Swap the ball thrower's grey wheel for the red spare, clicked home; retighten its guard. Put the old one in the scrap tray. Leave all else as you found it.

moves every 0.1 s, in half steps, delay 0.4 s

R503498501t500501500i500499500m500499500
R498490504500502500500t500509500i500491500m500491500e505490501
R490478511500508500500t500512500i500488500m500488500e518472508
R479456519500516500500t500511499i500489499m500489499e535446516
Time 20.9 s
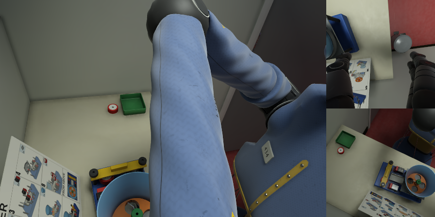C543 R507652253501600500510500400152t500408677i515590678m485590678e517549362

R467434531500524500500t500508499i500490499m500490499e539440526
R459424545500530500500t500506500i500489500m500489500e521454539
R457436560500534500500t500506500i500488500m500488500e515458549
R455458578500536500500t500506500i500488500m500488500e507462563
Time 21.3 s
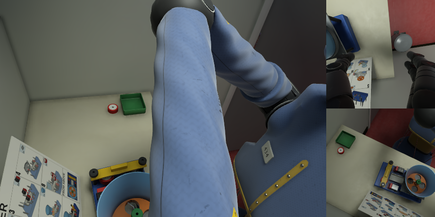C543 R506649254501600500506500400138t500419677i515579679m485579679e519546362

R461476591501534502500t500507500i500488500m500488500e492478577
R463490599501534502500t500508500i500488500m500488500e475496587
R463496603500534500500t500509500i500488500m500488500e471504589
R462498604502534499500t500509500i500488500m500488500e489490588
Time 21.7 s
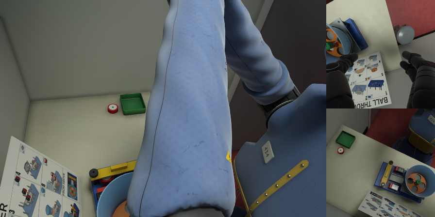C543 R497636264501600500484500401116t500427677i515566678m485566678e525535370

R465498602502534499500t500509500i500488500m500488500e501482581
R467496601503534501500t500509500i500488500m500488500e498488583
R465496602501534502500t500510500i500488500m500488500e490502585
R462500601500534500500t500510500i500488500m500488500e489508583
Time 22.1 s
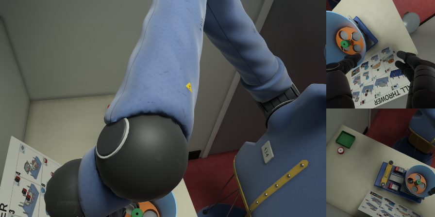C543 R488634285500600499460499408091t500437677i515551678m485551678e521532389

R462498601502534499500t500512500i500489500m500489500
R465496602502534499500t500512500i500495500m500495500
R467498601503534501500t500512500i500496500m500496500e502506578
R467502598503534501500t500512500e520488565
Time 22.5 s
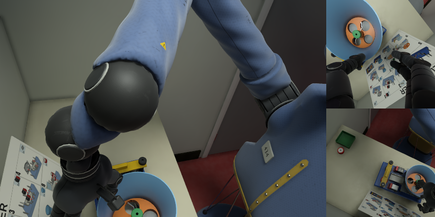C543 R480634307500600499438499421065t500449677i515537678m485537678e520529408

R470508594503534501500t500504499i500496499m500496499e519490561
R480528584501534502500t500513496i500488497m500488497e500514563
R492554572500536500500t500504499i500498499m500498499e482536564
R501576560500534500500t500513497i500492498m500492498e472546558
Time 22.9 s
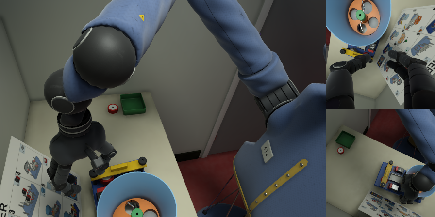C543 R472635329500600500421500439043t500463677i515529678m485529678e519531426

R506580550501530502500t500498502i500506502m500506502e469550551
R511570538501526502500e475544540
R510548524500518500500
R507524512500510500500
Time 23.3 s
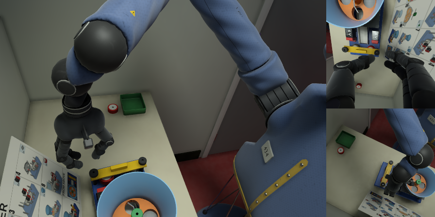C543 R468643346500600500408500461026t500473675i515522676m485522676e520533440

hold
hold
hold
hold
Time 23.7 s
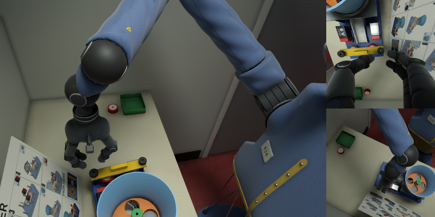C543 R469656354500600500403500477032t500472676i515527678m485527678e516541449

hold
hold
R502496496
hold
R503496498
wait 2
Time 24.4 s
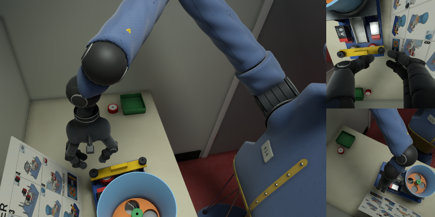C543 R469657354500600500403500478032t500472676i515527678m485527678e515542450

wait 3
R501498497
R500498496 B499501499
R500498493 B498502497
R498496489500498500500 B498502495
R497496488500496500500 B497503494
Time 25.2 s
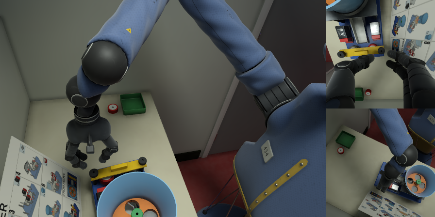C543 R469657354500600500403500478033t500472676i515527678m485527678e515542450

R494498485500496500500 B496504492
R492498482501496502500 B496505491
R491496480501496502500 B495505489
R490498478500496500500 B494506488
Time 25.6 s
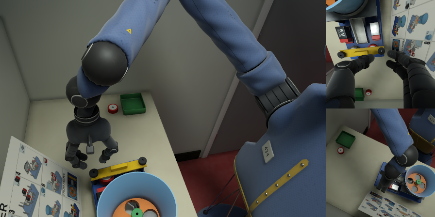C543 R469657353500600500402500478033t500472676i515527678m485527678e516542449

R490496478500494500500 B493507487
R487496475500494500500 B493507485
R487498470500494500500e491500468 B492508483
R484498470500492500500 B492509483
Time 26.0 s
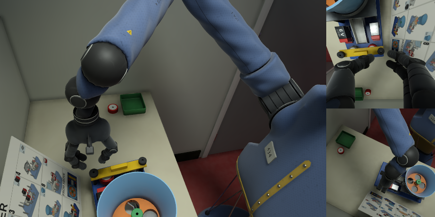C543 R469657353500600500403500478033t500472676i515527678m485527678e520542447

R485498467501492502500 B491510482
R482498466501492502500 B490510480
R482498466500492500500 B490510479
R481496465498492501500 B490511479
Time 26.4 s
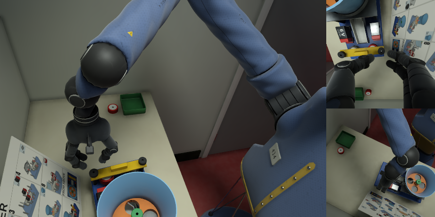C543 R469657353501600500403501478033t500472676i515527678m485527678e525542444

R480498463498490501500 B489512478
R478498459501490502500e486502457 B488512477
R480496458501490502500e486500453 B488512476
R480496458501490502500e485502455 B489512475
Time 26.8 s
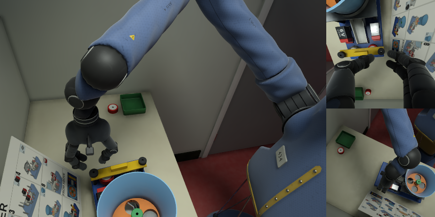C543 R469656353501600501403501477033t500472676i515527678m485527678e531542439

R478500459500490500500e483508456 B488513475
R476500459500490500500e483508456 B488513475
R479498457498490501500e483508456 B488513475
R478496455499490503500 B488513475
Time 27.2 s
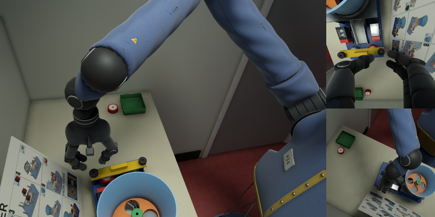C543 R469656352500600501403500477033t500472676i515527678m485527678e539542434

R476498456501490502500 B487513475
R478496455500490500500 B488513474
R479498457500490500500 B488513474
R478498459501490502500 B488513475
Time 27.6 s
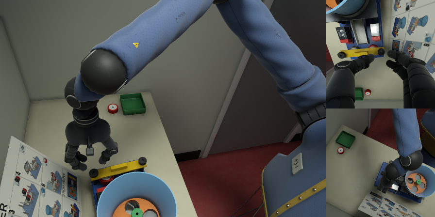C543 R469657352500600500403500477033t500472676i515527678m485527678e547542427

R478500459501490502500 B488512476
R478496459500490500500e484508454 B488512476
R478498459498490501500e485506455 B489512477
R479498461501490502500e483508456 B489512477
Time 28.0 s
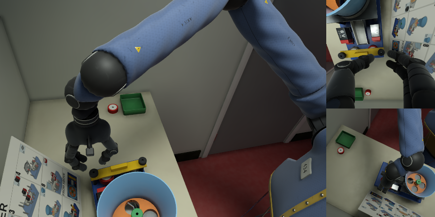C543 R469656352500600500403500477033t500472676i515527678m485527678e554544420

R479498461501492502500e483512459 B489511478
R482498462500492500500e484512461 B489511479
R482496466500492500500e487510461 B490510480
R482498466500492500500 B491510480
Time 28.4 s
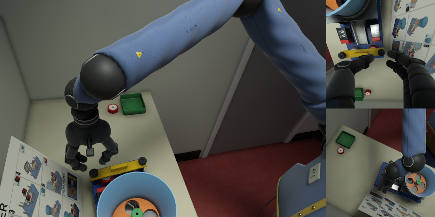C543 R469657352500600500403500476033t500472676i515527678m485527678e561545412

R483498468500492500500 B492509481
R484498470501492502500 B492509483
R486498473499494503500 B492508485
R489498474498494501500 B493508486
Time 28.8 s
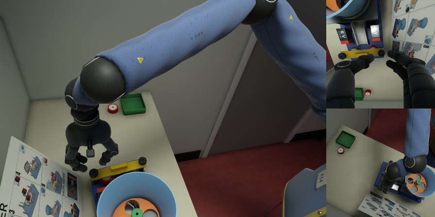C543 R470657351500600500403500477033t500472676i515527678m485527678e566546404

R491498477500494500500 B493507487
R491498480 B494506488
R492496482501496502500 B495505489
R494498485 B496504491
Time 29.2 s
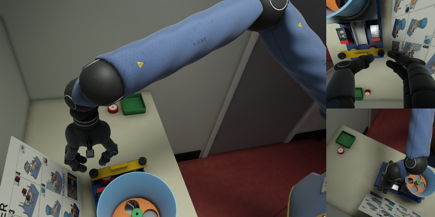C543 R469657351500600500403500476033t500472676i515527678m485527678e570547399

R495498487500498500500 B496503493
R495498491500498500500 B497503494
R498498492 B498502496
R499498494 B499501498
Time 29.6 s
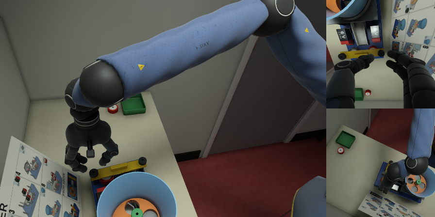C543 R470657351500600500403500476033t500472676i515527678m485527678e573548394

hold
hold
hold
R500500504
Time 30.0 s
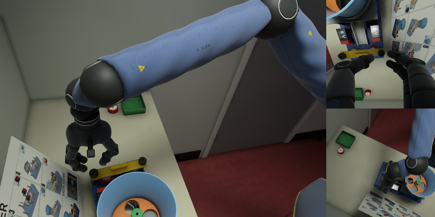C543 R470657351500600500403500477033t500472676i515527678m485527678e574549392

R500502512
R499510514
R498518513
R500526507
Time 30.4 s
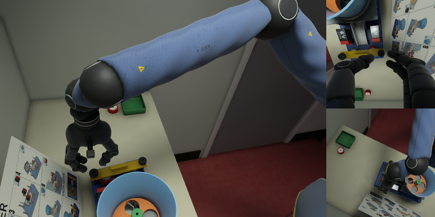C543 R470657351500600500403500477033t500472676i515527678m485527678e574549392

R501530502
R502530499
R502530499
R502530499
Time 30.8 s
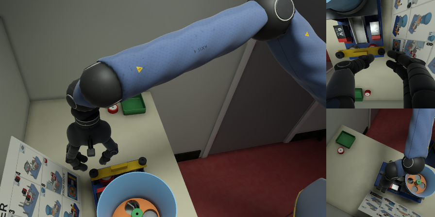C543 R469660354500600500403500477033t500472676i515527678m485527678e573550394

R501530497
R501528497e490518503
R503526498e490518503
R503520498e492516502
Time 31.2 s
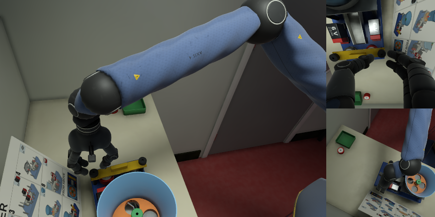C543 R469667354500600500403500477033t500472676i515527678m485527678e571554396

R502512499t500504500i500496500m500496500e494514501
Ri500495500m500495500e495508499
R501498497t500505500i500495500m500495500
R501498497t500505500i500495500m500495500
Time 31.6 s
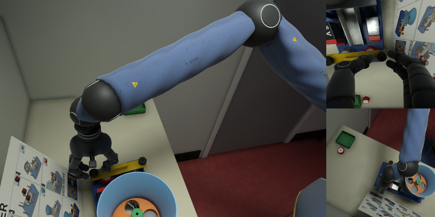C543 R469673354500600500403500477033t500472676i515527678m485527678e570557397

Rt500504500i500495500m500495500
Rt500504500i500495500m500499500
Rt500501500i500499500m500499500
R502498499500496500500t500505498i500496498m500495498
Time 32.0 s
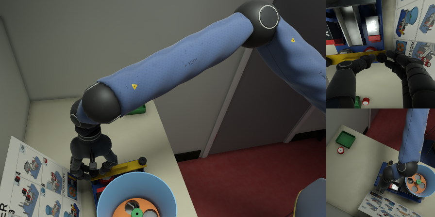C543 R469674354500600500403500477023t500476676i515522678m485522678e569558398

R502498499500478500500t500508497i500494497m500492497
R502498499500454500500
R502496499500424500500i500493498e509478476
R501496502500400500500t500508497m500493498
R500496500500388500500t500509497i500493498m500492498e512468461
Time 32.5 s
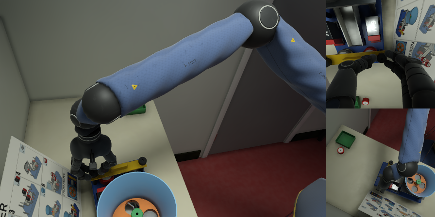C543 R469674354500600500403500474018t500479676i515520678m485520678e569558397

R500498500500386500500t500511496m500491497
R500496500500386500500i500492497e510470454
R499496498500388500500
R499496498500386500500m500491497
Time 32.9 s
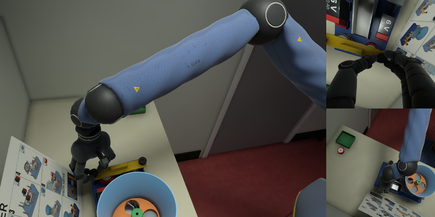C543 R469674354500600500427500432017t500480676i515519678m485520678e571553394

R499496498500388500500
R501496497500398500500
R501496497500406500500e501496474
R502496496500412500500e497504490
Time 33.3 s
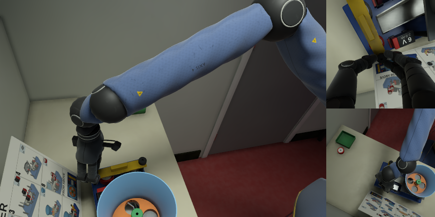C543 R468674354500600500501500400016t500480676i515518677m485519678e574546384

R502496496500412500500e496508500
R502496496500414500500e494508501
R502496496500414500500i500494498e491510505
R502496496500412500500e491510505
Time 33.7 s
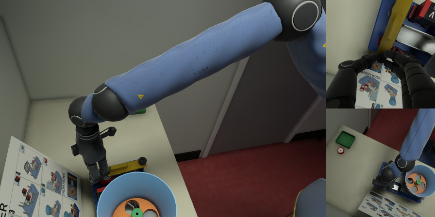C543 R468674354500600500569500428016t500480676i515518677m485519678e576542377

R502496496500412500500e494510501
R504496495500412500500e494508501
R504496495500412500500e494508501
R504496495500414500500e493508500
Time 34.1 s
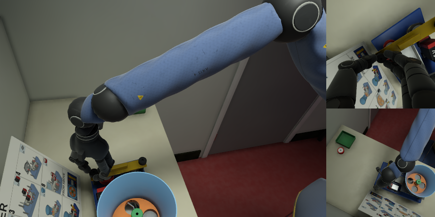C543 R468674354500600500600500491016t500479676i515517677m485518678e576543377

R505496497500412500500e493508500
R505496497500414500500e494506501
R505496497500414500500e494508501
R505496497502412499500e496508500
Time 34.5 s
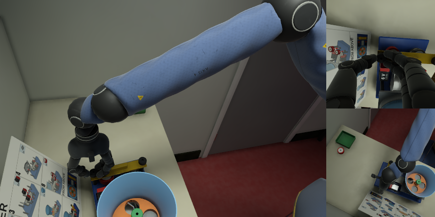C543 R467674354500600500589500545016t500479676i515518677m485518678e576543377

R506496499502412499500e496506500
R506496499500414500500e496504500
R506496499499414498500e496506505
R506496499500414500500e494508506
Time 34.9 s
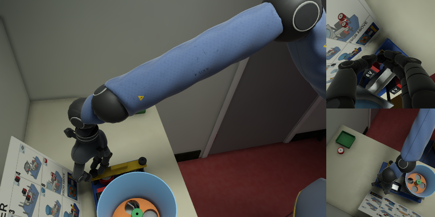C543 R468674353500600500545500589016t500479676i515518678m485518678e576542377

R507496500500412500500e496506505
R507496500500422500500t500508497i500495498m500495498e495508508
R504496500500454500500t500502500i500499500m500499500e491512512
Rt500498500i500501500m500501500
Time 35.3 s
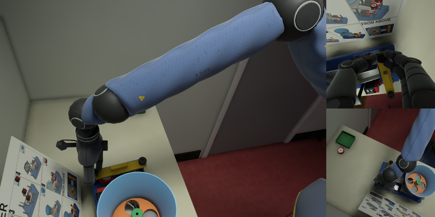C543 R468674353500600500483500599016t500480676i515518678m485519678e577542376

Rt500497500i500502500m500501500e489514513
R503498501502514499500t500496500i500503500m500503500
R502498499500554500500t500495500i500505500m500505500
R501498497500590500500t500495500i500507500m500506500
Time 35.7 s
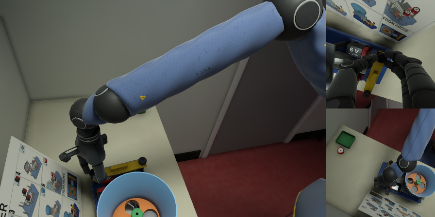C543 R468674353500600500436500577017t500480676i515519678m485520678e577542378

R499498498500606500500m500504500
R499500498500608500500t500498500i500503500
R499500498500608500500
R497498499500608500500i500499500
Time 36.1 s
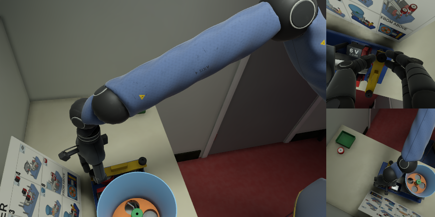C543 R469674353500600500449500586025t500475677i515523678m485523678e576544381

R499498498502608499500
R500498500502608499500
R502498499500608500500
R502498499501604502500
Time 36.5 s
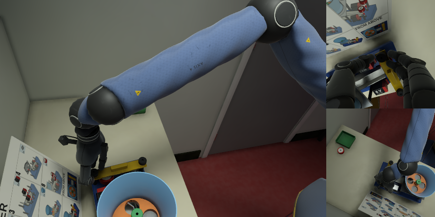C543 R468674353500600500524500597033t500472677i515528678m485527678e572551390

R500498500502596499500
R502498499502590499500e485532506
R502498499500592500500
R502498499500600500500
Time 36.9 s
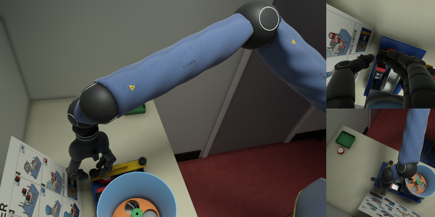C543 R468674353500600499586500552033t500472677i515527678m485527678e569559397

R501498502500606500500
R503500501500608500500e487538513
R503498501500604500500
R503498498500606500500
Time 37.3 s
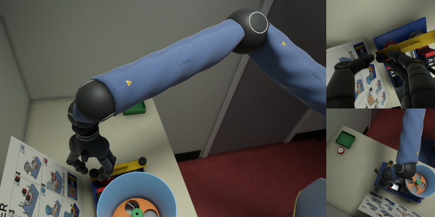C543 R468674354500600499597500477033t500472677i515527678m485527678e566568403

R503498498500604500500
R503500498500602500500
R503498498500600500500e489526502
R503498498502598499500e495512496
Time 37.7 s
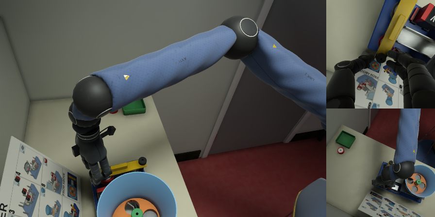C543 R468674354500600499561499421033t500472677i515527678m485527678e564573406

R504496495500598500500e494506494
R504498495500598500500e496508498
R503498498500598500500e496508498
R502498496500598500500e497506495
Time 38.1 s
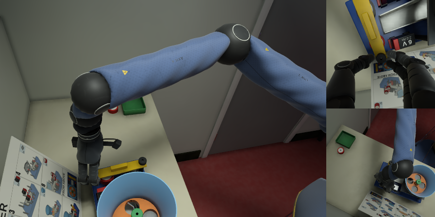C543 R468674355500600499491499400033t500472677i515527678m485527678e563579409

R502498496500598500500e497504495
R502498496501596502500e497504495
R502496496501598502500e497504495
R502498496500598500500e497506495
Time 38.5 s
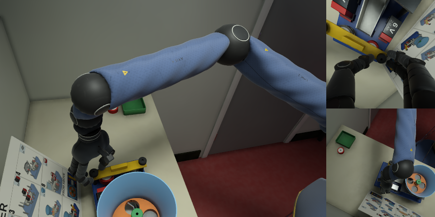C543 R469674354500600500422500438033t500472677i515527678m485527678e562580409

R500498496498600501500e496504493
R500498496500576500500t500505500i500495500m500494500e497502490
R501498497500536500500e499494491
R502496499500510500500t500505500i500494500m500494500
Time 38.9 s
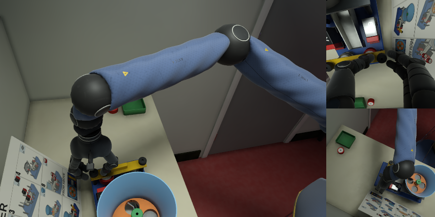C543 R469674354500600500400500495033t500472677i515527678m485527678e562579409

Rt500505500i500494500m500494500
Rt500505500i500494500m500499500
Rt500505500i500500499
Rt500502500i500497499m500496499
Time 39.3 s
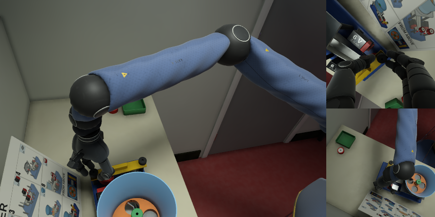C543 R469674353500600500411500546026t500475677i515524678m485523678e562578408

R502500499501478502500t500506497i500493497m500492497e504484491
R502500499500438500500t500509496i500489497m500488496
R503496501500408500500t500511495e507470484
R503498501500396500500i500490497
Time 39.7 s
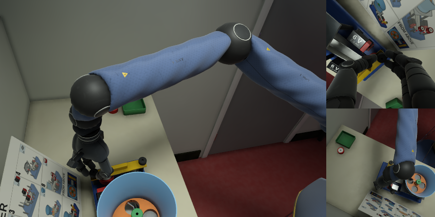C543 R469674354500600500411500546019t500480677i515521679m485522679e563578408

R503496501500392500500i500491497e508468482
R500496500500392500500
R500496500500394500500
R500496500500392500500e507468473
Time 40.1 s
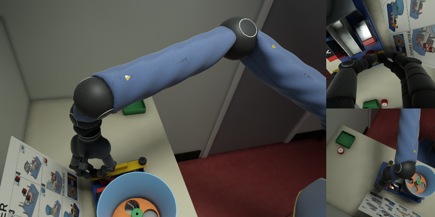C543 R469674354500600500400500501016t500480676i515519678m485519678e564573406

R500496500502392499500
R499496498502392499500
R499496498500392500500e510468466
R501496497500392500500
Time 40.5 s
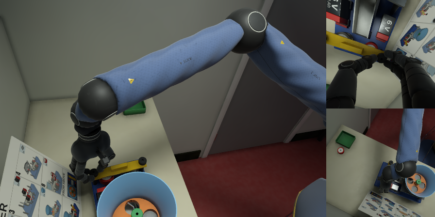C543 R469674354500600499429499430016t500480676i515518678m485519678e567566403

R501496497500394500500
R499496498500392500500e510470462
R501498497500392500500
R501496497500394500500
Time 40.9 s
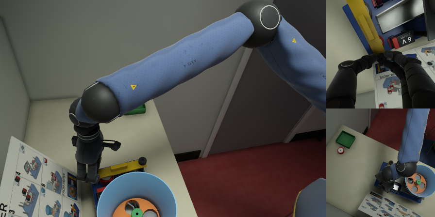C543 R468674354500600500500500400016t500480676i515518678m485519678e569557397

R500496496500392500500e510476457
R501496495500392500500t500512496i500494498m500492498
R502496496500396500500
R502496496498406501500
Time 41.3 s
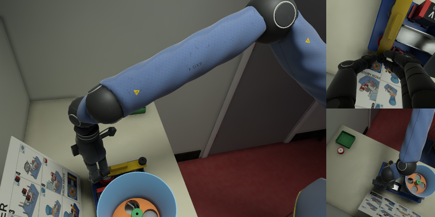C543 R468674354501600500570500429016t500479676i515517678m485518678e572550389

R502496496498410501500e503496482
R504498495500412500500e498504492
R504498495500414500500e495506499
R504496495500416500500e495506503
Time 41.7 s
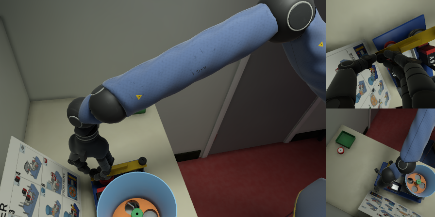C543 R467674354501600500600499505016t500479676i515518678m485518678e576543378

R505496497500414500500e496508505
R505498497500414500500e494510506
R505496497500414500500e495508503
R505496497500414500500e496506500
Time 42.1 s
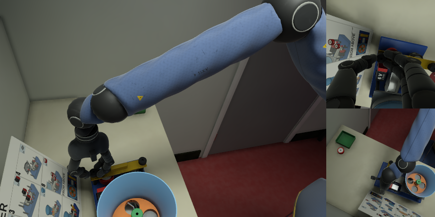C543 R468674353500600500582500557016t500479676i515518678m485518678e576543376

R505498497500414500500e495504499
R506498499500416500500e496504500
R506496499500416500500e495506503
R506496499500414500500e496508505
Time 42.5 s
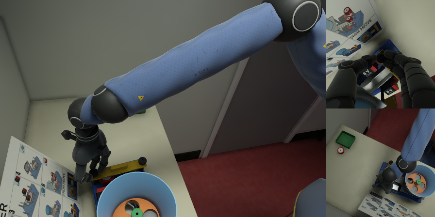C543 R468674353500600500533500594016t500479676i515518678m485518678e576543377

R506498499500414500500e496506500
R505498501500430500500t500506497i500496498m500495498e493508504
R504498500500462500500t500501500i500499500m500499500e491512512
Rt500498500i500501500m500501500
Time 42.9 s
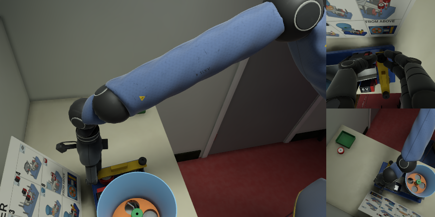C543 R468674353500600500464500593016t500480676i515519678m485519679e577542377

Rt500497500i500502500m500502500e489516513
R502498499500522500500t500496500i500503500m500503500
R502498499500564500500t500493500i500507500m500508500
R499498498500596500500t500495500i500507499m500507499
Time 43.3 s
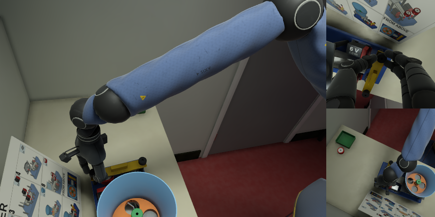C543 R469674353499600500435500576018t500479676i515520678m485520679e577542377

R499498498500606500500i500504499m500504499
R499498498500606500500t500499500i500501500
R499498498500608500500
R499498498500604500500
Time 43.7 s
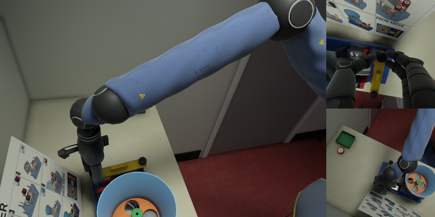C543 R469674353500600500461500592029t500473677i515525678m485525679e576544381

R499498498502596499500
R500498500502590499500
R499500498500594500500e482536517
R500500500500600500500
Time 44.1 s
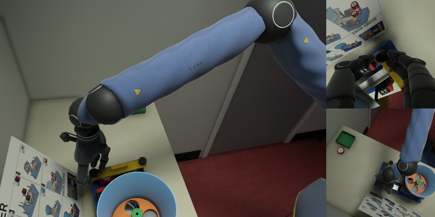C543 R468674353500600500537500593033t500472676i515527678m485527678e572551390

R502498499500606500500
R503498501500608500500
R503498501502606499500
R502498499502608499500
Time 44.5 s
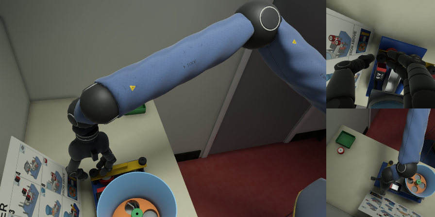C543 R468674353500600499587500549033t500472676i515527678m485527678e569558396

R502498499500608500500
R503500501500608500500e486538515
R503498501500606500500
R503498498502604499500
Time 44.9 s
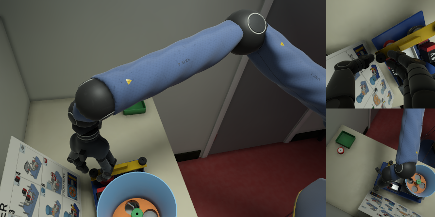C543 R468674354500600499596500473033t500472676i515527678m485527678e566566402

R503498498500602500500
R503498498500602500500
R503498498500600500500e490528503
R503500498500598500500e494514497
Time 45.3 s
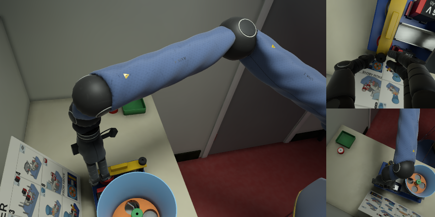C543 R468674354500600499549499413033t500472676i515527678m485527678e564573406

R502498496500598500500e497504495
R503496498500598500500e497502495
R504496495500598500500e495508496
R502498496500598500500e497504495
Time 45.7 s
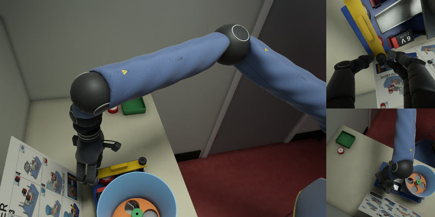C543 R468674354500600499478499402033t500472676i515527678m485527678e563579409

R502500496500598500500e497504495
R502498496501598502500e497504495
R502498496501596502500e497506495
R502496496500598500500e497504495
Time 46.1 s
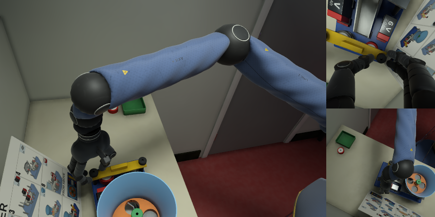C543 R469674354500600499420500440033t500472676i515527678m485527678e563580409

R501498497500596500500t500501500i500498500m500499500e496504493
R501498497500570500500t500505500i500495500m500495500e498500492
R501498497500530500500i500495500
Rt500505500i500495500m500495500e501494495
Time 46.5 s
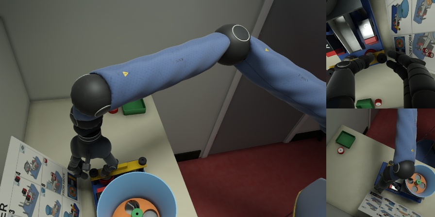C543 R469674354500600500401500517033t500472676i515527678m485527678e562579409

Rt500505500i500495500m500495500
Rt500505500i500495500m500495500
Rt500505500i500499500m500499500
Rt500502499i500497499m500498499
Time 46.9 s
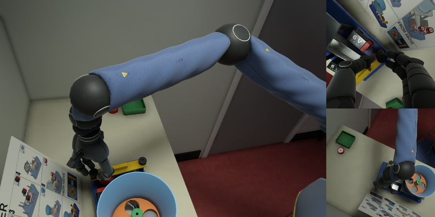C543 R469674353500600500411500546024t500476676i515523678m485523678e562579408

R502500499500472500500t500506497i500494498m500494498e504484491
R502500499500430500500t500510496i500490497m500490497
R503496501500402500500t500511495i500490496e510466485
R503498501500394500500t500511496
R503498501500392500500i500491497e509466481
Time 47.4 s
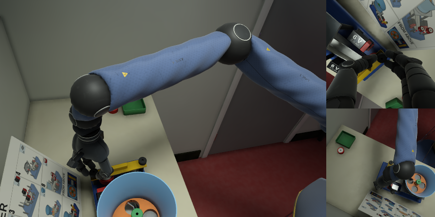C543 R469674354500600500411500546019t500480677i515521679m485522678e563578408

R500496500500392500500
R500496500500392500500
R500498500500394500500e508470474
R500496500500392500500
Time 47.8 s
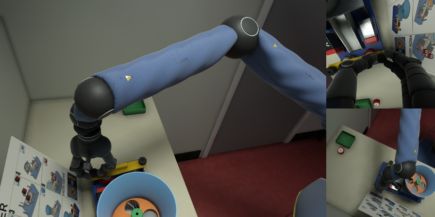C543 R469674354500600500403500477016t500481676i515519678m485520678e566569405

R499496498500392500500
R499498498500394500500e509468464
R499498498500394500500
R501496497500394500500
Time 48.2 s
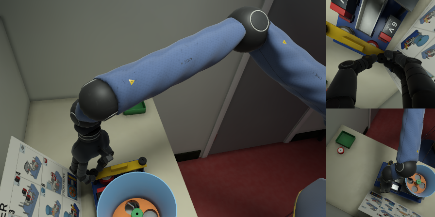C543 R469674354500600500440500420016t500480676i515518678m485520678e568563401

R500496496500392500500
R500498496500392500500e509472455
R501496495500392500500
R501496495501392502500
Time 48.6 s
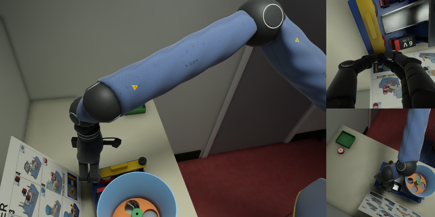C543 R468674355500600499513499401016t500480676i515518678m485519678e571555394

R502498496500392500500
R502496496500396500500
R502498496500406500500i500494498
R504498495498412501500e501496483
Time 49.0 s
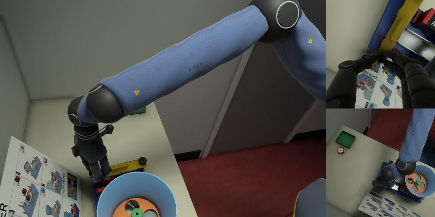C543 R468674354501600500579499439016t500479676i515518678m485519678e573548386

R504498495500414500500e496504498
R505498497500414500500e495508503
R504496495500414500500e495508503
R505496497499416498500e495508503
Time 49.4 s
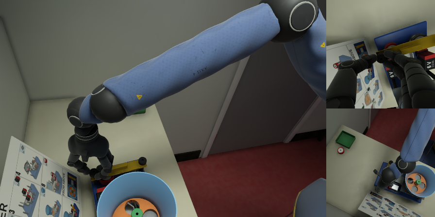C543 R467674354501600500600499509016t500479676i515518678m485519678e576543377

R505498497499414498500e494508506
R505498497500414500500e496508505
R505496497500414500500e497504499
R506496499500416500500e497504499
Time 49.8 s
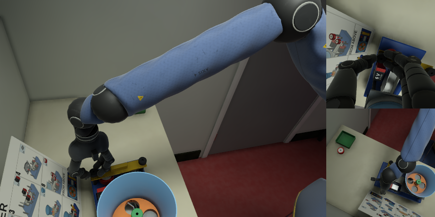C543 R468674353500600500576500566016t500479676i515518678m485519678e576543377

R506498499500414500500e495506503
R506498499500414500500e496506505
R506496499500416500500e497504502
R507496500500414500500e496506500
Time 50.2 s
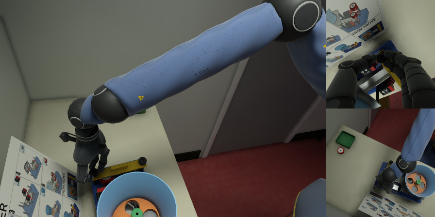C543 R468674353500600500522500597016t500479676i515518678m485519678e576542376

R505498501500436500500t500505498i500496499m500497499e494508506
R504498500500470500500t500499500i500499500m500499500e491512512
Rt500498500i500501500m500501500
Rt500497500i500502500m500502500e489516513
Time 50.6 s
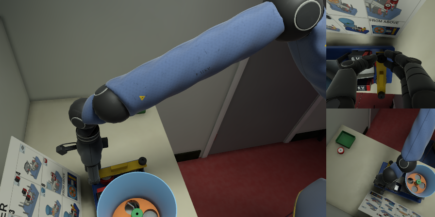C543 R468674353500600500461500592016t500480676i515519678m485519678e577542377

R502498499500530500500t500496500i500503500m500504500
R500498500500572500500t500494500i500507499m500507499
R499498498500600500500i500507499m500505500
R499498498500608500500i500504500
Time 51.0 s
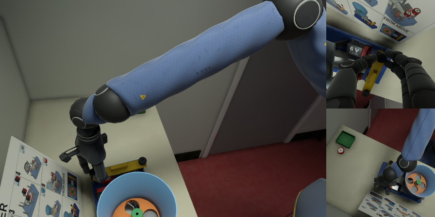C543 R469674353500600500436500577019t500479676i515520679m485520678e577542378

R498500497500608500500i500501500
R499498498500606500500t500499500
R499498498502602499500
R502498499502594499500
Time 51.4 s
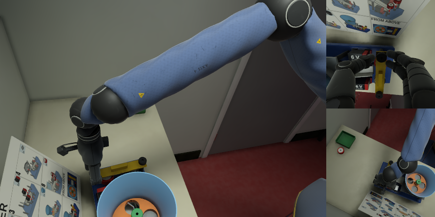C543 R468674353500600500473500596031t500473676i515526678m485526678e575546384

R500498500502590499500e482536517
R500498500500596500500
R500498500501604502500
R500500500501608502500
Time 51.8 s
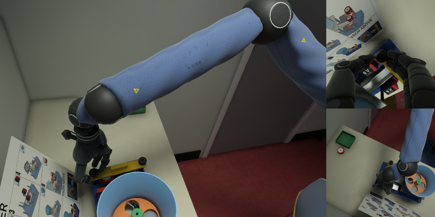C543 R468674353500600500548500588033t500472676i515528678m485527678e571553392

R500498500500608500500
R502500499500606500500e484538512
R503498501502606499500
R504496500500606500500
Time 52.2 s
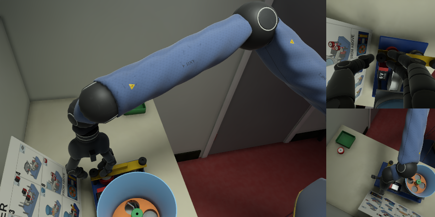C543 R468674353500600500593500536033t500471676i515528678m485527678e568560398

R503498501500606500500
R503500501500604500500
R503500498500604500500
R503498498500604500500e488534507
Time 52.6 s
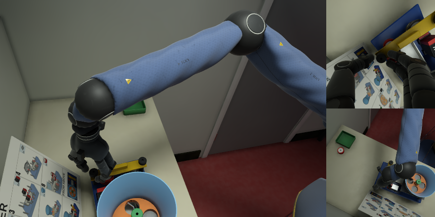C543 R468674354500600500592500460033t500471676i515528678m485527678e566567403

R503498498500602500500
R503498498500600500500e492522502
R503500498500598500500e493516500
R504496495500600500500e495508496
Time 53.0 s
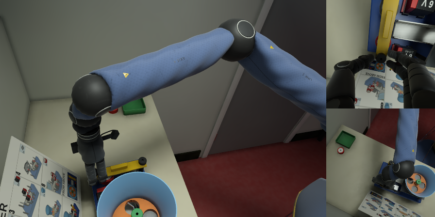C543 R468674354500600499538500408033t500471676i515528678m485527678e564576408

R504498495500598500500e497506495
R502498496500598500500e496506493
R502498496500598500500e498506497
R502498496500598500500e498504497
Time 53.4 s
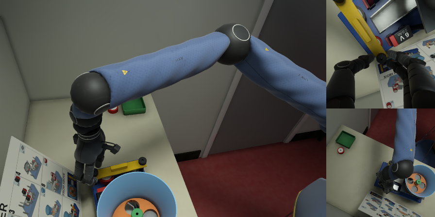C543 R468674355500600500466500406033t500471676i515528678m485527678e563579409

R502498496501598502500e498504497
R502496496501598502500e497504495
R502498496500598500500e499502494
R501498497498594501500t500503500i500497500m500496500e497504495
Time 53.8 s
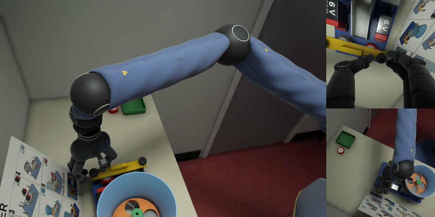C543 R469674354500600500413500451033t500471676i515528678m485527678e562579409

R501498497500562500500t500505500i500495500m500495500e499500494
Ri500495500m500495500
R501496497500504500500t500505500i500495500m500495500e500494493
Rt500505500i500495500m500494500
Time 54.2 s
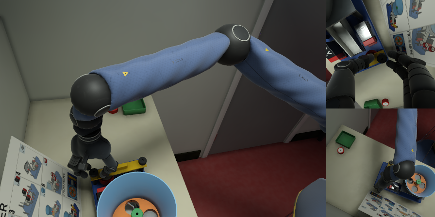C543 R469674354500600500402500520033t500471676i515528678m485527678e562579408

Rt500505500i500495500m500499500
Rt500505500i500499500
R502498496500494500500t500503499i500497499m500495498
R502498499500462500500t500506497i500494498m500491497e504484491
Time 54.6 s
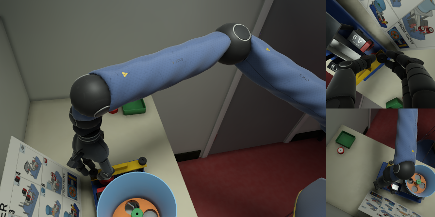C543 R469674354500600500411500546023t500477676i515522678m485522678e563578408

R503498501500424500500t500507497i500493497m500490497
R503498501500400500500t500507497i500493497e509466483
R503498501500394500500t500508496i500492497
R502496499500392500500t500510496m500491497
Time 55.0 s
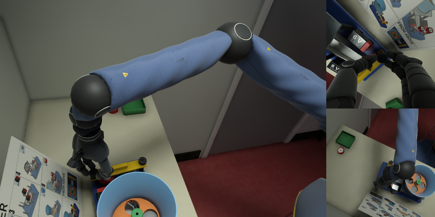C543 R469674353500600500411500545019t500480677i515521679m485522679e563577408

R500498500500392500500i500492497m500490496e508470479
R500496500500392500500m500490497
R500496500500392500500
R500496500500392500500e509466469
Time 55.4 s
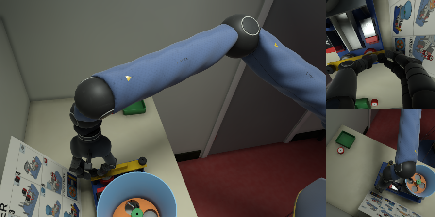C543 R469674354500600500404500473017t500480676i515520678m485520678e566568405

R499496498500394500500
R501496497500392500500
R501496497500392500500
R501498497500392500500e511468459
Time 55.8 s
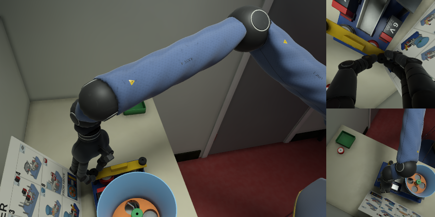C543 R469674354500600500443500418016t500480676i515519677m485519678e568563401

R501496497500392500500
R500496496500392500500
R501498497500392500500
R502496496500394500500i500494498m500492497
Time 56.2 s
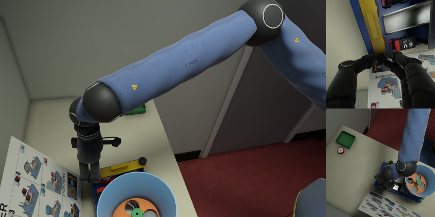C543 R468674354500600499517499402016t500480676i515518677m485519678e571555395

R502496496500394500500e510478454
R502496496500400500500
R502496496500406500500
R504498495498412501500e498500489
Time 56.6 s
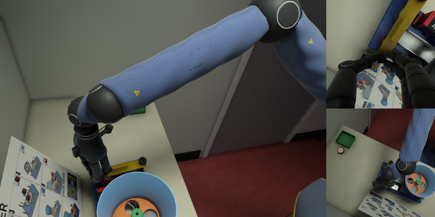C543 R468674354501600500582499443016t500479676i515518677m485518678e573548385

R504496495498416501500e495506508
R503496498500414500500e493508509
R505496497500414500500e494506501
R504496495500414500500e496506500
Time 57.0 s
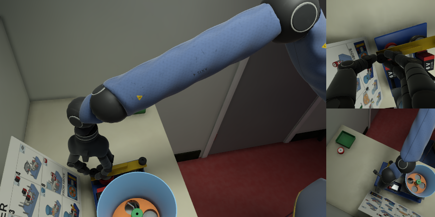C543 R468674354501600501599499512016t500479676i515518677m485518678e576543376

R505496497500414500500e495508503
R505496497500414500500e494510506
R505496497500414500500e496506500
R505496497500416500500e496504498
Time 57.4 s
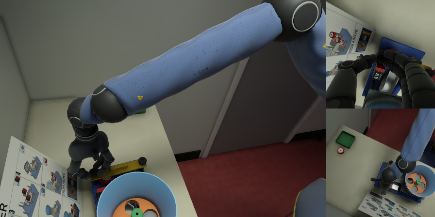C543 R468674353500600500573499568016t500479676i515518677m485518678e576542377

R506496499500416500500e496504500
R506496499500414500500e495506503
R506496499500414500500e493508504
R506496499500416500500t500510496i500495499m500493498e494508506
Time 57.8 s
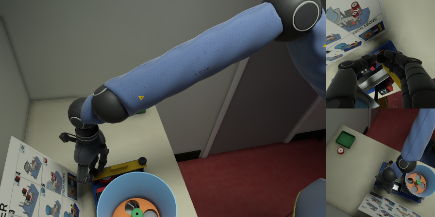C543 R468674353500600500519500598016t500479676i515518677m485518678e576542377

R504498500500442500500t500504498i500498499m500497499
R504498500500476500500t500499500i500500499m500500499e491512508
Rt500497500i500501499m500501499
R503498501500504500500t500496501i500502500m500502500e487518517
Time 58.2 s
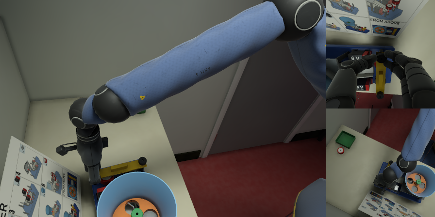C543 R468674353500600500458500591016t500480676i515519677m485519678e577542377

R502498499500536500500t500495500i500503500m500503500e485524525
R499498498500578500500t500495500i500506500m500506500
R499498498500604500500t500496500i500506500
R499498498500608500500i500503500
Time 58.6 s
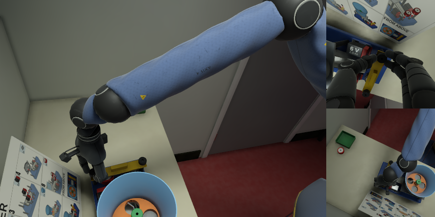C543 R469674353500600500436500577020t500479676i515521677m485521678e577542378

R499500498500608500500
R499498498502606499500t500499500
R499498498502608499500
R499498498500608500500
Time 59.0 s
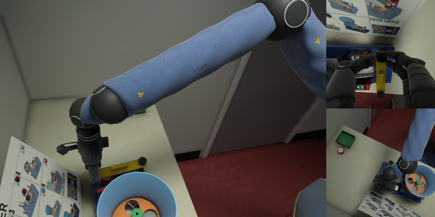C543 R468673353500600500477500597030t500473676i515526677m485526678e574546385

R498498501501608502500
R500498500502608499500
R502498499502600499500
R502498499500592500500e487530513
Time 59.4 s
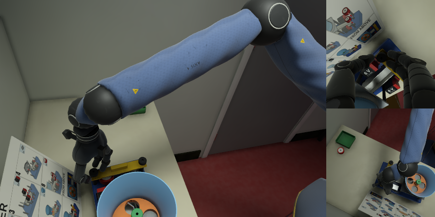C543 R468674353500600500552500585033t500472676i515527677m485527678e571554392

R502500499500590500500
R502498499500596500500
R502500499500604500500
R503498501500608500500e486538515
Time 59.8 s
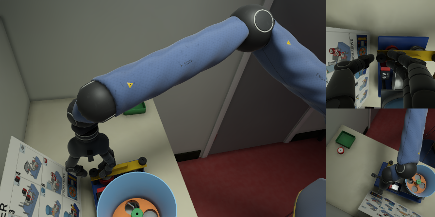C543 R468674354500600500597500525033t500472676i515527677m485527678e567562399

R503498501502606499500
R503496498502604499500
R503498498500604500500
R504500500500602500500
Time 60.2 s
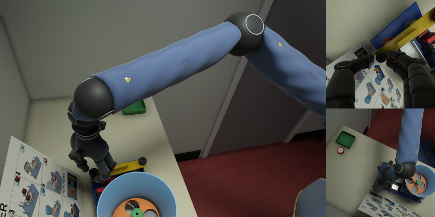C543 R468674354500600499590500456033t500472676i515527677m485527678e565569404

R504500500500602500500e491530508
R503498498500600500500
R503496498501598502500e495512499
R504498495500598500500e497504495
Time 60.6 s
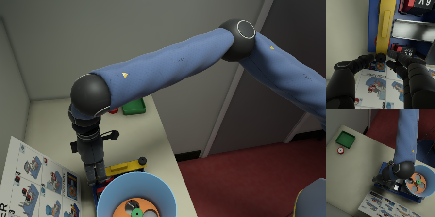C543 R468673354500600499535499406033t500472676i515527677m485527678e563575407

R504498495500596500500e497502495
R502498496500598500500e497504495
R503498498500598500500e497504495
R502498496500596500500e497506495
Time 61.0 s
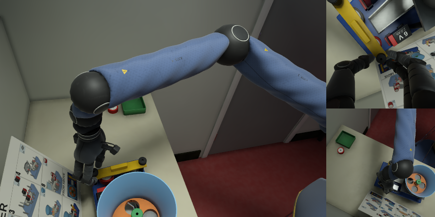C543 R469674354500600500462499407033t500472676i515527677m485527678e563580409

R502496496501598502500e497504495
R501498495501598502500e497506495
R500498496498598501500e495508496
R501498497498590501500t500504500i500496500m500496500e498502497
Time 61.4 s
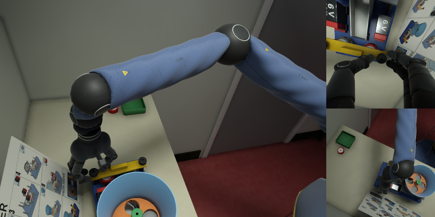C543 R469674354500600500411500454033t500472676i515527677m485527678e563579409

R502498499500554500500
R502496496500518500500t500504500m500496500e499494491
Rt500504500i500496500m500496500
Rt500504500m500496500
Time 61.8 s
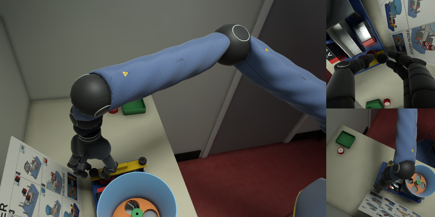C543 R469674353500600500403500523033t500472676i515527677m485527678e562579409

R502500499t500504500i500496500m500501500
Rt500504501i500496501m500501500
R502498499500490500500t500501501i500501501e500494493
R502498499500454500500t500503498i500498499m500495499e505476485
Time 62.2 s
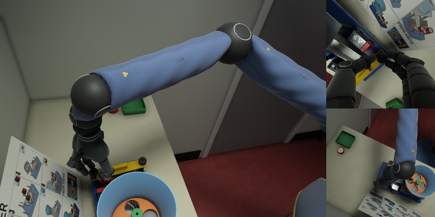C543 R469674353500600500411500546024t500476676i515523677m485523678e563577408

R503498501500418500500t500508496i500494497m500492498
R501498502500398500500t500511495i500491496m500490497
R501496502500396500500t500510496e508470482
R501496502500394500500t500510496i500493498
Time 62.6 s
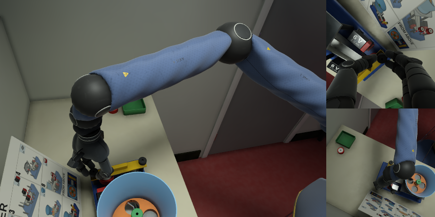C543 R469674353500600500410500544020t500480677i515521679m485523678e563577408

R500496500500392500500i500494499
R498496501500390500500e508466474
R498496501500390500500t500511496
R499496498501390502500
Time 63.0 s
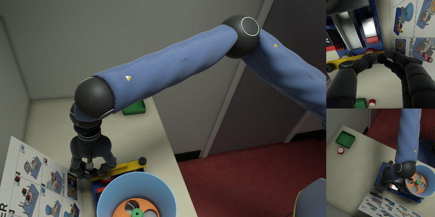C543 R469674354500600500405500470016t500481676i515519677m485521678e566568404

R499496498501390502500e510466466
R499496498500392500500
R498496497500390500500
R498496497500390500500e511470459
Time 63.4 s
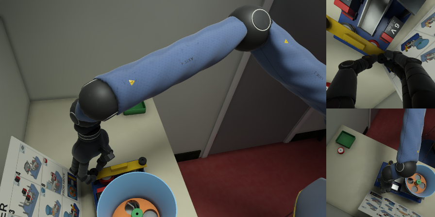C543 R469674354500600499455500411016t500481676i515518677m485520677e569560399

R500496496500392500500
R501496495500390500500
R501496495500390500500e510474454
R501496495500390500500
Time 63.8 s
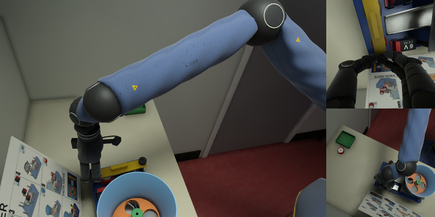C543 R468674355500600499523499403016t500481676i515518677m485520677e571554394

R501496495500390500500
R503498494498398501500
R504498495498406501500e502492480
R504498495500412500500e498502492
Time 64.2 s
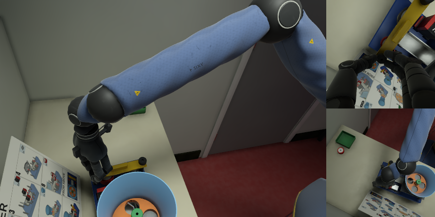C543 R468674354501600500585499448016t500480676i515518677m485520677e574547385

R504498495500414500500e496506500
R505498497500414500500e496508505
R507498496499412498500e494508506
R507498496499412498500e493508504
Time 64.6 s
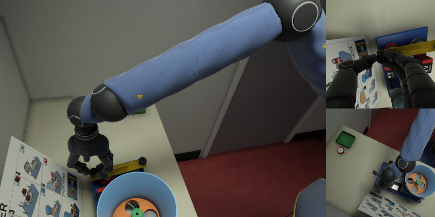C543 R467674354500600500598500520016t500480676i515518677m485520677e576543377

R505498497500430500500e494508506
R506498499500462500500
hold
hold
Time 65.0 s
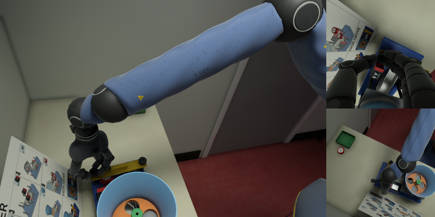C543 R468674353500600500567500574016t500480676i515518677m485520677e576542376

R504494500e493510509
R504488500e494510513
R504478500500504500500e496506514
R503474505500506500500e496506514
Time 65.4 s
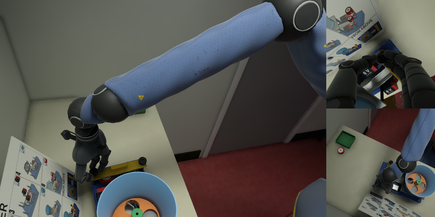C543 R468674353500600500539500592016t500480676i515518677m485520678e576542377

R499482517500512500500t500509496i500496498m500494498e491516524
R494498534500520500500t500507498i500497499m500495499e484528540
R492518549500528500500e476544558
R491534559502534499500e469562569
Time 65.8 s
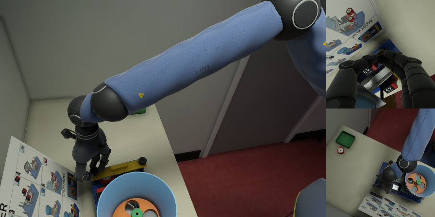C543 R468672353500600500539500592016t500481676i515518677m485521678e577542379

R492546561502538499500e467574573
R491552556500540500500t500508497i500494498m500492498e468580572
R491554556500540500500t500509496m500491497e471586568
R493554555502538499500t500510496i500493497e475580556
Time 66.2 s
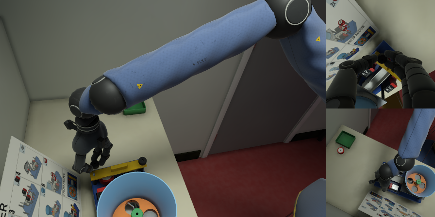C543 R467671360500600500551500586016t500481676i515519678m485522678e575546387

R493554555503538501500m500491497
R491552552503538501500
R492550549503534501500t500508497i500494498m500492497
R494546541500528500500t500509496m500491497
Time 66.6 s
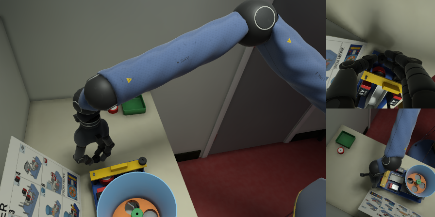C543 R464683374501600499576500565016t500482676i515519678m485521678e568565406

R496536525500520500500t500508497m500492497
R498524513501510502500t500506498i500496499m500494498
R501514502m500493498
R502506499t500505498i500497499m500495499
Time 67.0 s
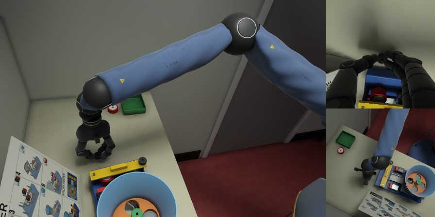C543 R463693384501600500589499546016t500482676i515519677m485521678e566573412

Rt500502499i500499499m500498499
Rt500499500i500501500m500501500
Rt500498500i500502500m500502500
Rt500497500i500503500m500504500
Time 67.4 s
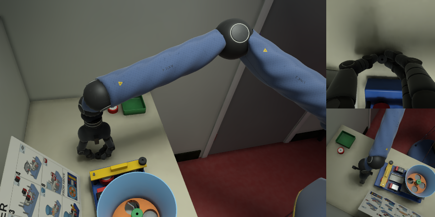C543 R462700388500600500593500538016t500481676i515519677m485521678e565578415

Rt500496500i500505500m500505500
Rt500491500i500508500m500507500
Rt500491500i500505500m500507500
Rt500492500m500506500
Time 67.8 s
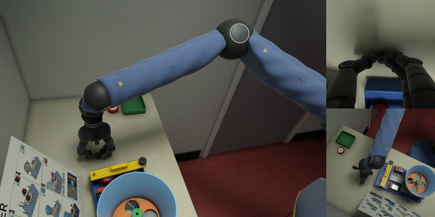C543 R462700388500600500593500538019t500480676i515520677m485522678e565578415

Rt500495501i500501501
R501492497t500498501m500500501
R503484498500502500500t500504500i500498500m500497500
R510468494500506500500t500510497i500494498m500493498
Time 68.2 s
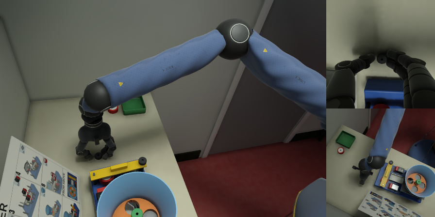C543 R462700388500600500593500538033t500472676i515527677m485528678e565578415

R522454490500512500500t500510497i500493498m500493498
R540442481500520500500t500500501i500500501m500500501
R559434474500528500500t500495502i500504501m500502501
R571428470500534500500t500495502m500502501
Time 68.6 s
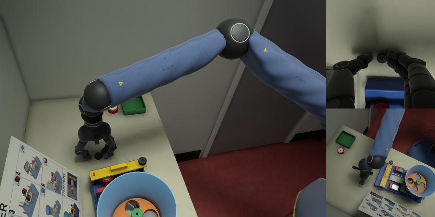C543 R462699388500600500593500537038t500469677i515528678m485530678e566577415

R576428467501536497500
R575428465501538497500
R575428465499538498500
R577432466499538498500e539466530
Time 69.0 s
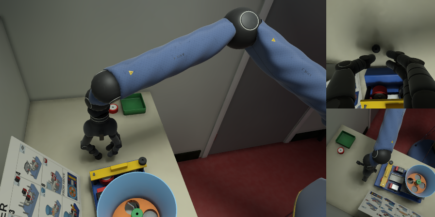C543 R470688385499600500597501524029t500473676i515525678m485527678e571569421

R579444465498538497500e541456518
R580466462498536497500e537456511
R577488466499532498500e527478519
R561504473501524497500e513500522
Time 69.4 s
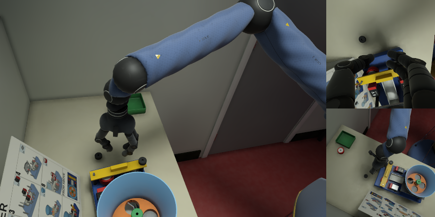C543 R485673379499600500600501498033t500471677i515527678m485527678e581560430

R541508483498520497500e503510517
R519504489498532497500
R508502493499550498500
R502498496500572500500
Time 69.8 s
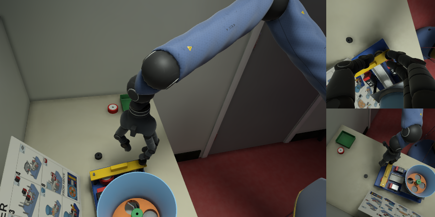C543 R502666372499600500596501472033t500471677i515527678m485527678e589552434

R501498497500590500500
R501498497500602500500e488532514
R501500497500604500500
R501498497500604500500
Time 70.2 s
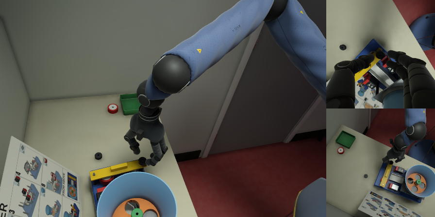C543 R507667370500600500586500450033t500471677i515527678m485527678e590554438

R502498499500598500500e491524508
R501498497500582500500e500494493
R501498495500562500500e508470482
R502496496500534500500
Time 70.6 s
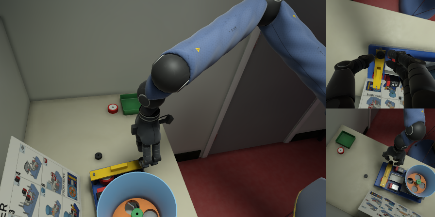C543 R507667370500600499533500406033t500471677i515527678m485527678e588560441

hold
R500498500500502500500
hold
hold
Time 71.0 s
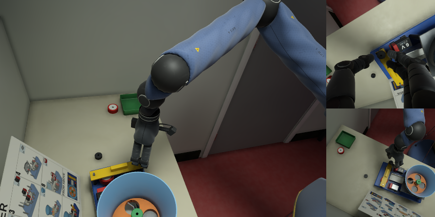C543 R507667370500600500471500404033t500471677i515527678m485527678e588558440

hold
hold
hold
R499502498e501492495
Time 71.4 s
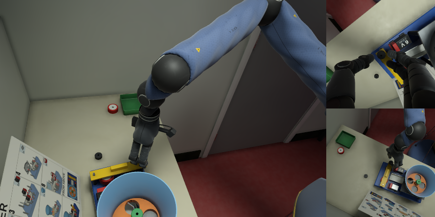C543 R507667370500600500469500405033t500471677i515527678m485527678e588559440

R499506498e501486490
R502512499e499490491
R502520499e500498496
R500522500e496506498
R500520500e492512502
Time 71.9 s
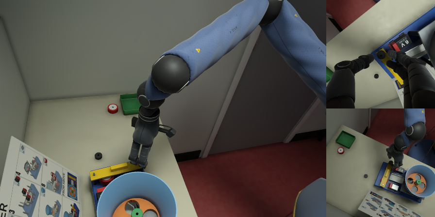C543 R507667370500600500469499405033t500471677i515527678m485527678e588558440

R501514497e493512504
R502510496t500504500i500497500m500497500
R502506496t500505500i500496500m500496500
Rt500505500m500496500
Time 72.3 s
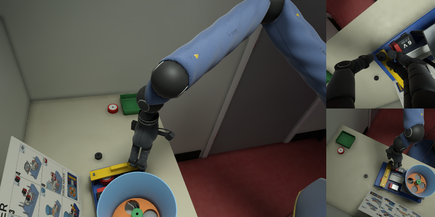C543 R507672370500600500469500405033t500471677i515527678m485527678e588557438

Rt500505500i500496500m500496500
Rt500505500i500496500m500496500
Rt500505500i500496500m500496500
Rt500500499i500496501m500499501
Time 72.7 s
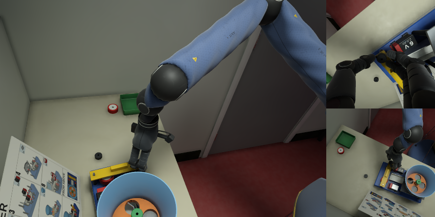C543 R507674370500600500469500405026t500475677i515524678m485524678e588557438

R501498497500496500500t500500499i500496500m500501500
R501498497500478500500t500504499i500499500m500498499
R499498498500454500500t500509498i500497498m500494498
R499496498500428500500t500511497i500496498m500493498e504478484
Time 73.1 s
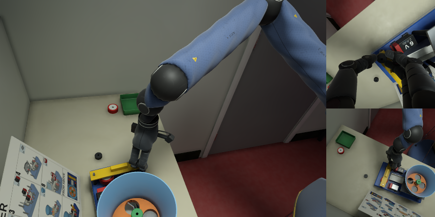C543 R507674370500600500469500405019t500479677i515521678m485521678e588557439

R498496497500408500500i500495498m500492498
R500496496500398500500t500511496i500494498m500491497
R500496496500396500500t500512495i500493497m500491497e505470474
R500496496500396500500i500494498
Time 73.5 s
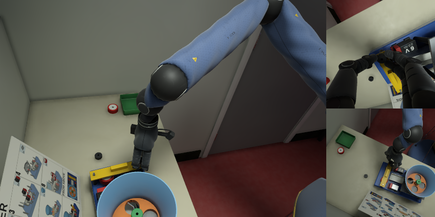C543 R507674370500600499491499400017t500480677i515519678m485521678e588557438

R501496495500398500500
R501496495500398500500i500495498e507468468
R501496495500396500500
R503496494500396500500
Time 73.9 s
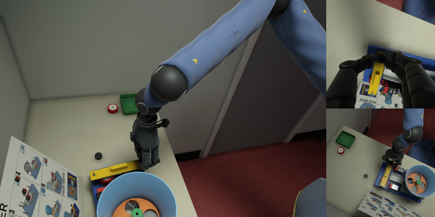C543 R506674370500600499560499420016t500481677i515518677m485520678e590550433

R503496494500394500500e506468464
R504496495500394500500
R506496494500392500500
R506496494500392500500e510468457
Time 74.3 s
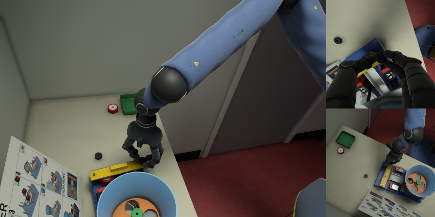C543 R506674370501600500599499483016t500480677i515517677m485520678e592543426

R507496496500392500500e509466453
R507496496500390500500e508468451
R508496498500392500500
R509496499500392500500
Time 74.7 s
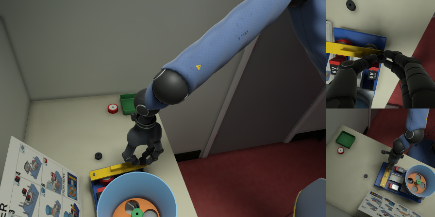C543 R506674369500600500583500556016t500480677i515517677m485519678e593535418

R507496500500390500500
R507496500502392499500e508476447
R508496502502394499500
R506496503502392499500t500512496
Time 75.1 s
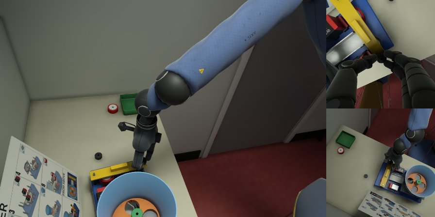C543 R506674369500600500518500598016t500480677i515518677m485520678e596528408

R506496503500420500500t500505498i500497499m500496499
R505496504500460500500t500499500i500499500m500499500
Rt500498500i500501500m500501500e495506512
Rt500497500i500502500m500502500
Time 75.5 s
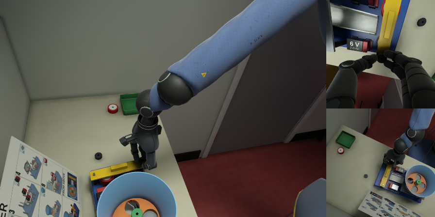C543 R507674368500600500443499582016t500480676i515518677m485520678e598522397

R503496501500530500500t500497500i500504500m500504500
R501498497500572500500t500494500i500507500m500506500
R501498497500600500500t500494500i500507500
R498498497500606500500t500496500i500504500
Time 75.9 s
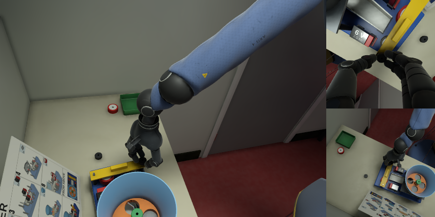C543 R507674369499600500422499563020t500478677i515520678m485521678e599521393

R498498497500608500500e484532547
R498498497500608500500
R498498497500606500500
R499498498500606500500
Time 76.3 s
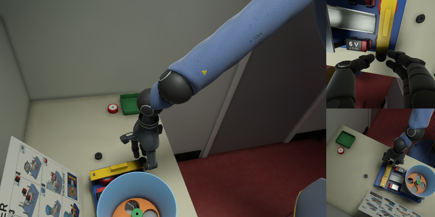C543 R507674369500600500465500594032t500472677i515527678m485526678e598524401

R499500498502606499500e483534538
R499500498502608499500
R498498497502606499500
R499498498500606500500e487538538
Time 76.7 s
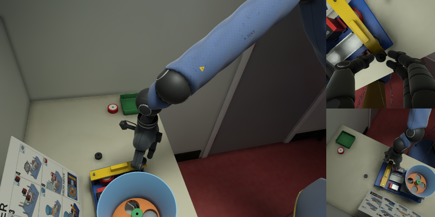C543 R507674369500600500541500591034t500471677i515527678m485527678e596530412

R500498500501608502500
R502498499501606502500
R502498499500606500500e485540534
R500498500500608500500
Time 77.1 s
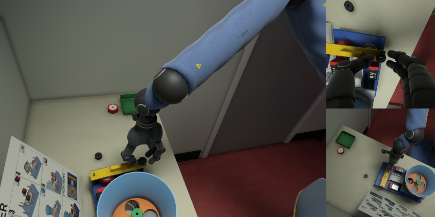C543 R506674369501600500593499536034t500471677i515527678m485527678e593537421

R502498499500606500500
R502498499500604500500e487538526
R503500498499604498500
R503498498502602499500
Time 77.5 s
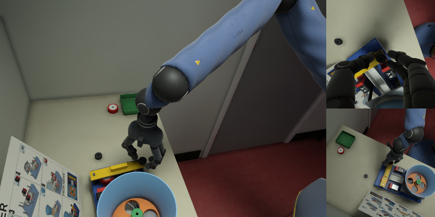C543 R506674370500600499592500460034t500471677i515527678m485527678e591544429

R503498498502600499500e488534519
R502498496500600500500
R503498498500602500500e490532518
R503500498500602500500
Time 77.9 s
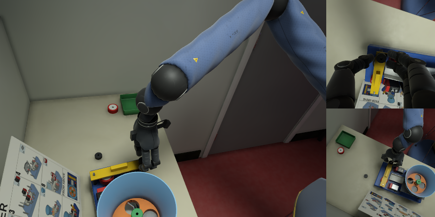C543 R507674370500600499539499408034t500471677i515527678m485527678e589552435

R504498495500602500500e489532513
R502498496500602500500
R501498495500602500500e490530511
R501498495500602500500
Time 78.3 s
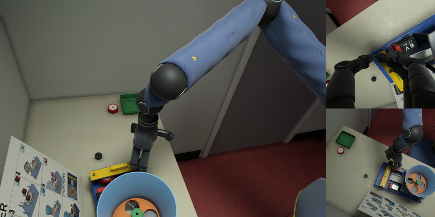C543 R507674370500600500467499406034t500471677i515527678m485527678e588559439

R501498495500602500500
R501498495500602500500e489530509
R501500495500598500500t500504500i500497500m500496500
R500498496500566500500t500506500i500496500m500495500e495510499
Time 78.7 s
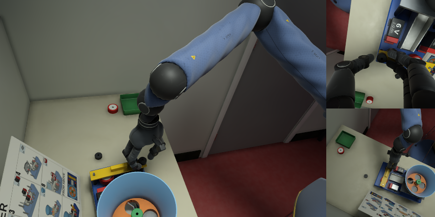C543 R507674370500600500412499453034t500471677i515527678m485527678e586565442

Ri500496500m500495500e500492493
R501496497t500506500i500496500m500495500
Rt500506500i500496500m500495500
R501498497500500500500t500506500i500496500m500495500
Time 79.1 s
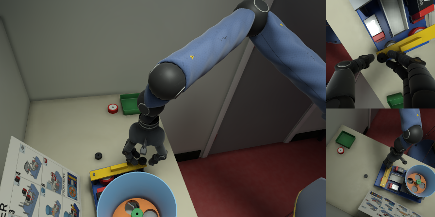C543 R507674370500600500403500524028t500474677i515525678m485524678e584571444

R501498497t500501499i500501500m500499499
R501498497500496500500t500505497i500498499m500496498
R502500499500462500500t500510496i500494498m500493497
R502498499502424499500t500513495i500491497m500490497e504480491
R500496500503402501500
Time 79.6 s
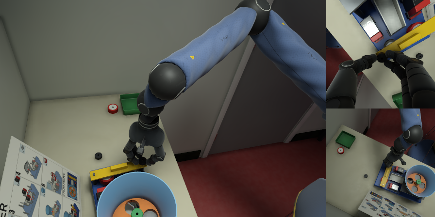C543 R507674369500600500403500526019t500479677i515522678m485520679e584569444

R500496500500400500500t500511496e507472489
R500496500500398500500
R500498500500398500500
R499496498500398500500e507474484
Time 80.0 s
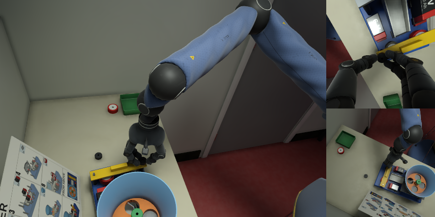C543 R508674370500600500400500490017t500481676i515521677m485520678e585565442

R499496498500398500500
R501496497500398500500e507470480
R501496497500396500500
R500496496500398500500e505470476
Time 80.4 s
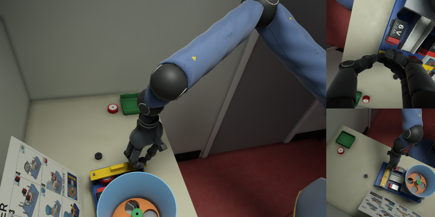C543 R507674370500600500426500432016t500481676i515520677m485519678e587561441

R500498496502398499500
R501496495502398499500
R502496496500398500500e507470473
R502498496500396500500
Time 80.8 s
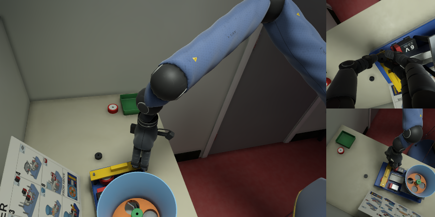C543 R507674370500600499491499400016t500481676i515520677m485519678e589554437

R502498496500396500500i500495498m500492497e507468468
R502496496500394500500
R504498495500394500500
R504498495500392500500e507468461
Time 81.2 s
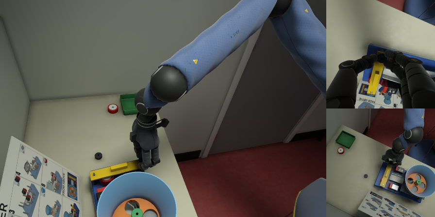C543 R506674370500600500561500421016t500480677i515519677m485519678e590547431

R505496497502392499500
R505496497502392499500
R505498497500394500500e506470459
R506496499500392500500
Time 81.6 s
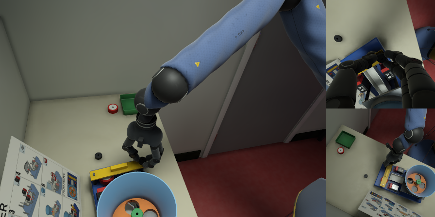C543 R506674369500600500599500486016t500480677i515519677m485518678e592540424

R506496499500394500500
R506498499500392500500e507474452
R504496500502394499500
R505496501502394499500
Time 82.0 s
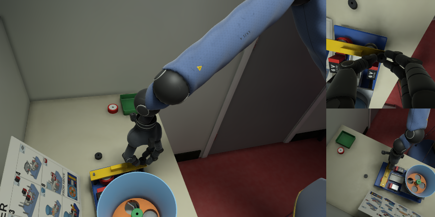C543 R506674369500600500580500560016t500480677i515519677m485518678e595533415

R505496501500394500500
R505496501500392500500e507480449
R505496501500392500500
R504496502500406500500t500508497i500497499m500496498
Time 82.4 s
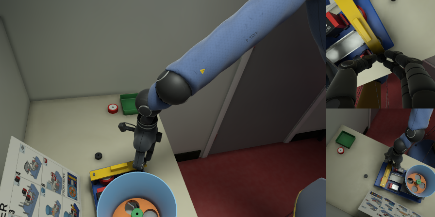C543 R506674369500600500515500599016t500479677i515519677m485518677e597526405

R504496502500446500500t500501500i500499500m500499500
R501496502500482500500t500498500i500501500m500501500e496506505
Rt500497500i500502500m500502500e492512521
R500498500502514499500t500496500i500503500m500503500e487520545
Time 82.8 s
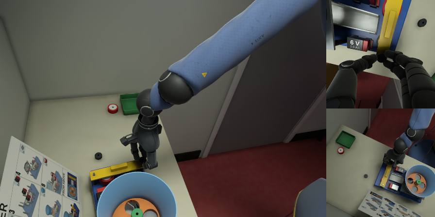C543 R507674369500600500441500581016t500480677i515520677m485518678e599521394

R501500497502552499500t500494500i500505500m500505500e477548599
R500500496500588500500t500494500i500506500m500506500e470576634
R499500498500606500500i500503500
R499498498502610499500t500499499
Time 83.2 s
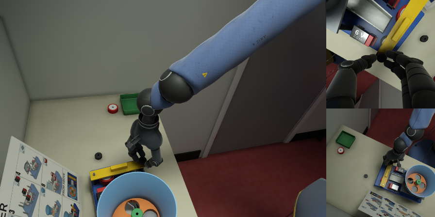C543 R507674369500600500423500564020t500478677i515521677m485520678e600520393

R499496494503608501500
R499498494503606501500i500500501
R499500498500606500500
R499500498500606500500
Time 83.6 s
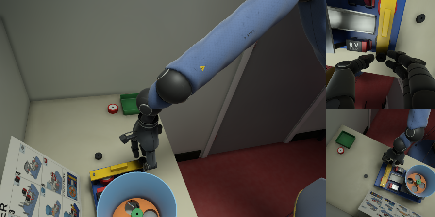C543 R507674369500600499466501594033t500471677i515527677m485526678e596531415

R499498498500608500500t500500501
R498498497500608500500e484538528
R499498498500606500500
R500498500502604499500
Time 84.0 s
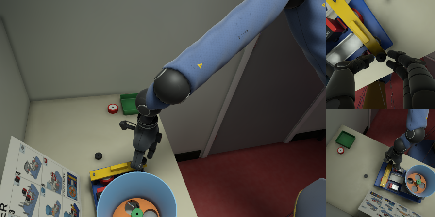C543 R507674369500600500542500591033t500472676i515527678m485527678e593539423

R500498500502604499500
R502498499500602500500e489534521
R503500498500596500500e494518510
R502498499501592502500
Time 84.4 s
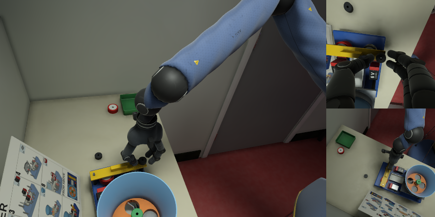C543 R506674369500600499594500534033t500471677i515527678m485527678e590547431

R501496497500592500500e492526514
R502498499500598500500
R502500499500600500500
R503498498500602500500e490534518
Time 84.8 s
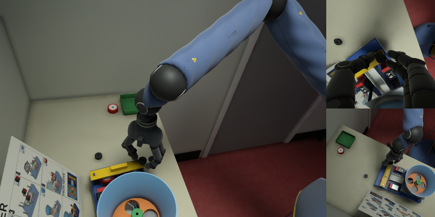C543 R506674370500600499592499462033t500471677i515527678m485527678e589553435

R503498498500602500500
R503498498502602499500
R502500496500602500500e488532512
R502498496500602500500
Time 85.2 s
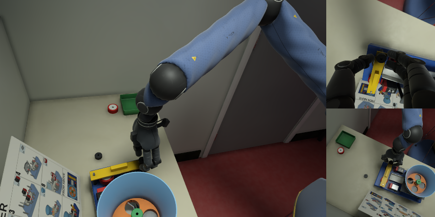C543 R506674370500600499546500411033t500471677i515527678m485527678e587559439

R502498496500602500500
R501498495500602500500e490532511
R502498496500600500500
R502498496500596500500e497504499
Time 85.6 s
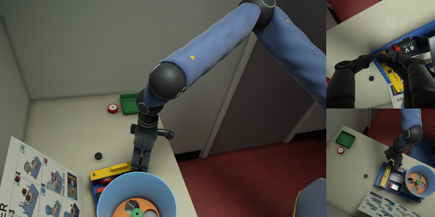C543 R507674370500600500474499403033t500471677i515527678m485527678e586565442

R501498495500592500500e500488493
R500496493500594500500
R501498495500596500500t500503500i500498500m500499500e493520504
R502500499500572500500t500506500i500494500m500495500e497512502
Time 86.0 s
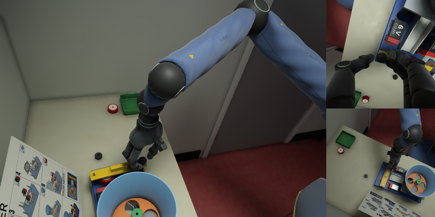C543 R507674370500600500416500446033t500471677i515527678m485527678e584571445

Rt500506500e502492496
R502496496501506502500t500506500i500494500m500495500
Rt500506499i500494499m500495500
R501498497500500500500t500506499i500499499m500495500
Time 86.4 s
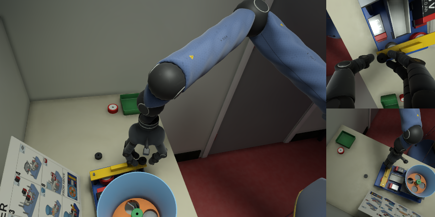C543 R507674369500600500401500512032t500472677i515527678m485527678e584571444

Rt500502499i500497499m500499500
Rt500506498i500494498m500497499
R502498499500470500500t500509497i500491498m500495498
R500498500500430500500i500492498e503484494
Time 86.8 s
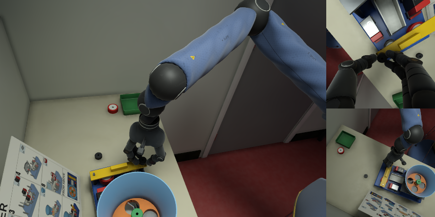C543 R508674369499600500403499526020t500479677i515522679m485521678e584569444

R500498500502404499500m500494498
R500498500502398499500t500510496i500492497m500494498e506472487
R500498500500398500500t500512495i500491497m500492497
R500498500500398500500e508474490
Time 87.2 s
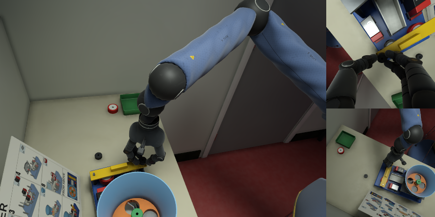C543 R507674369500600500402500519017t500480677i515521678m485520678e584569444

R499496498500396500500i500491497
R499496498500398500500e506472483
R499498498500398500500
R501496497500398500500e506470478
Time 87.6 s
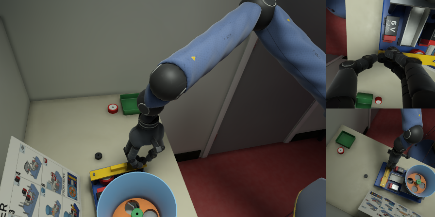C543 R507674370500600500413500451016t500481676i515520678m485520678e586563442

R500498496500396500500
R500496496500396500500
R500496496500396500500e505470474
R501498495502398499500
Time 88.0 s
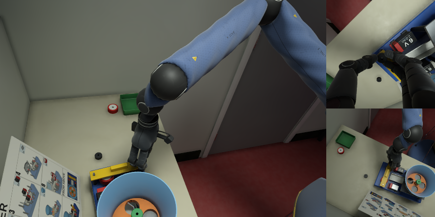C543 R507674370500600500470499405016t500481676i515519678m485520677e588557438

R501496495502398499500
R501496495500396500500e508468470
R502498496500394500500
R504496495500392500500
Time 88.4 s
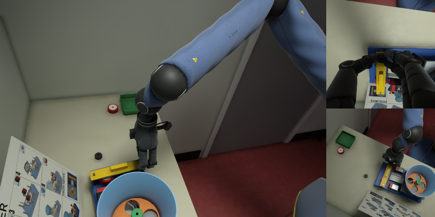C543 R506674370500600499542499409016t500481676i515519678m485520677e590550434

R504496495500392500500e508468463
R504496495500394500500
R505496497500392500500
R505498497500392500500e508468458
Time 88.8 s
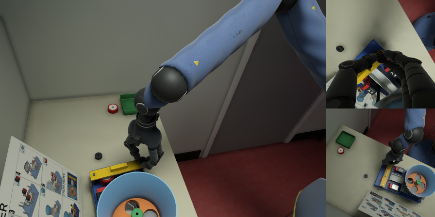C543 R506674370500600500593500463016t500480676i515518678m485519677e591543427

R505496497500394500500
R505496497500392500500
R506496499500392500500e508472454
R506496499502392499500
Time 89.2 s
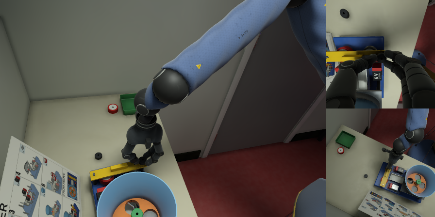C543 R506674369500600500592500540016t500480677i515518678m485519677e594536419

R506496499502394499500
R505496501500392500500
R505496501500394500500e508478451
R505496501500392500500
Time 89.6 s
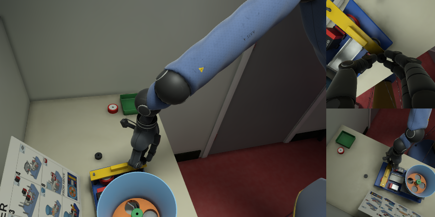C543 R506674369500600500537500593016t500480677i515518678m485519677e596528409

R505496501500400500500t500510497i500495499m500496499
R504496502500438500500t500503499i500498499m500498499
R503496501502476499500t500499500i500500499m500501500e494504501
Rt500497500i500501500m500502500
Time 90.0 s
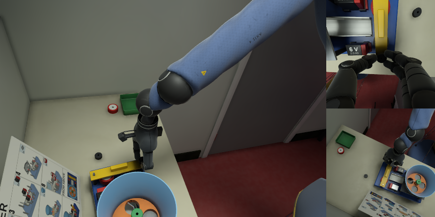C543 R507674369500600500461500592016t500480677i515519678m485519677e599523399

R501498502500508500500t500496500i500502500m500503500e491518536
R501500497500546500500t500496500i500504500m500504500e480546593
R501500497500584500500t500494500i500507500m500505500e469578637
R499500498500604500500i500506499e470576615
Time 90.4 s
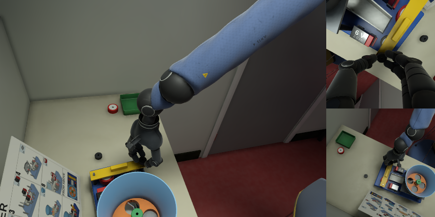C543 R507674369500600500423500563018t500479677i515521678m485520678e600520393

R499498498500610500500t500498500i500503500
R499496494502608499500m500502501
R499496494502606499500
R498500497502608499500m500501500
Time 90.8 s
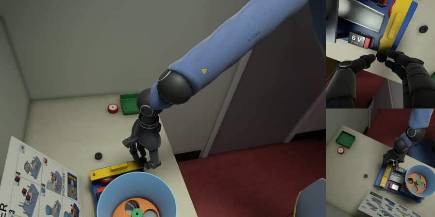C543 R507674369500600500444500583028t500474677i515525678m485524678e597528410

R497500499500608500500e483538531
R498500501501608502500
R499498498503606501500
R501498497500608500500
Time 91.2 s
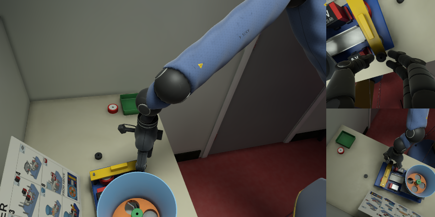C543 R507673369500600500520500598033t500472677i515528678m485527678e593538422

R499498498500608500500e487540529
R501500502500604500500
R502498499502602499500e487530517
R502498499500596500500e492518510
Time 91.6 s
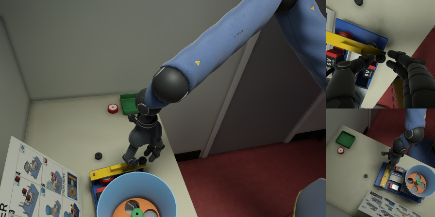C543 R506674369500600500583500556033t500472677i515528678m485527678e591546429

R501498497500592500500
R503498498500594500500
R502498499500598500500e490534518
R502498499500600500500
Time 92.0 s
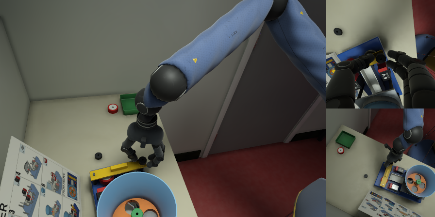C543 R506674370500600500598500483033t500472677i515528678m485527678e589553435

R503498498500600500500
R503498498500602500500e490532515
R503498498500602500500
R502498496502602499500
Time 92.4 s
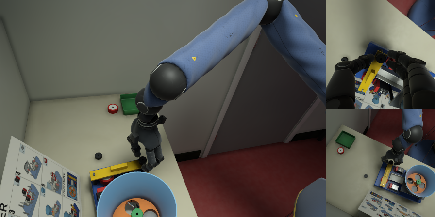C543 R506674370500600499564499423033t500472677i515528678m485527678e588558438

R502498496500602500500e490530511
R502500496500602500500
R502498496500602500500
R501498495500602500500e490528506
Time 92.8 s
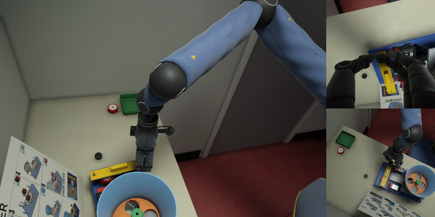C543 R507674370499600499487499401033t500472677i515528678m485527678e586566443

R501498495500596500500e498498497
R501498495500592500500e500488493
R502496496500592500500
R502498496500598500500e492524507
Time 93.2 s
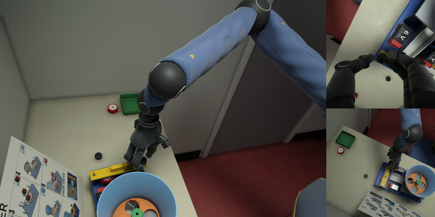C543 R507674370500600499429499429033t500472677i515528678m485527678e585570445

R501500497500578500500t500506500i500495500m500496500e495516503
R500498496500540500500e500496496
Rt500506500i500495500m500496500
Rt500506500i500495500m500496500
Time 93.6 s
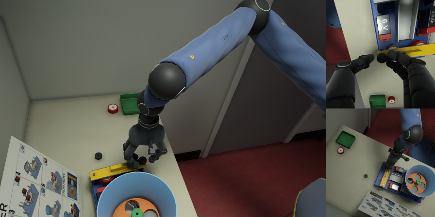C543 R507674369500600500400500491033t500472677i515528678m485527678e584570444

Rt500506500i500495500m500496500
Rt500503500i500498500m500496500
Rt500502499i500498499m500499500
R502498499500478500500t500507497i500495498m500497499
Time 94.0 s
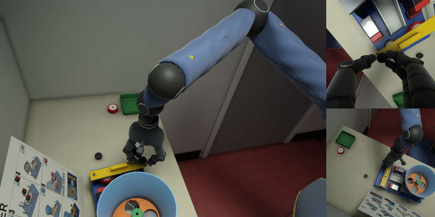C543 R507674369500600500404500526022t500478677i515523678m485523678e584570444

R502498499500438500500t500511495i500492497m500494497e503484494
R500498500501408502500t500513495i500490497m500492497
R500498500501398502500e507474489
R500498500500398500500
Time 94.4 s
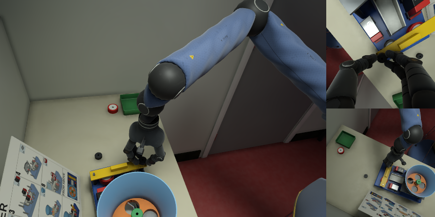C543 R507674369500600500402500521018t500480677i515521678m485521678e584570444

R500496500502398499500e505474485
R497498499502398499500i500492497
R499496498500396500500e506470483
R499498498500396500500
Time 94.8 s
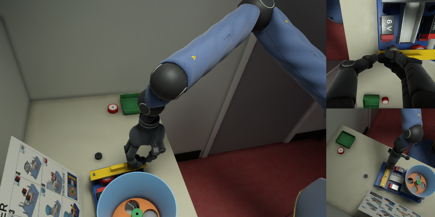C543 R508674370499600500408499462016t500481677i515520678m485520677e586566443

R499498498500398500500
R498496497500398500500e506472478
R500498496500400500500
R501496495500398500500e505468474
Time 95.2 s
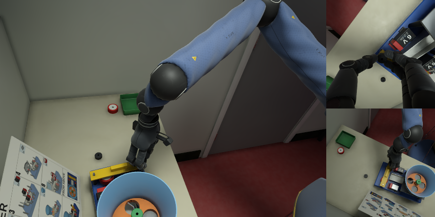C543 R507674370500600500467500406016t500481677i515519678m485520677e588558439

R500496496500398500500
R501498495500396500500
R501498495500396500500e505470469
R503496494500394500500
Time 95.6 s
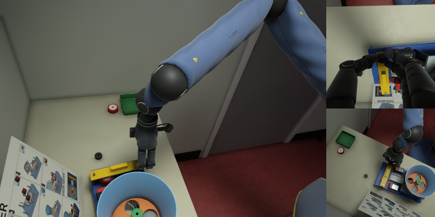C543 R506674370500600500530500405016t500481677i515519677m485520677e589553435

R503496494500394500500
R504498495500394500500i500494498e506468464
R504498495500394500500
R506496494502392499500
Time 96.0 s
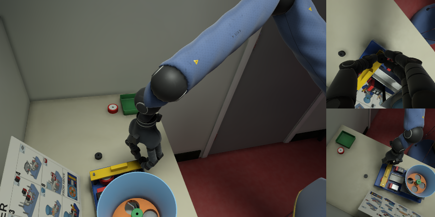C543 R506674370500600500588500452016t500481677i515519677m485520677e591546430

R505498497502394499500
R505498497500394500500e508470458
R508496498500392500500
R508498498500392500500
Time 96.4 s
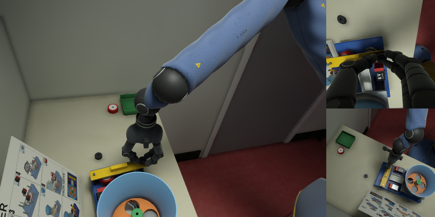C543 R506674369500600500593500536016t500480677i515519677m485520677e593536420

R507498500501394497500e508474454
R507496500502394499500
R507496500500394500500
R505496501500394500500e507476452
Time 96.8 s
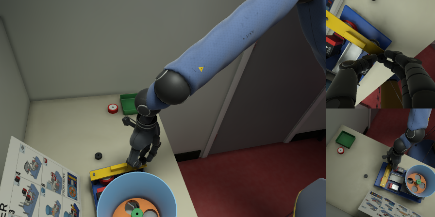C543 R506674369500600500549500587016t500480677i515519678m485519677e595531413

R506498503500392500500
R506496503502396499500t500511496i500494498m500495498
R505496504500428500500t500505498i500498499m500498499
R502498503500470500500t500499500i500500499m500501500e497504499
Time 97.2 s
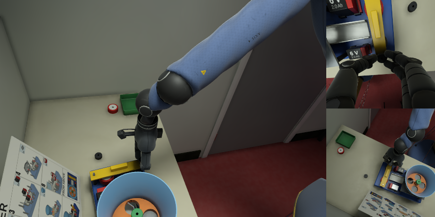C543 R507674368500600500465500594016t500481677i515519678m485520677e598523400

Rt500498500i500501500m500501500
R501498502500504500500t500497500i500503500m500503500
R502498499500536500500t500497500i500504500m500504500
R501498497500578500500t500493499i500507500m500506500
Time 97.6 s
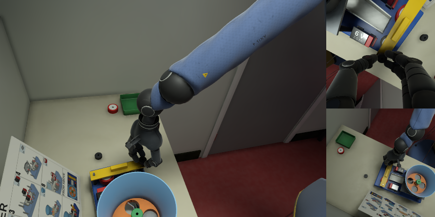C543 R507673369499600500423500564017t500480677i515520678m485521678e600520393

R499498498500602500500m500504500
R498498497500606500500t500496499i500503500
R500500496502606499500t500499500
R497498495502608499500
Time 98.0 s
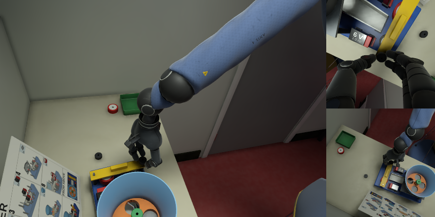C543 R507673369500600500435500576025t500476677i515523678m485524678e600521396

R498498497500608500500e483534542
R499498498500608500500
R499498498500606500500
R499500498500606500500
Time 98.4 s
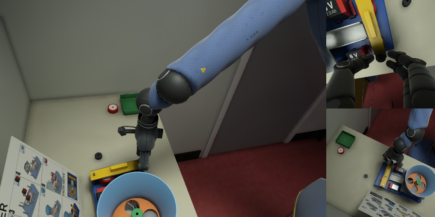C543 R507674369500600500506500600034t500471676i515528678m485527678e597527407

R499500498502606499500e485538537
R500498500502608499500
R501498497503606501500
R502498499501606502500e487536533
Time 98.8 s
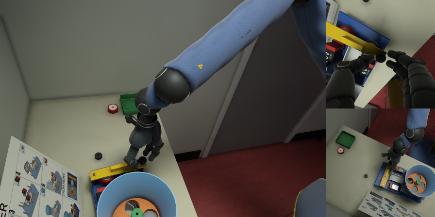C543 R506673369500600499575500566034t500471676i515528678m485527678e595534417

R502498499500606500500
R502498499500604500500
R502500499500602500500e486538527
R502498499500602500500
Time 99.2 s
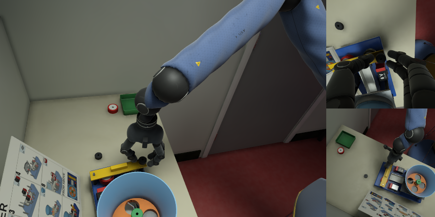C543 R506674369500600500600500494034t500471676i515528678m485527678e592541426

R502496496500600500500
R503498498500602500500e487536522
R502500499500602500500
R503500498500602500500
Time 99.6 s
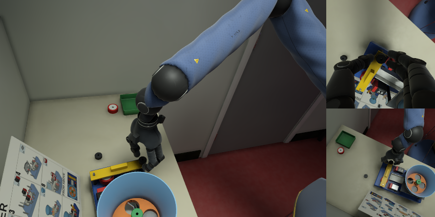C543 R506674370500600499569500427034t500471676i515528678m485527678e590549433

R502500496500602500500e489536516
R502498496500602500500
R502496496500602500500e488530512
R502498496500602500500
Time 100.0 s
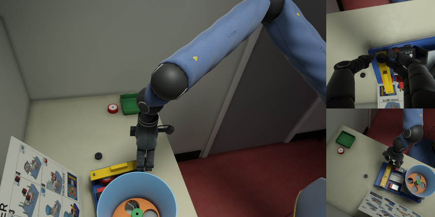C543 R507674370499600499502499400034t500471676i515528678m485527678e589555438

R504498495500602500500e488532512
R501498495500602500500
R501498495500602500500e488532507
R501500495500602500500
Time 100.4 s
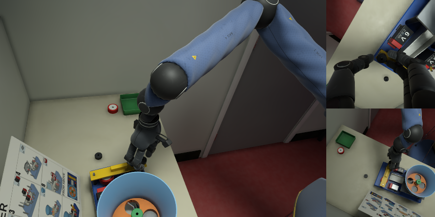C543 R507673370499600500433499425034t500471676i515528678m485527678e587562441

R501498495500596500500t500504500i500497500m500497500e491524505
R501498497500560500500t500505500i500496500m500496500e496504498
Ri500496500e500488493
Rt500505500i500496500m500496500
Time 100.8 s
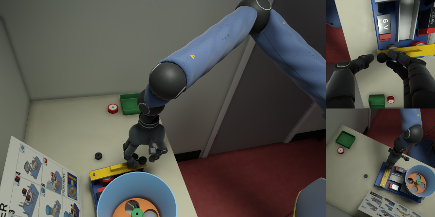C543 R507674370499600500400499491034t500471676i515528678m485527678e585568444

Rt500504500i500496500m500496500
Rt500505500i500496500m500496500
Rt500504500i500501500m500500501
R501498497500494500500t500501500i500499500m500499500
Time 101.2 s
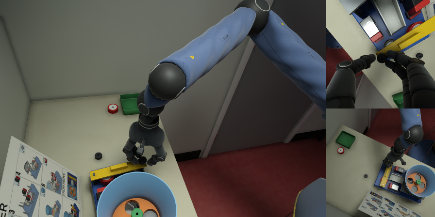C543 R507674369500600500404500526025t500476676i515524678m485523678e584569444

R502498499500460500500t500505498i500496499m500496499
R500498500500422500500t500508496i500492497m500493497e505482492
R500498500500402500500t500510496i500492497m500492497
R500498500502398499500t500510496i500492498e506474487
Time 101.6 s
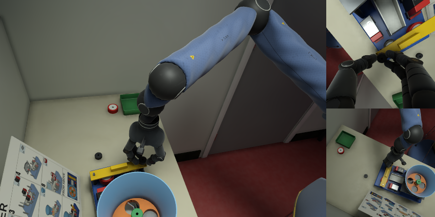C543 R507673369500600500403500525020t500480677i515522678m485521678e584569444

R500496500500398500500t500510496
R500496500500396500500m500493498e508472486
R500496500500398500500
R499496498500396500500e507470480
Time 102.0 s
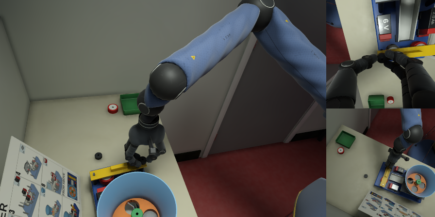C543 R507674370500600500407500463017t500480676i515520677m485520677e586564442

R499498498500398500500
R501496497500398500500
R501496497500398500500e505470476
R500498496502398499500
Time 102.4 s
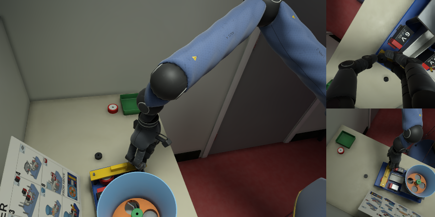C543 R507674370500600499449499414016t500481676i515520678m485520677e587559440

R501496495503398501500
R501496495500396500500e507468473
R502498496500394500500
R502496496500392500500
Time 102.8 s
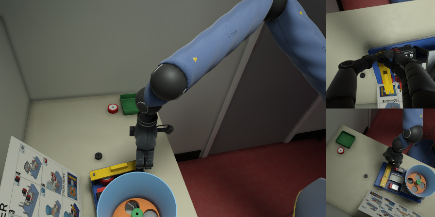C543 R506674370500600499521499402016t500480676i515519678m485520678e589553436

R502496496500394500500e508468467
R502498496500394500500
R504496495500392500500
R504496495500392500500e507468461
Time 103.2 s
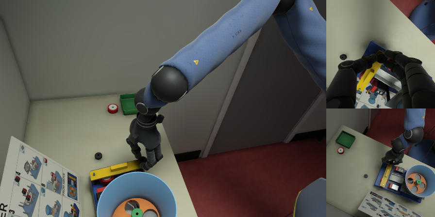C543 R506673370500600500587500452016t500480676i515518677m485519677e591544428

R505496497500392500500
R505496497500396500500
R505498497500394500500e508470454
R503498498500392500500
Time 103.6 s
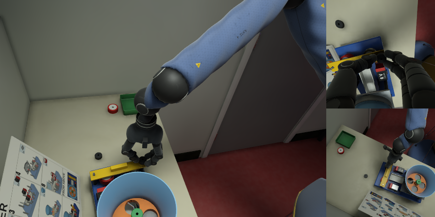C543 R506674369501600500598500518016t500479676i515518677m485518677e593538422

R505498497500392500500
R506498499500390500500
R504498500500388500500e507474445
R504496500500388500500
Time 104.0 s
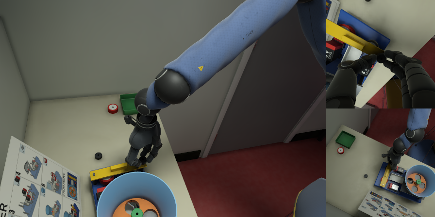C543 R506673369500600500558500582016t500479676i515518677m485518677e595531413

R504496500500388500500
R505498501500406500500
R503498501500446500500
hold
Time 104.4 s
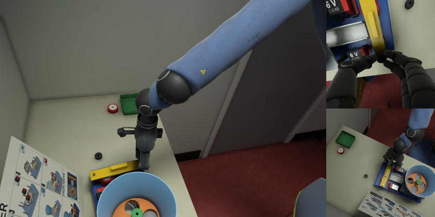C543 R507673369500600500481500598016t500480676i515518677m485519677e598524402

hold
R503494501
R503488501e498504513
R504480500e502504520
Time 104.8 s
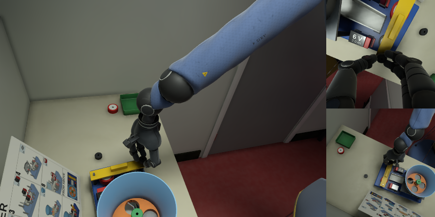C543 R507673369500600500433500574016t500480676i515519677m485519678e600520393

R509478499502504499500e505504527
R525488504502508499500e508506544
R544504507500514500500e509512567
R558530512500520500500e501534597
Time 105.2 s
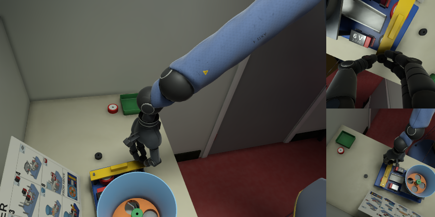C543 R507672369500600500433500574016t500480676i515519678m485519678e600520394

R563552512500526500500e488562621
R546574510502528499500e465590618
R528588504502528499500e453590581
R511592498502524499500e447584548
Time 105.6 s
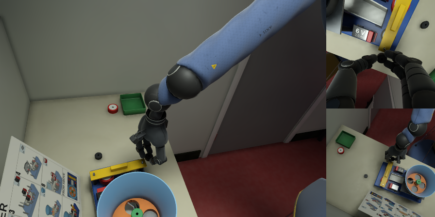C543 R515672371500600500440500580016t500480676i515519678m485519678e603522410

R503580494502520499500e451584543
R502558496500512500500e463568536
R502538499500506500500e479540519
R502518499
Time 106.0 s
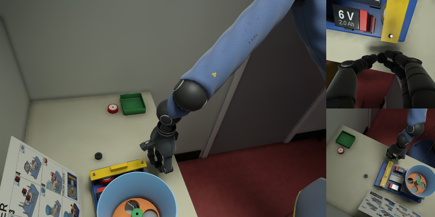C543 R522688373500600500455500589016t500480676i515519678m485519678e598536426

R502510496t500508498i500495499m500494498
R501502497t500503499i500498499m500498499
Rt500499500i500501500m500501500
Rt500498500i500502500m500502500
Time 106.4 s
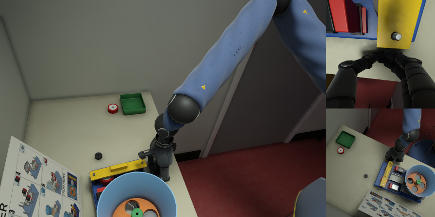C543 R522699373500600500462500593016t500480676i515519678m485519678e590548432

Rt500497500i500503500m500503500
Rt500496500i500505500m500505500
Rt500493500i500507500m500506500
Rt500492500
Rt500493500
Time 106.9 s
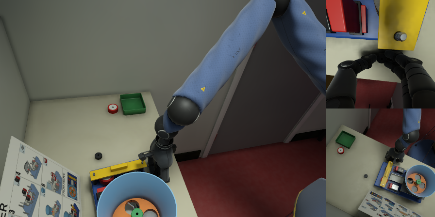C543 R522700373500600500462500593019t500478676i515520678m485521678e590549432

Rt500495500
R501492497t500500501
R501482497t500503500i500498500m500498500
R501462497t500508498i500494499m500494499
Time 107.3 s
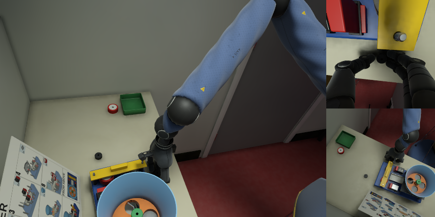C543 R522700373500600500462500593032t500472676i515527678m485527678e590549432

R501442497t500508498
R501420497t500500501i500501500m500501500
R498404497t500502500i500499500m500499500
R490404494t500498501i500502501m500502501
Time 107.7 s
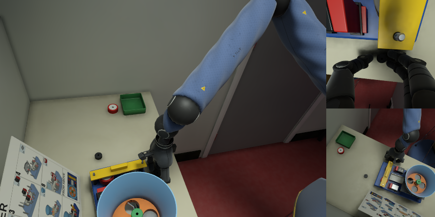C543 R522699373500600500462500593035t500469677i515528678m485527678e590548432

R477412493e523460477
R453436484e498476462
R427456475
R409476468
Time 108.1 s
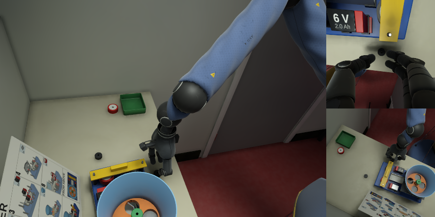C543 R522684373500600500462500593027t500474676i515524677m485524677e597540432

R402486467
R402488467
R410488470
R433490477
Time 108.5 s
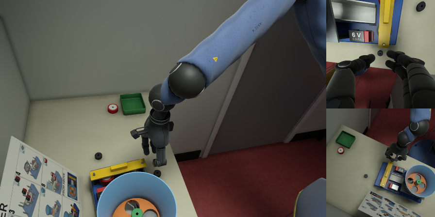C543 R513669370500600500462500593028t500474676i515525678m485525678e598534424

R456494484
R480496493
hold
hold
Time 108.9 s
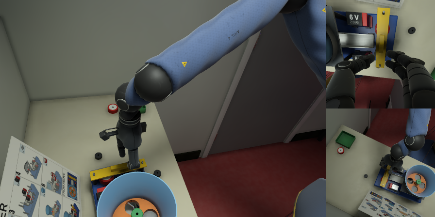C543 R493667364501600500462501593028t500474676i515525678m485525678e587539410

hold
R501498497501500502500
hold
hold
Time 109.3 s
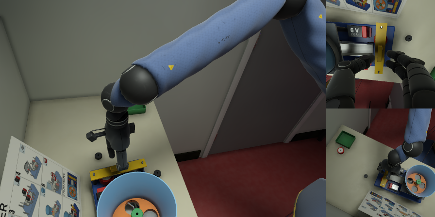C543 R487666362501600500462500593028t500474676i515525678m485525678e584540406

R500502496
R500506496
R500516496
R500522496
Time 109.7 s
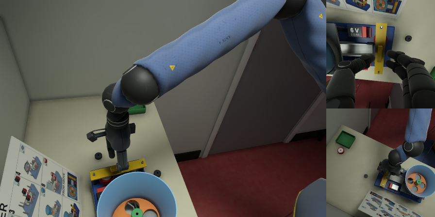C543 R487666362500600500462500593028t500474676i515525678m485525678e584540406

R500526496
R500526496
R501520497
R501512497t500503500i500496500m500496500
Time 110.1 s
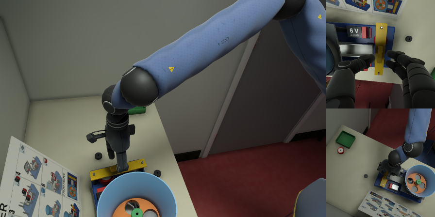C543 R486669362500600500462500593028t500474676i515525678m485525678e583542406

Rt500504500i500495500m500495500
Ri500495500m500495500
Rt500504500i500495500m500495500
Rt500504500i500495500m500495500
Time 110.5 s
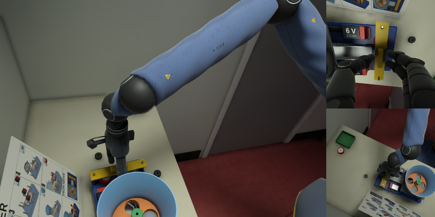C543 R486674361500600500462500593028t500474676i515525678m485525678e581544407

Ri500495500m500495500
Rt500504501i500495500m500495500
Rt500504501i500495500m500495500
Rt500500499i500499500m500499500
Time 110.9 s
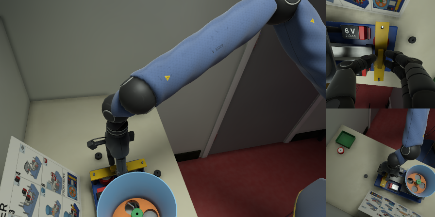C543 R486674361500600500462500593019t500478676i515520678m485519678e581545407

Rt500504497i500496498m500496498
R501494497t500510495i500492496m500492496
R501486497t500514495i500490496m500490496
R501476497t500513495
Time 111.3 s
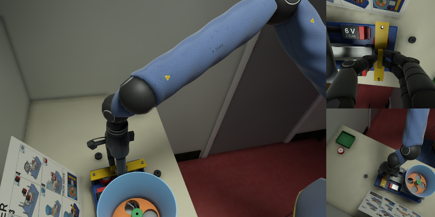C543 R486674361500600500462500593012t500481677i515515679m485515679e581545407

R502470499500502500500
R500470507500504500500m500490496
R498478520500508500500
R491496545500518500500
R489514567500530500500
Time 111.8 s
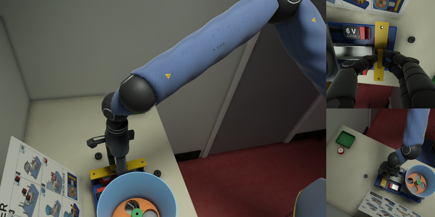C543 R486672361500600500462500593009t500482676i515514678m485514678e582543407

R491530582500536500500
R494538585500538500500
R505550579500540500500
R517558571503540501500
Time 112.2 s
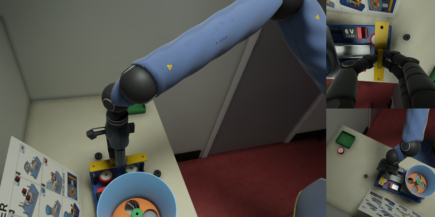C543 R485668366500600500469500595009t500482676i515514678m485514678e583542409

R527566565503540501500
R528566560501538502500
R526564552500532500500
R523554542500526500500
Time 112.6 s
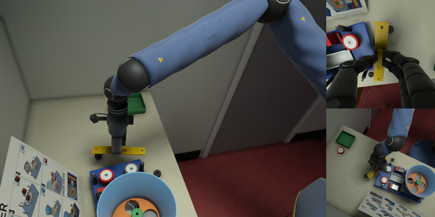C543 R484677384500600499496501600009t500482676i515514678m485514678e583550421

R514540524502516499500e496548540
R508526509502508499500e495544531
R503514501
R501506497t500509497i500493497m500492497
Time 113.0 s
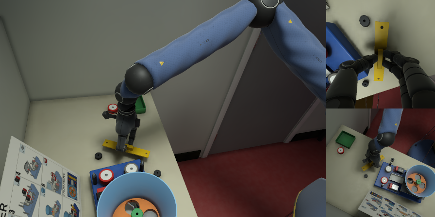C543 R489691397500600500523500597009t500482676i515514678m485514678e584559435

R500502496501500502500t500503499i500498499m500497499
R501500497t500499500i500501500m500501500
Rt500498500i500502500m500502500
Rt500497500i500503500m500503500
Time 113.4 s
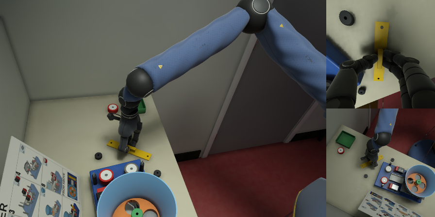C543 R491698401501600500531500595009t500482676i515514678m485514678e584566441

Rt500496500i500504500m500504500
Rt500492500i500509500m500509500
Rt500495500
Rm500506500
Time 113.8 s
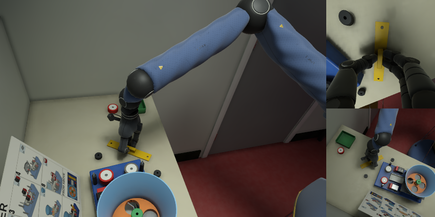C543 R491699401500600500531500595013t500480676i515516678m485515678e584567441

hold
R501492497
R501484497
R502472492500504500500
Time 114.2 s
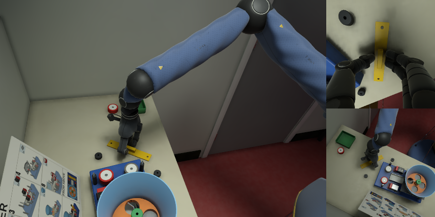C543 R491699401500600500531500595028t500473676i515524678m485524678e584567441

R503462482500508500500t500495500i500505500m500505500
R506452466500518500500t500489500i500511500m500511500
R508446451500526500500
R511444440500530500500
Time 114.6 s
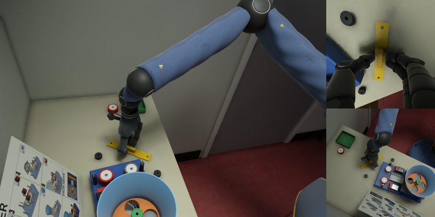C543 R491697401500600500531500595029t500473676i515525678m485525678e584566441

R512444435500534500500
R512442435502536499500
R512442435501536497500
R511442433499536498500
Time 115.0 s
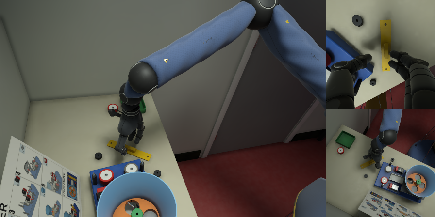C543 R492687393500600500545500590048t500464676i515535678m485535678e586562440

R512446435500534500500
R512448437500532500500
R512450442500530500500e495482473
R510462457499522498500e498480473
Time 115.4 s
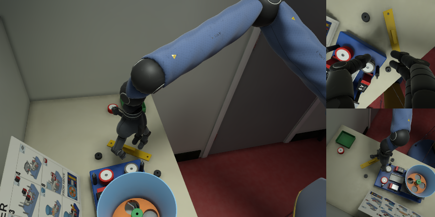C543 R495675380500600500566500575051t500463676i515536678m485536678e585558435

R506476471499518498500e499480475
R501488486500530500500e501486483
R500494493500548500500e498500497
R502498499500570500500
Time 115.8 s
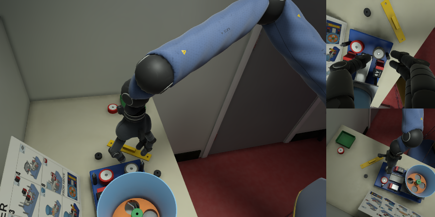C543 R497665368500600500582500558051t500462676i515536678m485536678e585554430

R500500500500590500500
R499498498500600500500
R500498496500602500500e487536517
R502498496500602500500
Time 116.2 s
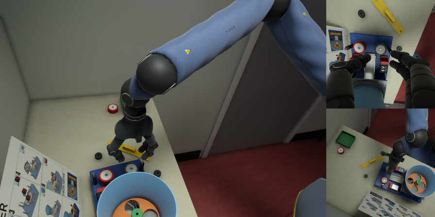C543 R498663365500600500596500527051t500462676i515536678m485536678e585552428

R502498496500602500500
R501498497501602502500e488530512
R501498497500602500500
R501498497500598500500
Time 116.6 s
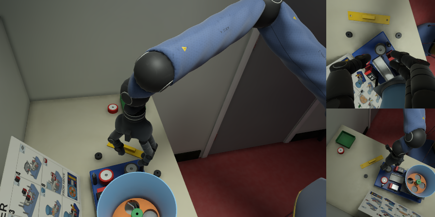C543 R498663366500600500593499463051t500462676i515536678m485536678e583557431

R501498497500594500500e496508500
R501500497500592500500e500492493
R501496495500594500500
R502498496500598500500e495512503
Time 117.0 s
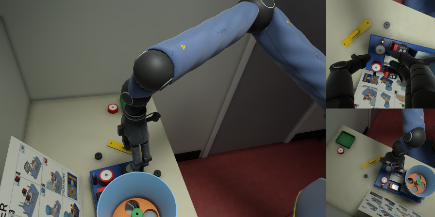C543 R498663366500600499544499410051t500462676i515536678m485536678e581563434

R500500500500596500500e500496496
R501498497500592500500
R502498496500590500500e493516504
R502498499500588500500e499500498
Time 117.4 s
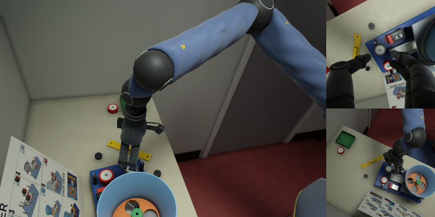C543 R498663365500600499477499403051t500462676i515536678m485536678e581564435

R499496498500590500500e501490495
R502496496500596500500
R502498496500594500500e493516504
R500500500500578500500e503490494
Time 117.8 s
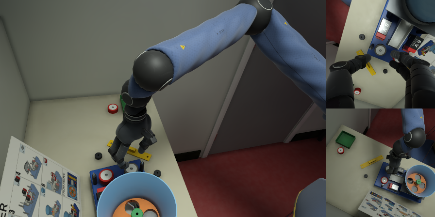C543 R498663366500600500421500438051t500462676i515536678m485536678e581565435

R499498498501556502500e509470483
R502506496501530502500e506476487
R502516496e502486492
R501524497e501488490
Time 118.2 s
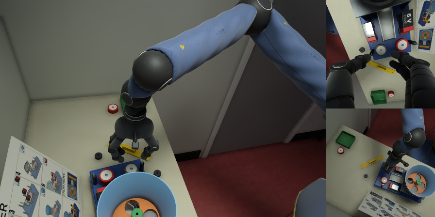C543 R498663366500600500400500501051t500462676i515536678m485536678e581565435

R500526500e501488490
R502522499e499498494
R502516496
R502510496
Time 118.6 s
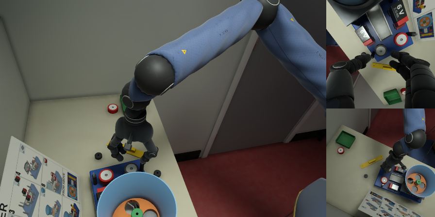C543 R498666365500600500402500520051t500462676i515536678m485536678e582559432

hold
hold
hold
hold
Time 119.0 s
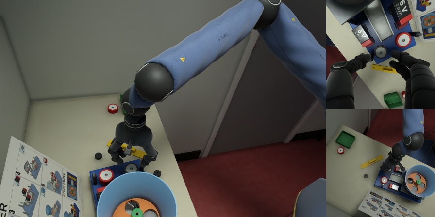C543 R498671365500600500402500519051t500462676i515536678m485536678e583558430

hold
R499502498
R501506497
R502514499
R502522499
R502528499
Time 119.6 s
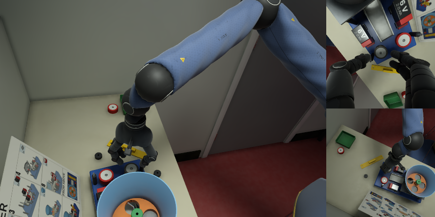C543 R498671365499600500402499519051t500462676i515536678m485536678e582558431

R501530497
R501530497
R501530497e489518502
R501528497e491516501
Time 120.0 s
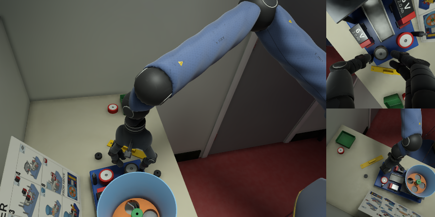C543 R498675366500600500402499519051t500462676i515536678m485536678e582560432

R502524496
R503518498
R502510499t500504500i500496500m500496500
Ri500495500m500495500
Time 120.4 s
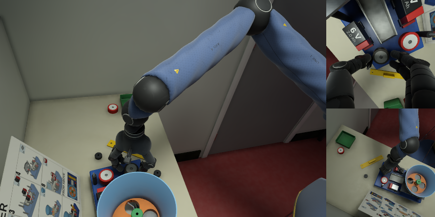C543 R498681366500600500402500519051t500462676i515536678m485536678e580564432

R501500497t500504500i500495500m500495500
Rt500504500i500495500m500495500
Rt500501500i500501500m500499500
Rt500511497i500491498m500491498
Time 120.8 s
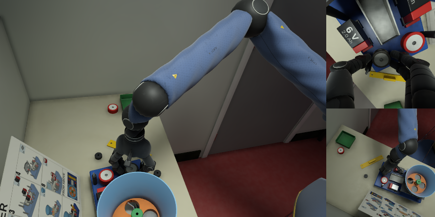C543 R498685366500600500402500519047t500464676i515534678m485534678e579566433

Rt500524492i500481494m500481494
Rt500533486i500473490m500473490
Ri500474491
Rt500533486i500473491m500473491
R501494497
R501490497
R501484497
R501478497
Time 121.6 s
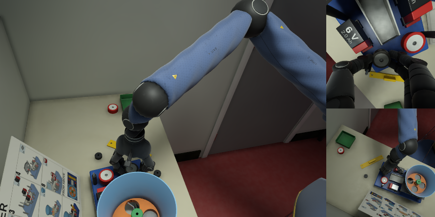C543 R498685366499600500402499519038t500469676i515530677m485530678e579567433

R501474497
R501470497
R501462497
R500458500e509476492
R500456507500502500500
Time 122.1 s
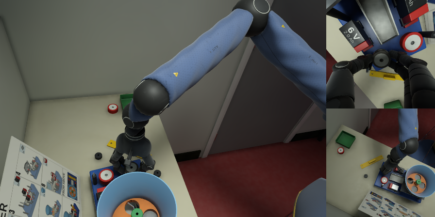C543 R498683366499600500402499519038t500469676i515530677m485530678e579565433

R500460519
R497474546500506500500
R497488574502508499500
R497504593501508497500e523508542
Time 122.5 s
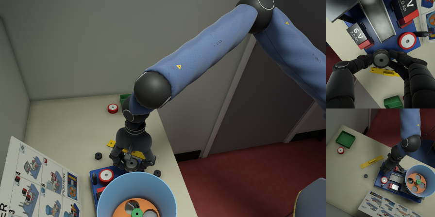C543 R498676366499600500402499519038t500469676i515530677m485530678e581561432

R496512600500508500500e525512546
R497516602500508500500e524518549
R497516604502508499500e523520547
R496516603503510501500e524518544
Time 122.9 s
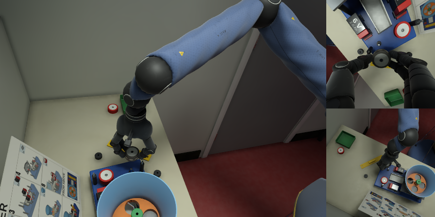C543 R497671375499600500403499523038t500469676i515530677m485530678e585559436

R497518602503510501500e522518541
R497516604500508500500e521520539
R497516604500508500500e519522535
R496516603503508501500e517522532
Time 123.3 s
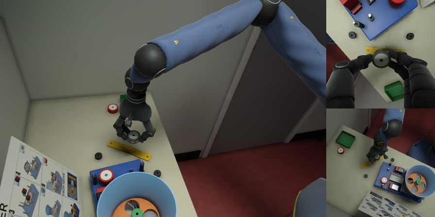C543 R496674397500600500404500529038t500469676i515530677m485530678e591562446

R497516602503508501500e515522529
R496514603503508501500e512524528
R497516602503508501500e510524524
R496514603501510502500e505522520
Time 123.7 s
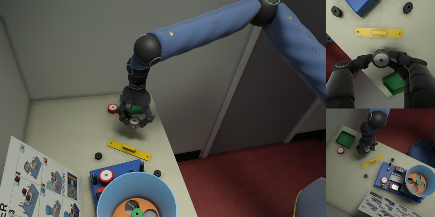C543 R495679422500600499407500536038t500469675i515530677m485530678e597566457

R496516603500510500500e504526519
R495516598500508500500e499528514
R497514590503506501500e497526511
R498508568503506501500e495522508
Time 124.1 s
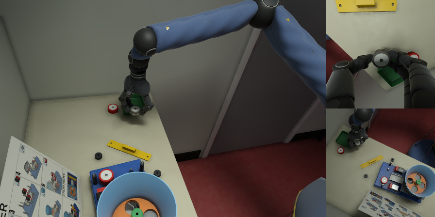C543 R494682442500600500408500540038t500469675i515530677m485530678e599569461

R499502542e496516505
R500500519
hold
hold
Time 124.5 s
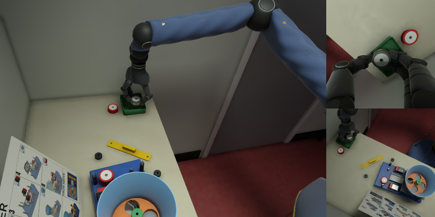C543 R493687465500600499411500546038t500469675i515530677m485530678e600574465

hold
hold
hold
hold
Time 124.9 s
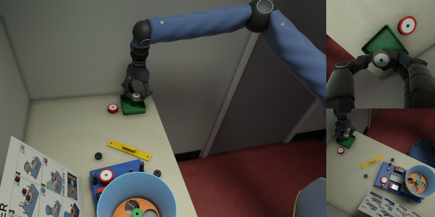C543 R492687469500600500412500547038t500469675i515530677m485530678e600574465

R499500494501504502500
R497504490501508502500
R495512487500510500500
R492520486500512500500
R494526490
R499530494500504500500
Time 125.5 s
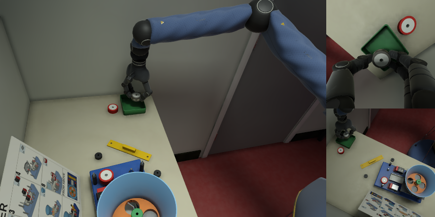C543 R492687469500600500412500548038t500469675i515530677m485530678e600574465

R502530496
R502526499
R502518499e492512498
R501514497e491510496
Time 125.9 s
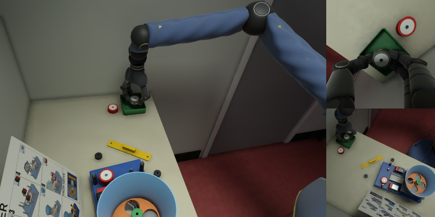C543 R491692467500600500416500554038t500469675i515530677m485530678e598578465

R501508497e492512498
R501504497t500525491i500480494m500479494
Rt500509498i500493499m500493499
Rt500499500i500501500m500501500
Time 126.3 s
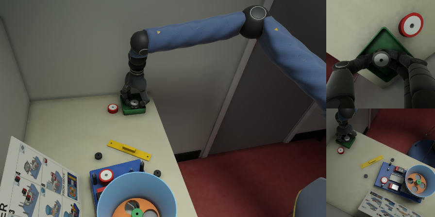C543 R491698467500600500416500555038t500469675i515530677m485530678e598581466

Rt500498500i500502500m500502500
Rt500498500i500503500m500503500
Rt500498500m500503500
Ri500502500
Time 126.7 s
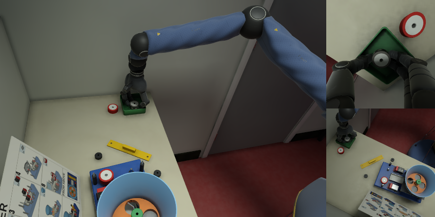C543 R491699466500600500416500555039t500468676i515530678m485530678e597582466

Ri500502500
Ri500502500m500502500
Ri500502500
Ri500502500
Rt500498500
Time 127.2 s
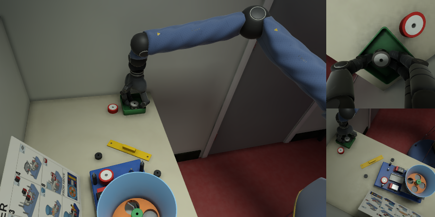C543 R491699467500600500416500555044t500466676i515532678m485533678e597582466

Rm500502501
R501498497
R501494497
R501486497
R501474497t500501500i500499500
R498462497500502500500t500497501i500504501m500504500
R486454492500506500500t500496501
R469454486500512500500
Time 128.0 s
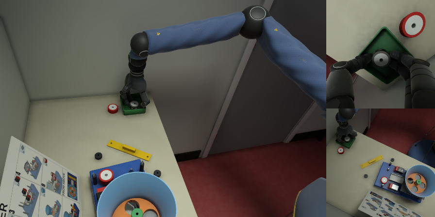C543 R491699467500600500416500555048t500464676i515535677m485535678e597582466

R443464478502522499500
R424474470502530499500t500499500
R415490466500532500500e412532415
R419502469501530502500e412544415
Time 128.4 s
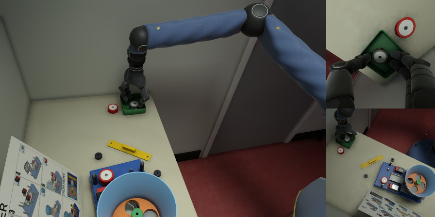C543 R488691466499600500418500557054t500462676i515538678m485538678e597579465

R439506476503522501500
R463506485503514501500
R483502494501508502500
hold
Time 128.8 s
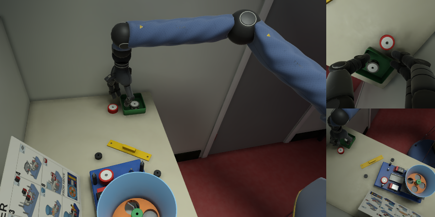C543 R473688460500600499432501573055t500460677i515538678m485539678e584582451

hold
hold
hold
hold
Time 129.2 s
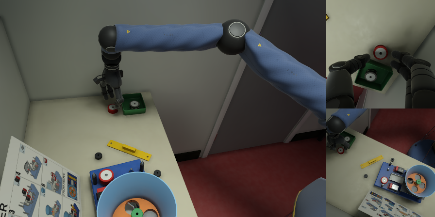C543 R466689458500600500439500579056t500460677i515538678m485539678e575588441

hold
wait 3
R503498498
hold
hold
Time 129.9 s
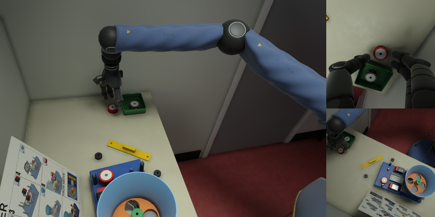C543 R465689458500600500439500579056t500460677i515538678m485539678e575588442

hold
R502500496
R502506496
R503514498
R503520498
R503524498
R502524496
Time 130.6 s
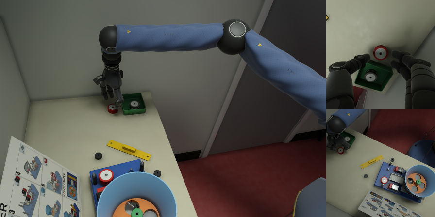C543 R466690458500600500439500579056t500460677i515538678m485539678e575588442

R501524497
R502522499
R502516499
R503508498t500504500i500496500m500495500
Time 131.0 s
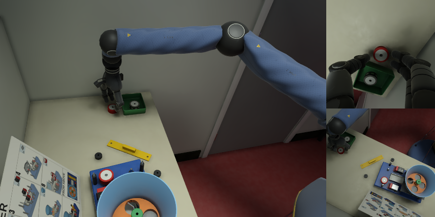C543 R466695458500600500439500579056t500460677i515538678m485539678e575591443

R502502496t500505500i500495500
Rt500505500i500495500m500495500
Rt500505500i500495500m500495500
Rt500505500i500495500m500495500
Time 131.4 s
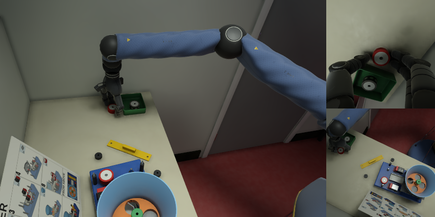C543 R466700458500600500439500579055t500460677i515538678m485539678e575593444

Rt500501500i500499500m500495500
Rt500499500m500495500
Rt500507499i500494499m500495499
Rt500521494i500484496m500487496
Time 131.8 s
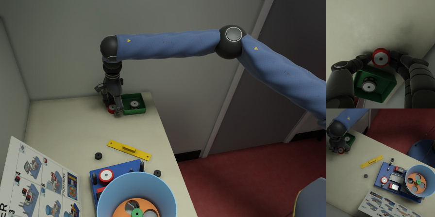C543 R466700458500600500439500579045t500466677i515533678m485533678e575594444

Rt500533487i500475492m500478492
Rt500528489i500478493m500480493
Rt500524491i500480494m500482494
R501492497
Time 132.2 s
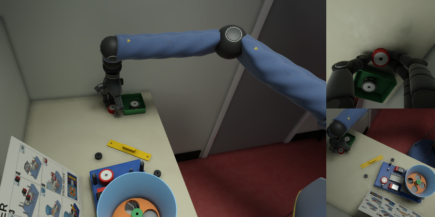C543 R466700458500600500439500579041t500467677i515532678m485529678e575594444

R501486495
R506478483500496500500
R515470466500492500500e506476499
R524464442500486500500e514464504
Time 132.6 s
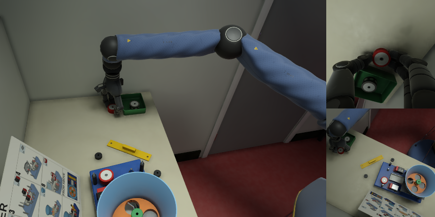C543 R466700458500600500439500579038t500469676i515531678m485529678e575594444

R528462421500484500500e516460504
R530462410500480500500
R533460406500480500500t500526490i500477493m500479493
R534462404499478498500t500530488i500475491m500476491
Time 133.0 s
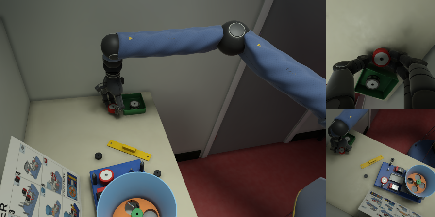C543 R468696453500600500436500577038t500469676i515531678m485529678e576590445

R534460404499478498500t500533486i500472490m500474490
R534462404499478498500e506468487
R534460404499480498500e504466484
R534460404499480498500e500470481
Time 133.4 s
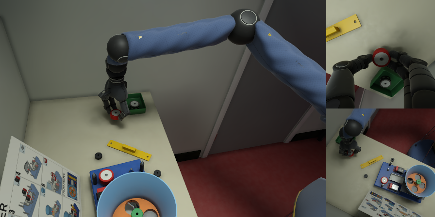C543 R474688435499600501426499567038t500469676i515531678m485529678e582580447

R531460403499478498500e499472479
R533462402499478498500e498474478
R532462405499480498500e497476476
R534466404499480498500e496478474
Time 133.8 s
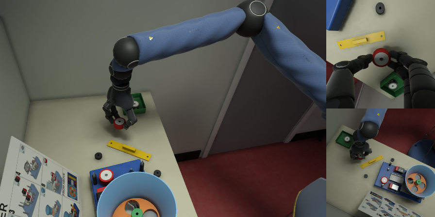C543 R481680415499600501416499555038t500469676i515531678m485529678e585572446

R533474402499478498500e493482472
R533484399499478498500e490486471
R534494401499480498500e485492471
R531500407499482498500e485498474
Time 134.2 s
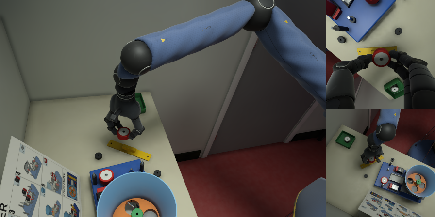C543 R488673396499600501409499541038t500469676i515531678m485529678e586564442

R525506425499484498500e484504477
R516518449497488499500e485512486
R510526471
R505524488
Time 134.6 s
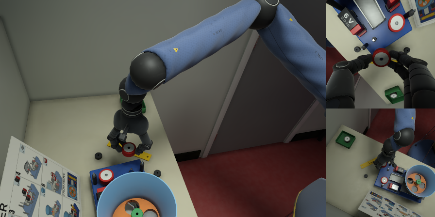C543 R496670373499600501403499525038t500470676i515531678m485529678e583560434

R502516496500500500500
R502506499
hold
hold
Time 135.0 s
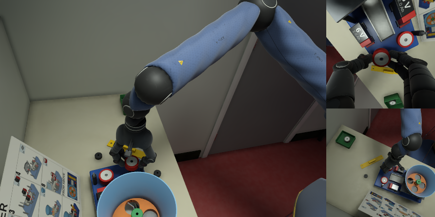C543 R498674366500600500402500520038t500469676i515531678m485529678e582561432

hold
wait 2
R498498497
hold
hold
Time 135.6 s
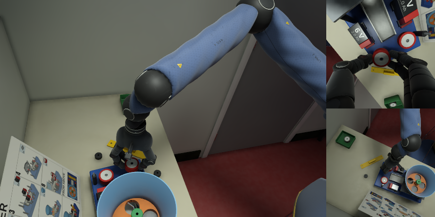C543 R498676366500600500402500520038t500470676i515531678m485529678e581563433

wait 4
R502500499
R502504499
R502510499
R502516499
R502520499
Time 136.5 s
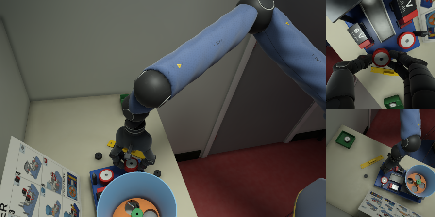C543 R498676366500600500402500520038t500470676i515531678m485529678e581563432

R502522499
R502522496
R502520496
R501518497
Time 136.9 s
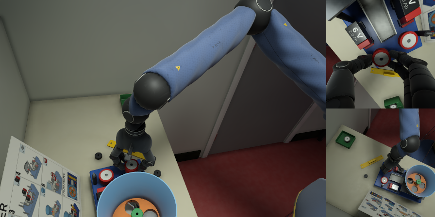C543 R498679366500600500402500520038t500470676i515531678m485529678e580564433

R501516497
R501514497e495508499
R501516497
R501518497
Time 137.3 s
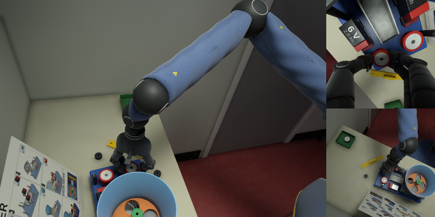C543 R498685366500600500402500520038t500470676i515531678m485529678e579568434

R501520497
hold
hold
R502514496
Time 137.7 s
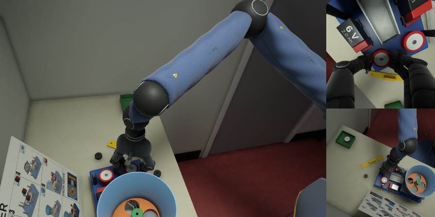C543 R498685366499600500402499520037t500470676i515531678m485529677e579568434

R502510496
R502504496
R502498496
R502496496
R502494496
hold
R502494496
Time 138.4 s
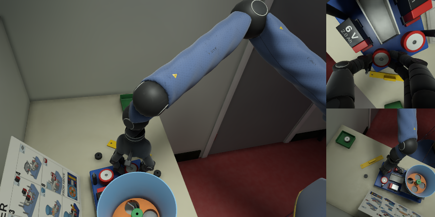C543 R498685366499600500402499520037t500469676i515531677m485528677e578568434

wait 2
Rt500517494i500486496m500487496
R501496497t500499500i500499500m500499500
Rt500498500i500501500m500501500
Rt500498500i500502500m500502500
Rt500497500i500503500m500503500
Rm500503500
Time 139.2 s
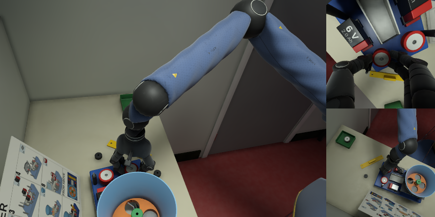C543 R498685366499600500402499520040t500469676i515532678m485530678e579568434

Ri500502500
Ri500501500m500502500
R501490497t500499500m500502500
R501482497
R501470497t500499500
R502462499m500501500
R500454500500498500500e509476492
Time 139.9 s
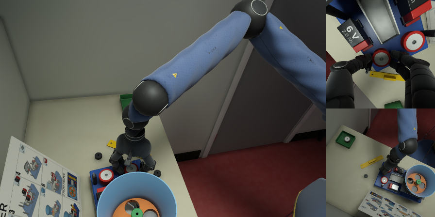C543 R498685366500600500402500520048t500464676i515536678m485534678e579568434

R496454505500496500500t500503501i500496500m500496500e508474490
R482458520500490500500t500504501i500495500m500495500e506478490
R470468536500482500500t500504500i500495500m500495500
R470492555502474499500t500505500i500495500m500495500
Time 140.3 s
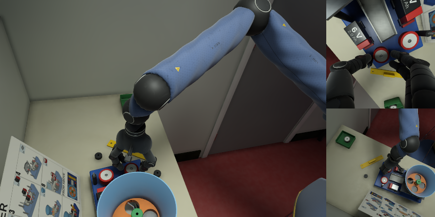C543 R498678366499600500402499520050t500463676i515536678m485536678e580565434

R479516571502468499500t500505500i500495500m500495500
R491540580500464500500t500508498i500494499m500494499
R502556582500464500500t500502500i500498500m500498500e514522540
R509562578501466502500t500508498i500494499m500494499e513522539
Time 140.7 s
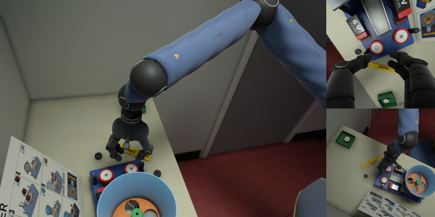C543 R494671372499600500400499510041t500467677i515531678m485531678e582560432

R509556571501468502500t500498501i500501501m500501501e512522537
R507542552500476500500
R504526535500480500500t500496501
R502510515501470502500i500501500m500501500
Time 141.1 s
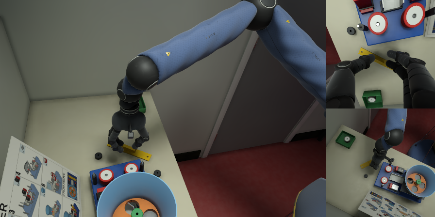C543 R492682391500600500402500481028t500474676i515525678m485525678e585563440

R502502503501454502500
R501496497503440501500e498480480
R501496497502434499500
R501496497500430500500
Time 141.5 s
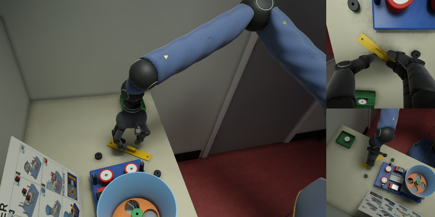C543 R493689399500600499406500466031t500472676i515526678m485526678e587565444

R502498499500430500500e499478479
R502498499500434500500e497486483
R501498497500446500500e494510501
R501498497500468500500
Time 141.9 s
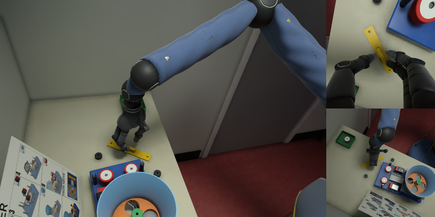C543 R493689399500600500429500429031t500472676i515526678m485526678e587561442

R501498497500488500500
R501496497
hold
hold
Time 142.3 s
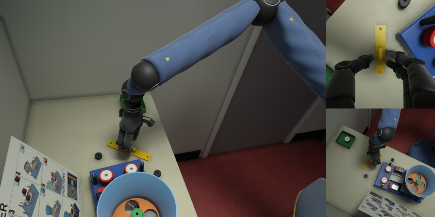C543 R493689400500600499466499406031t500472677i515526678m485526678e588559440

hold
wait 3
R501504497
R501510497
R500518500
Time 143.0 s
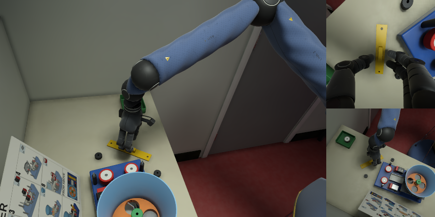C543 R493689400500600499468499405031t500472677i515526678m485526678e588559440

R500524500
R502530499
R501528497
R501522497
R501512497t500504500i500495500m500496500
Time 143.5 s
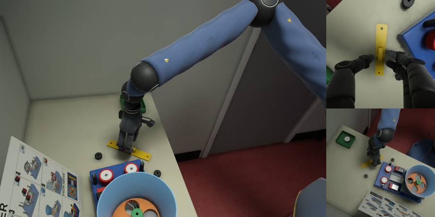C543 R493692400500600499468499405031t500472677i515526678m485526678e587561440

R501504497t500505500m500495500
Rt500505500i500495500m500495500
Rt500505500i500494500m500495500
Rt500505500i500495500m500495500
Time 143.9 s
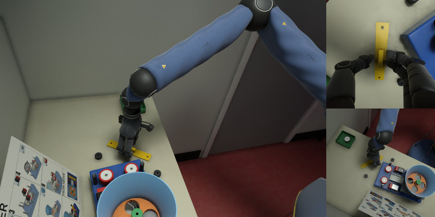C543 R493698400500600499468499405031t500472677i515526678m485526678e585564441

Rt500505500i500494500m500495500
Rt500505500i500494500m500495500
Rt500505500i500494500m500495500
Rt500501500i500498500m500499500
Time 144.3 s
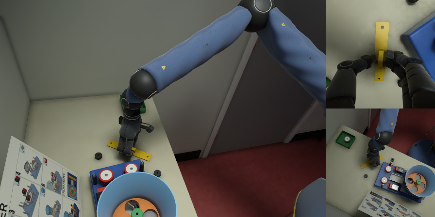C543 R493699400500600499468499405020t500478676i515521678m485521678e585565441

Rt500505498i500495498m500496498
R502494499t500510495i500491496m500492496
R501488497t500514494i500489495m500489496
R499474491500494500500m500490496
R498460480500488500500t500514494i500489495m500490496
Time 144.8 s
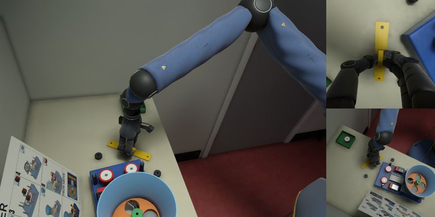C543 R493698400500600499468499405011t500482677i515515679m485516679e585565441

R497442467500480500500
R498430457502474499500
R495422452502468499500e502450452
R495422447500464500500e503448447
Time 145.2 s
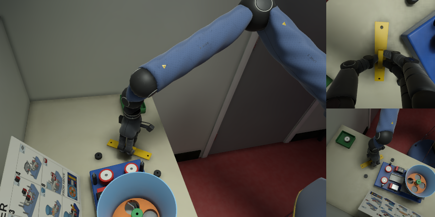C543 R493695399500600499470499404009t500483676i515514678m485515678e586562440

R494424446500464500500
R493428441500464500500
R491444433500466500500
R491462422500466500500
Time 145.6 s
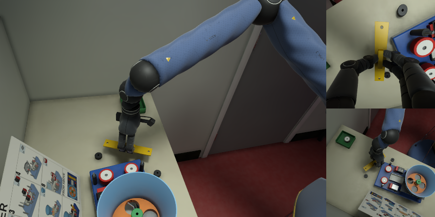C543 R492683392500600500487500401008t500484676i515514678m485515678e587555434

R491482417500466500500e480486438
R491492422500470500500
R493496441500478500500
R497498460500484500500
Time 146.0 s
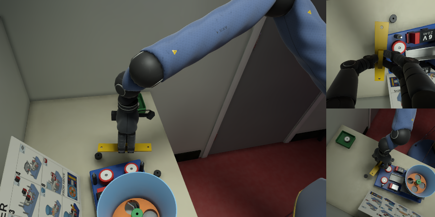C543 R491669379500600500513500401008t500484676i515514678m485515678e588545423

R500498481
R500498493
hold
R501498497
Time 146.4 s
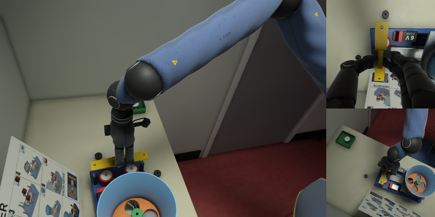C543 R489667364500600500534500406008t500484676i515514678m485515678e585542412

hold
hold
hold
hold
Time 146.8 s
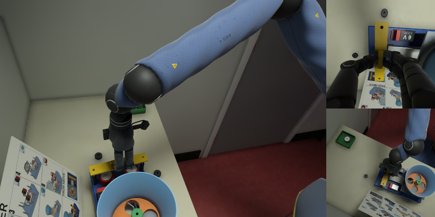C543 R488667362500600500537500407008t500484676i515514678m485515678e584542410

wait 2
R501500497
R501502497
R501506497500502500500
R501510497
R501516497
R502518496
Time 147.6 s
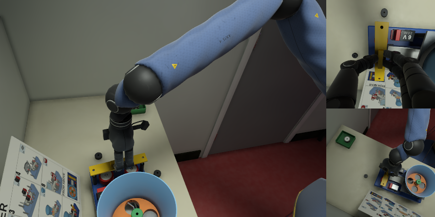C543 R488667362500600500537500407008t500484676i515514678m485515678e584542410

R502518496
R501518497
R501516497
R501512497
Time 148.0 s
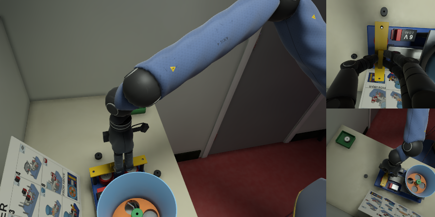C543 R488670362500600500536500407008t500484676i515514678m485515678e583544411

R501506497
hold
hold
R502500499t500507497i500495498m500495498
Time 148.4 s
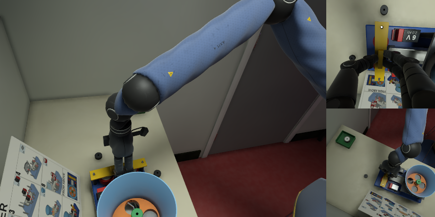C543 R488674362500600500536500407008t500484676i515514678m485515678e581546412

Rt500501500i500499500m500499500
Rt500498500i500501500m500501500
R501498497t500497500i500503500m500503500
R501494497t500497500i500504500m500504500
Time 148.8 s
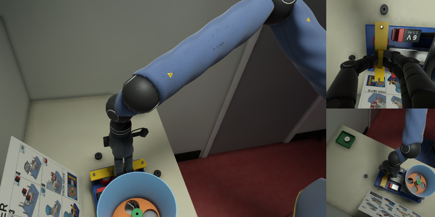C543 R488675362500600500536500407009t500484676i515514678m485515678e581547412

R503486498t500492500i500509500m500508500
R515478503500496500500t500491500i500510500m500509500
R533478508500492500500t500497500i500504500m500503500e523478515
R561486520500488500500t500496500i500505500m500505500e535472532
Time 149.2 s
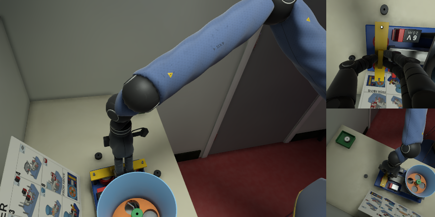C543 R488675362500600500536500407014t500481676i515517678m485517678e581547412

R585498529500484500500t500497500
R598504535500480500500
R600510536499478498500
R589522529499478498500e541490550
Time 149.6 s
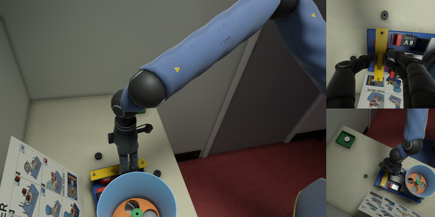C543 R493671363500600500540500408029t500473677i515525678m485525678e584544414

R574538523501478497500
R547560512501480497500
R524576505499482498500
R507568500500486500500e471536506
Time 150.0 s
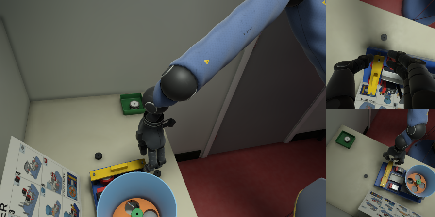C543 R513673371499600499553500415035t500470677i515528678m485528678e596538427

R503546501502490499500e477522497
R502518496
R502504496500498500500
hold
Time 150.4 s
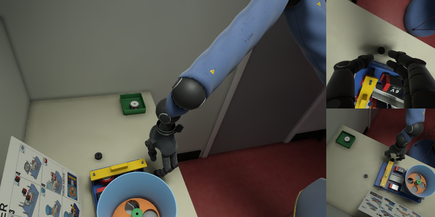C543 R521687374500600499564499423035t500470677i515528678m485528678e597541433

hold
hold
hold
hold
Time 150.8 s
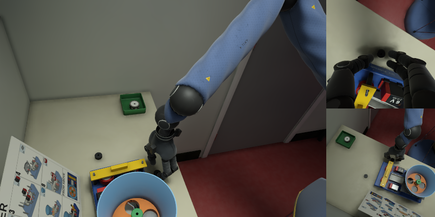C543 R522691374500600500567499426035t500470677i515528678m485528678e594544432

R500502500
R500508500
R500518500
R502526499
R502530499
R502528499
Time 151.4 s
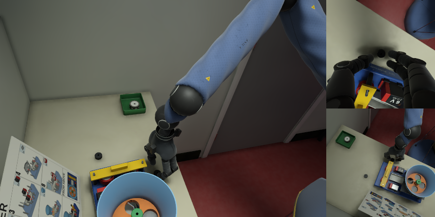C543 R521691374500600500567499426035t500470677i515528678m485528678e594544432

R501520497
R501512497t500504500i500495500m500496500
R501504497t500505500m500495500
Rt500505500i500495500m500495500
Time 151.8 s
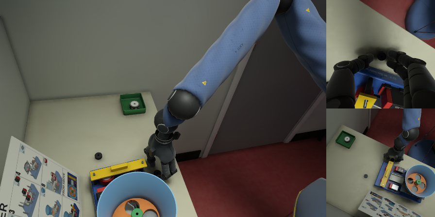C543 R521697375501600500567499425035t500470677i515528678m485528678e592547433

Rt500505500i500495500m500495500
Rt500505500i500495500m500495500
Rt500505500i500495500m500495500
Rt500505500i500495500m500495500
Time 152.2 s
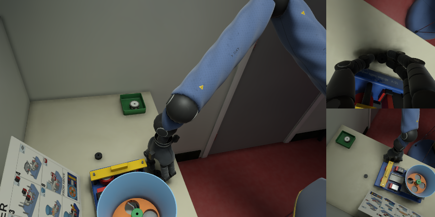C543 R521700375500600500567499425029t500473677i515525678m485525678e590550433

Rt500502499i500498499m500498499
Rt500507497i500495498m500496498
Rt500511496i500492497m500493497
R501494497t500512496i500491497m500492497e501498497
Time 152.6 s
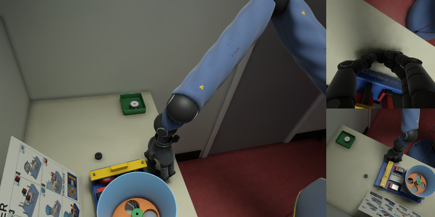C543 R521700375500600500567500425019t500478677i515520679m485520678e590550433

R499486498m500491497e504492495
R498468501500494500500t500511496i500490497
R493450504500486500500
R486428508500476500500
R483414510500468500500e531450482
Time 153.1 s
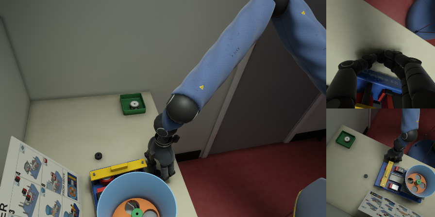C543 R521700375500600500567499425017t500480676i515519678m485519678e590549433

R479410508500464500500e531446474
R474414499500462500500e525452467
R469430479502464499500
R464446463502466499500
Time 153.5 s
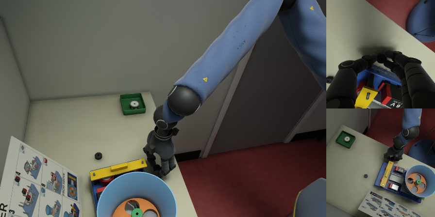C543 R520691376500600499573499432016t500480676i515519678m485519678e595543432

R471468459500474500500
R481482467500480500500
R493492483500470500500
R498496492500454500500e494502494
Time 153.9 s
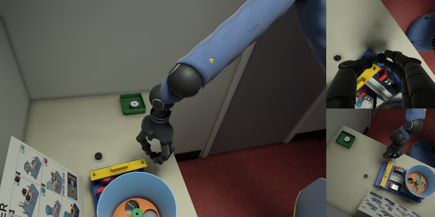C543 R515673376500600499589500454016t500480676i515519678m485519678e600532425

R501498497500436500500e497504502
R501498497500422500500
R501498497500412500500
R501498497500408500500
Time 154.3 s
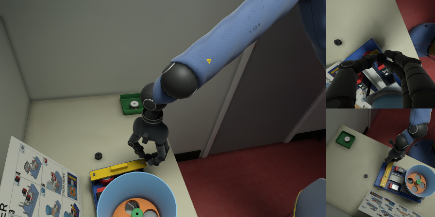C543 R510669369501600500596499473016t500480676i515519678m485519678e598530417

R501498497500408500500e507476461
R502498499500406500500
R502496499498406501500
R501496497498406501500
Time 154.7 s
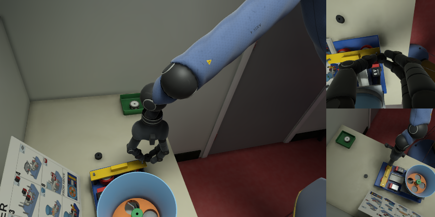C543 R510669369501600500594499534016t500480676i515519678m485519678e599527413

R499496498501404502500e507480452
R501498497501406502500
R502498496500418500500e498494478
R502498499500436500500e492508514
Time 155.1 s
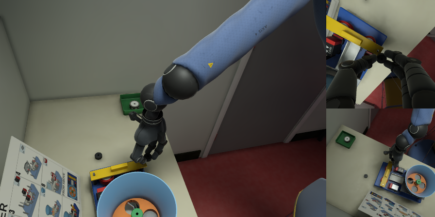C543 R510669369501600500559500581016t500480676i515519678m485519678e601523406

R500498500500462500500e493514523
R500498500500486500500
hold
hold
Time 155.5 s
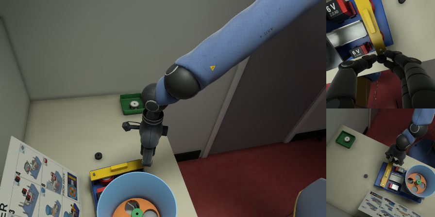C543 R510669369500600500497500600016t500480676i515519678m485519678e603519398

hold
hold
hold
hold
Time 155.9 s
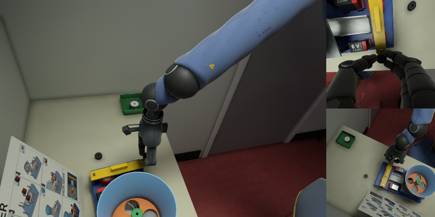C543 R510669370500600500480500598016t500480676i515519678m485519678e603520401

hold
R498498497e489510509
R495500496e486516515
R490502494e481520518
R487504494500498500500e479524515
R487506494e479524515
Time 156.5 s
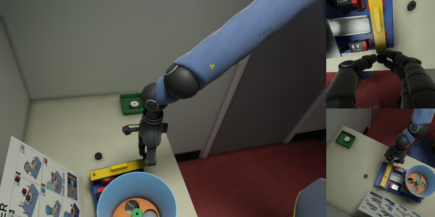C543 R510669369500600500480500598016t500480676i515519678m485519678e602520402

R492510495e480526517
R495508496e483522519
R498510497e483524519
R501510497e484524521
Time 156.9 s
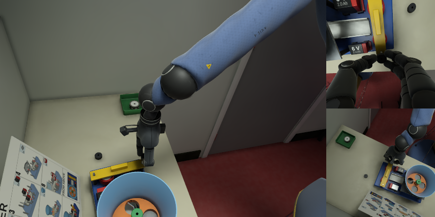C543 R508669369500600500480500598016t500480676i515519678m485519678e600523404

R501510497e485524523
R501506497e484522521
R501504497e487520517
Re490514511
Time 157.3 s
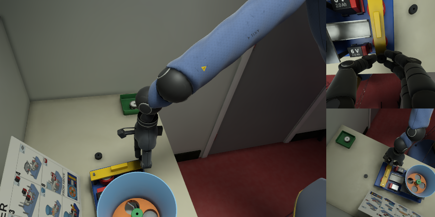C543 R507672369500600500479500598016t500480676i515519678m485519678e597527408

hold
hold
hold
R501500497500522500500e486530531
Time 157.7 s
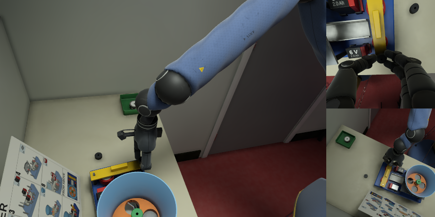C543 R506674369500600500479500598016t500480676i515518678m485519678e595531412

R501500497500548500500e483544550
R499500498500576500500
R498500497500598500500
R498500497500608500500
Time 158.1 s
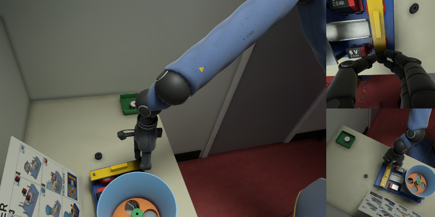C543 R506674369500600500481500598016t500480676i515519678m485519678e595531413

R499500498500610500500
R499500498500608500500e484540532
R499500498500606500500
R500500500500604500500
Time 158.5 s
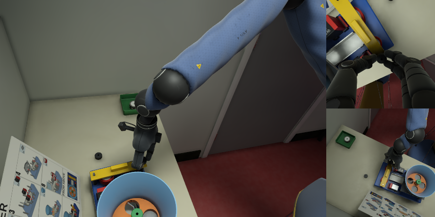C543 R506674369500600500538500592016t500480676i515518678m485519678e592539422

R500500500500606500500e487540529
R502500499500604500500
R502500499500596500500e491528517
R502500499500590500500e494518510
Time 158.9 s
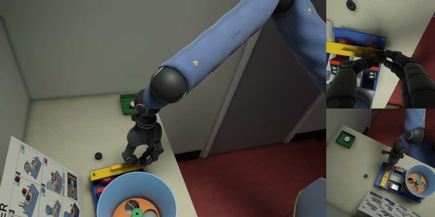C543 R506674369500600500592500540016t500480676i515518678m485519678e590547429

R502500499500594500500
R503500498500602500500
R503500498500604500500e491534519
R503500498502602499500
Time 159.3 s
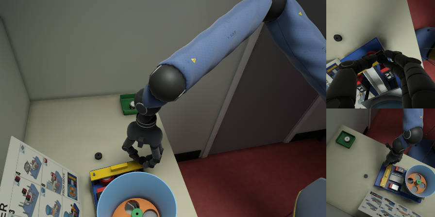C543 R506674370500600499595499470016t500480676i515518678m485519678e588553435

R504500495502602499500
R502500496500600500500
R504500495501600502500e491532517
R504500495501600502500
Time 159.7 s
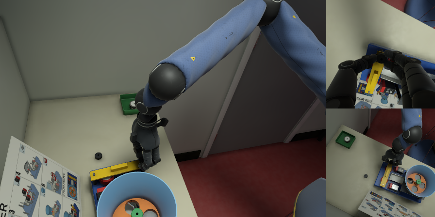C543 R506674370500600499551499414016t500480676i515518678m485519678e587558439

R504500495500600500500e493528511
R504500495500600500500
R503500494500600500500
R503500494500598500500e491528508
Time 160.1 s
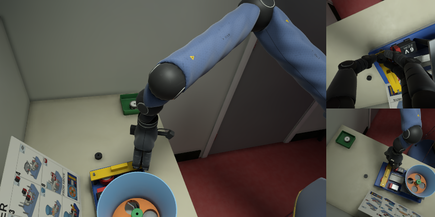C543 R507674370499600500481500402016t500479676i515518678m485519678e586565442

R503500494500594500500e496510500
R503500494500590500500
R502500492500592500500e494514501
R500500493500592500500e499492494
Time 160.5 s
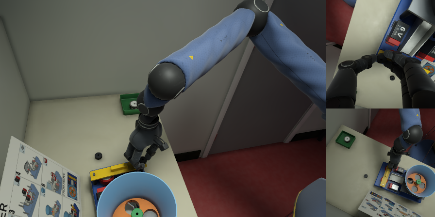C543 R507674370499600500420499440016t500479676i515518678m485519678e584570444

R500500493500570500500t500506498i500495498m500496499e503478489
R501498495500536500500t500501500i500499500m500500501e504478491
Rt500498500i500501500m500501500e505482492
Rt500497500i500502500m500502500e504482491
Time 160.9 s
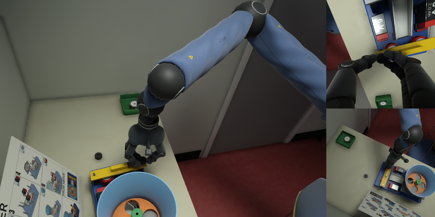C543 R507674369499600500400499502016t500480676i515518678m485519678e583573445

R501500497500478500500t500496500i500504500m500503500e507480491
R502498499500438500500t500494500i500508500m500506500
R502498499500410500500m500506500e508476490
R501498502500398500500m500504500
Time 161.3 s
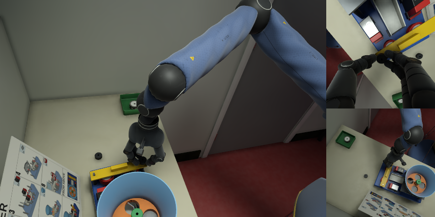C543 R507674369500600500403500526020t500478677i515519678m485521678e584567442

R500496500500398500500m500501500e508472486
R500498500500398500500
R500496500500400500500e506472483
R500498500500404500500
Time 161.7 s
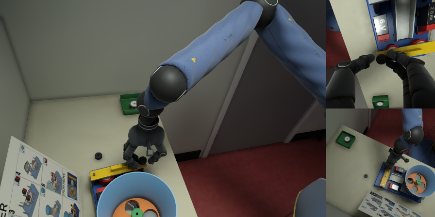C543 R507674369500600500402500479032t500472677i515527678m485527678e586562440

R499496498500410500500e500488488
R499498498502408499500
R499498498502402499500
R499498498500400500500
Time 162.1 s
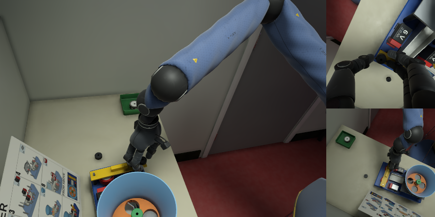C543 R507674370500600500442499419033t500472677i515528678m485527678e588556437

R499496498500398500500e507470477
R498498497500398500500
R500496496500396500500e507466465
R498498497500394500500
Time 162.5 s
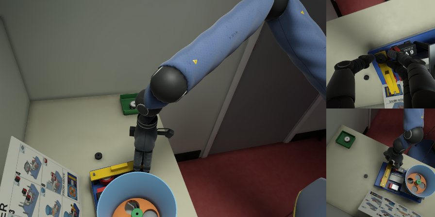C543 R507674370500600500507500400033t500472677i515528678m485527678e589552434

R498496497500394500500
R500498496500394500500e506468464
R501496497500394500500
R502496496500394500500
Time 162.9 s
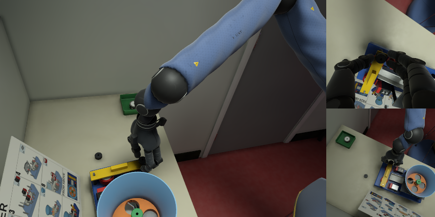C543 R506674370501600500574499432033t500472677i515528678m485527678e591545428

R501498495500392500500e509470460
R502498496500394500500
R502496496500392500500e508470454
R502496496498392501500
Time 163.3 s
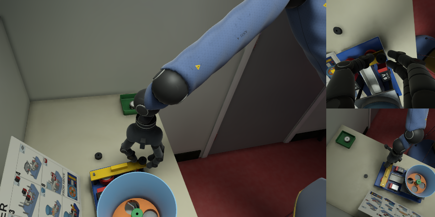C543 R506674369501600500600499503033t500472677i515528678m485527678e593537420

R502498496500394500500e508474454
R503498498500394500500
R502496496500394500500e506476448
R502496499500394500500
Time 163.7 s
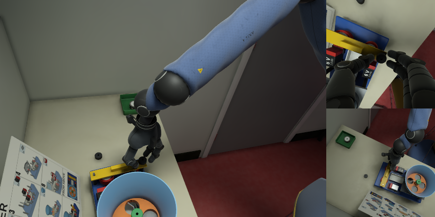C543 R506674369501600501568499573033t500472677i515528678m485527678e595530410

R503498498500394500500
R504498500500398500500e505486450
R503498501500400500500
R502496499500420500500t500505500i500494500m500494500e500496477
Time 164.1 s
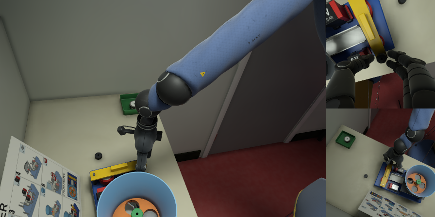C543 R506674369500600501498499600033t500472677i515528678m485527678e597524400

R501496497500456500500
Rt500505500i500494500m500494500e492508518
Rt500505500i500494500m500494500
Rt500505500i500494500m500494500
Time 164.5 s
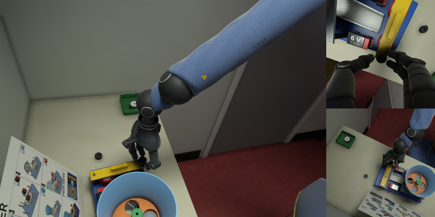C543 R507674369500600501431499572033t500472677i515527678m485527678e600520389

Rt500500499i500494500m500494500
Rt500502499i500497499m500498499
Rt500507497i500494497m500495497
R502500496500506500500t500512496i500491496m500492496
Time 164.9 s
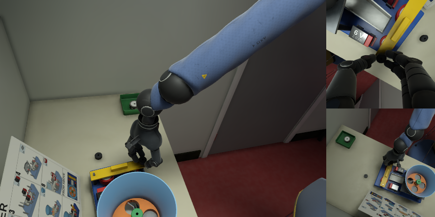C543 R507674369500600500423499564020t500478677i515520679m485520679e599520390

R501500495500540500500t500513495i500490496m500491496e485532569
R499498494500578500500t500512496e473566639
R499498498498602501500t500510496m500489496e465588653
R499498498500608500500
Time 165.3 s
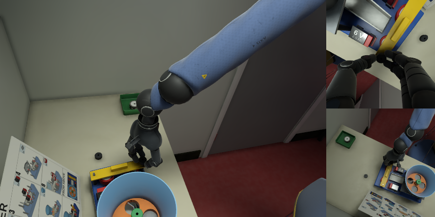C543 R507674369500600501424499565018t500478676i515519678m485518678e599520390

R498498497500608500500m500490497
R499498494502606499500
R498498497500606500500
R498498497500608500500
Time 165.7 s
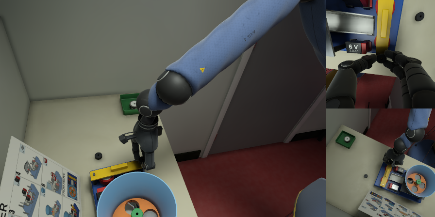C543 R507674369499600500471500596016t500479676i515518678m485518678e596530412

R499498498500608500500
R499498498500608500500
R499498498500608500500e486540527
R499498498500606500500
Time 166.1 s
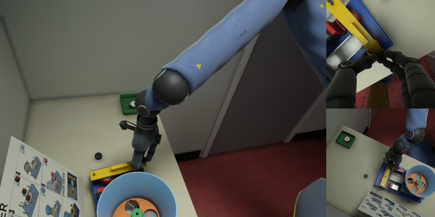C543 R506674369500600500546500589016t500479676i515518678m485518678e592539422

R500498500500606500500
R500498500500604500500e486538524
R502498499502598499500e490520511
R502498499502592499500e493516509
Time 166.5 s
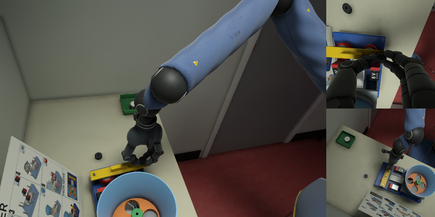C543 R506674369500600500595500531016t500479676i515519678m485518678e590547430

R502498499501592502500
R502498499501598502500e492534521
R502498499500600500500
R503498498500600500500e490534518
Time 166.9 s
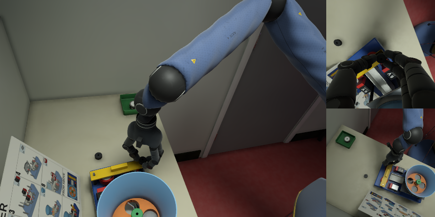C543 R506674370501600500591499460016t500479676i515518678m485518678e588553435

R503498498500602500500
R503498498500602500500e490532515
R502498496500602500500
R504498495500602500500
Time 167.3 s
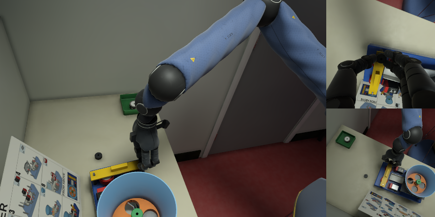C543 R506674370500600499543499410016t500479676i515518678m485518678e587559439

R504498495500602500500e490530511
R504498495500602500500
R504498495500602500500
R503498494500596500500e494516501
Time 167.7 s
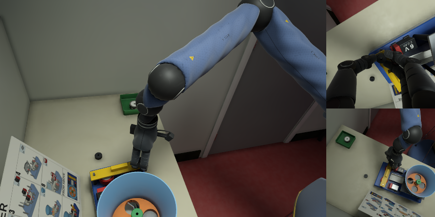C543 R507674370500600500471499404016t500479676i515518678m485517678e585565442

R503498494500592500500e501486490
R503498494500592500500
R503498494500596500500e494514501
R501498495500582500500t500506498i500495498m500495498
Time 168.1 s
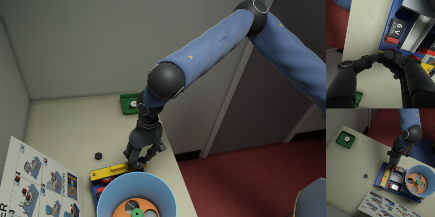C543 R507674370499600500414499449016t500479676i515518678m485518678e584571445

R501498495500544500500t500501500i500499500m500499500e497498495
R501498495t500498500i500501500m500501500e502484492
Rt500497500i500502500m500502500e504480491
R501498497500482500500t500496500i500503500m500503500e504482491
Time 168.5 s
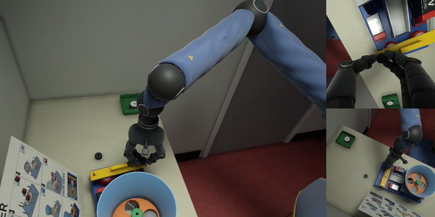C543 R507674370499600500401499514016t500479676i515518678m485518678e584571444

R501498497500442500500t500494500i500507499m500507499
R502498499500410500500t500496500i500506500m500508499e507476491
R500498500500400500500m500505500
R501496502500398500500e509472488
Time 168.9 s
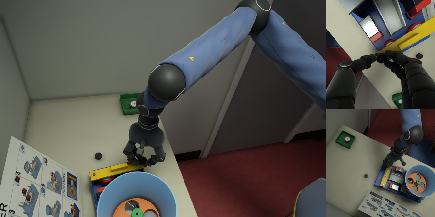C543 R507674369500600500403500525021t500477676i515521678m485521679e584568443

R500498500500398500500
R500496500500398500500e507472484
R500498500502398499500
R499496498502400499500e507470480
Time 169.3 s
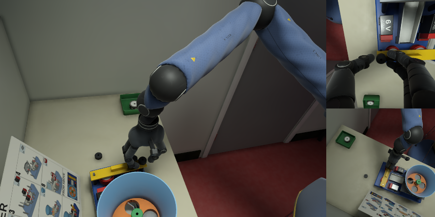C543 R507675369499600500407499463032t500472676i515526678m485528678e586563441

R499498498500404500500
R499496498500408500500e502490492
R499498498500406500500
R499498498500402500500
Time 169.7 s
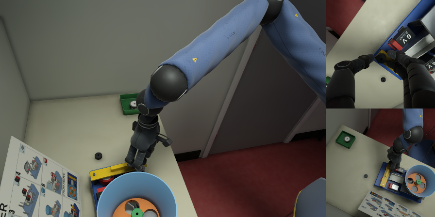C543 R507674370500600500457500410033t500472676i515527678m485528678e588557438

R498498497500400500500e505470474
R500496496500400500500
R500496496500398500500
R499498498500394500500e506468466
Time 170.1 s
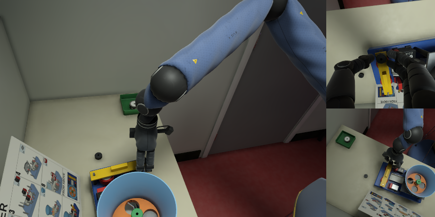C543 R506674370500600499524499403033t500472676i515527678m485528678e589553435

R499498498500392500500
R500496496501394502500
R501496495501394502500e508468463
R502498496500394500500
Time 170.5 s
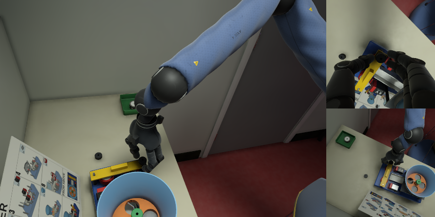C543 R506674369500600499583499444033t500472676i515527678m485528678e590546429

R502496496500392500500
R502498496500392500500e507470456
R502496496500394500500
R502496496500392500500
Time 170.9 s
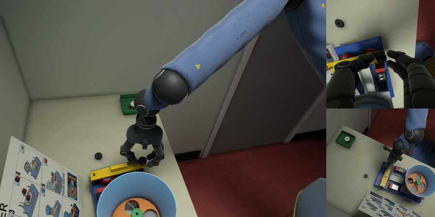C543 R506674369500600500598500518033t500472676i515527678m485528678e592538421

R502496496500394500500e508474454
R503498498500394500500
R503498498500394500500
R502496499500392500500e507478449
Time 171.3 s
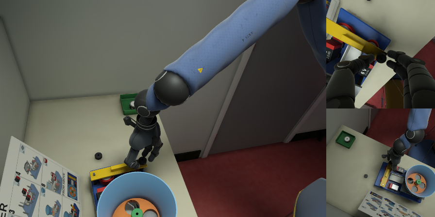C543 R506674369500600500557499582033t500472676i515527678m485528678e595531412

R503496498500394500500
R503496498500394500500
R503498498500414500500t500504500i500495500m500495500
R502498499500454500500
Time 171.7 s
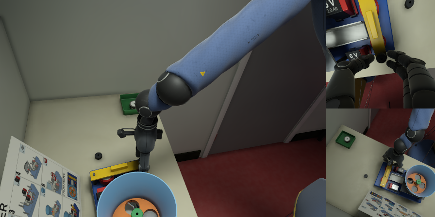C543 R507674369500600501482499598033t500472676i515527678m485528678e597525402

R500498500500486500500t500504501i500495500m500494500e493506509
Rt500504501i500495500m500494500
Rt500505500i500495500m500494500
Rt500506500i500495500m500494500
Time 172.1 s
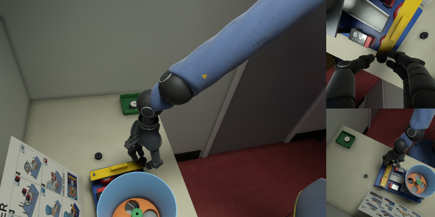C543 R507674369500600501425499566029t500474676i515525678m485526678e599520391

R502498496t500501500i500499500m500494500
Rt500505498i500496498m500497498
R501500497500506500500t500509496i500492497m500493497
R500500496500540500500t500513495i500489496m500491496e483534570
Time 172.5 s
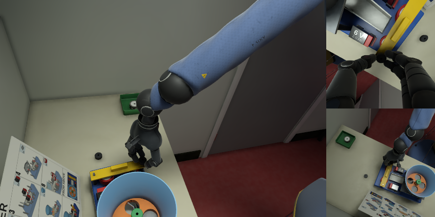C543 R507674369500600500423499564019t500478677i515520679m485519679e599520392

R500498496500580500500t500508497i500493498m500493498e472568633
R499498498498602501500t500509497i500492497m500491497e471572624
R499498498500608500500t500510496i500491497
R499498494502608499500t500512496i500491497m500491497
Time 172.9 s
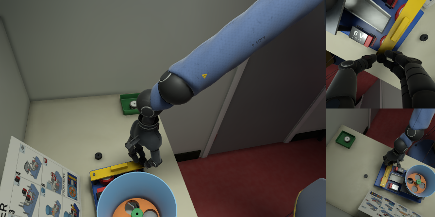C543 R507674369500600501431499573017t500480677i515519678m485519678e598522397

R499498494500608500500t500512495
R498498497500608500500
R499498498500606500500e484540535
R499498498500606500500
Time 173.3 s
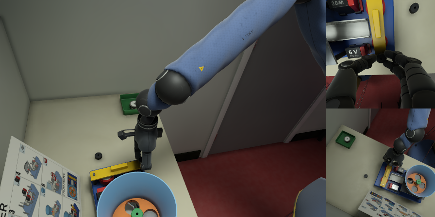C543 R507674369500600500489500599016t500479677i515518678m485518678e595532414

R499498498500608500500
R499498498500608500500e485540530
R499498498500608500500
R500498500502606499500
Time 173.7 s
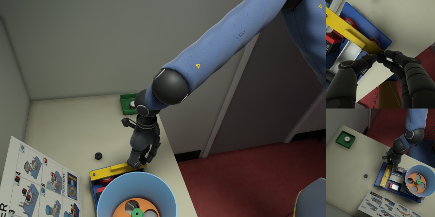C543 R506674369500600500562500578016t500480676i515519678m485518678e592540423

R502498499500602500500
R502498499501596502500e490532522
R502498499501592502500e493520511
R502498499502592499500e492516507
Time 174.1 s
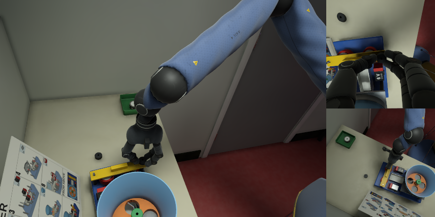C543 R506674369500600499599500511016t500479676i515519678m485518678e590547430

R502498499500596500500
R503498498500600500500e491532519
R503498498500604500500
R503498498500604500500e490534518
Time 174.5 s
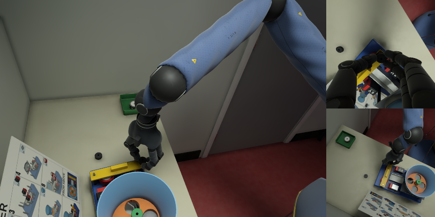C543 R506674370500600500578500438016t500479676i515519678m485518678e588554435

R502498496500602500500
R502498496500602500500
R504498495500602500500e491532512
R504498495500602500500
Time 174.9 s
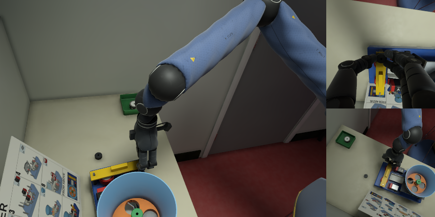C543 R506674370500600499525499403016t500479676i515518678m485518678e587559439

R504498495502602499500
R503498494500602500500e489530509
R503498494500602500500
R503498494500600500500e491522505
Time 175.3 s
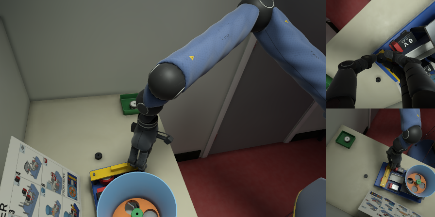C543 R507674370500600499446499416016t500479676i515518678m485518678e585567443

R503498494500598500500e498494492
R502498492500592500500e499490491
R500498493500574500500t500506498i500495499m500495498
R501498495500538500500t500501500i500499500m500499500e500494496
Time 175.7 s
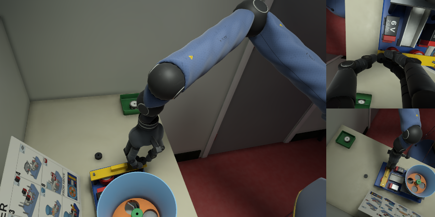C543 R507674370500600500403499475016t500479676i515518678m485518678e584572445

Rt500498500i500501500m500501500
Rt500497500i500503500m500502500e503480489
R501500497500480500500t500496500i500503500m500503500e506478490
R502498499500442500500t500494500i500507500m500507500
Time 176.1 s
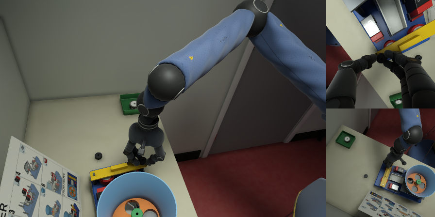C543 R507674369500600500403500524017t500479676i515519678m485518678e584571444

R500496500500412500500m500508499e508476490
R501498502500400500500m500505499
R500498500500398500500e508472486
R500498500500398500500
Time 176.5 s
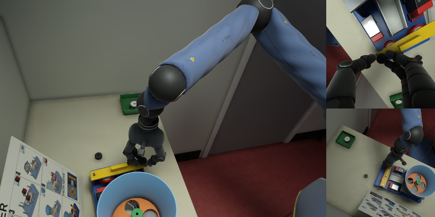C543 R507675369500600500401499516024t500475677i515522678m485522679e585566442

R499496498502398499500m500499500
R500496500502398499500e505472481
R499498498500400500500
R499496498500404500500e504486491
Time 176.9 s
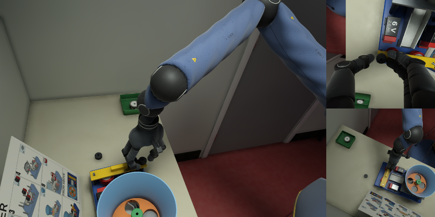C543 R507675370499600500416499446033t500472676i515527678m485528678e587560440

R499498498500408500500
R499498498500406500500
R499498498500404500500e504472475
R499496498500398500500
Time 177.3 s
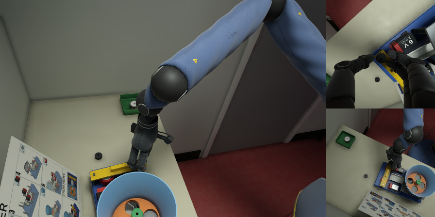C543 R507674370500600500481500402033t500471676i515527678m485527678e589553435

R500496496500394500500
R500498496500394500500e506468466
R498498497500394500500
R500496496501392502500
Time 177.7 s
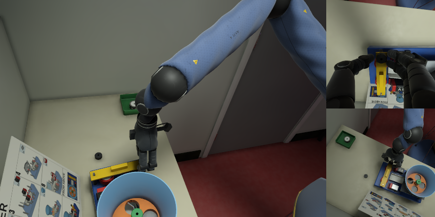C543 R506675370500600499541499409033t500471676i515527678m485527678e590549433

R501496497501392502500e507468461
R501496497500394500500
R501496495500394500500
R501498495500394500500e507470456
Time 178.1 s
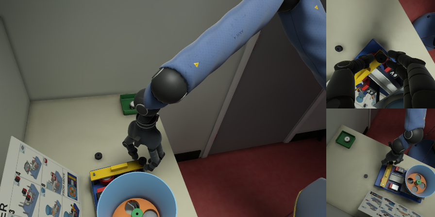C543 R506675369501600500593499463033t500471676i515527678m485527678e591542425

R502496496500394500500
R502498496500394500500
R503498498500394500500e508474454
R503498498500394500500
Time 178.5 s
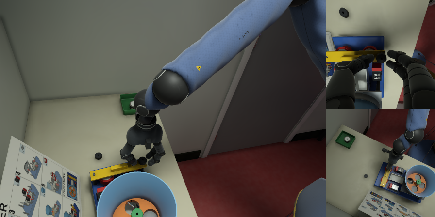C543 R506674369500600500592500540033t500471676i515527678m485527678e593535417

R503496498500394500500
R503496498500392500500e507478449
R503496498500394500500
R503496498500394500500
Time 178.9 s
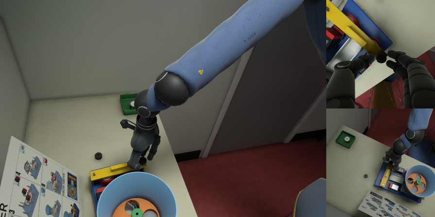C543 R506674369501600501538499592033t500471676i515527678m485527678e596528407

R503498498500394500500e504484449
R502498499500418500500t500505500i500494499m500496500
R502498499500458500500e497502495
Rt500505500i500495500m500496500
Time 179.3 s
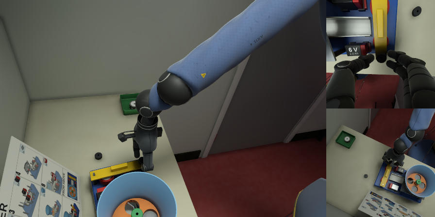C543 R507674369500600501462499592033t500471676i515527678m485527678e598522396

R500498500t500505500i500496500m500496500
Rt500505500i500496500m500496500
Rt500499500i500495500m500496500
Rt500499500i500500499m500496500
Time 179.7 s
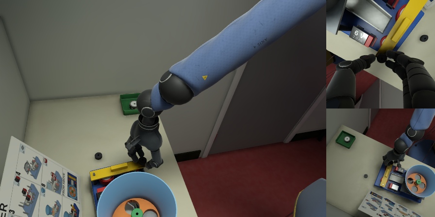C543 R507674369500600501423499564025t500476676i515523678m485524678e600519388

R501498497500524500500i500500499m500496501e488520547
R500500496500564500500t500504499i500497499m500499500e476552616
R500500496500596500500t500508498i500494499m500496498e465584658
R501500497500608500500t500511496i500491498m500492496e467584629
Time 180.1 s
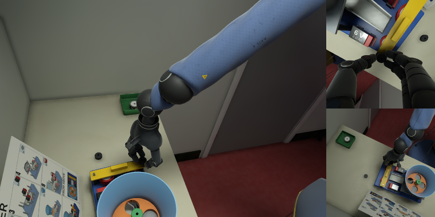C543 R507674369500600501424499564020t500477677i515521678m485520678e600520389

R499500498500608500500t500512495i500491497m500490496
R500498496502610499500m500492497
R500498496502608499500t500511496
R499498498500608500500e484540535
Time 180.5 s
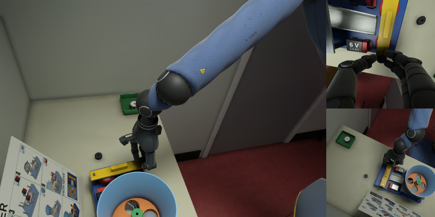C543 R507674369500600500462500593018t500479676i515519678m485520678e596528409

R499498498500606500500
R500498500500606500500
R500498500500608500500e486540531
R502498499500608500500
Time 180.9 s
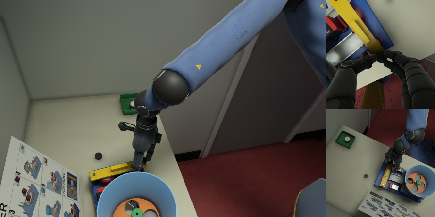C543 R506674369500600500539500592016t500480676i515518677m485519678e592539422

R501498497500606500500
R502498499500604500500
R502498499502602499500e489528516
R502498499502594499500e491514505
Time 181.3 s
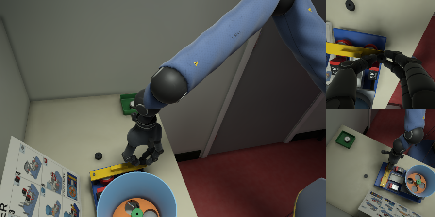C543 R506674369500600500593500537016t500479676i515518677m485519678e590546429

R502498496500590500500
R503498498500594500500e492530518
R503498498500600500500m500494498
R502498496500602500500
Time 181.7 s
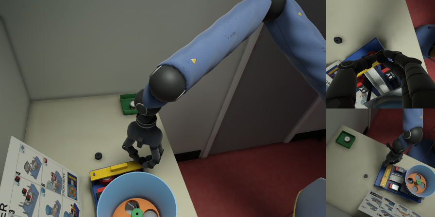C543 R506674370500600500594500465016t500479676i515518677m485519678e588553435

R502498496500602500500e490534518
R502498496500602500500
R502498496500602500500
R502498496500602500500e492532514
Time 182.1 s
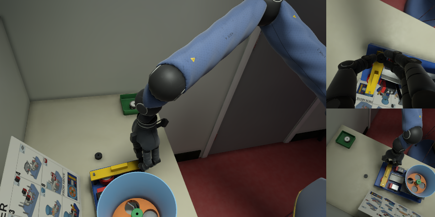C543 R506674370500600500550500413016t500479676i515518677m485519678e587558438

R502498496500602500500
R503498494500602500500
R501498495500602500500e490530511
R501498495500598500500
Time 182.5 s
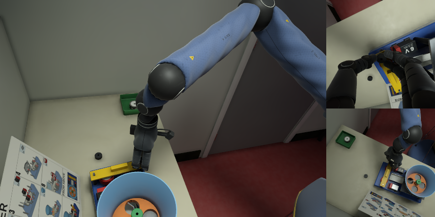C543 R507674370500600499478499403016t500479676i515518677m485519678e585565442

R501498495501594502500e500496496
R501498495500594500500e502488492
R500498493500596500500
R500498496500592500500t500509497i500494498m500495499e491522505
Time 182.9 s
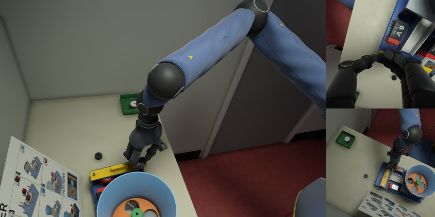C543 R507674370500600500418500443016t500479676i515518677m485519678e584570444

R500498496500560500500t500503499i500498499m500498499e497508502
R501498495500522500500t500499500i500501500m500501500e502490496
Rt500498500i500502500m500502500e505482492
R501498497500494500500t500497500i500503500m500503500e505480492
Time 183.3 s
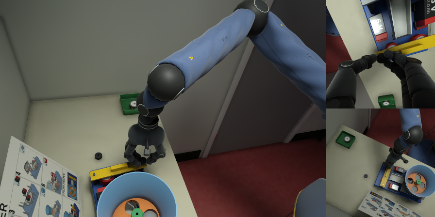C543 R507674369500600500400500508016t500479676i515518677m485519678e584570444

R502498499500458500500t500496500i500504500m500504500e506480494
R500498500500420500500t500495500i500507500m500506500
R501498502500400500500t500496500m500505500e508476490
R500498500500400500500m500503500
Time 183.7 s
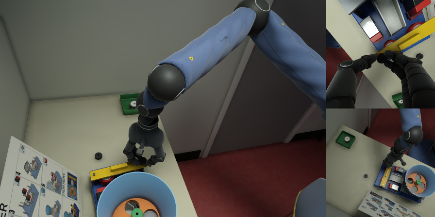C543 R507674369500600500403500526020t500477676i515520677m485521678e584569443

R500498500500398500500i500502501e509474488
R500496500500398500500
R500496500500398500500e509470483
R499498498500398500500
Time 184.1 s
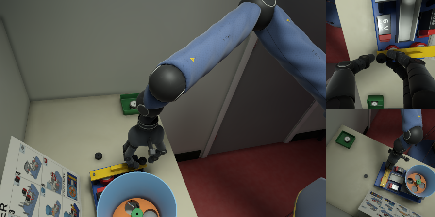C543 R507675369500600500408500462032t500472677i515526677m485527678e586562440

R499498498500402500500
R499498498500406500500
R499496498500410500500
R499496498500406500500
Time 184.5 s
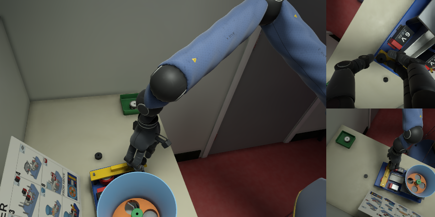C543 R507674370500600500458500409033t500472677i515528678m485528678e588556437

R499496498500400500500
R500498496500398500500
R500498496500398500500e504470472
R500496496501398502500
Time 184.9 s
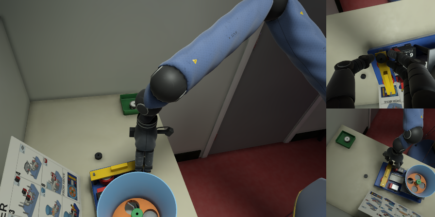C543 R506674370500600499516499401033t500472677i515528678m485528678e589552435

R500496496501394502500
R500498496500394500500e506470464
R500498496500392500500
R500496496500392500500
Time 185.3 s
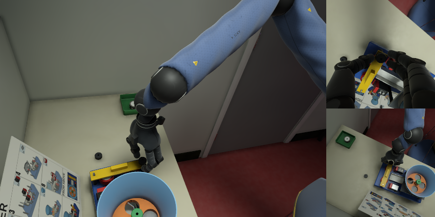C543 R506674370501600499579499438033t500472677i515528678m485528678e590546430

R502496496500392500500e508468458
R502498496500394500500
R502496496500394500500
R502498496500392500500e507472456
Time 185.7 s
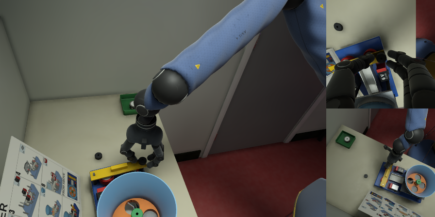C543 R506674369500600500599500511033t500472677i515528678m485528678e592539422

R502496499500394500500
R503498498500394500500
R503496498500394500500e509474453
R503496498500392500500
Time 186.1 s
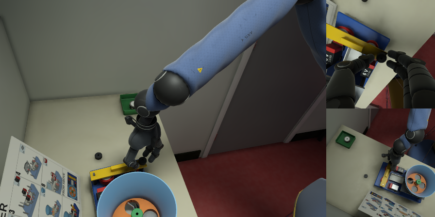C543 R506674369501600500563499578033t500472677i515528678m485528678e594532413

R503496498500394500500
R503498498500394500500e504482449
R503498501499402498500t500504500i500495500m500496500
R502496499500436500500t500505500i500494500m500495500
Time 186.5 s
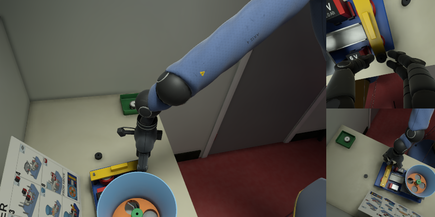C543 R507674369500600501490499600033t500472677i515528678m485528678e597525402

R502498499500476500500t500505500i500494500m500495500e497506506
Rt500505500i500494500m500495500
Rt500505500i500494500m500495500
Rt500505500i500499500m500495500
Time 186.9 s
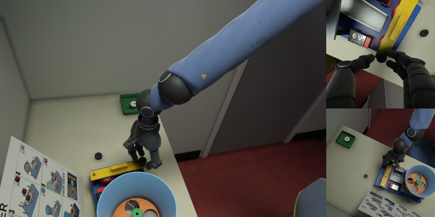C543 R507674369500600501427500568029t500474676i515525678m485526678e599520391

R501498497500500500500t500499500m500495500
R501498497500506500500t500503499i500496499m500498499e493508516
R500500496500542500500t500507497i500492497m500496498e484534575
R499500494500582500500t500510496i500490497m500494497e470570634
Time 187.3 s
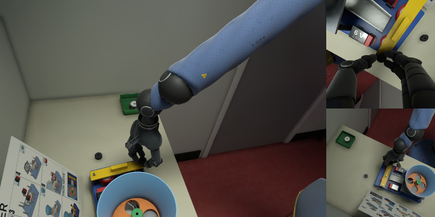C543 R507674369500600500424500565019t500478677i515520679m485520678e599521392

R498500497500602500500t500510496m500492497e466590643
R499498498500608500500t500511496i500490497m500491497
R498498497502608499500t500512496i500490497
R499498494502610499500
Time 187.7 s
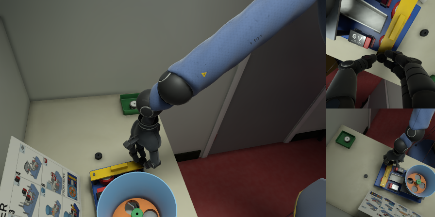C543 R507674369500600500438500578017t500479677i515519678m485519678e598523398

R498498497501608502500
R499498498501608502500
R499498498500606500500
R499498498500606500500e484540528
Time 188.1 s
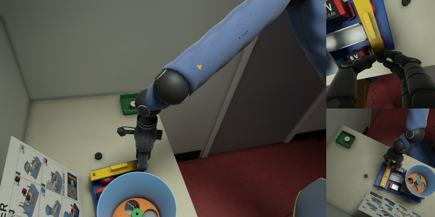C543 R506674369500600500510500600016t500480676i515518678m485518678e593537420

R500498500500606500500
R500498500500606500500
R502498499500602500500e485538523
R502500499500596500500e489524513
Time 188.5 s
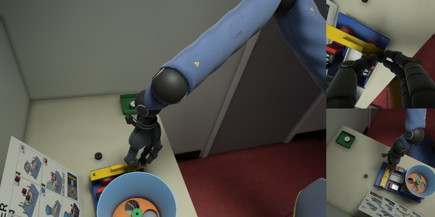C543 R506674369500600500577500564016t500480677i515519678m485518678e591545428

R502498499500592500500e492516507
R502498499500596500500
R502500499500598500500
R503498498500600500500e490534518
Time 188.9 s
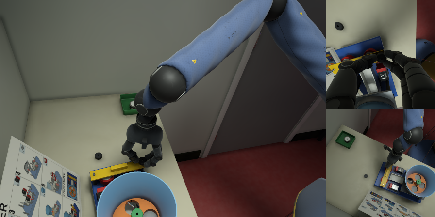C543 R506674369500600500600500494016t500479677i515518678m485518678e588553434

R503498498500602500500
R502498496500602500500
R503498498500602500500e490532515
R502498496500598500500e494514506
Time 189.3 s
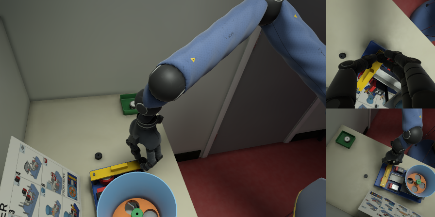C543 R506674370500600499573500431016t500479677i515518678m485518678e587557438

R504498495500588500500e503482489
R502498496500578500500t500510496i500494497m500494498e508468482
R501498497500570500500i500495498e504484491
R501498497500562500500t500512495m500492497e499498498
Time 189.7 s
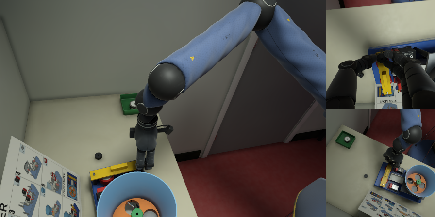C543 R506674370500600500507500400016t500479677i515518678m485518678e586563441

R501498497500554500500t500513495i500495498m500490497e503488494
R499498498500548500500e502490492
R499498498500540500500
R499498498500532500500m500488496
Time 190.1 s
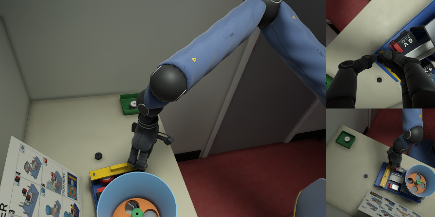C543 R507674370500600500454500411016t500479677i515516678m485520678e587559439

R499498498501518502500
hold
hold
R499498498500528500500
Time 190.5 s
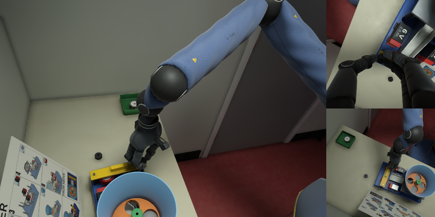C543 R507674370500600500429500430016t500480676i515516677m485521678e587558438

R499498498500554500500e494514506
R499498498500562500500e499494494
R499496498500560500500i500498500e501486490
R499496498501552502500
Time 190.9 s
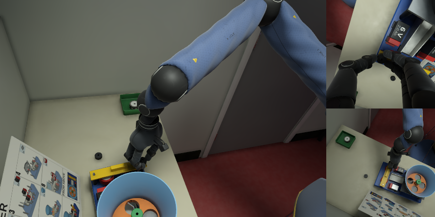C543 R507674370500600500424500435016t500480676i515516677m485520678e587558439

R498498501501544502500
R498498504500526500500i500502501m500485495
hold
hold
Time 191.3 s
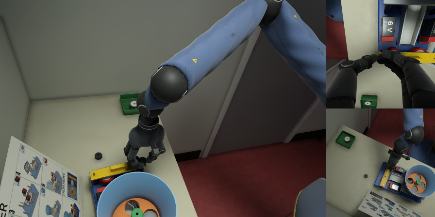C543 R507674369500600500404500472014t500480676i515513677m485521679e587558438

Rt500509497m500488496
Rt500503499i500501500m500496499
Rt500499500m500501500
Rt500498500i500502500m500502500
Rt500497500i500504500m500503500
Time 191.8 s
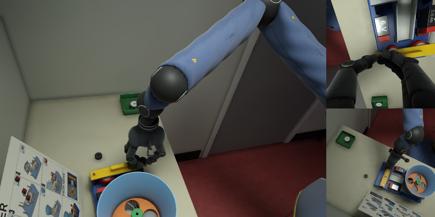C543 R507674369500600500401500486014t500480676i515511677m485522679e587560439

Rt500496500i500506501m500504500
Rt500493500i500517502m500507500
R500496504t500495500i500520502m500507500
R499492503i500521502
R500486500i500507500m500498499
R493480504500496500500i500499500
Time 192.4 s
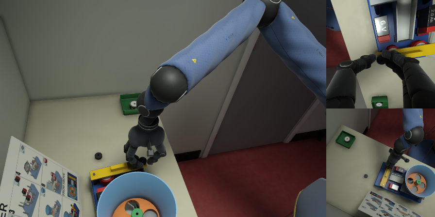C543 R507675369500600500401500487020t500476677i515512676m485526679e587560439

R488482514500492500500t500498500m500498500
R472494531500484500500e500494493
R455506545502476499500t500499500
R438520548501468502500
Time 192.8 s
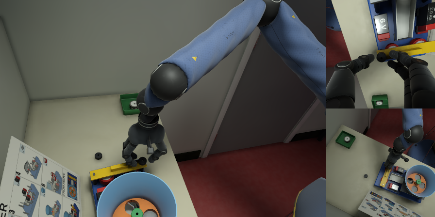C543 R507673370500600500401500487036t500472677i515532678m485530678e587559439

R428532543501466502500
R421540535501464502500e458528464
R415538525501464502500e453528451
R413538519501464502500e449534444
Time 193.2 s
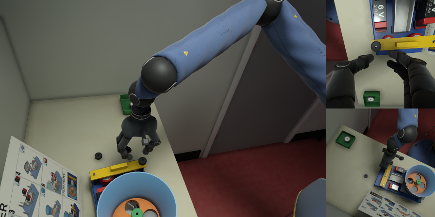C543 R500673377500600500404500473036t500470677i515529678m485529678e587557438

R413540519501466502500e448540443
R419538520502466503500e450540443
R427536518502468503500e454540446
R444526512502476503500
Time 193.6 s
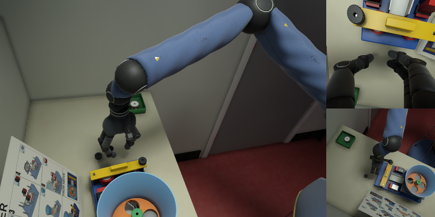C543 R482681384501600499414500449036t500470677i515529678m485529678e580562431

R464514505501482502500
R485506502501472502500
R497502499501452502500e494514497
R501498497501424502500
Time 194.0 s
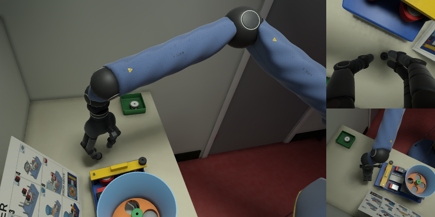C543 R466689389501600499428500431036t500470677i515529678m485529678e570569419

R501498497500408500500
R500496496500416500500e498492485
R501496497500438500500e496510500
R500498500500466500500
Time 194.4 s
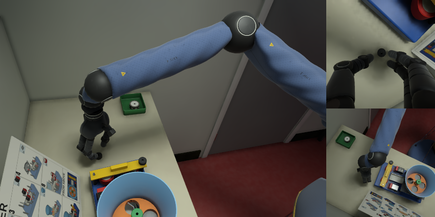C543 R463691389500600500449500414036t500470677i515529678m485529678e568572415

R500498500500488500500
hold
hold
hold
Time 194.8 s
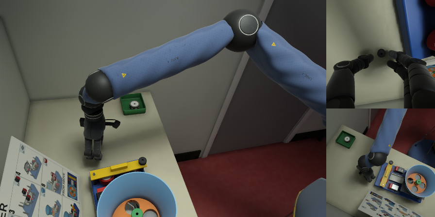C543 R463691389500600499501499400036t500470677i515529678m485529678e568570413

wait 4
R502502496
R503508498
R503518498e491532512
R503526498e489546521
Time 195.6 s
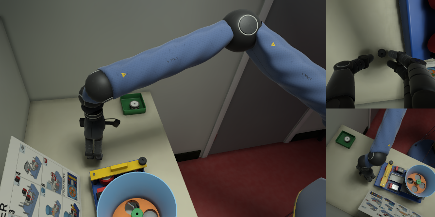C543 R462691389500600499503499400036t500470677i515529678m485529678e568570414

R502532499e488546514
R502528499e490530503
R502520496
R502510496t500504500i500496500m500495500
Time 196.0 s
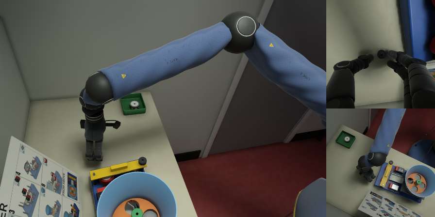C543 R463694389500600499503499400036t500470677i515529678m485529678e567572415

R501504497t500505500i500495500m500494500
Rt500505500i500495500m500494500
Rt500505500i500495500m500494500
Rt500505500i500495500m500494500
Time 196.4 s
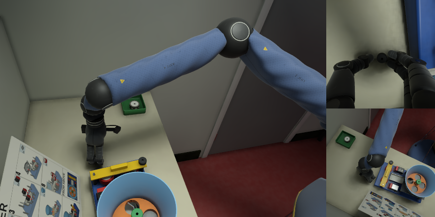C543 R463700389500600499503499400036t500470677i515528678m485529678e566578417

Rt500505500i500495500m500494500
Rt500501500i500495500m500499500
Rt500499500i500499500
Rt500505498i500497499m500495498
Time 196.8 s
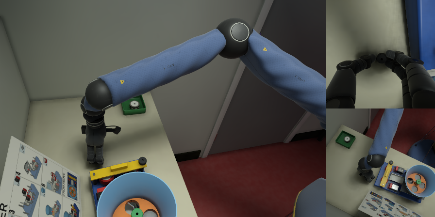C543 R463700389500600499503499400022t500477677i515522678m485522678e566578417

Rt500510496i500495497m500492497
R502494499i500495498
R502486496t500509497i500495498
R504470486501494502500
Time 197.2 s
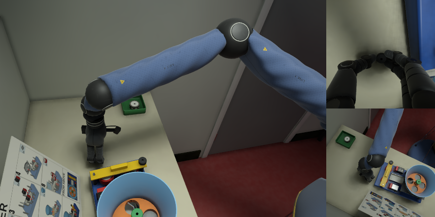C543 R463700389500600499503499400020t500477677i515519678m485520679e566578417

R507454473501486502500
R510436454500478500500i500494498
R514424438499472498500t500509497m500492497
R515416431502466499500
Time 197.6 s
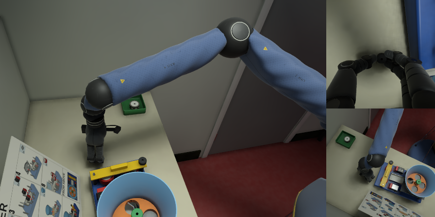C543 R463699389500600499504499400017t500479676i515519678m485519678e566578417

R516418428502464499500t500510497i500493498
R516420425499464498500t500511496i500492497m500491497e511444445
R516428428499466498500
R516448425500466500500
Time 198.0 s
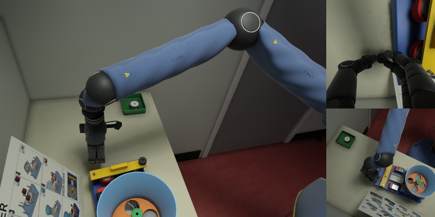C543 R465685379500600499521499402017t500480676i515519678m485519678e569569414

R516474425500468500500
R514494438499476498500
R511504459499482498500
R507506480499470498500
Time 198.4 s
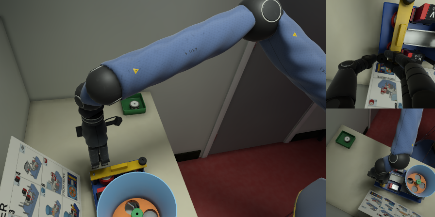C543 R469669365500600500545500411016t500480676i515519677m485519678e572556403

R502502492500452500500
R501498497500430500500
R502496499500412500500e511474468
R502496499500404500500
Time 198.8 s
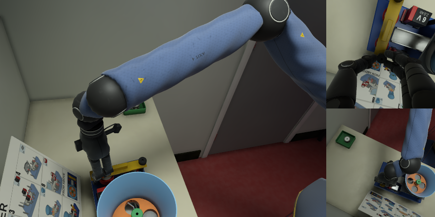C543 R471669353501600500564499423016t500480676i515519677m485519678e572552396

R502496499500402500500
R502496499498402501500
R502496499498404501500
R502498499500402500500e511478459
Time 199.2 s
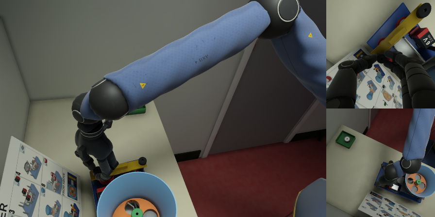C543 R471669353501600500593499463016t500480676i515519677m485519678e574548391

R502498499500404500500
R502496499500408500500
R502496499498412501500e503496482
R502496499498414501500e499502494
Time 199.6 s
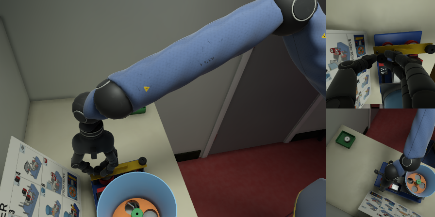C543 R471669353501600500591499542016t500480676i515519677m485519678e578541382

R502498499500414500500e495506503
R502498499500420500500e492510510
R501498497500432500500e490514515
R502498499500454500500e491514512
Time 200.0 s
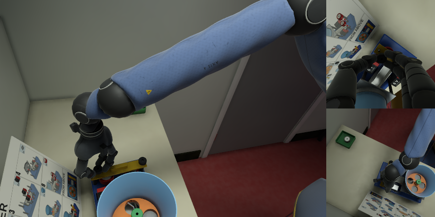C543 R471669353500600500554500584016t500480676i515519677m485519678e580538376

R502496499500476500500
hold
hold
hold
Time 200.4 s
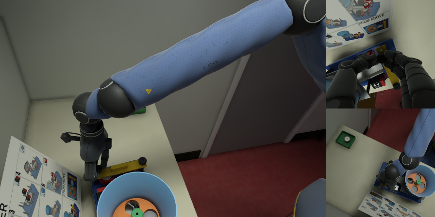C543 R471669353500600500500500600016t500480676i515519677m485519678e579539379

hold
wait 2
R499498498e490512506
R495500499e486518508
R490502499e483522507
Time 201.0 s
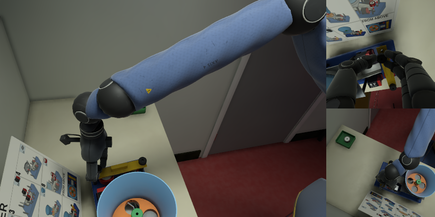C543 R471669353500600500497500600016t500480676i515519677m485519678e579539379

R487506498e480526505
R489506497e481526507
R492508498e483524507
R497510499e485524509
R500512500e486522511
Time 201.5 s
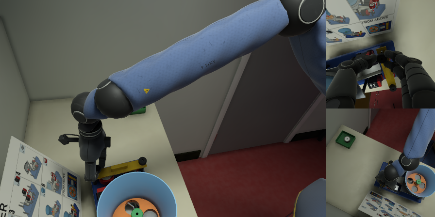C543 R470669353500600500497500600016t500480676i515519677m485519678e578541380

R502510499e487520510
R502508496e487520510
R502506496e488520512
R502504499e489518509
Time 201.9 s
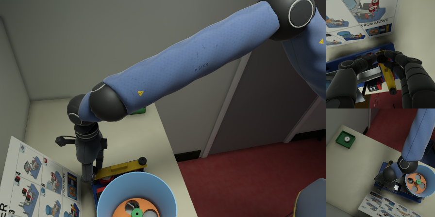C543 R468672353500600500497500600016t500480676i515519677m485519678e575544382

Re491514505
hold
hold
hold
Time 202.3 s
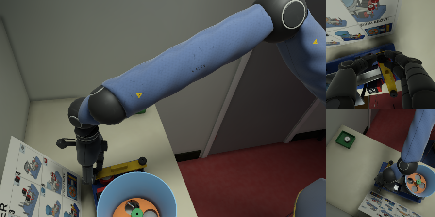C543 R468674353500600500497500600016t500480676i515519677m485519678e574547384

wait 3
R502500499500522500500e488520514
R499500498501548502500
R500500500500574500500
R499498498500594500500
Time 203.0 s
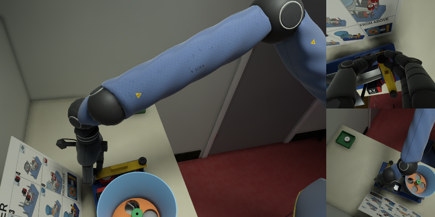C543 R468674353500600500497500600016t500480676i515519677m485519678e573548385

R500500500500606500500
R500500500501606502500
R500500500500606500500
R500500500500606500500
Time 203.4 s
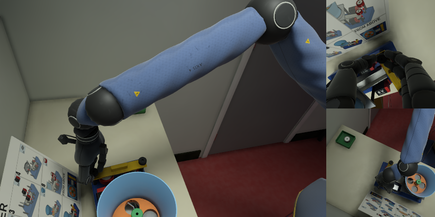C543 R468674353500600500527500596016t500480676i515519677m485519678e572551389

R500500500500606500500
R500500500500606500500
R502500499500606500500
R502498499500606500500
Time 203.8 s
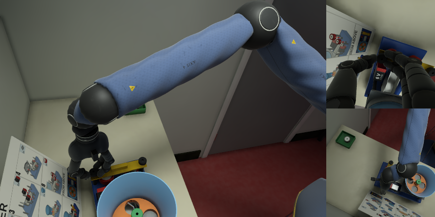C543 R467674353500600500586500551016t500480676i515519677m485519678e568559396

R502500499500608500500
R503500498502606499500e489536509
R503498498502604499500
R503500498500602500500
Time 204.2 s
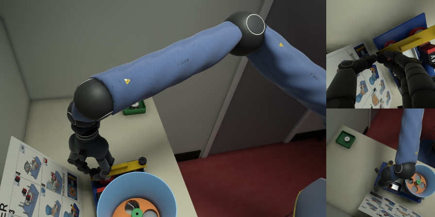C543 R467674354500600499597500477016t500480676i515519677m485519678e565568402

R503500498501600502500
R503498498501600502500e491528508
R504498495500600500500e494518501
R504500495500598500500e496510498
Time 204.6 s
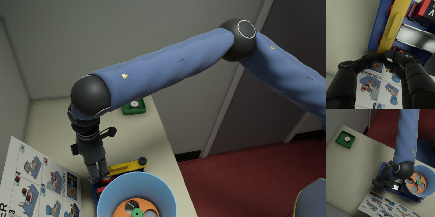C543 R468674355500600500553499415016t500480676i515518677m485519678e563575406

R502500496500598500500e497508495
R502498496500596500500e498506497
R501498495500596500500e497506495
R501500495500596500500e498506497
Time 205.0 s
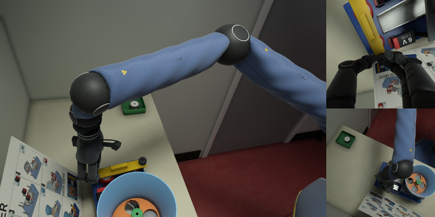C543 R468674355500600500484500401016t500480676i515518677m485519678e562580409

R501500495501596502500e498504497
R501498495501596502500e497504495
R501498495500596500500e497506495
R501500495498598501500e495508496
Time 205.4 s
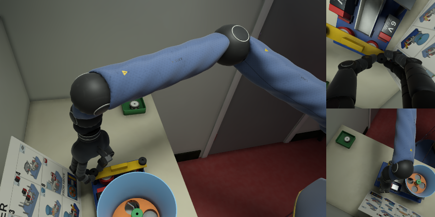C543 R469674354500600500424500435016t500480676i515518677m485519678e562580409

R501500495498594501500t500509497i500494499m500493498e496502493
R500498496500562500500t500503499i500498499m500497499
R500498496500526500500t500499500i500501500m500501500e498494489
Rt500498500i500502500m500502500
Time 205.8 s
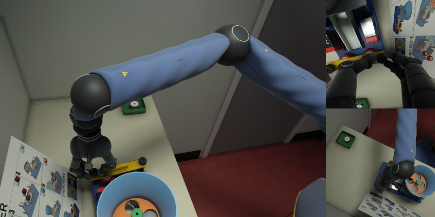C543 R469674354500600500400500500016t500480676i515518677m485519678e562580409

R501498497500496500500t500497500i500503500m500503500
R502500499500462500500t500496500i500504500m500504500
R502498499500424500500t500495500i500506500m500506500e505484492
R503496501500402500500t500496500m500505500
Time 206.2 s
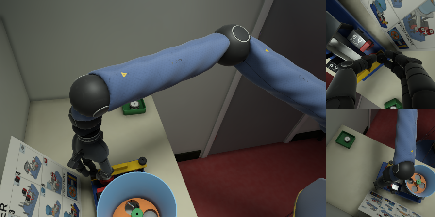C543 R469674354500600500411500545019t500478676i515519677m485520678e563578408

R503496501500396500500i500504501e508470486
R501498502500392500500m500501500
R501498502500392500500
R500498500500392500500e509468476
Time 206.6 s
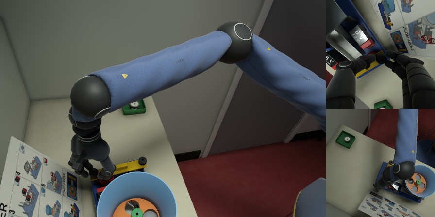C543 R469675354500600500402500519027t500474676i515523677m485524678e563576407

R500496500500394500500
R500496500500394500500
R498496501500394500500e509468472
R499498498500392500500
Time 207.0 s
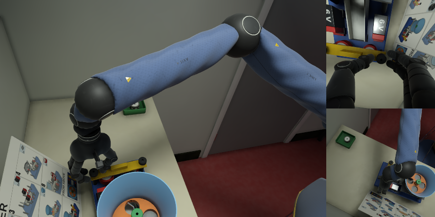C543 R469674354500600500416500445032t500472676i515527678m485527678e565569405

R499496498500394500500
R499498498500394500500
R500496500500394500500e511468463
R501498497500394500500
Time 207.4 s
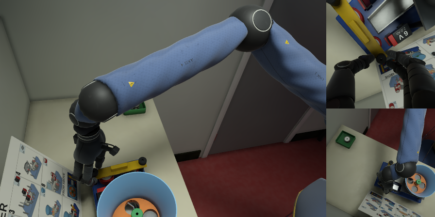C543 R468675354500600499479500402033t500472676i515527678m485527678e568561399

R501496497500392500500
R498496497498394501500
R501498497498394501500e512474458
R501498497500394500500
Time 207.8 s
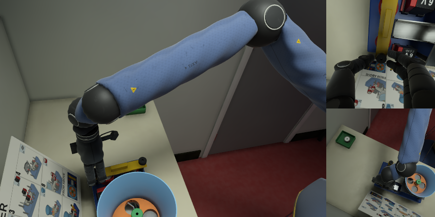C543 R468674354501600500562499421033t500472676i515527678m485527678e571552390

R502496496501394502500
R502496496498400501500e505490476
R503496498498408501500e500500496
R502498499500412500500e494508506
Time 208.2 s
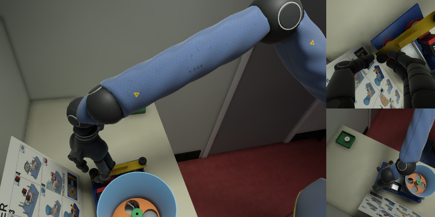C543 R467674354501600500597499477033t500472676i515527678m485527678e574547383

R502498499500414500500
R502498496500416500500e496504498
R504496495500416500500e497506502
R503496498500416500500e495508508
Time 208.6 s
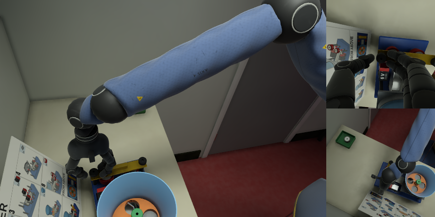C543 R468674353501600500588499548033t500472676i515527678m485527678e576543377

R503498498500416500500e496508505
R503498498500414500500e495506503
R502496499500414500500e496506500
R503496501500414500500e497504499
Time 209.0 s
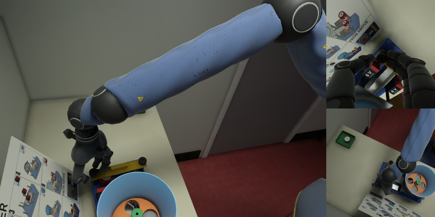C543 R468674353500600500537500593033t500472676i515527678m485527678e576543377

R504498500500416500500e497504499
R504498500500428500500t500504500i500495500m500495500e494508506
R502498499500460500500e491512512
Rt500504500i500495500m500495500
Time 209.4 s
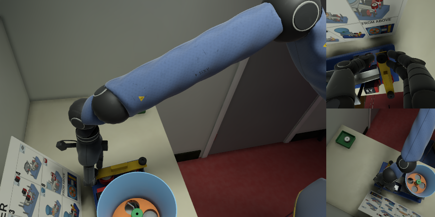C543 R468674353500600500482500598033t500472676i515527678m485527678e576542377

Rt500504500i500495500m500495500
Rt500504500i500495500m500495500
Rt500504500i500494500m500495500
Rt500500501i500499500m500499500
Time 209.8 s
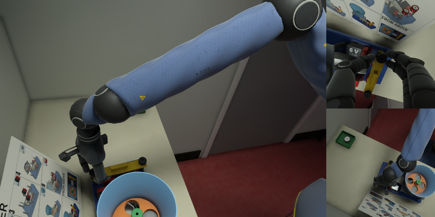C543 R468674353500600500438500579027t500475676i515524678m485524678e576543378

Rt500504498i500497498m500496498
Rt500509496i500494497m500493497
Rt500512495i500491496m500491496
hold
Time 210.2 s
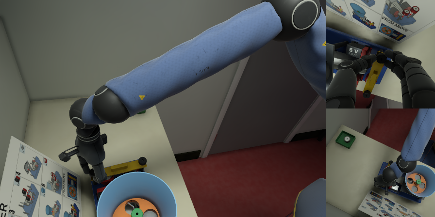C543 R468674353500600500438500579020t500477677i515519679m485520679e576543378

R502496499m500492497
hold
R502496499500504500500
R502496499500538500500
R499496498500580500500
R499496498500602500500
R499496498500608500500e478542541
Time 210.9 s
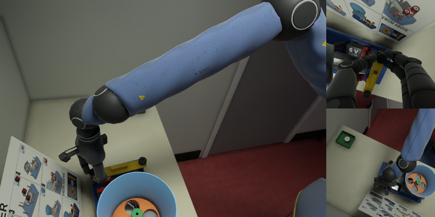C543 R468674353500600500439500579017t500479676i515518678m485519677e576543378

R499496498501606502500
R499496498500606500500
R499496498500608500500e471560541
R499498498502608499500
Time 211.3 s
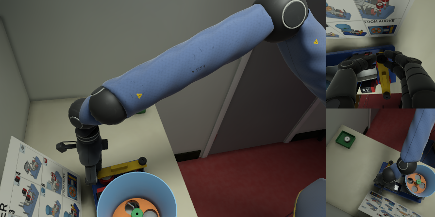C543 R468674353500600500491500600016t500479676i515518677m485519677e574546384

R500498500502606499500
R502496499500604500500
R502496499500598500500
R502496499500592500500e486532511
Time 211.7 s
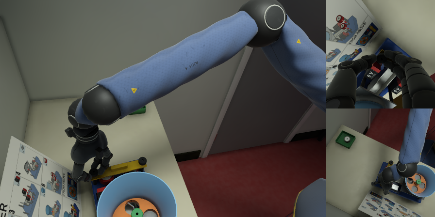C543 R468674353500600499564500577016t500479676i515518677m485519677e570555393

R502498499502590499500
R502496499500598500500
R502496499500604500500
R502496499500606500500
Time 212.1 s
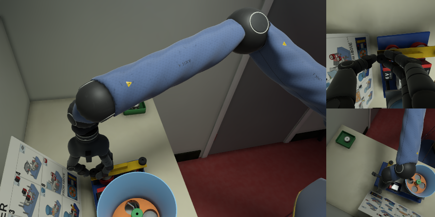C543 R467674354500600499599500514016t500479676i515518677m485519677e567564400

R503498498500606500500
R503496498500604500500e489532509
R503496498500600500500
R502496496500600500500
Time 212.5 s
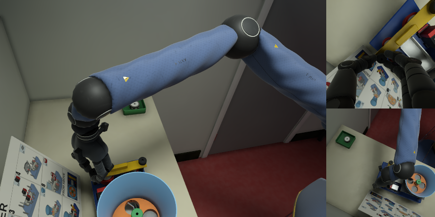C543 R468674354500600499584499446016t500479676i515518677m485519677e565571404

R502498496500598500500e489528502
R502496496500596500500e494514497
R502496496500596500500e495506496
R502496496500598500500e498504497
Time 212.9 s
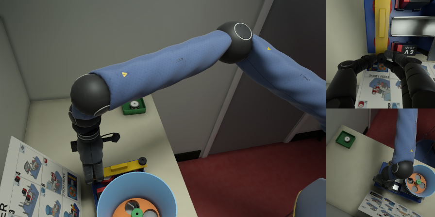C543 R468674355500600499524499403016t500479676i515518677m485518677e563577408

R502496496500598500500e497504495
R501496495500596500500e497506495
R501496495501596502500e497506495
R501496495501598502500e497504495
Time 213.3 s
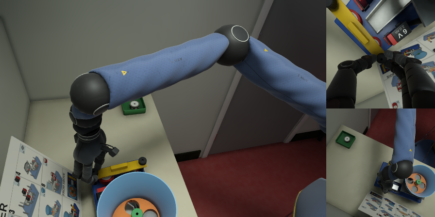C543 R468675355500600499455499411016t500479676i515518677m485518677e562580409

R501496495500598500500e500504496
R501496495498596501500e497502495
R501496495500596500500e499504494
R500496496500590500500t500508498i500495499m500495499e497502490
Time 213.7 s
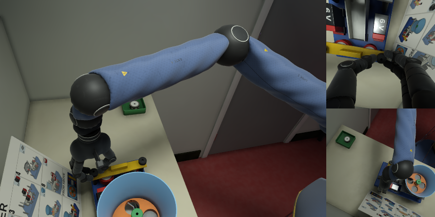C543 R469675354500600500408500461016t500479676i515518677m485518677e562580409

R500496496500556500500t500502500i500498500m500498500
Rt500499500i500501500m500501500e502490492
R501498497t500498499i500502499m500502499
R501498497501490502500t500497499i500504499m500503499
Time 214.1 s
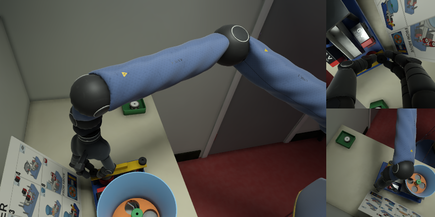C543 R469675354500600500407500537017t500479676i515518677m485519678e562580408

R502498499500454500500t500496500i500506500m500505500
R503498501500418500500t500495501i500506501m500506501
R503498501500400500500i500505501e507474489
R501498502500396500500
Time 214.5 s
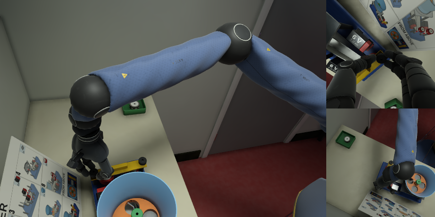C543 R469674353500600500410500544021t500477676i515520677m485521678e563578407

R501496502500394500500m500501500
R500498500500392500500e507472480
R500496500500392500500
R500496500500392500500
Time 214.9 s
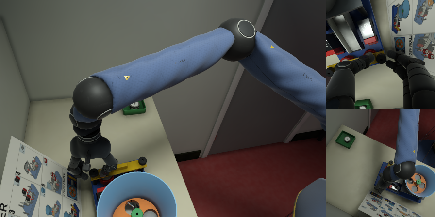C543 R469674354500600500402500478032t500472677i515526678m485527678e564572406

R500496500500394500500e507468473
R500498500500394500500
R500498500500394500500
R499498498500394500500e509468464
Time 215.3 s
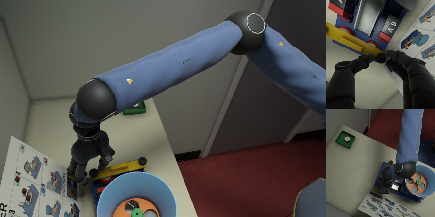C543 R468674354500600500438500421032t500472677i515527678m485527678e566567403

R499496498500392500500
R499494498501394502500
R501496497500394500500
R501498497500394500500e511474459
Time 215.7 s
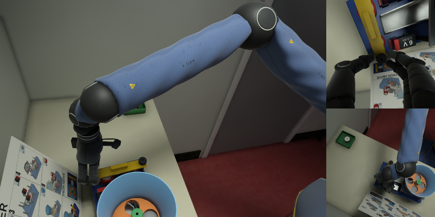C543 R468675354500600499511499401032t500472677i515527678m485527678e569559398

R498498497500392500500
R501496497500394500500
R501496497498394501500
R502496496498396501500e511478459
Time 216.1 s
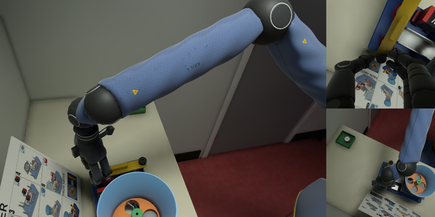C543 R468674354501600500578499437032t500472677i515527678m485527678e571552390

R502498496500402500500e504490472
R502496496500410500500e499500491
R503498498498414501500e495506503
R502498499500416500500e498504501
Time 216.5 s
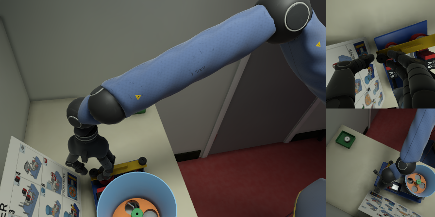C543 R467674354501600500599499510032t500472677i515527678m485527678e574546381

R503496498500414500500e497506499
R502496496500414500500e496506500
R503498498500414500500e496506505
R503498498500414500500e494506506
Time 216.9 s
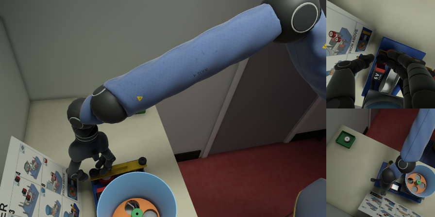C543 R468674353500600500572500569032t500472677i515527678m485527678e576543377

R504498500500414500500e494508506
R503496498500416500500e497506499
R502496499500414500500e496504498
R502496499500414500500e496506500
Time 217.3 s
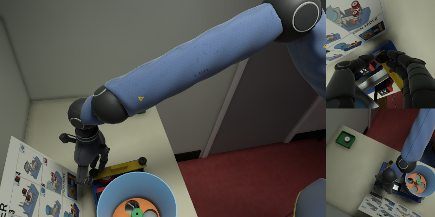C543 R468674353500600500518500598032t500472677i515527678m485527678e576543377

R503498501500432500500t500505500i500495500m500495500e493510509
R504500500500468500500e493512511
Rt500506500i500495500m500495500
Rt500505500i500495500m500495500
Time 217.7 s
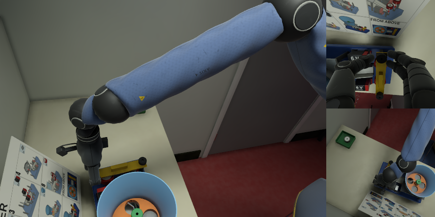C543 R468674353500600500457500590032t500472677i515527678m485527678e576542377

Rt500505500i500495500m500495500
Rt500500499i500495500m500495500
Rt500503499i500498499m500498499
Rt500508497i500495498m500496498
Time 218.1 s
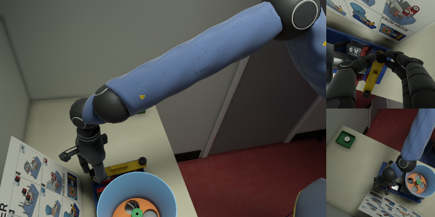C543 R468674353500600500438500579022t500477677i515522678m485522678e576543379

Rt500513496i500493497m500493497
Rt500513495i500491497m500492497
Rm500492497
hold
R500496500500510500500m500492497
R499496498500546500500
R499496498500584500500
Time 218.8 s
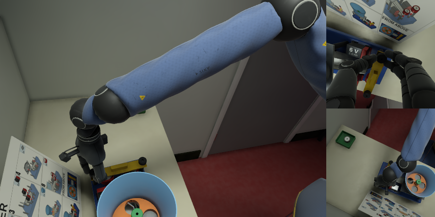C543 R469674353500600500438500579016t500480676i515519678m485519678e576543378

R497496499500604500500e478540541
R497496499500608500500
R497496499501608502500
R497496499501608502500
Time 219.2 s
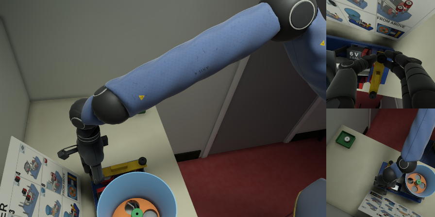C543 R468674353500600500457500590016t500480676i515519678m485519678e576544380

R499496498500608500500e472558542
R500498500500608500500
R498498501500606500500
R500496500502604499500
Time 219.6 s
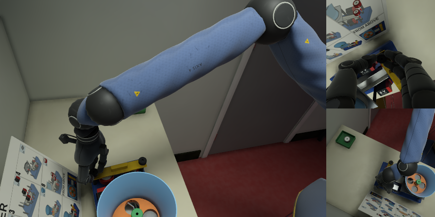C543 R468674353500600500542500591016t500480676i515519678m485519678e571552391

R500498500500598500500e483538515
R503496501500590500500
R503496501500592500500
R503498501500600500500
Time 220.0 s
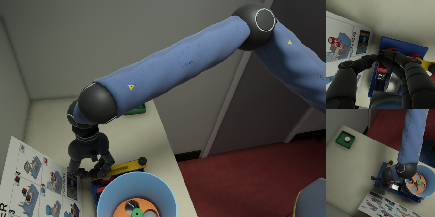C543 R467674353500600500590500544016t500480676i515519678m485519678e568560397

R503496501500604500500
R503496498500606500500
R503498498500604500500e489534509
R503496498500604500500
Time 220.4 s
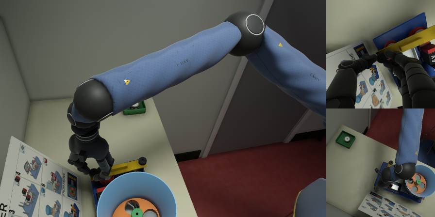C543 R467674354500600500597500477016t500480676i515519678m485518677e566567402

R503496498500602500500
R503498498500598500500
R504498495500596500500e492524502
R504496495500596500500e496508498
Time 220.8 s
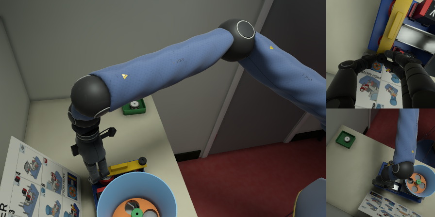C543 R468674355500600499554500416016t500480676i515519678m485518677e564574406

R504496495500596500500e495506496
R504496495500598500500e495508496
R503496494500598500500e497506495
R503498494501596502500e497504495
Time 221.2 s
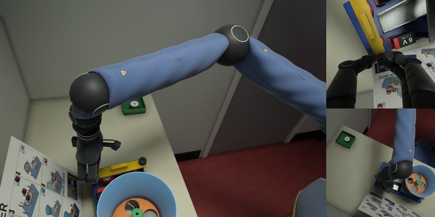C543 R468675355500600499486499401016t500480676i515519678m485518677e562580409

R501496495501598502500e499500494
R501496495498598501500e496504493
R500496493498598501500e496506493
R500496493500598500500e499504494
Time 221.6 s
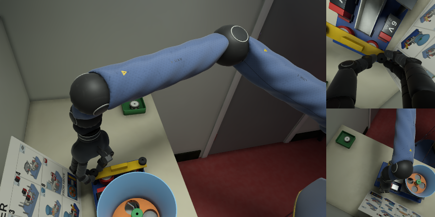C543 R469675355500600500425500434016t500480676i515519678m485518677e562580409

R500496493500596500500e497500490
R499496494500582500500t500507498i500494498m500496499e497502490
R500496496501546502500t500501500i500499500m500499500e499496491
Rt500499500i500501500m500501500
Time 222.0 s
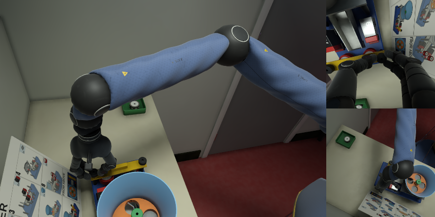C543 R469675354500600500400500500016t500480676i515519678m485518677e562580409

Rt500498500i500503500m500502500
R501498497500484500500t500497499i500504499m500503499e499496494
R502498499500448500500t500494500i500507500m500506500
R502498499500414500500t500494500m500507500e505478488
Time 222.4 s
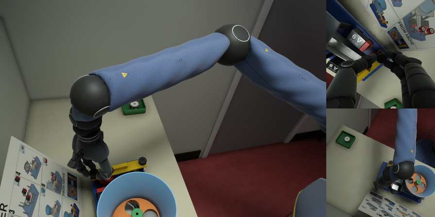C543 R469674354500600501411500545018t500479677i515519678m485519678e562579408

R503498501500398500500t500496500
R501496502500394500500m500502500
R501498502499392498500e507470480
R500498500502394499500
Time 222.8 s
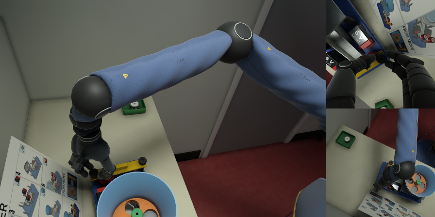C543 R469674354500600500402499522028t500474677i515525678m485524678e563577408

R500496500500394500500
R500496500500394500500e507470477
R499498503500392500500
R500496500500392500500
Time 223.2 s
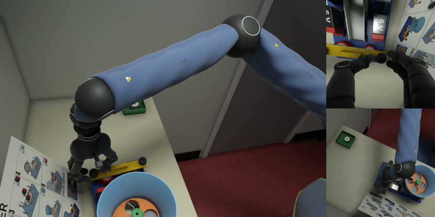C543 R469675354500600500415500447033t500471676i515527678m485527678e565570405

R499498498500392500500e510468466
R498496497500394500500
R499496498500394500500
R499496498500392500500
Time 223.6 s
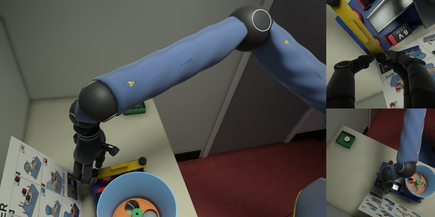C543 R468675354500600500477500403033t500471676i515527678m485527678e568562400

R501498497500394500500e511470459
R501498497500394500500
R501496497500394500500
R501496497498394501500
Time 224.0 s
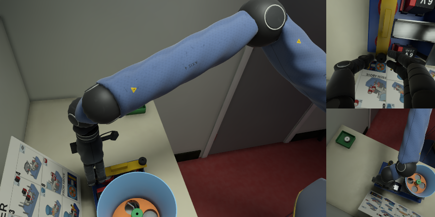C543 R468674354501600500552499414033t500471676i515527678m485527678e570555393

R501496497498394501500
R502496496498396501500
R502498496500402500500e504490472
R502496496500412500500e498500489
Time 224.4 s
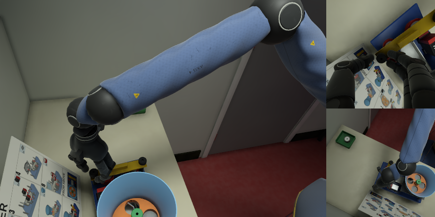C543 R467674354501600500597499476033t500471676i515527678m485527678e573548384

R503498498500414500500e497504499
R502498499498416501500e498504501
R503498498500416500500e497506499
R503496498500416500500e497506502
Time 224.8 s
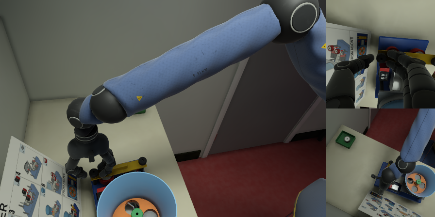C543 R468674353501600500588499547033t500471676i515527678m485527678e575543377

R503496498500414500500e496506505
R502496499500416500500e496506505
R503498498500414500500e494508506
R503498498500416500500e497504499
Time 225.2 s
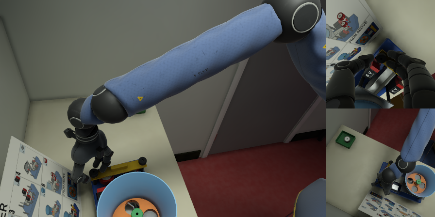C543 R468674353501600500544499590033t500471676i515527678m485527678e576543376

R503498498500414500500e496504498
R503496498500416500500t500501500i500498500m500499500e497506502
R503496501500440500500t500505500i500495500m500496500e494510510
R503498501500472500500i500495500e491514512
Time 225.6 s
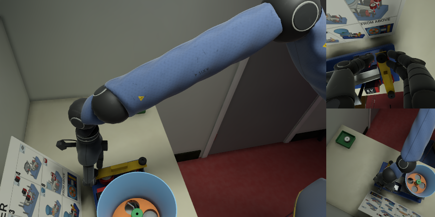C543 R468674353500600500477500597033t500471676i515527678m485527678e576542377

Rt500505500i500495500m500496500
Rt500505500i500495500m500496500
Rt500505500i500495500m500496500
Rt500499500i500495500m500496500
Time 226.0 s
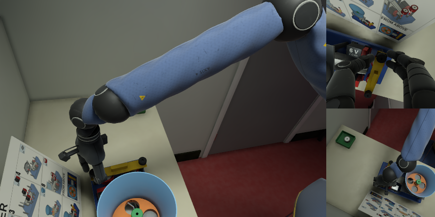C543 R468674353500600500439500579028t500474676i515524678m485525678e576542378

Rt500499500i500500499m500496501
Rt500502499i500498499m500499500
Rt500507498i500494498m500497499
Rt500510497i500492498m500495498
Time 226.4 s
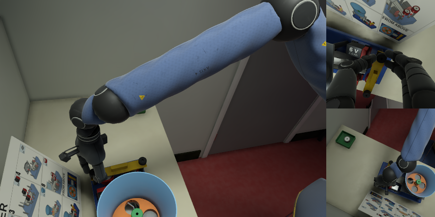C543 R469674353500600500438500578019t500478677i515520679m485521678e576543379

hold
Ri500492498m500495498
hold
R501496497500508500500i500492497m500495498
R499496498500544500500
R499498498501582502500
R499498498501602502500t500509497i500491497m500494498
R499496498500608500500t500510497m500493498
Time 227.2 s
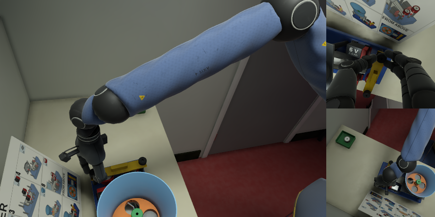C543 R469674353500600500438500579017t500479676i515519678m485519678e576543379

R499498498500610500500t500512496i500490497
R497498499500608500500t500511496m500493497
R497498499500606500500i500489496e471562545
R500498500500608500500
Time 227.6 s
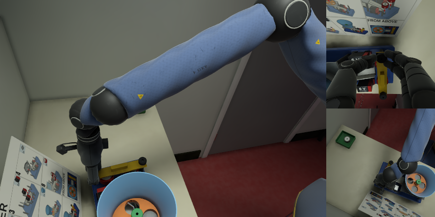C543 R468674353500600500482500598017t500479676i515519678m485519678e574546384

R500498500500608500500
R500498500502608499500
R500496500502600499500e484538512
R500496500500590500500
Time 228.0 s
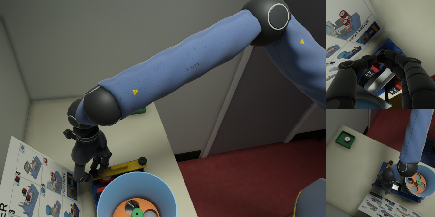C543 R468674353500600500557500582016t500480676i515519678m485519678e570555393

R502498499500590500500
R503498501500598500500
R503498501500604500500
R502496499500608500500e488536512
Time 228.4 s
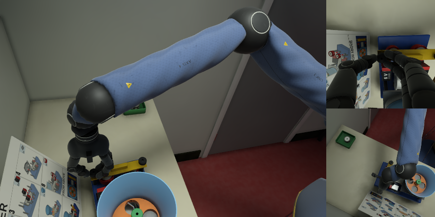C543 R467674354500600500598500520016t500480676i515519678m485519677e567564399

R503496498500606500500
R503496498500604500500
R503498498500600500500
R503498498500600500500
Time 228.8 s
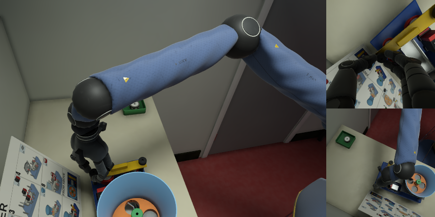C543 R467674354500600499588500452016t500480676i515519678m485518677e564571405

R505498497500598500500e492522502
R504498495500598500500e494512497
R504496495500596500500m500494499e495506496
R504496495500596500500e498504497
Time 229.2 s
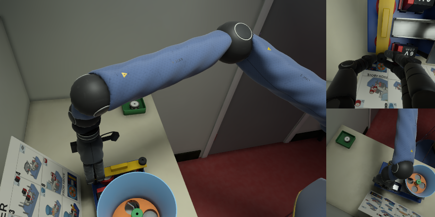C543 R468674355500600499523500403016t500480676i515519678m485518677e562579409

R504498495500596500500e498504497
R504498495500598500500e497506495
R503498494500598500500e497506495
R501498495500598500500e497508495
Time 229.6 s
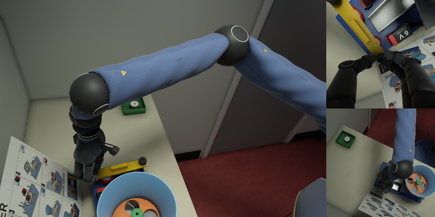C543 R468674355500600500461500408016t500479676i515518678m485518677e562580409

R501498495501598502500e497504495
R501498495501598502500e496506493
R500498493498598501500e497504495
R500498493498586501500t500508497i500493498m500497499e499502494
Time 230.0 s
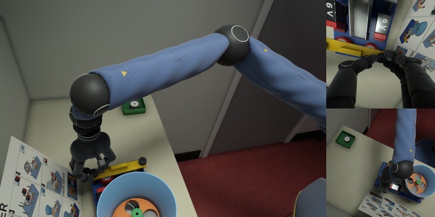C543 R469675354500600500411500455016t500479676i515518678m485518678e562580409

R500496496500548500500t500502500i500498500m500499500
R500498496500516500500t500499500i500501500m500501500e499494491
Rt500497500i500502500m500502500
R501498497500486500500t500497500i500504500m500503500
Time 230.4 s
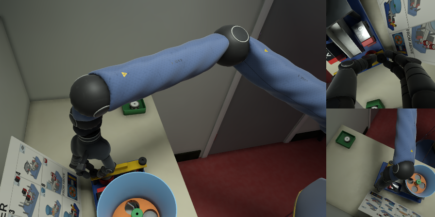C543 R469675354500600500405500532016t500479676i515518678m485518678e562580408

R502498499500450500500t500495500i500506500m500506500
R502498499500416500500t500495500i500507500m500508500e506480490
R503498501500398500500m500506500
R503496501500394500500i500502500m500503500
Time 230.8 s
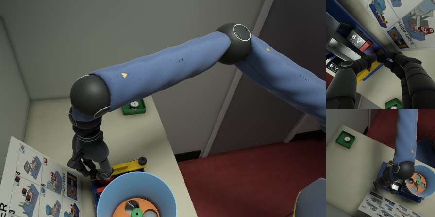C543 R469674354500600500411500545020t500477677i515520678m485520678e563578408

R501496502500392500500e509468483
R500498500500392500500
R500496500500394500500
R500498500500394500500e508470474
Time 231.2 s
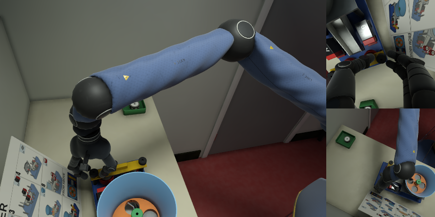C543 R469675354500600500400500495032t500472677i515527679m485527678e564574406

R498498501500392500500
R500496500500394500500
R500496500500394500500e509468469
R499496498500392500500
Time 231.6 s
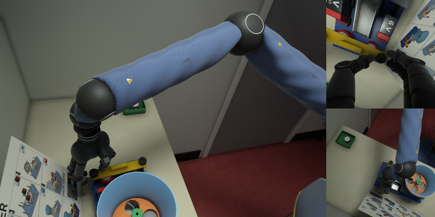C543 R469674354500600500432500426033t500471677i515527679m485528678e566567403

R499496498500394500500
R499498498500394500500e508470463
R501498497500394500500
R500496496500394500500
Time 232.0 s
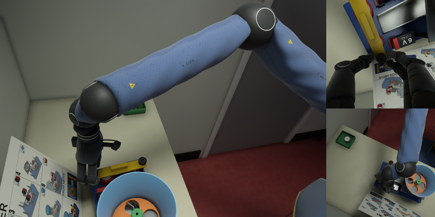C543 R468674354500600499504499400033t500471677i515527679m485528678e569559397

R500496496498392501500
R501496497498394501500e512476461
R502498499500396500500
R502496496501396502500
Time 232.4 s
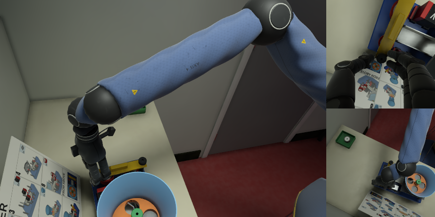C543 R468674354501600500573499431033t500471677i515527679m485528678e572551389

R502496496498402501500e504492479
R503496498498412501500e499502498
R502498499500414500500e496508505
R502498499500416500500e496506500
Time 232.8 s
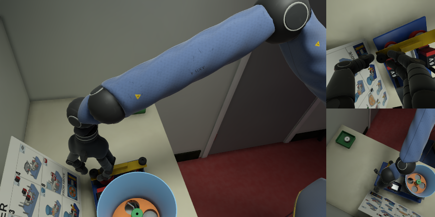C543 R467674354501600500600499502033t500471677i515527679m485528678e575545380

R502498496500414500500e496504498
R504498495500414500500e496504500
R503496498500416500500e495506503
R503496501500416500500e494508506
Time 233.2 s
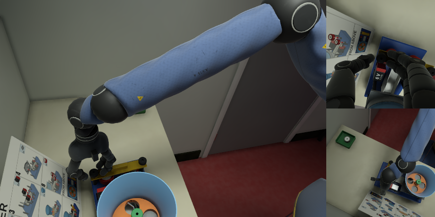C543 R468674354500600500576499564033t500471677i515527679m485528678e576543377

R503498501500416500500e496508505
R503498498500414500500e497506499
R503496498500414500500e496504498
R503496498500416500500t500502500i500498500m500499500e496506500
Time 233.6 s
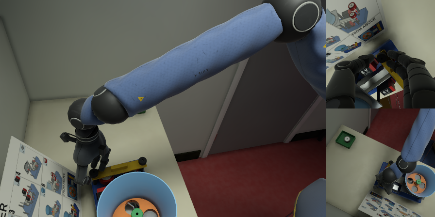C543 R468674353500600500524500597033t500471677i515527679m485528678e576543377

R503496501500436500500t500506500i500494500m500495500e493510509
R502498499500470500500e491514512
R502498499t500506500i500494500m500495500
Rt500506500i500494500m500495500
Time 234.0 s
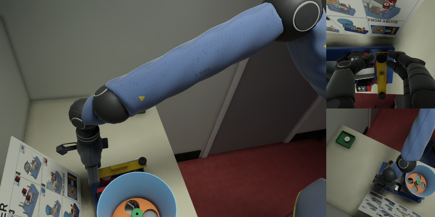C543 R468674353500600500463500593033t500471677i515527679m485528678e576542377

Rt500501500i500494500m500495500
Ri500499499m500495500
Rt500504498i500496498m500498499
Rt500510497i500493497m500496498
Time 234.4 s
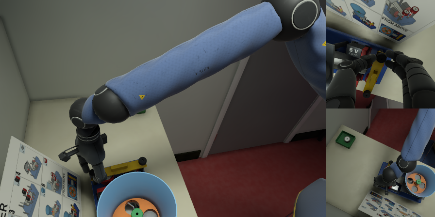C543 R468674353500600500438500579022t500477677i515521679m485523678e576543379

R501498497500508500500t500513495i500491497m500493497
R501498497500548500500t500510497i500492498m500495498
R499498498500588500500m500494498
R497498499500608500500i500491497
R497498499500612500500t500511496m500493498
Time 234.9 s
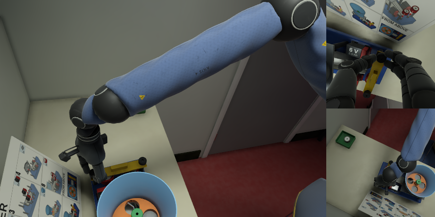C543 R468674353500600500439500579018t500479677i515519678m485520678e576543379

R499498498501612502500t500512495i500490496m500492497
R500498500502612499500t500513495
R500498500502612499500
R500498500500610500500
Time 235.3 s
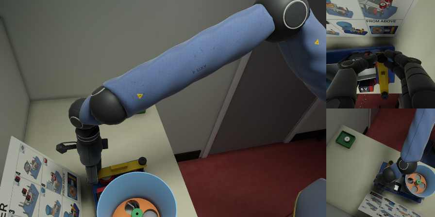C543 R468674353500600500496500600017t500480677i515519678m485519678e573549386

R500498500501610502500
R500498500500610500500
R500498500500612500500
R503498501500610500500
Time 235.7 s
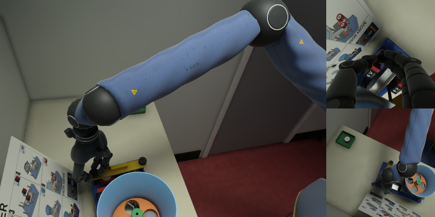C543 R468674353500600500563500578016t500480677i515519678m485519678e570555392

R503498501500608500500
R502498499500608500500
R503498498500606500500
R503498498500604500500e486536508
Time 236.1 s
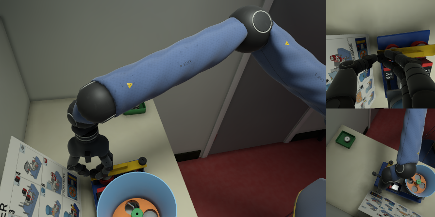C543 R467674354500600499600500509016t500480677i515519678m485519678e567564400

R503498498500604500500
R503498498500606500500
R502498496500602500500
R504498495500600500500e490528503
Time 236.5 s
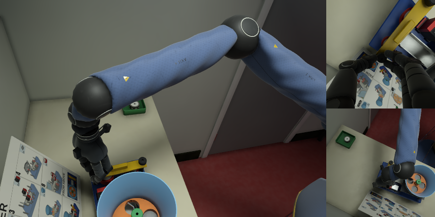C543 R467674354500600499577500436016t500480677i515519678m485519677e564572405

R504498495500594500500e495506496
R501498495500586500500e504480486
R500496496500576500500e507466480
R500496496500568500500i500494498m500491497e510462478
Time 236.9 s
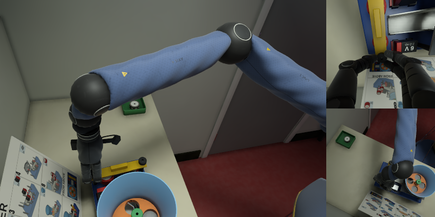C543 R468674355500600500512500401016t500480677i515519678m485519677e563579408

R499496498501560502500e510462478
R499496498501554502500e508468479
R497496499498546501500i500496499m500489497e508472482
R496496500498540501500
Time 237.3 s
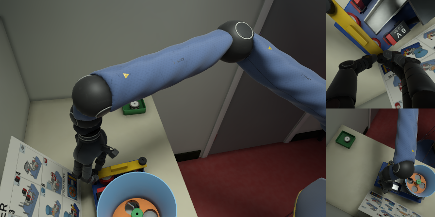C543 R469675354500600500452500412015t500480677i515515677m485520678e564575407

R497496502501528502500
R497498502501514502500i500499500m500487496e496504498
hold
hold
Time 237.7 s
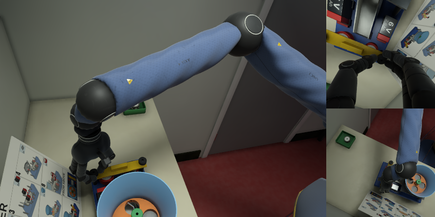C543 R469675354500600500423500437015t500480677i515513677m485522678e566567403

hold
Rt500506498i500499500m500494498
Rt500500501i500499500m500500501
Rt500498500i500502500m500502500
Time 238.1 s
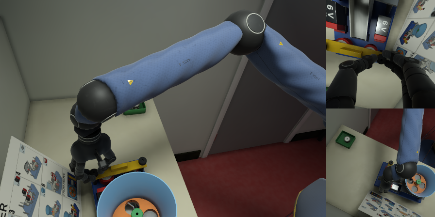C543 R469674353500600500415500447014t500480677i515513677m485521678e566567403

Rt500498500i500503500m500503500
Rt500497499i500505500m500504499
R499498503500500500500t500493499i500512500m500507500
Rt500493499i500513500m500503500
R502496499t500496500i500512500
R501490497i500504500
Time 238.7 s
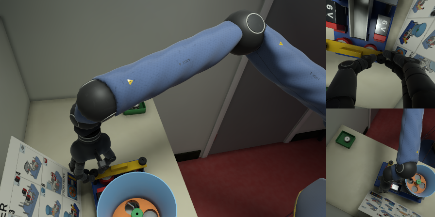C543 R469674354500600500415500447019t500477677i515515678m485523678e566567403

R501482497t500501500
R502468499i500498500
R502454499t500497500i500502500m500504500e512470481
R502432499e517458474
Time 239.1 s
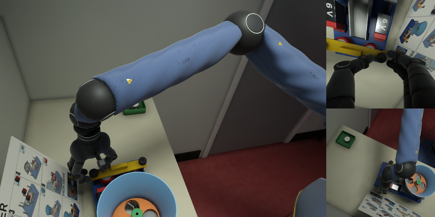C543 R469674354500600500415500447034t500471676i515528678m485528678e566567403

R502414496m500503500e522444462
R501404497e525438455
R502408499e523448456
R502428499e513470467
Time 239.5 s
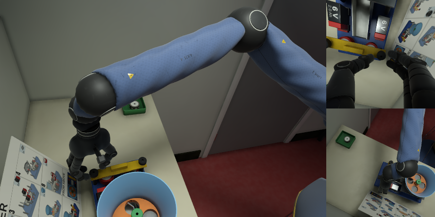C543 R468669354500600500415500447035t500471676i515528678m485528678e568563402

R500454500e506486478
R500478500
hold
hold
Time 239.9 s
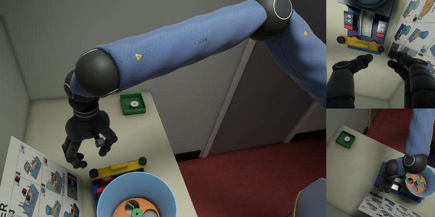C543 R469650354499600500415499447040t500468677i515531678m485531678e574550395

hold
hold
hold
hold
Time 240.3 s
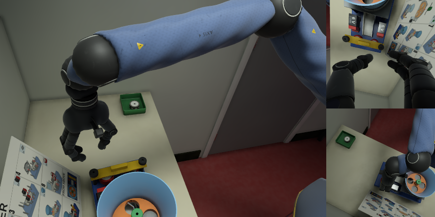C543 R468644354500600500415500447040t500468677i515531678m485531678e575547392

hold
hold
hold
hold
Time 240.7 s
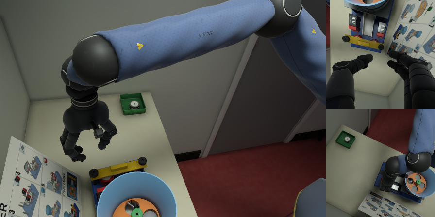C543 R469644354500600500415500447040t500468677i515531678m485531678e575547392

hold
hold
hold
hold
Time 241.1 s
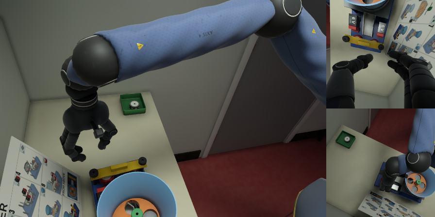C543 R468644354500600500415500447040t500468677i515531678m485531678e575547392

done
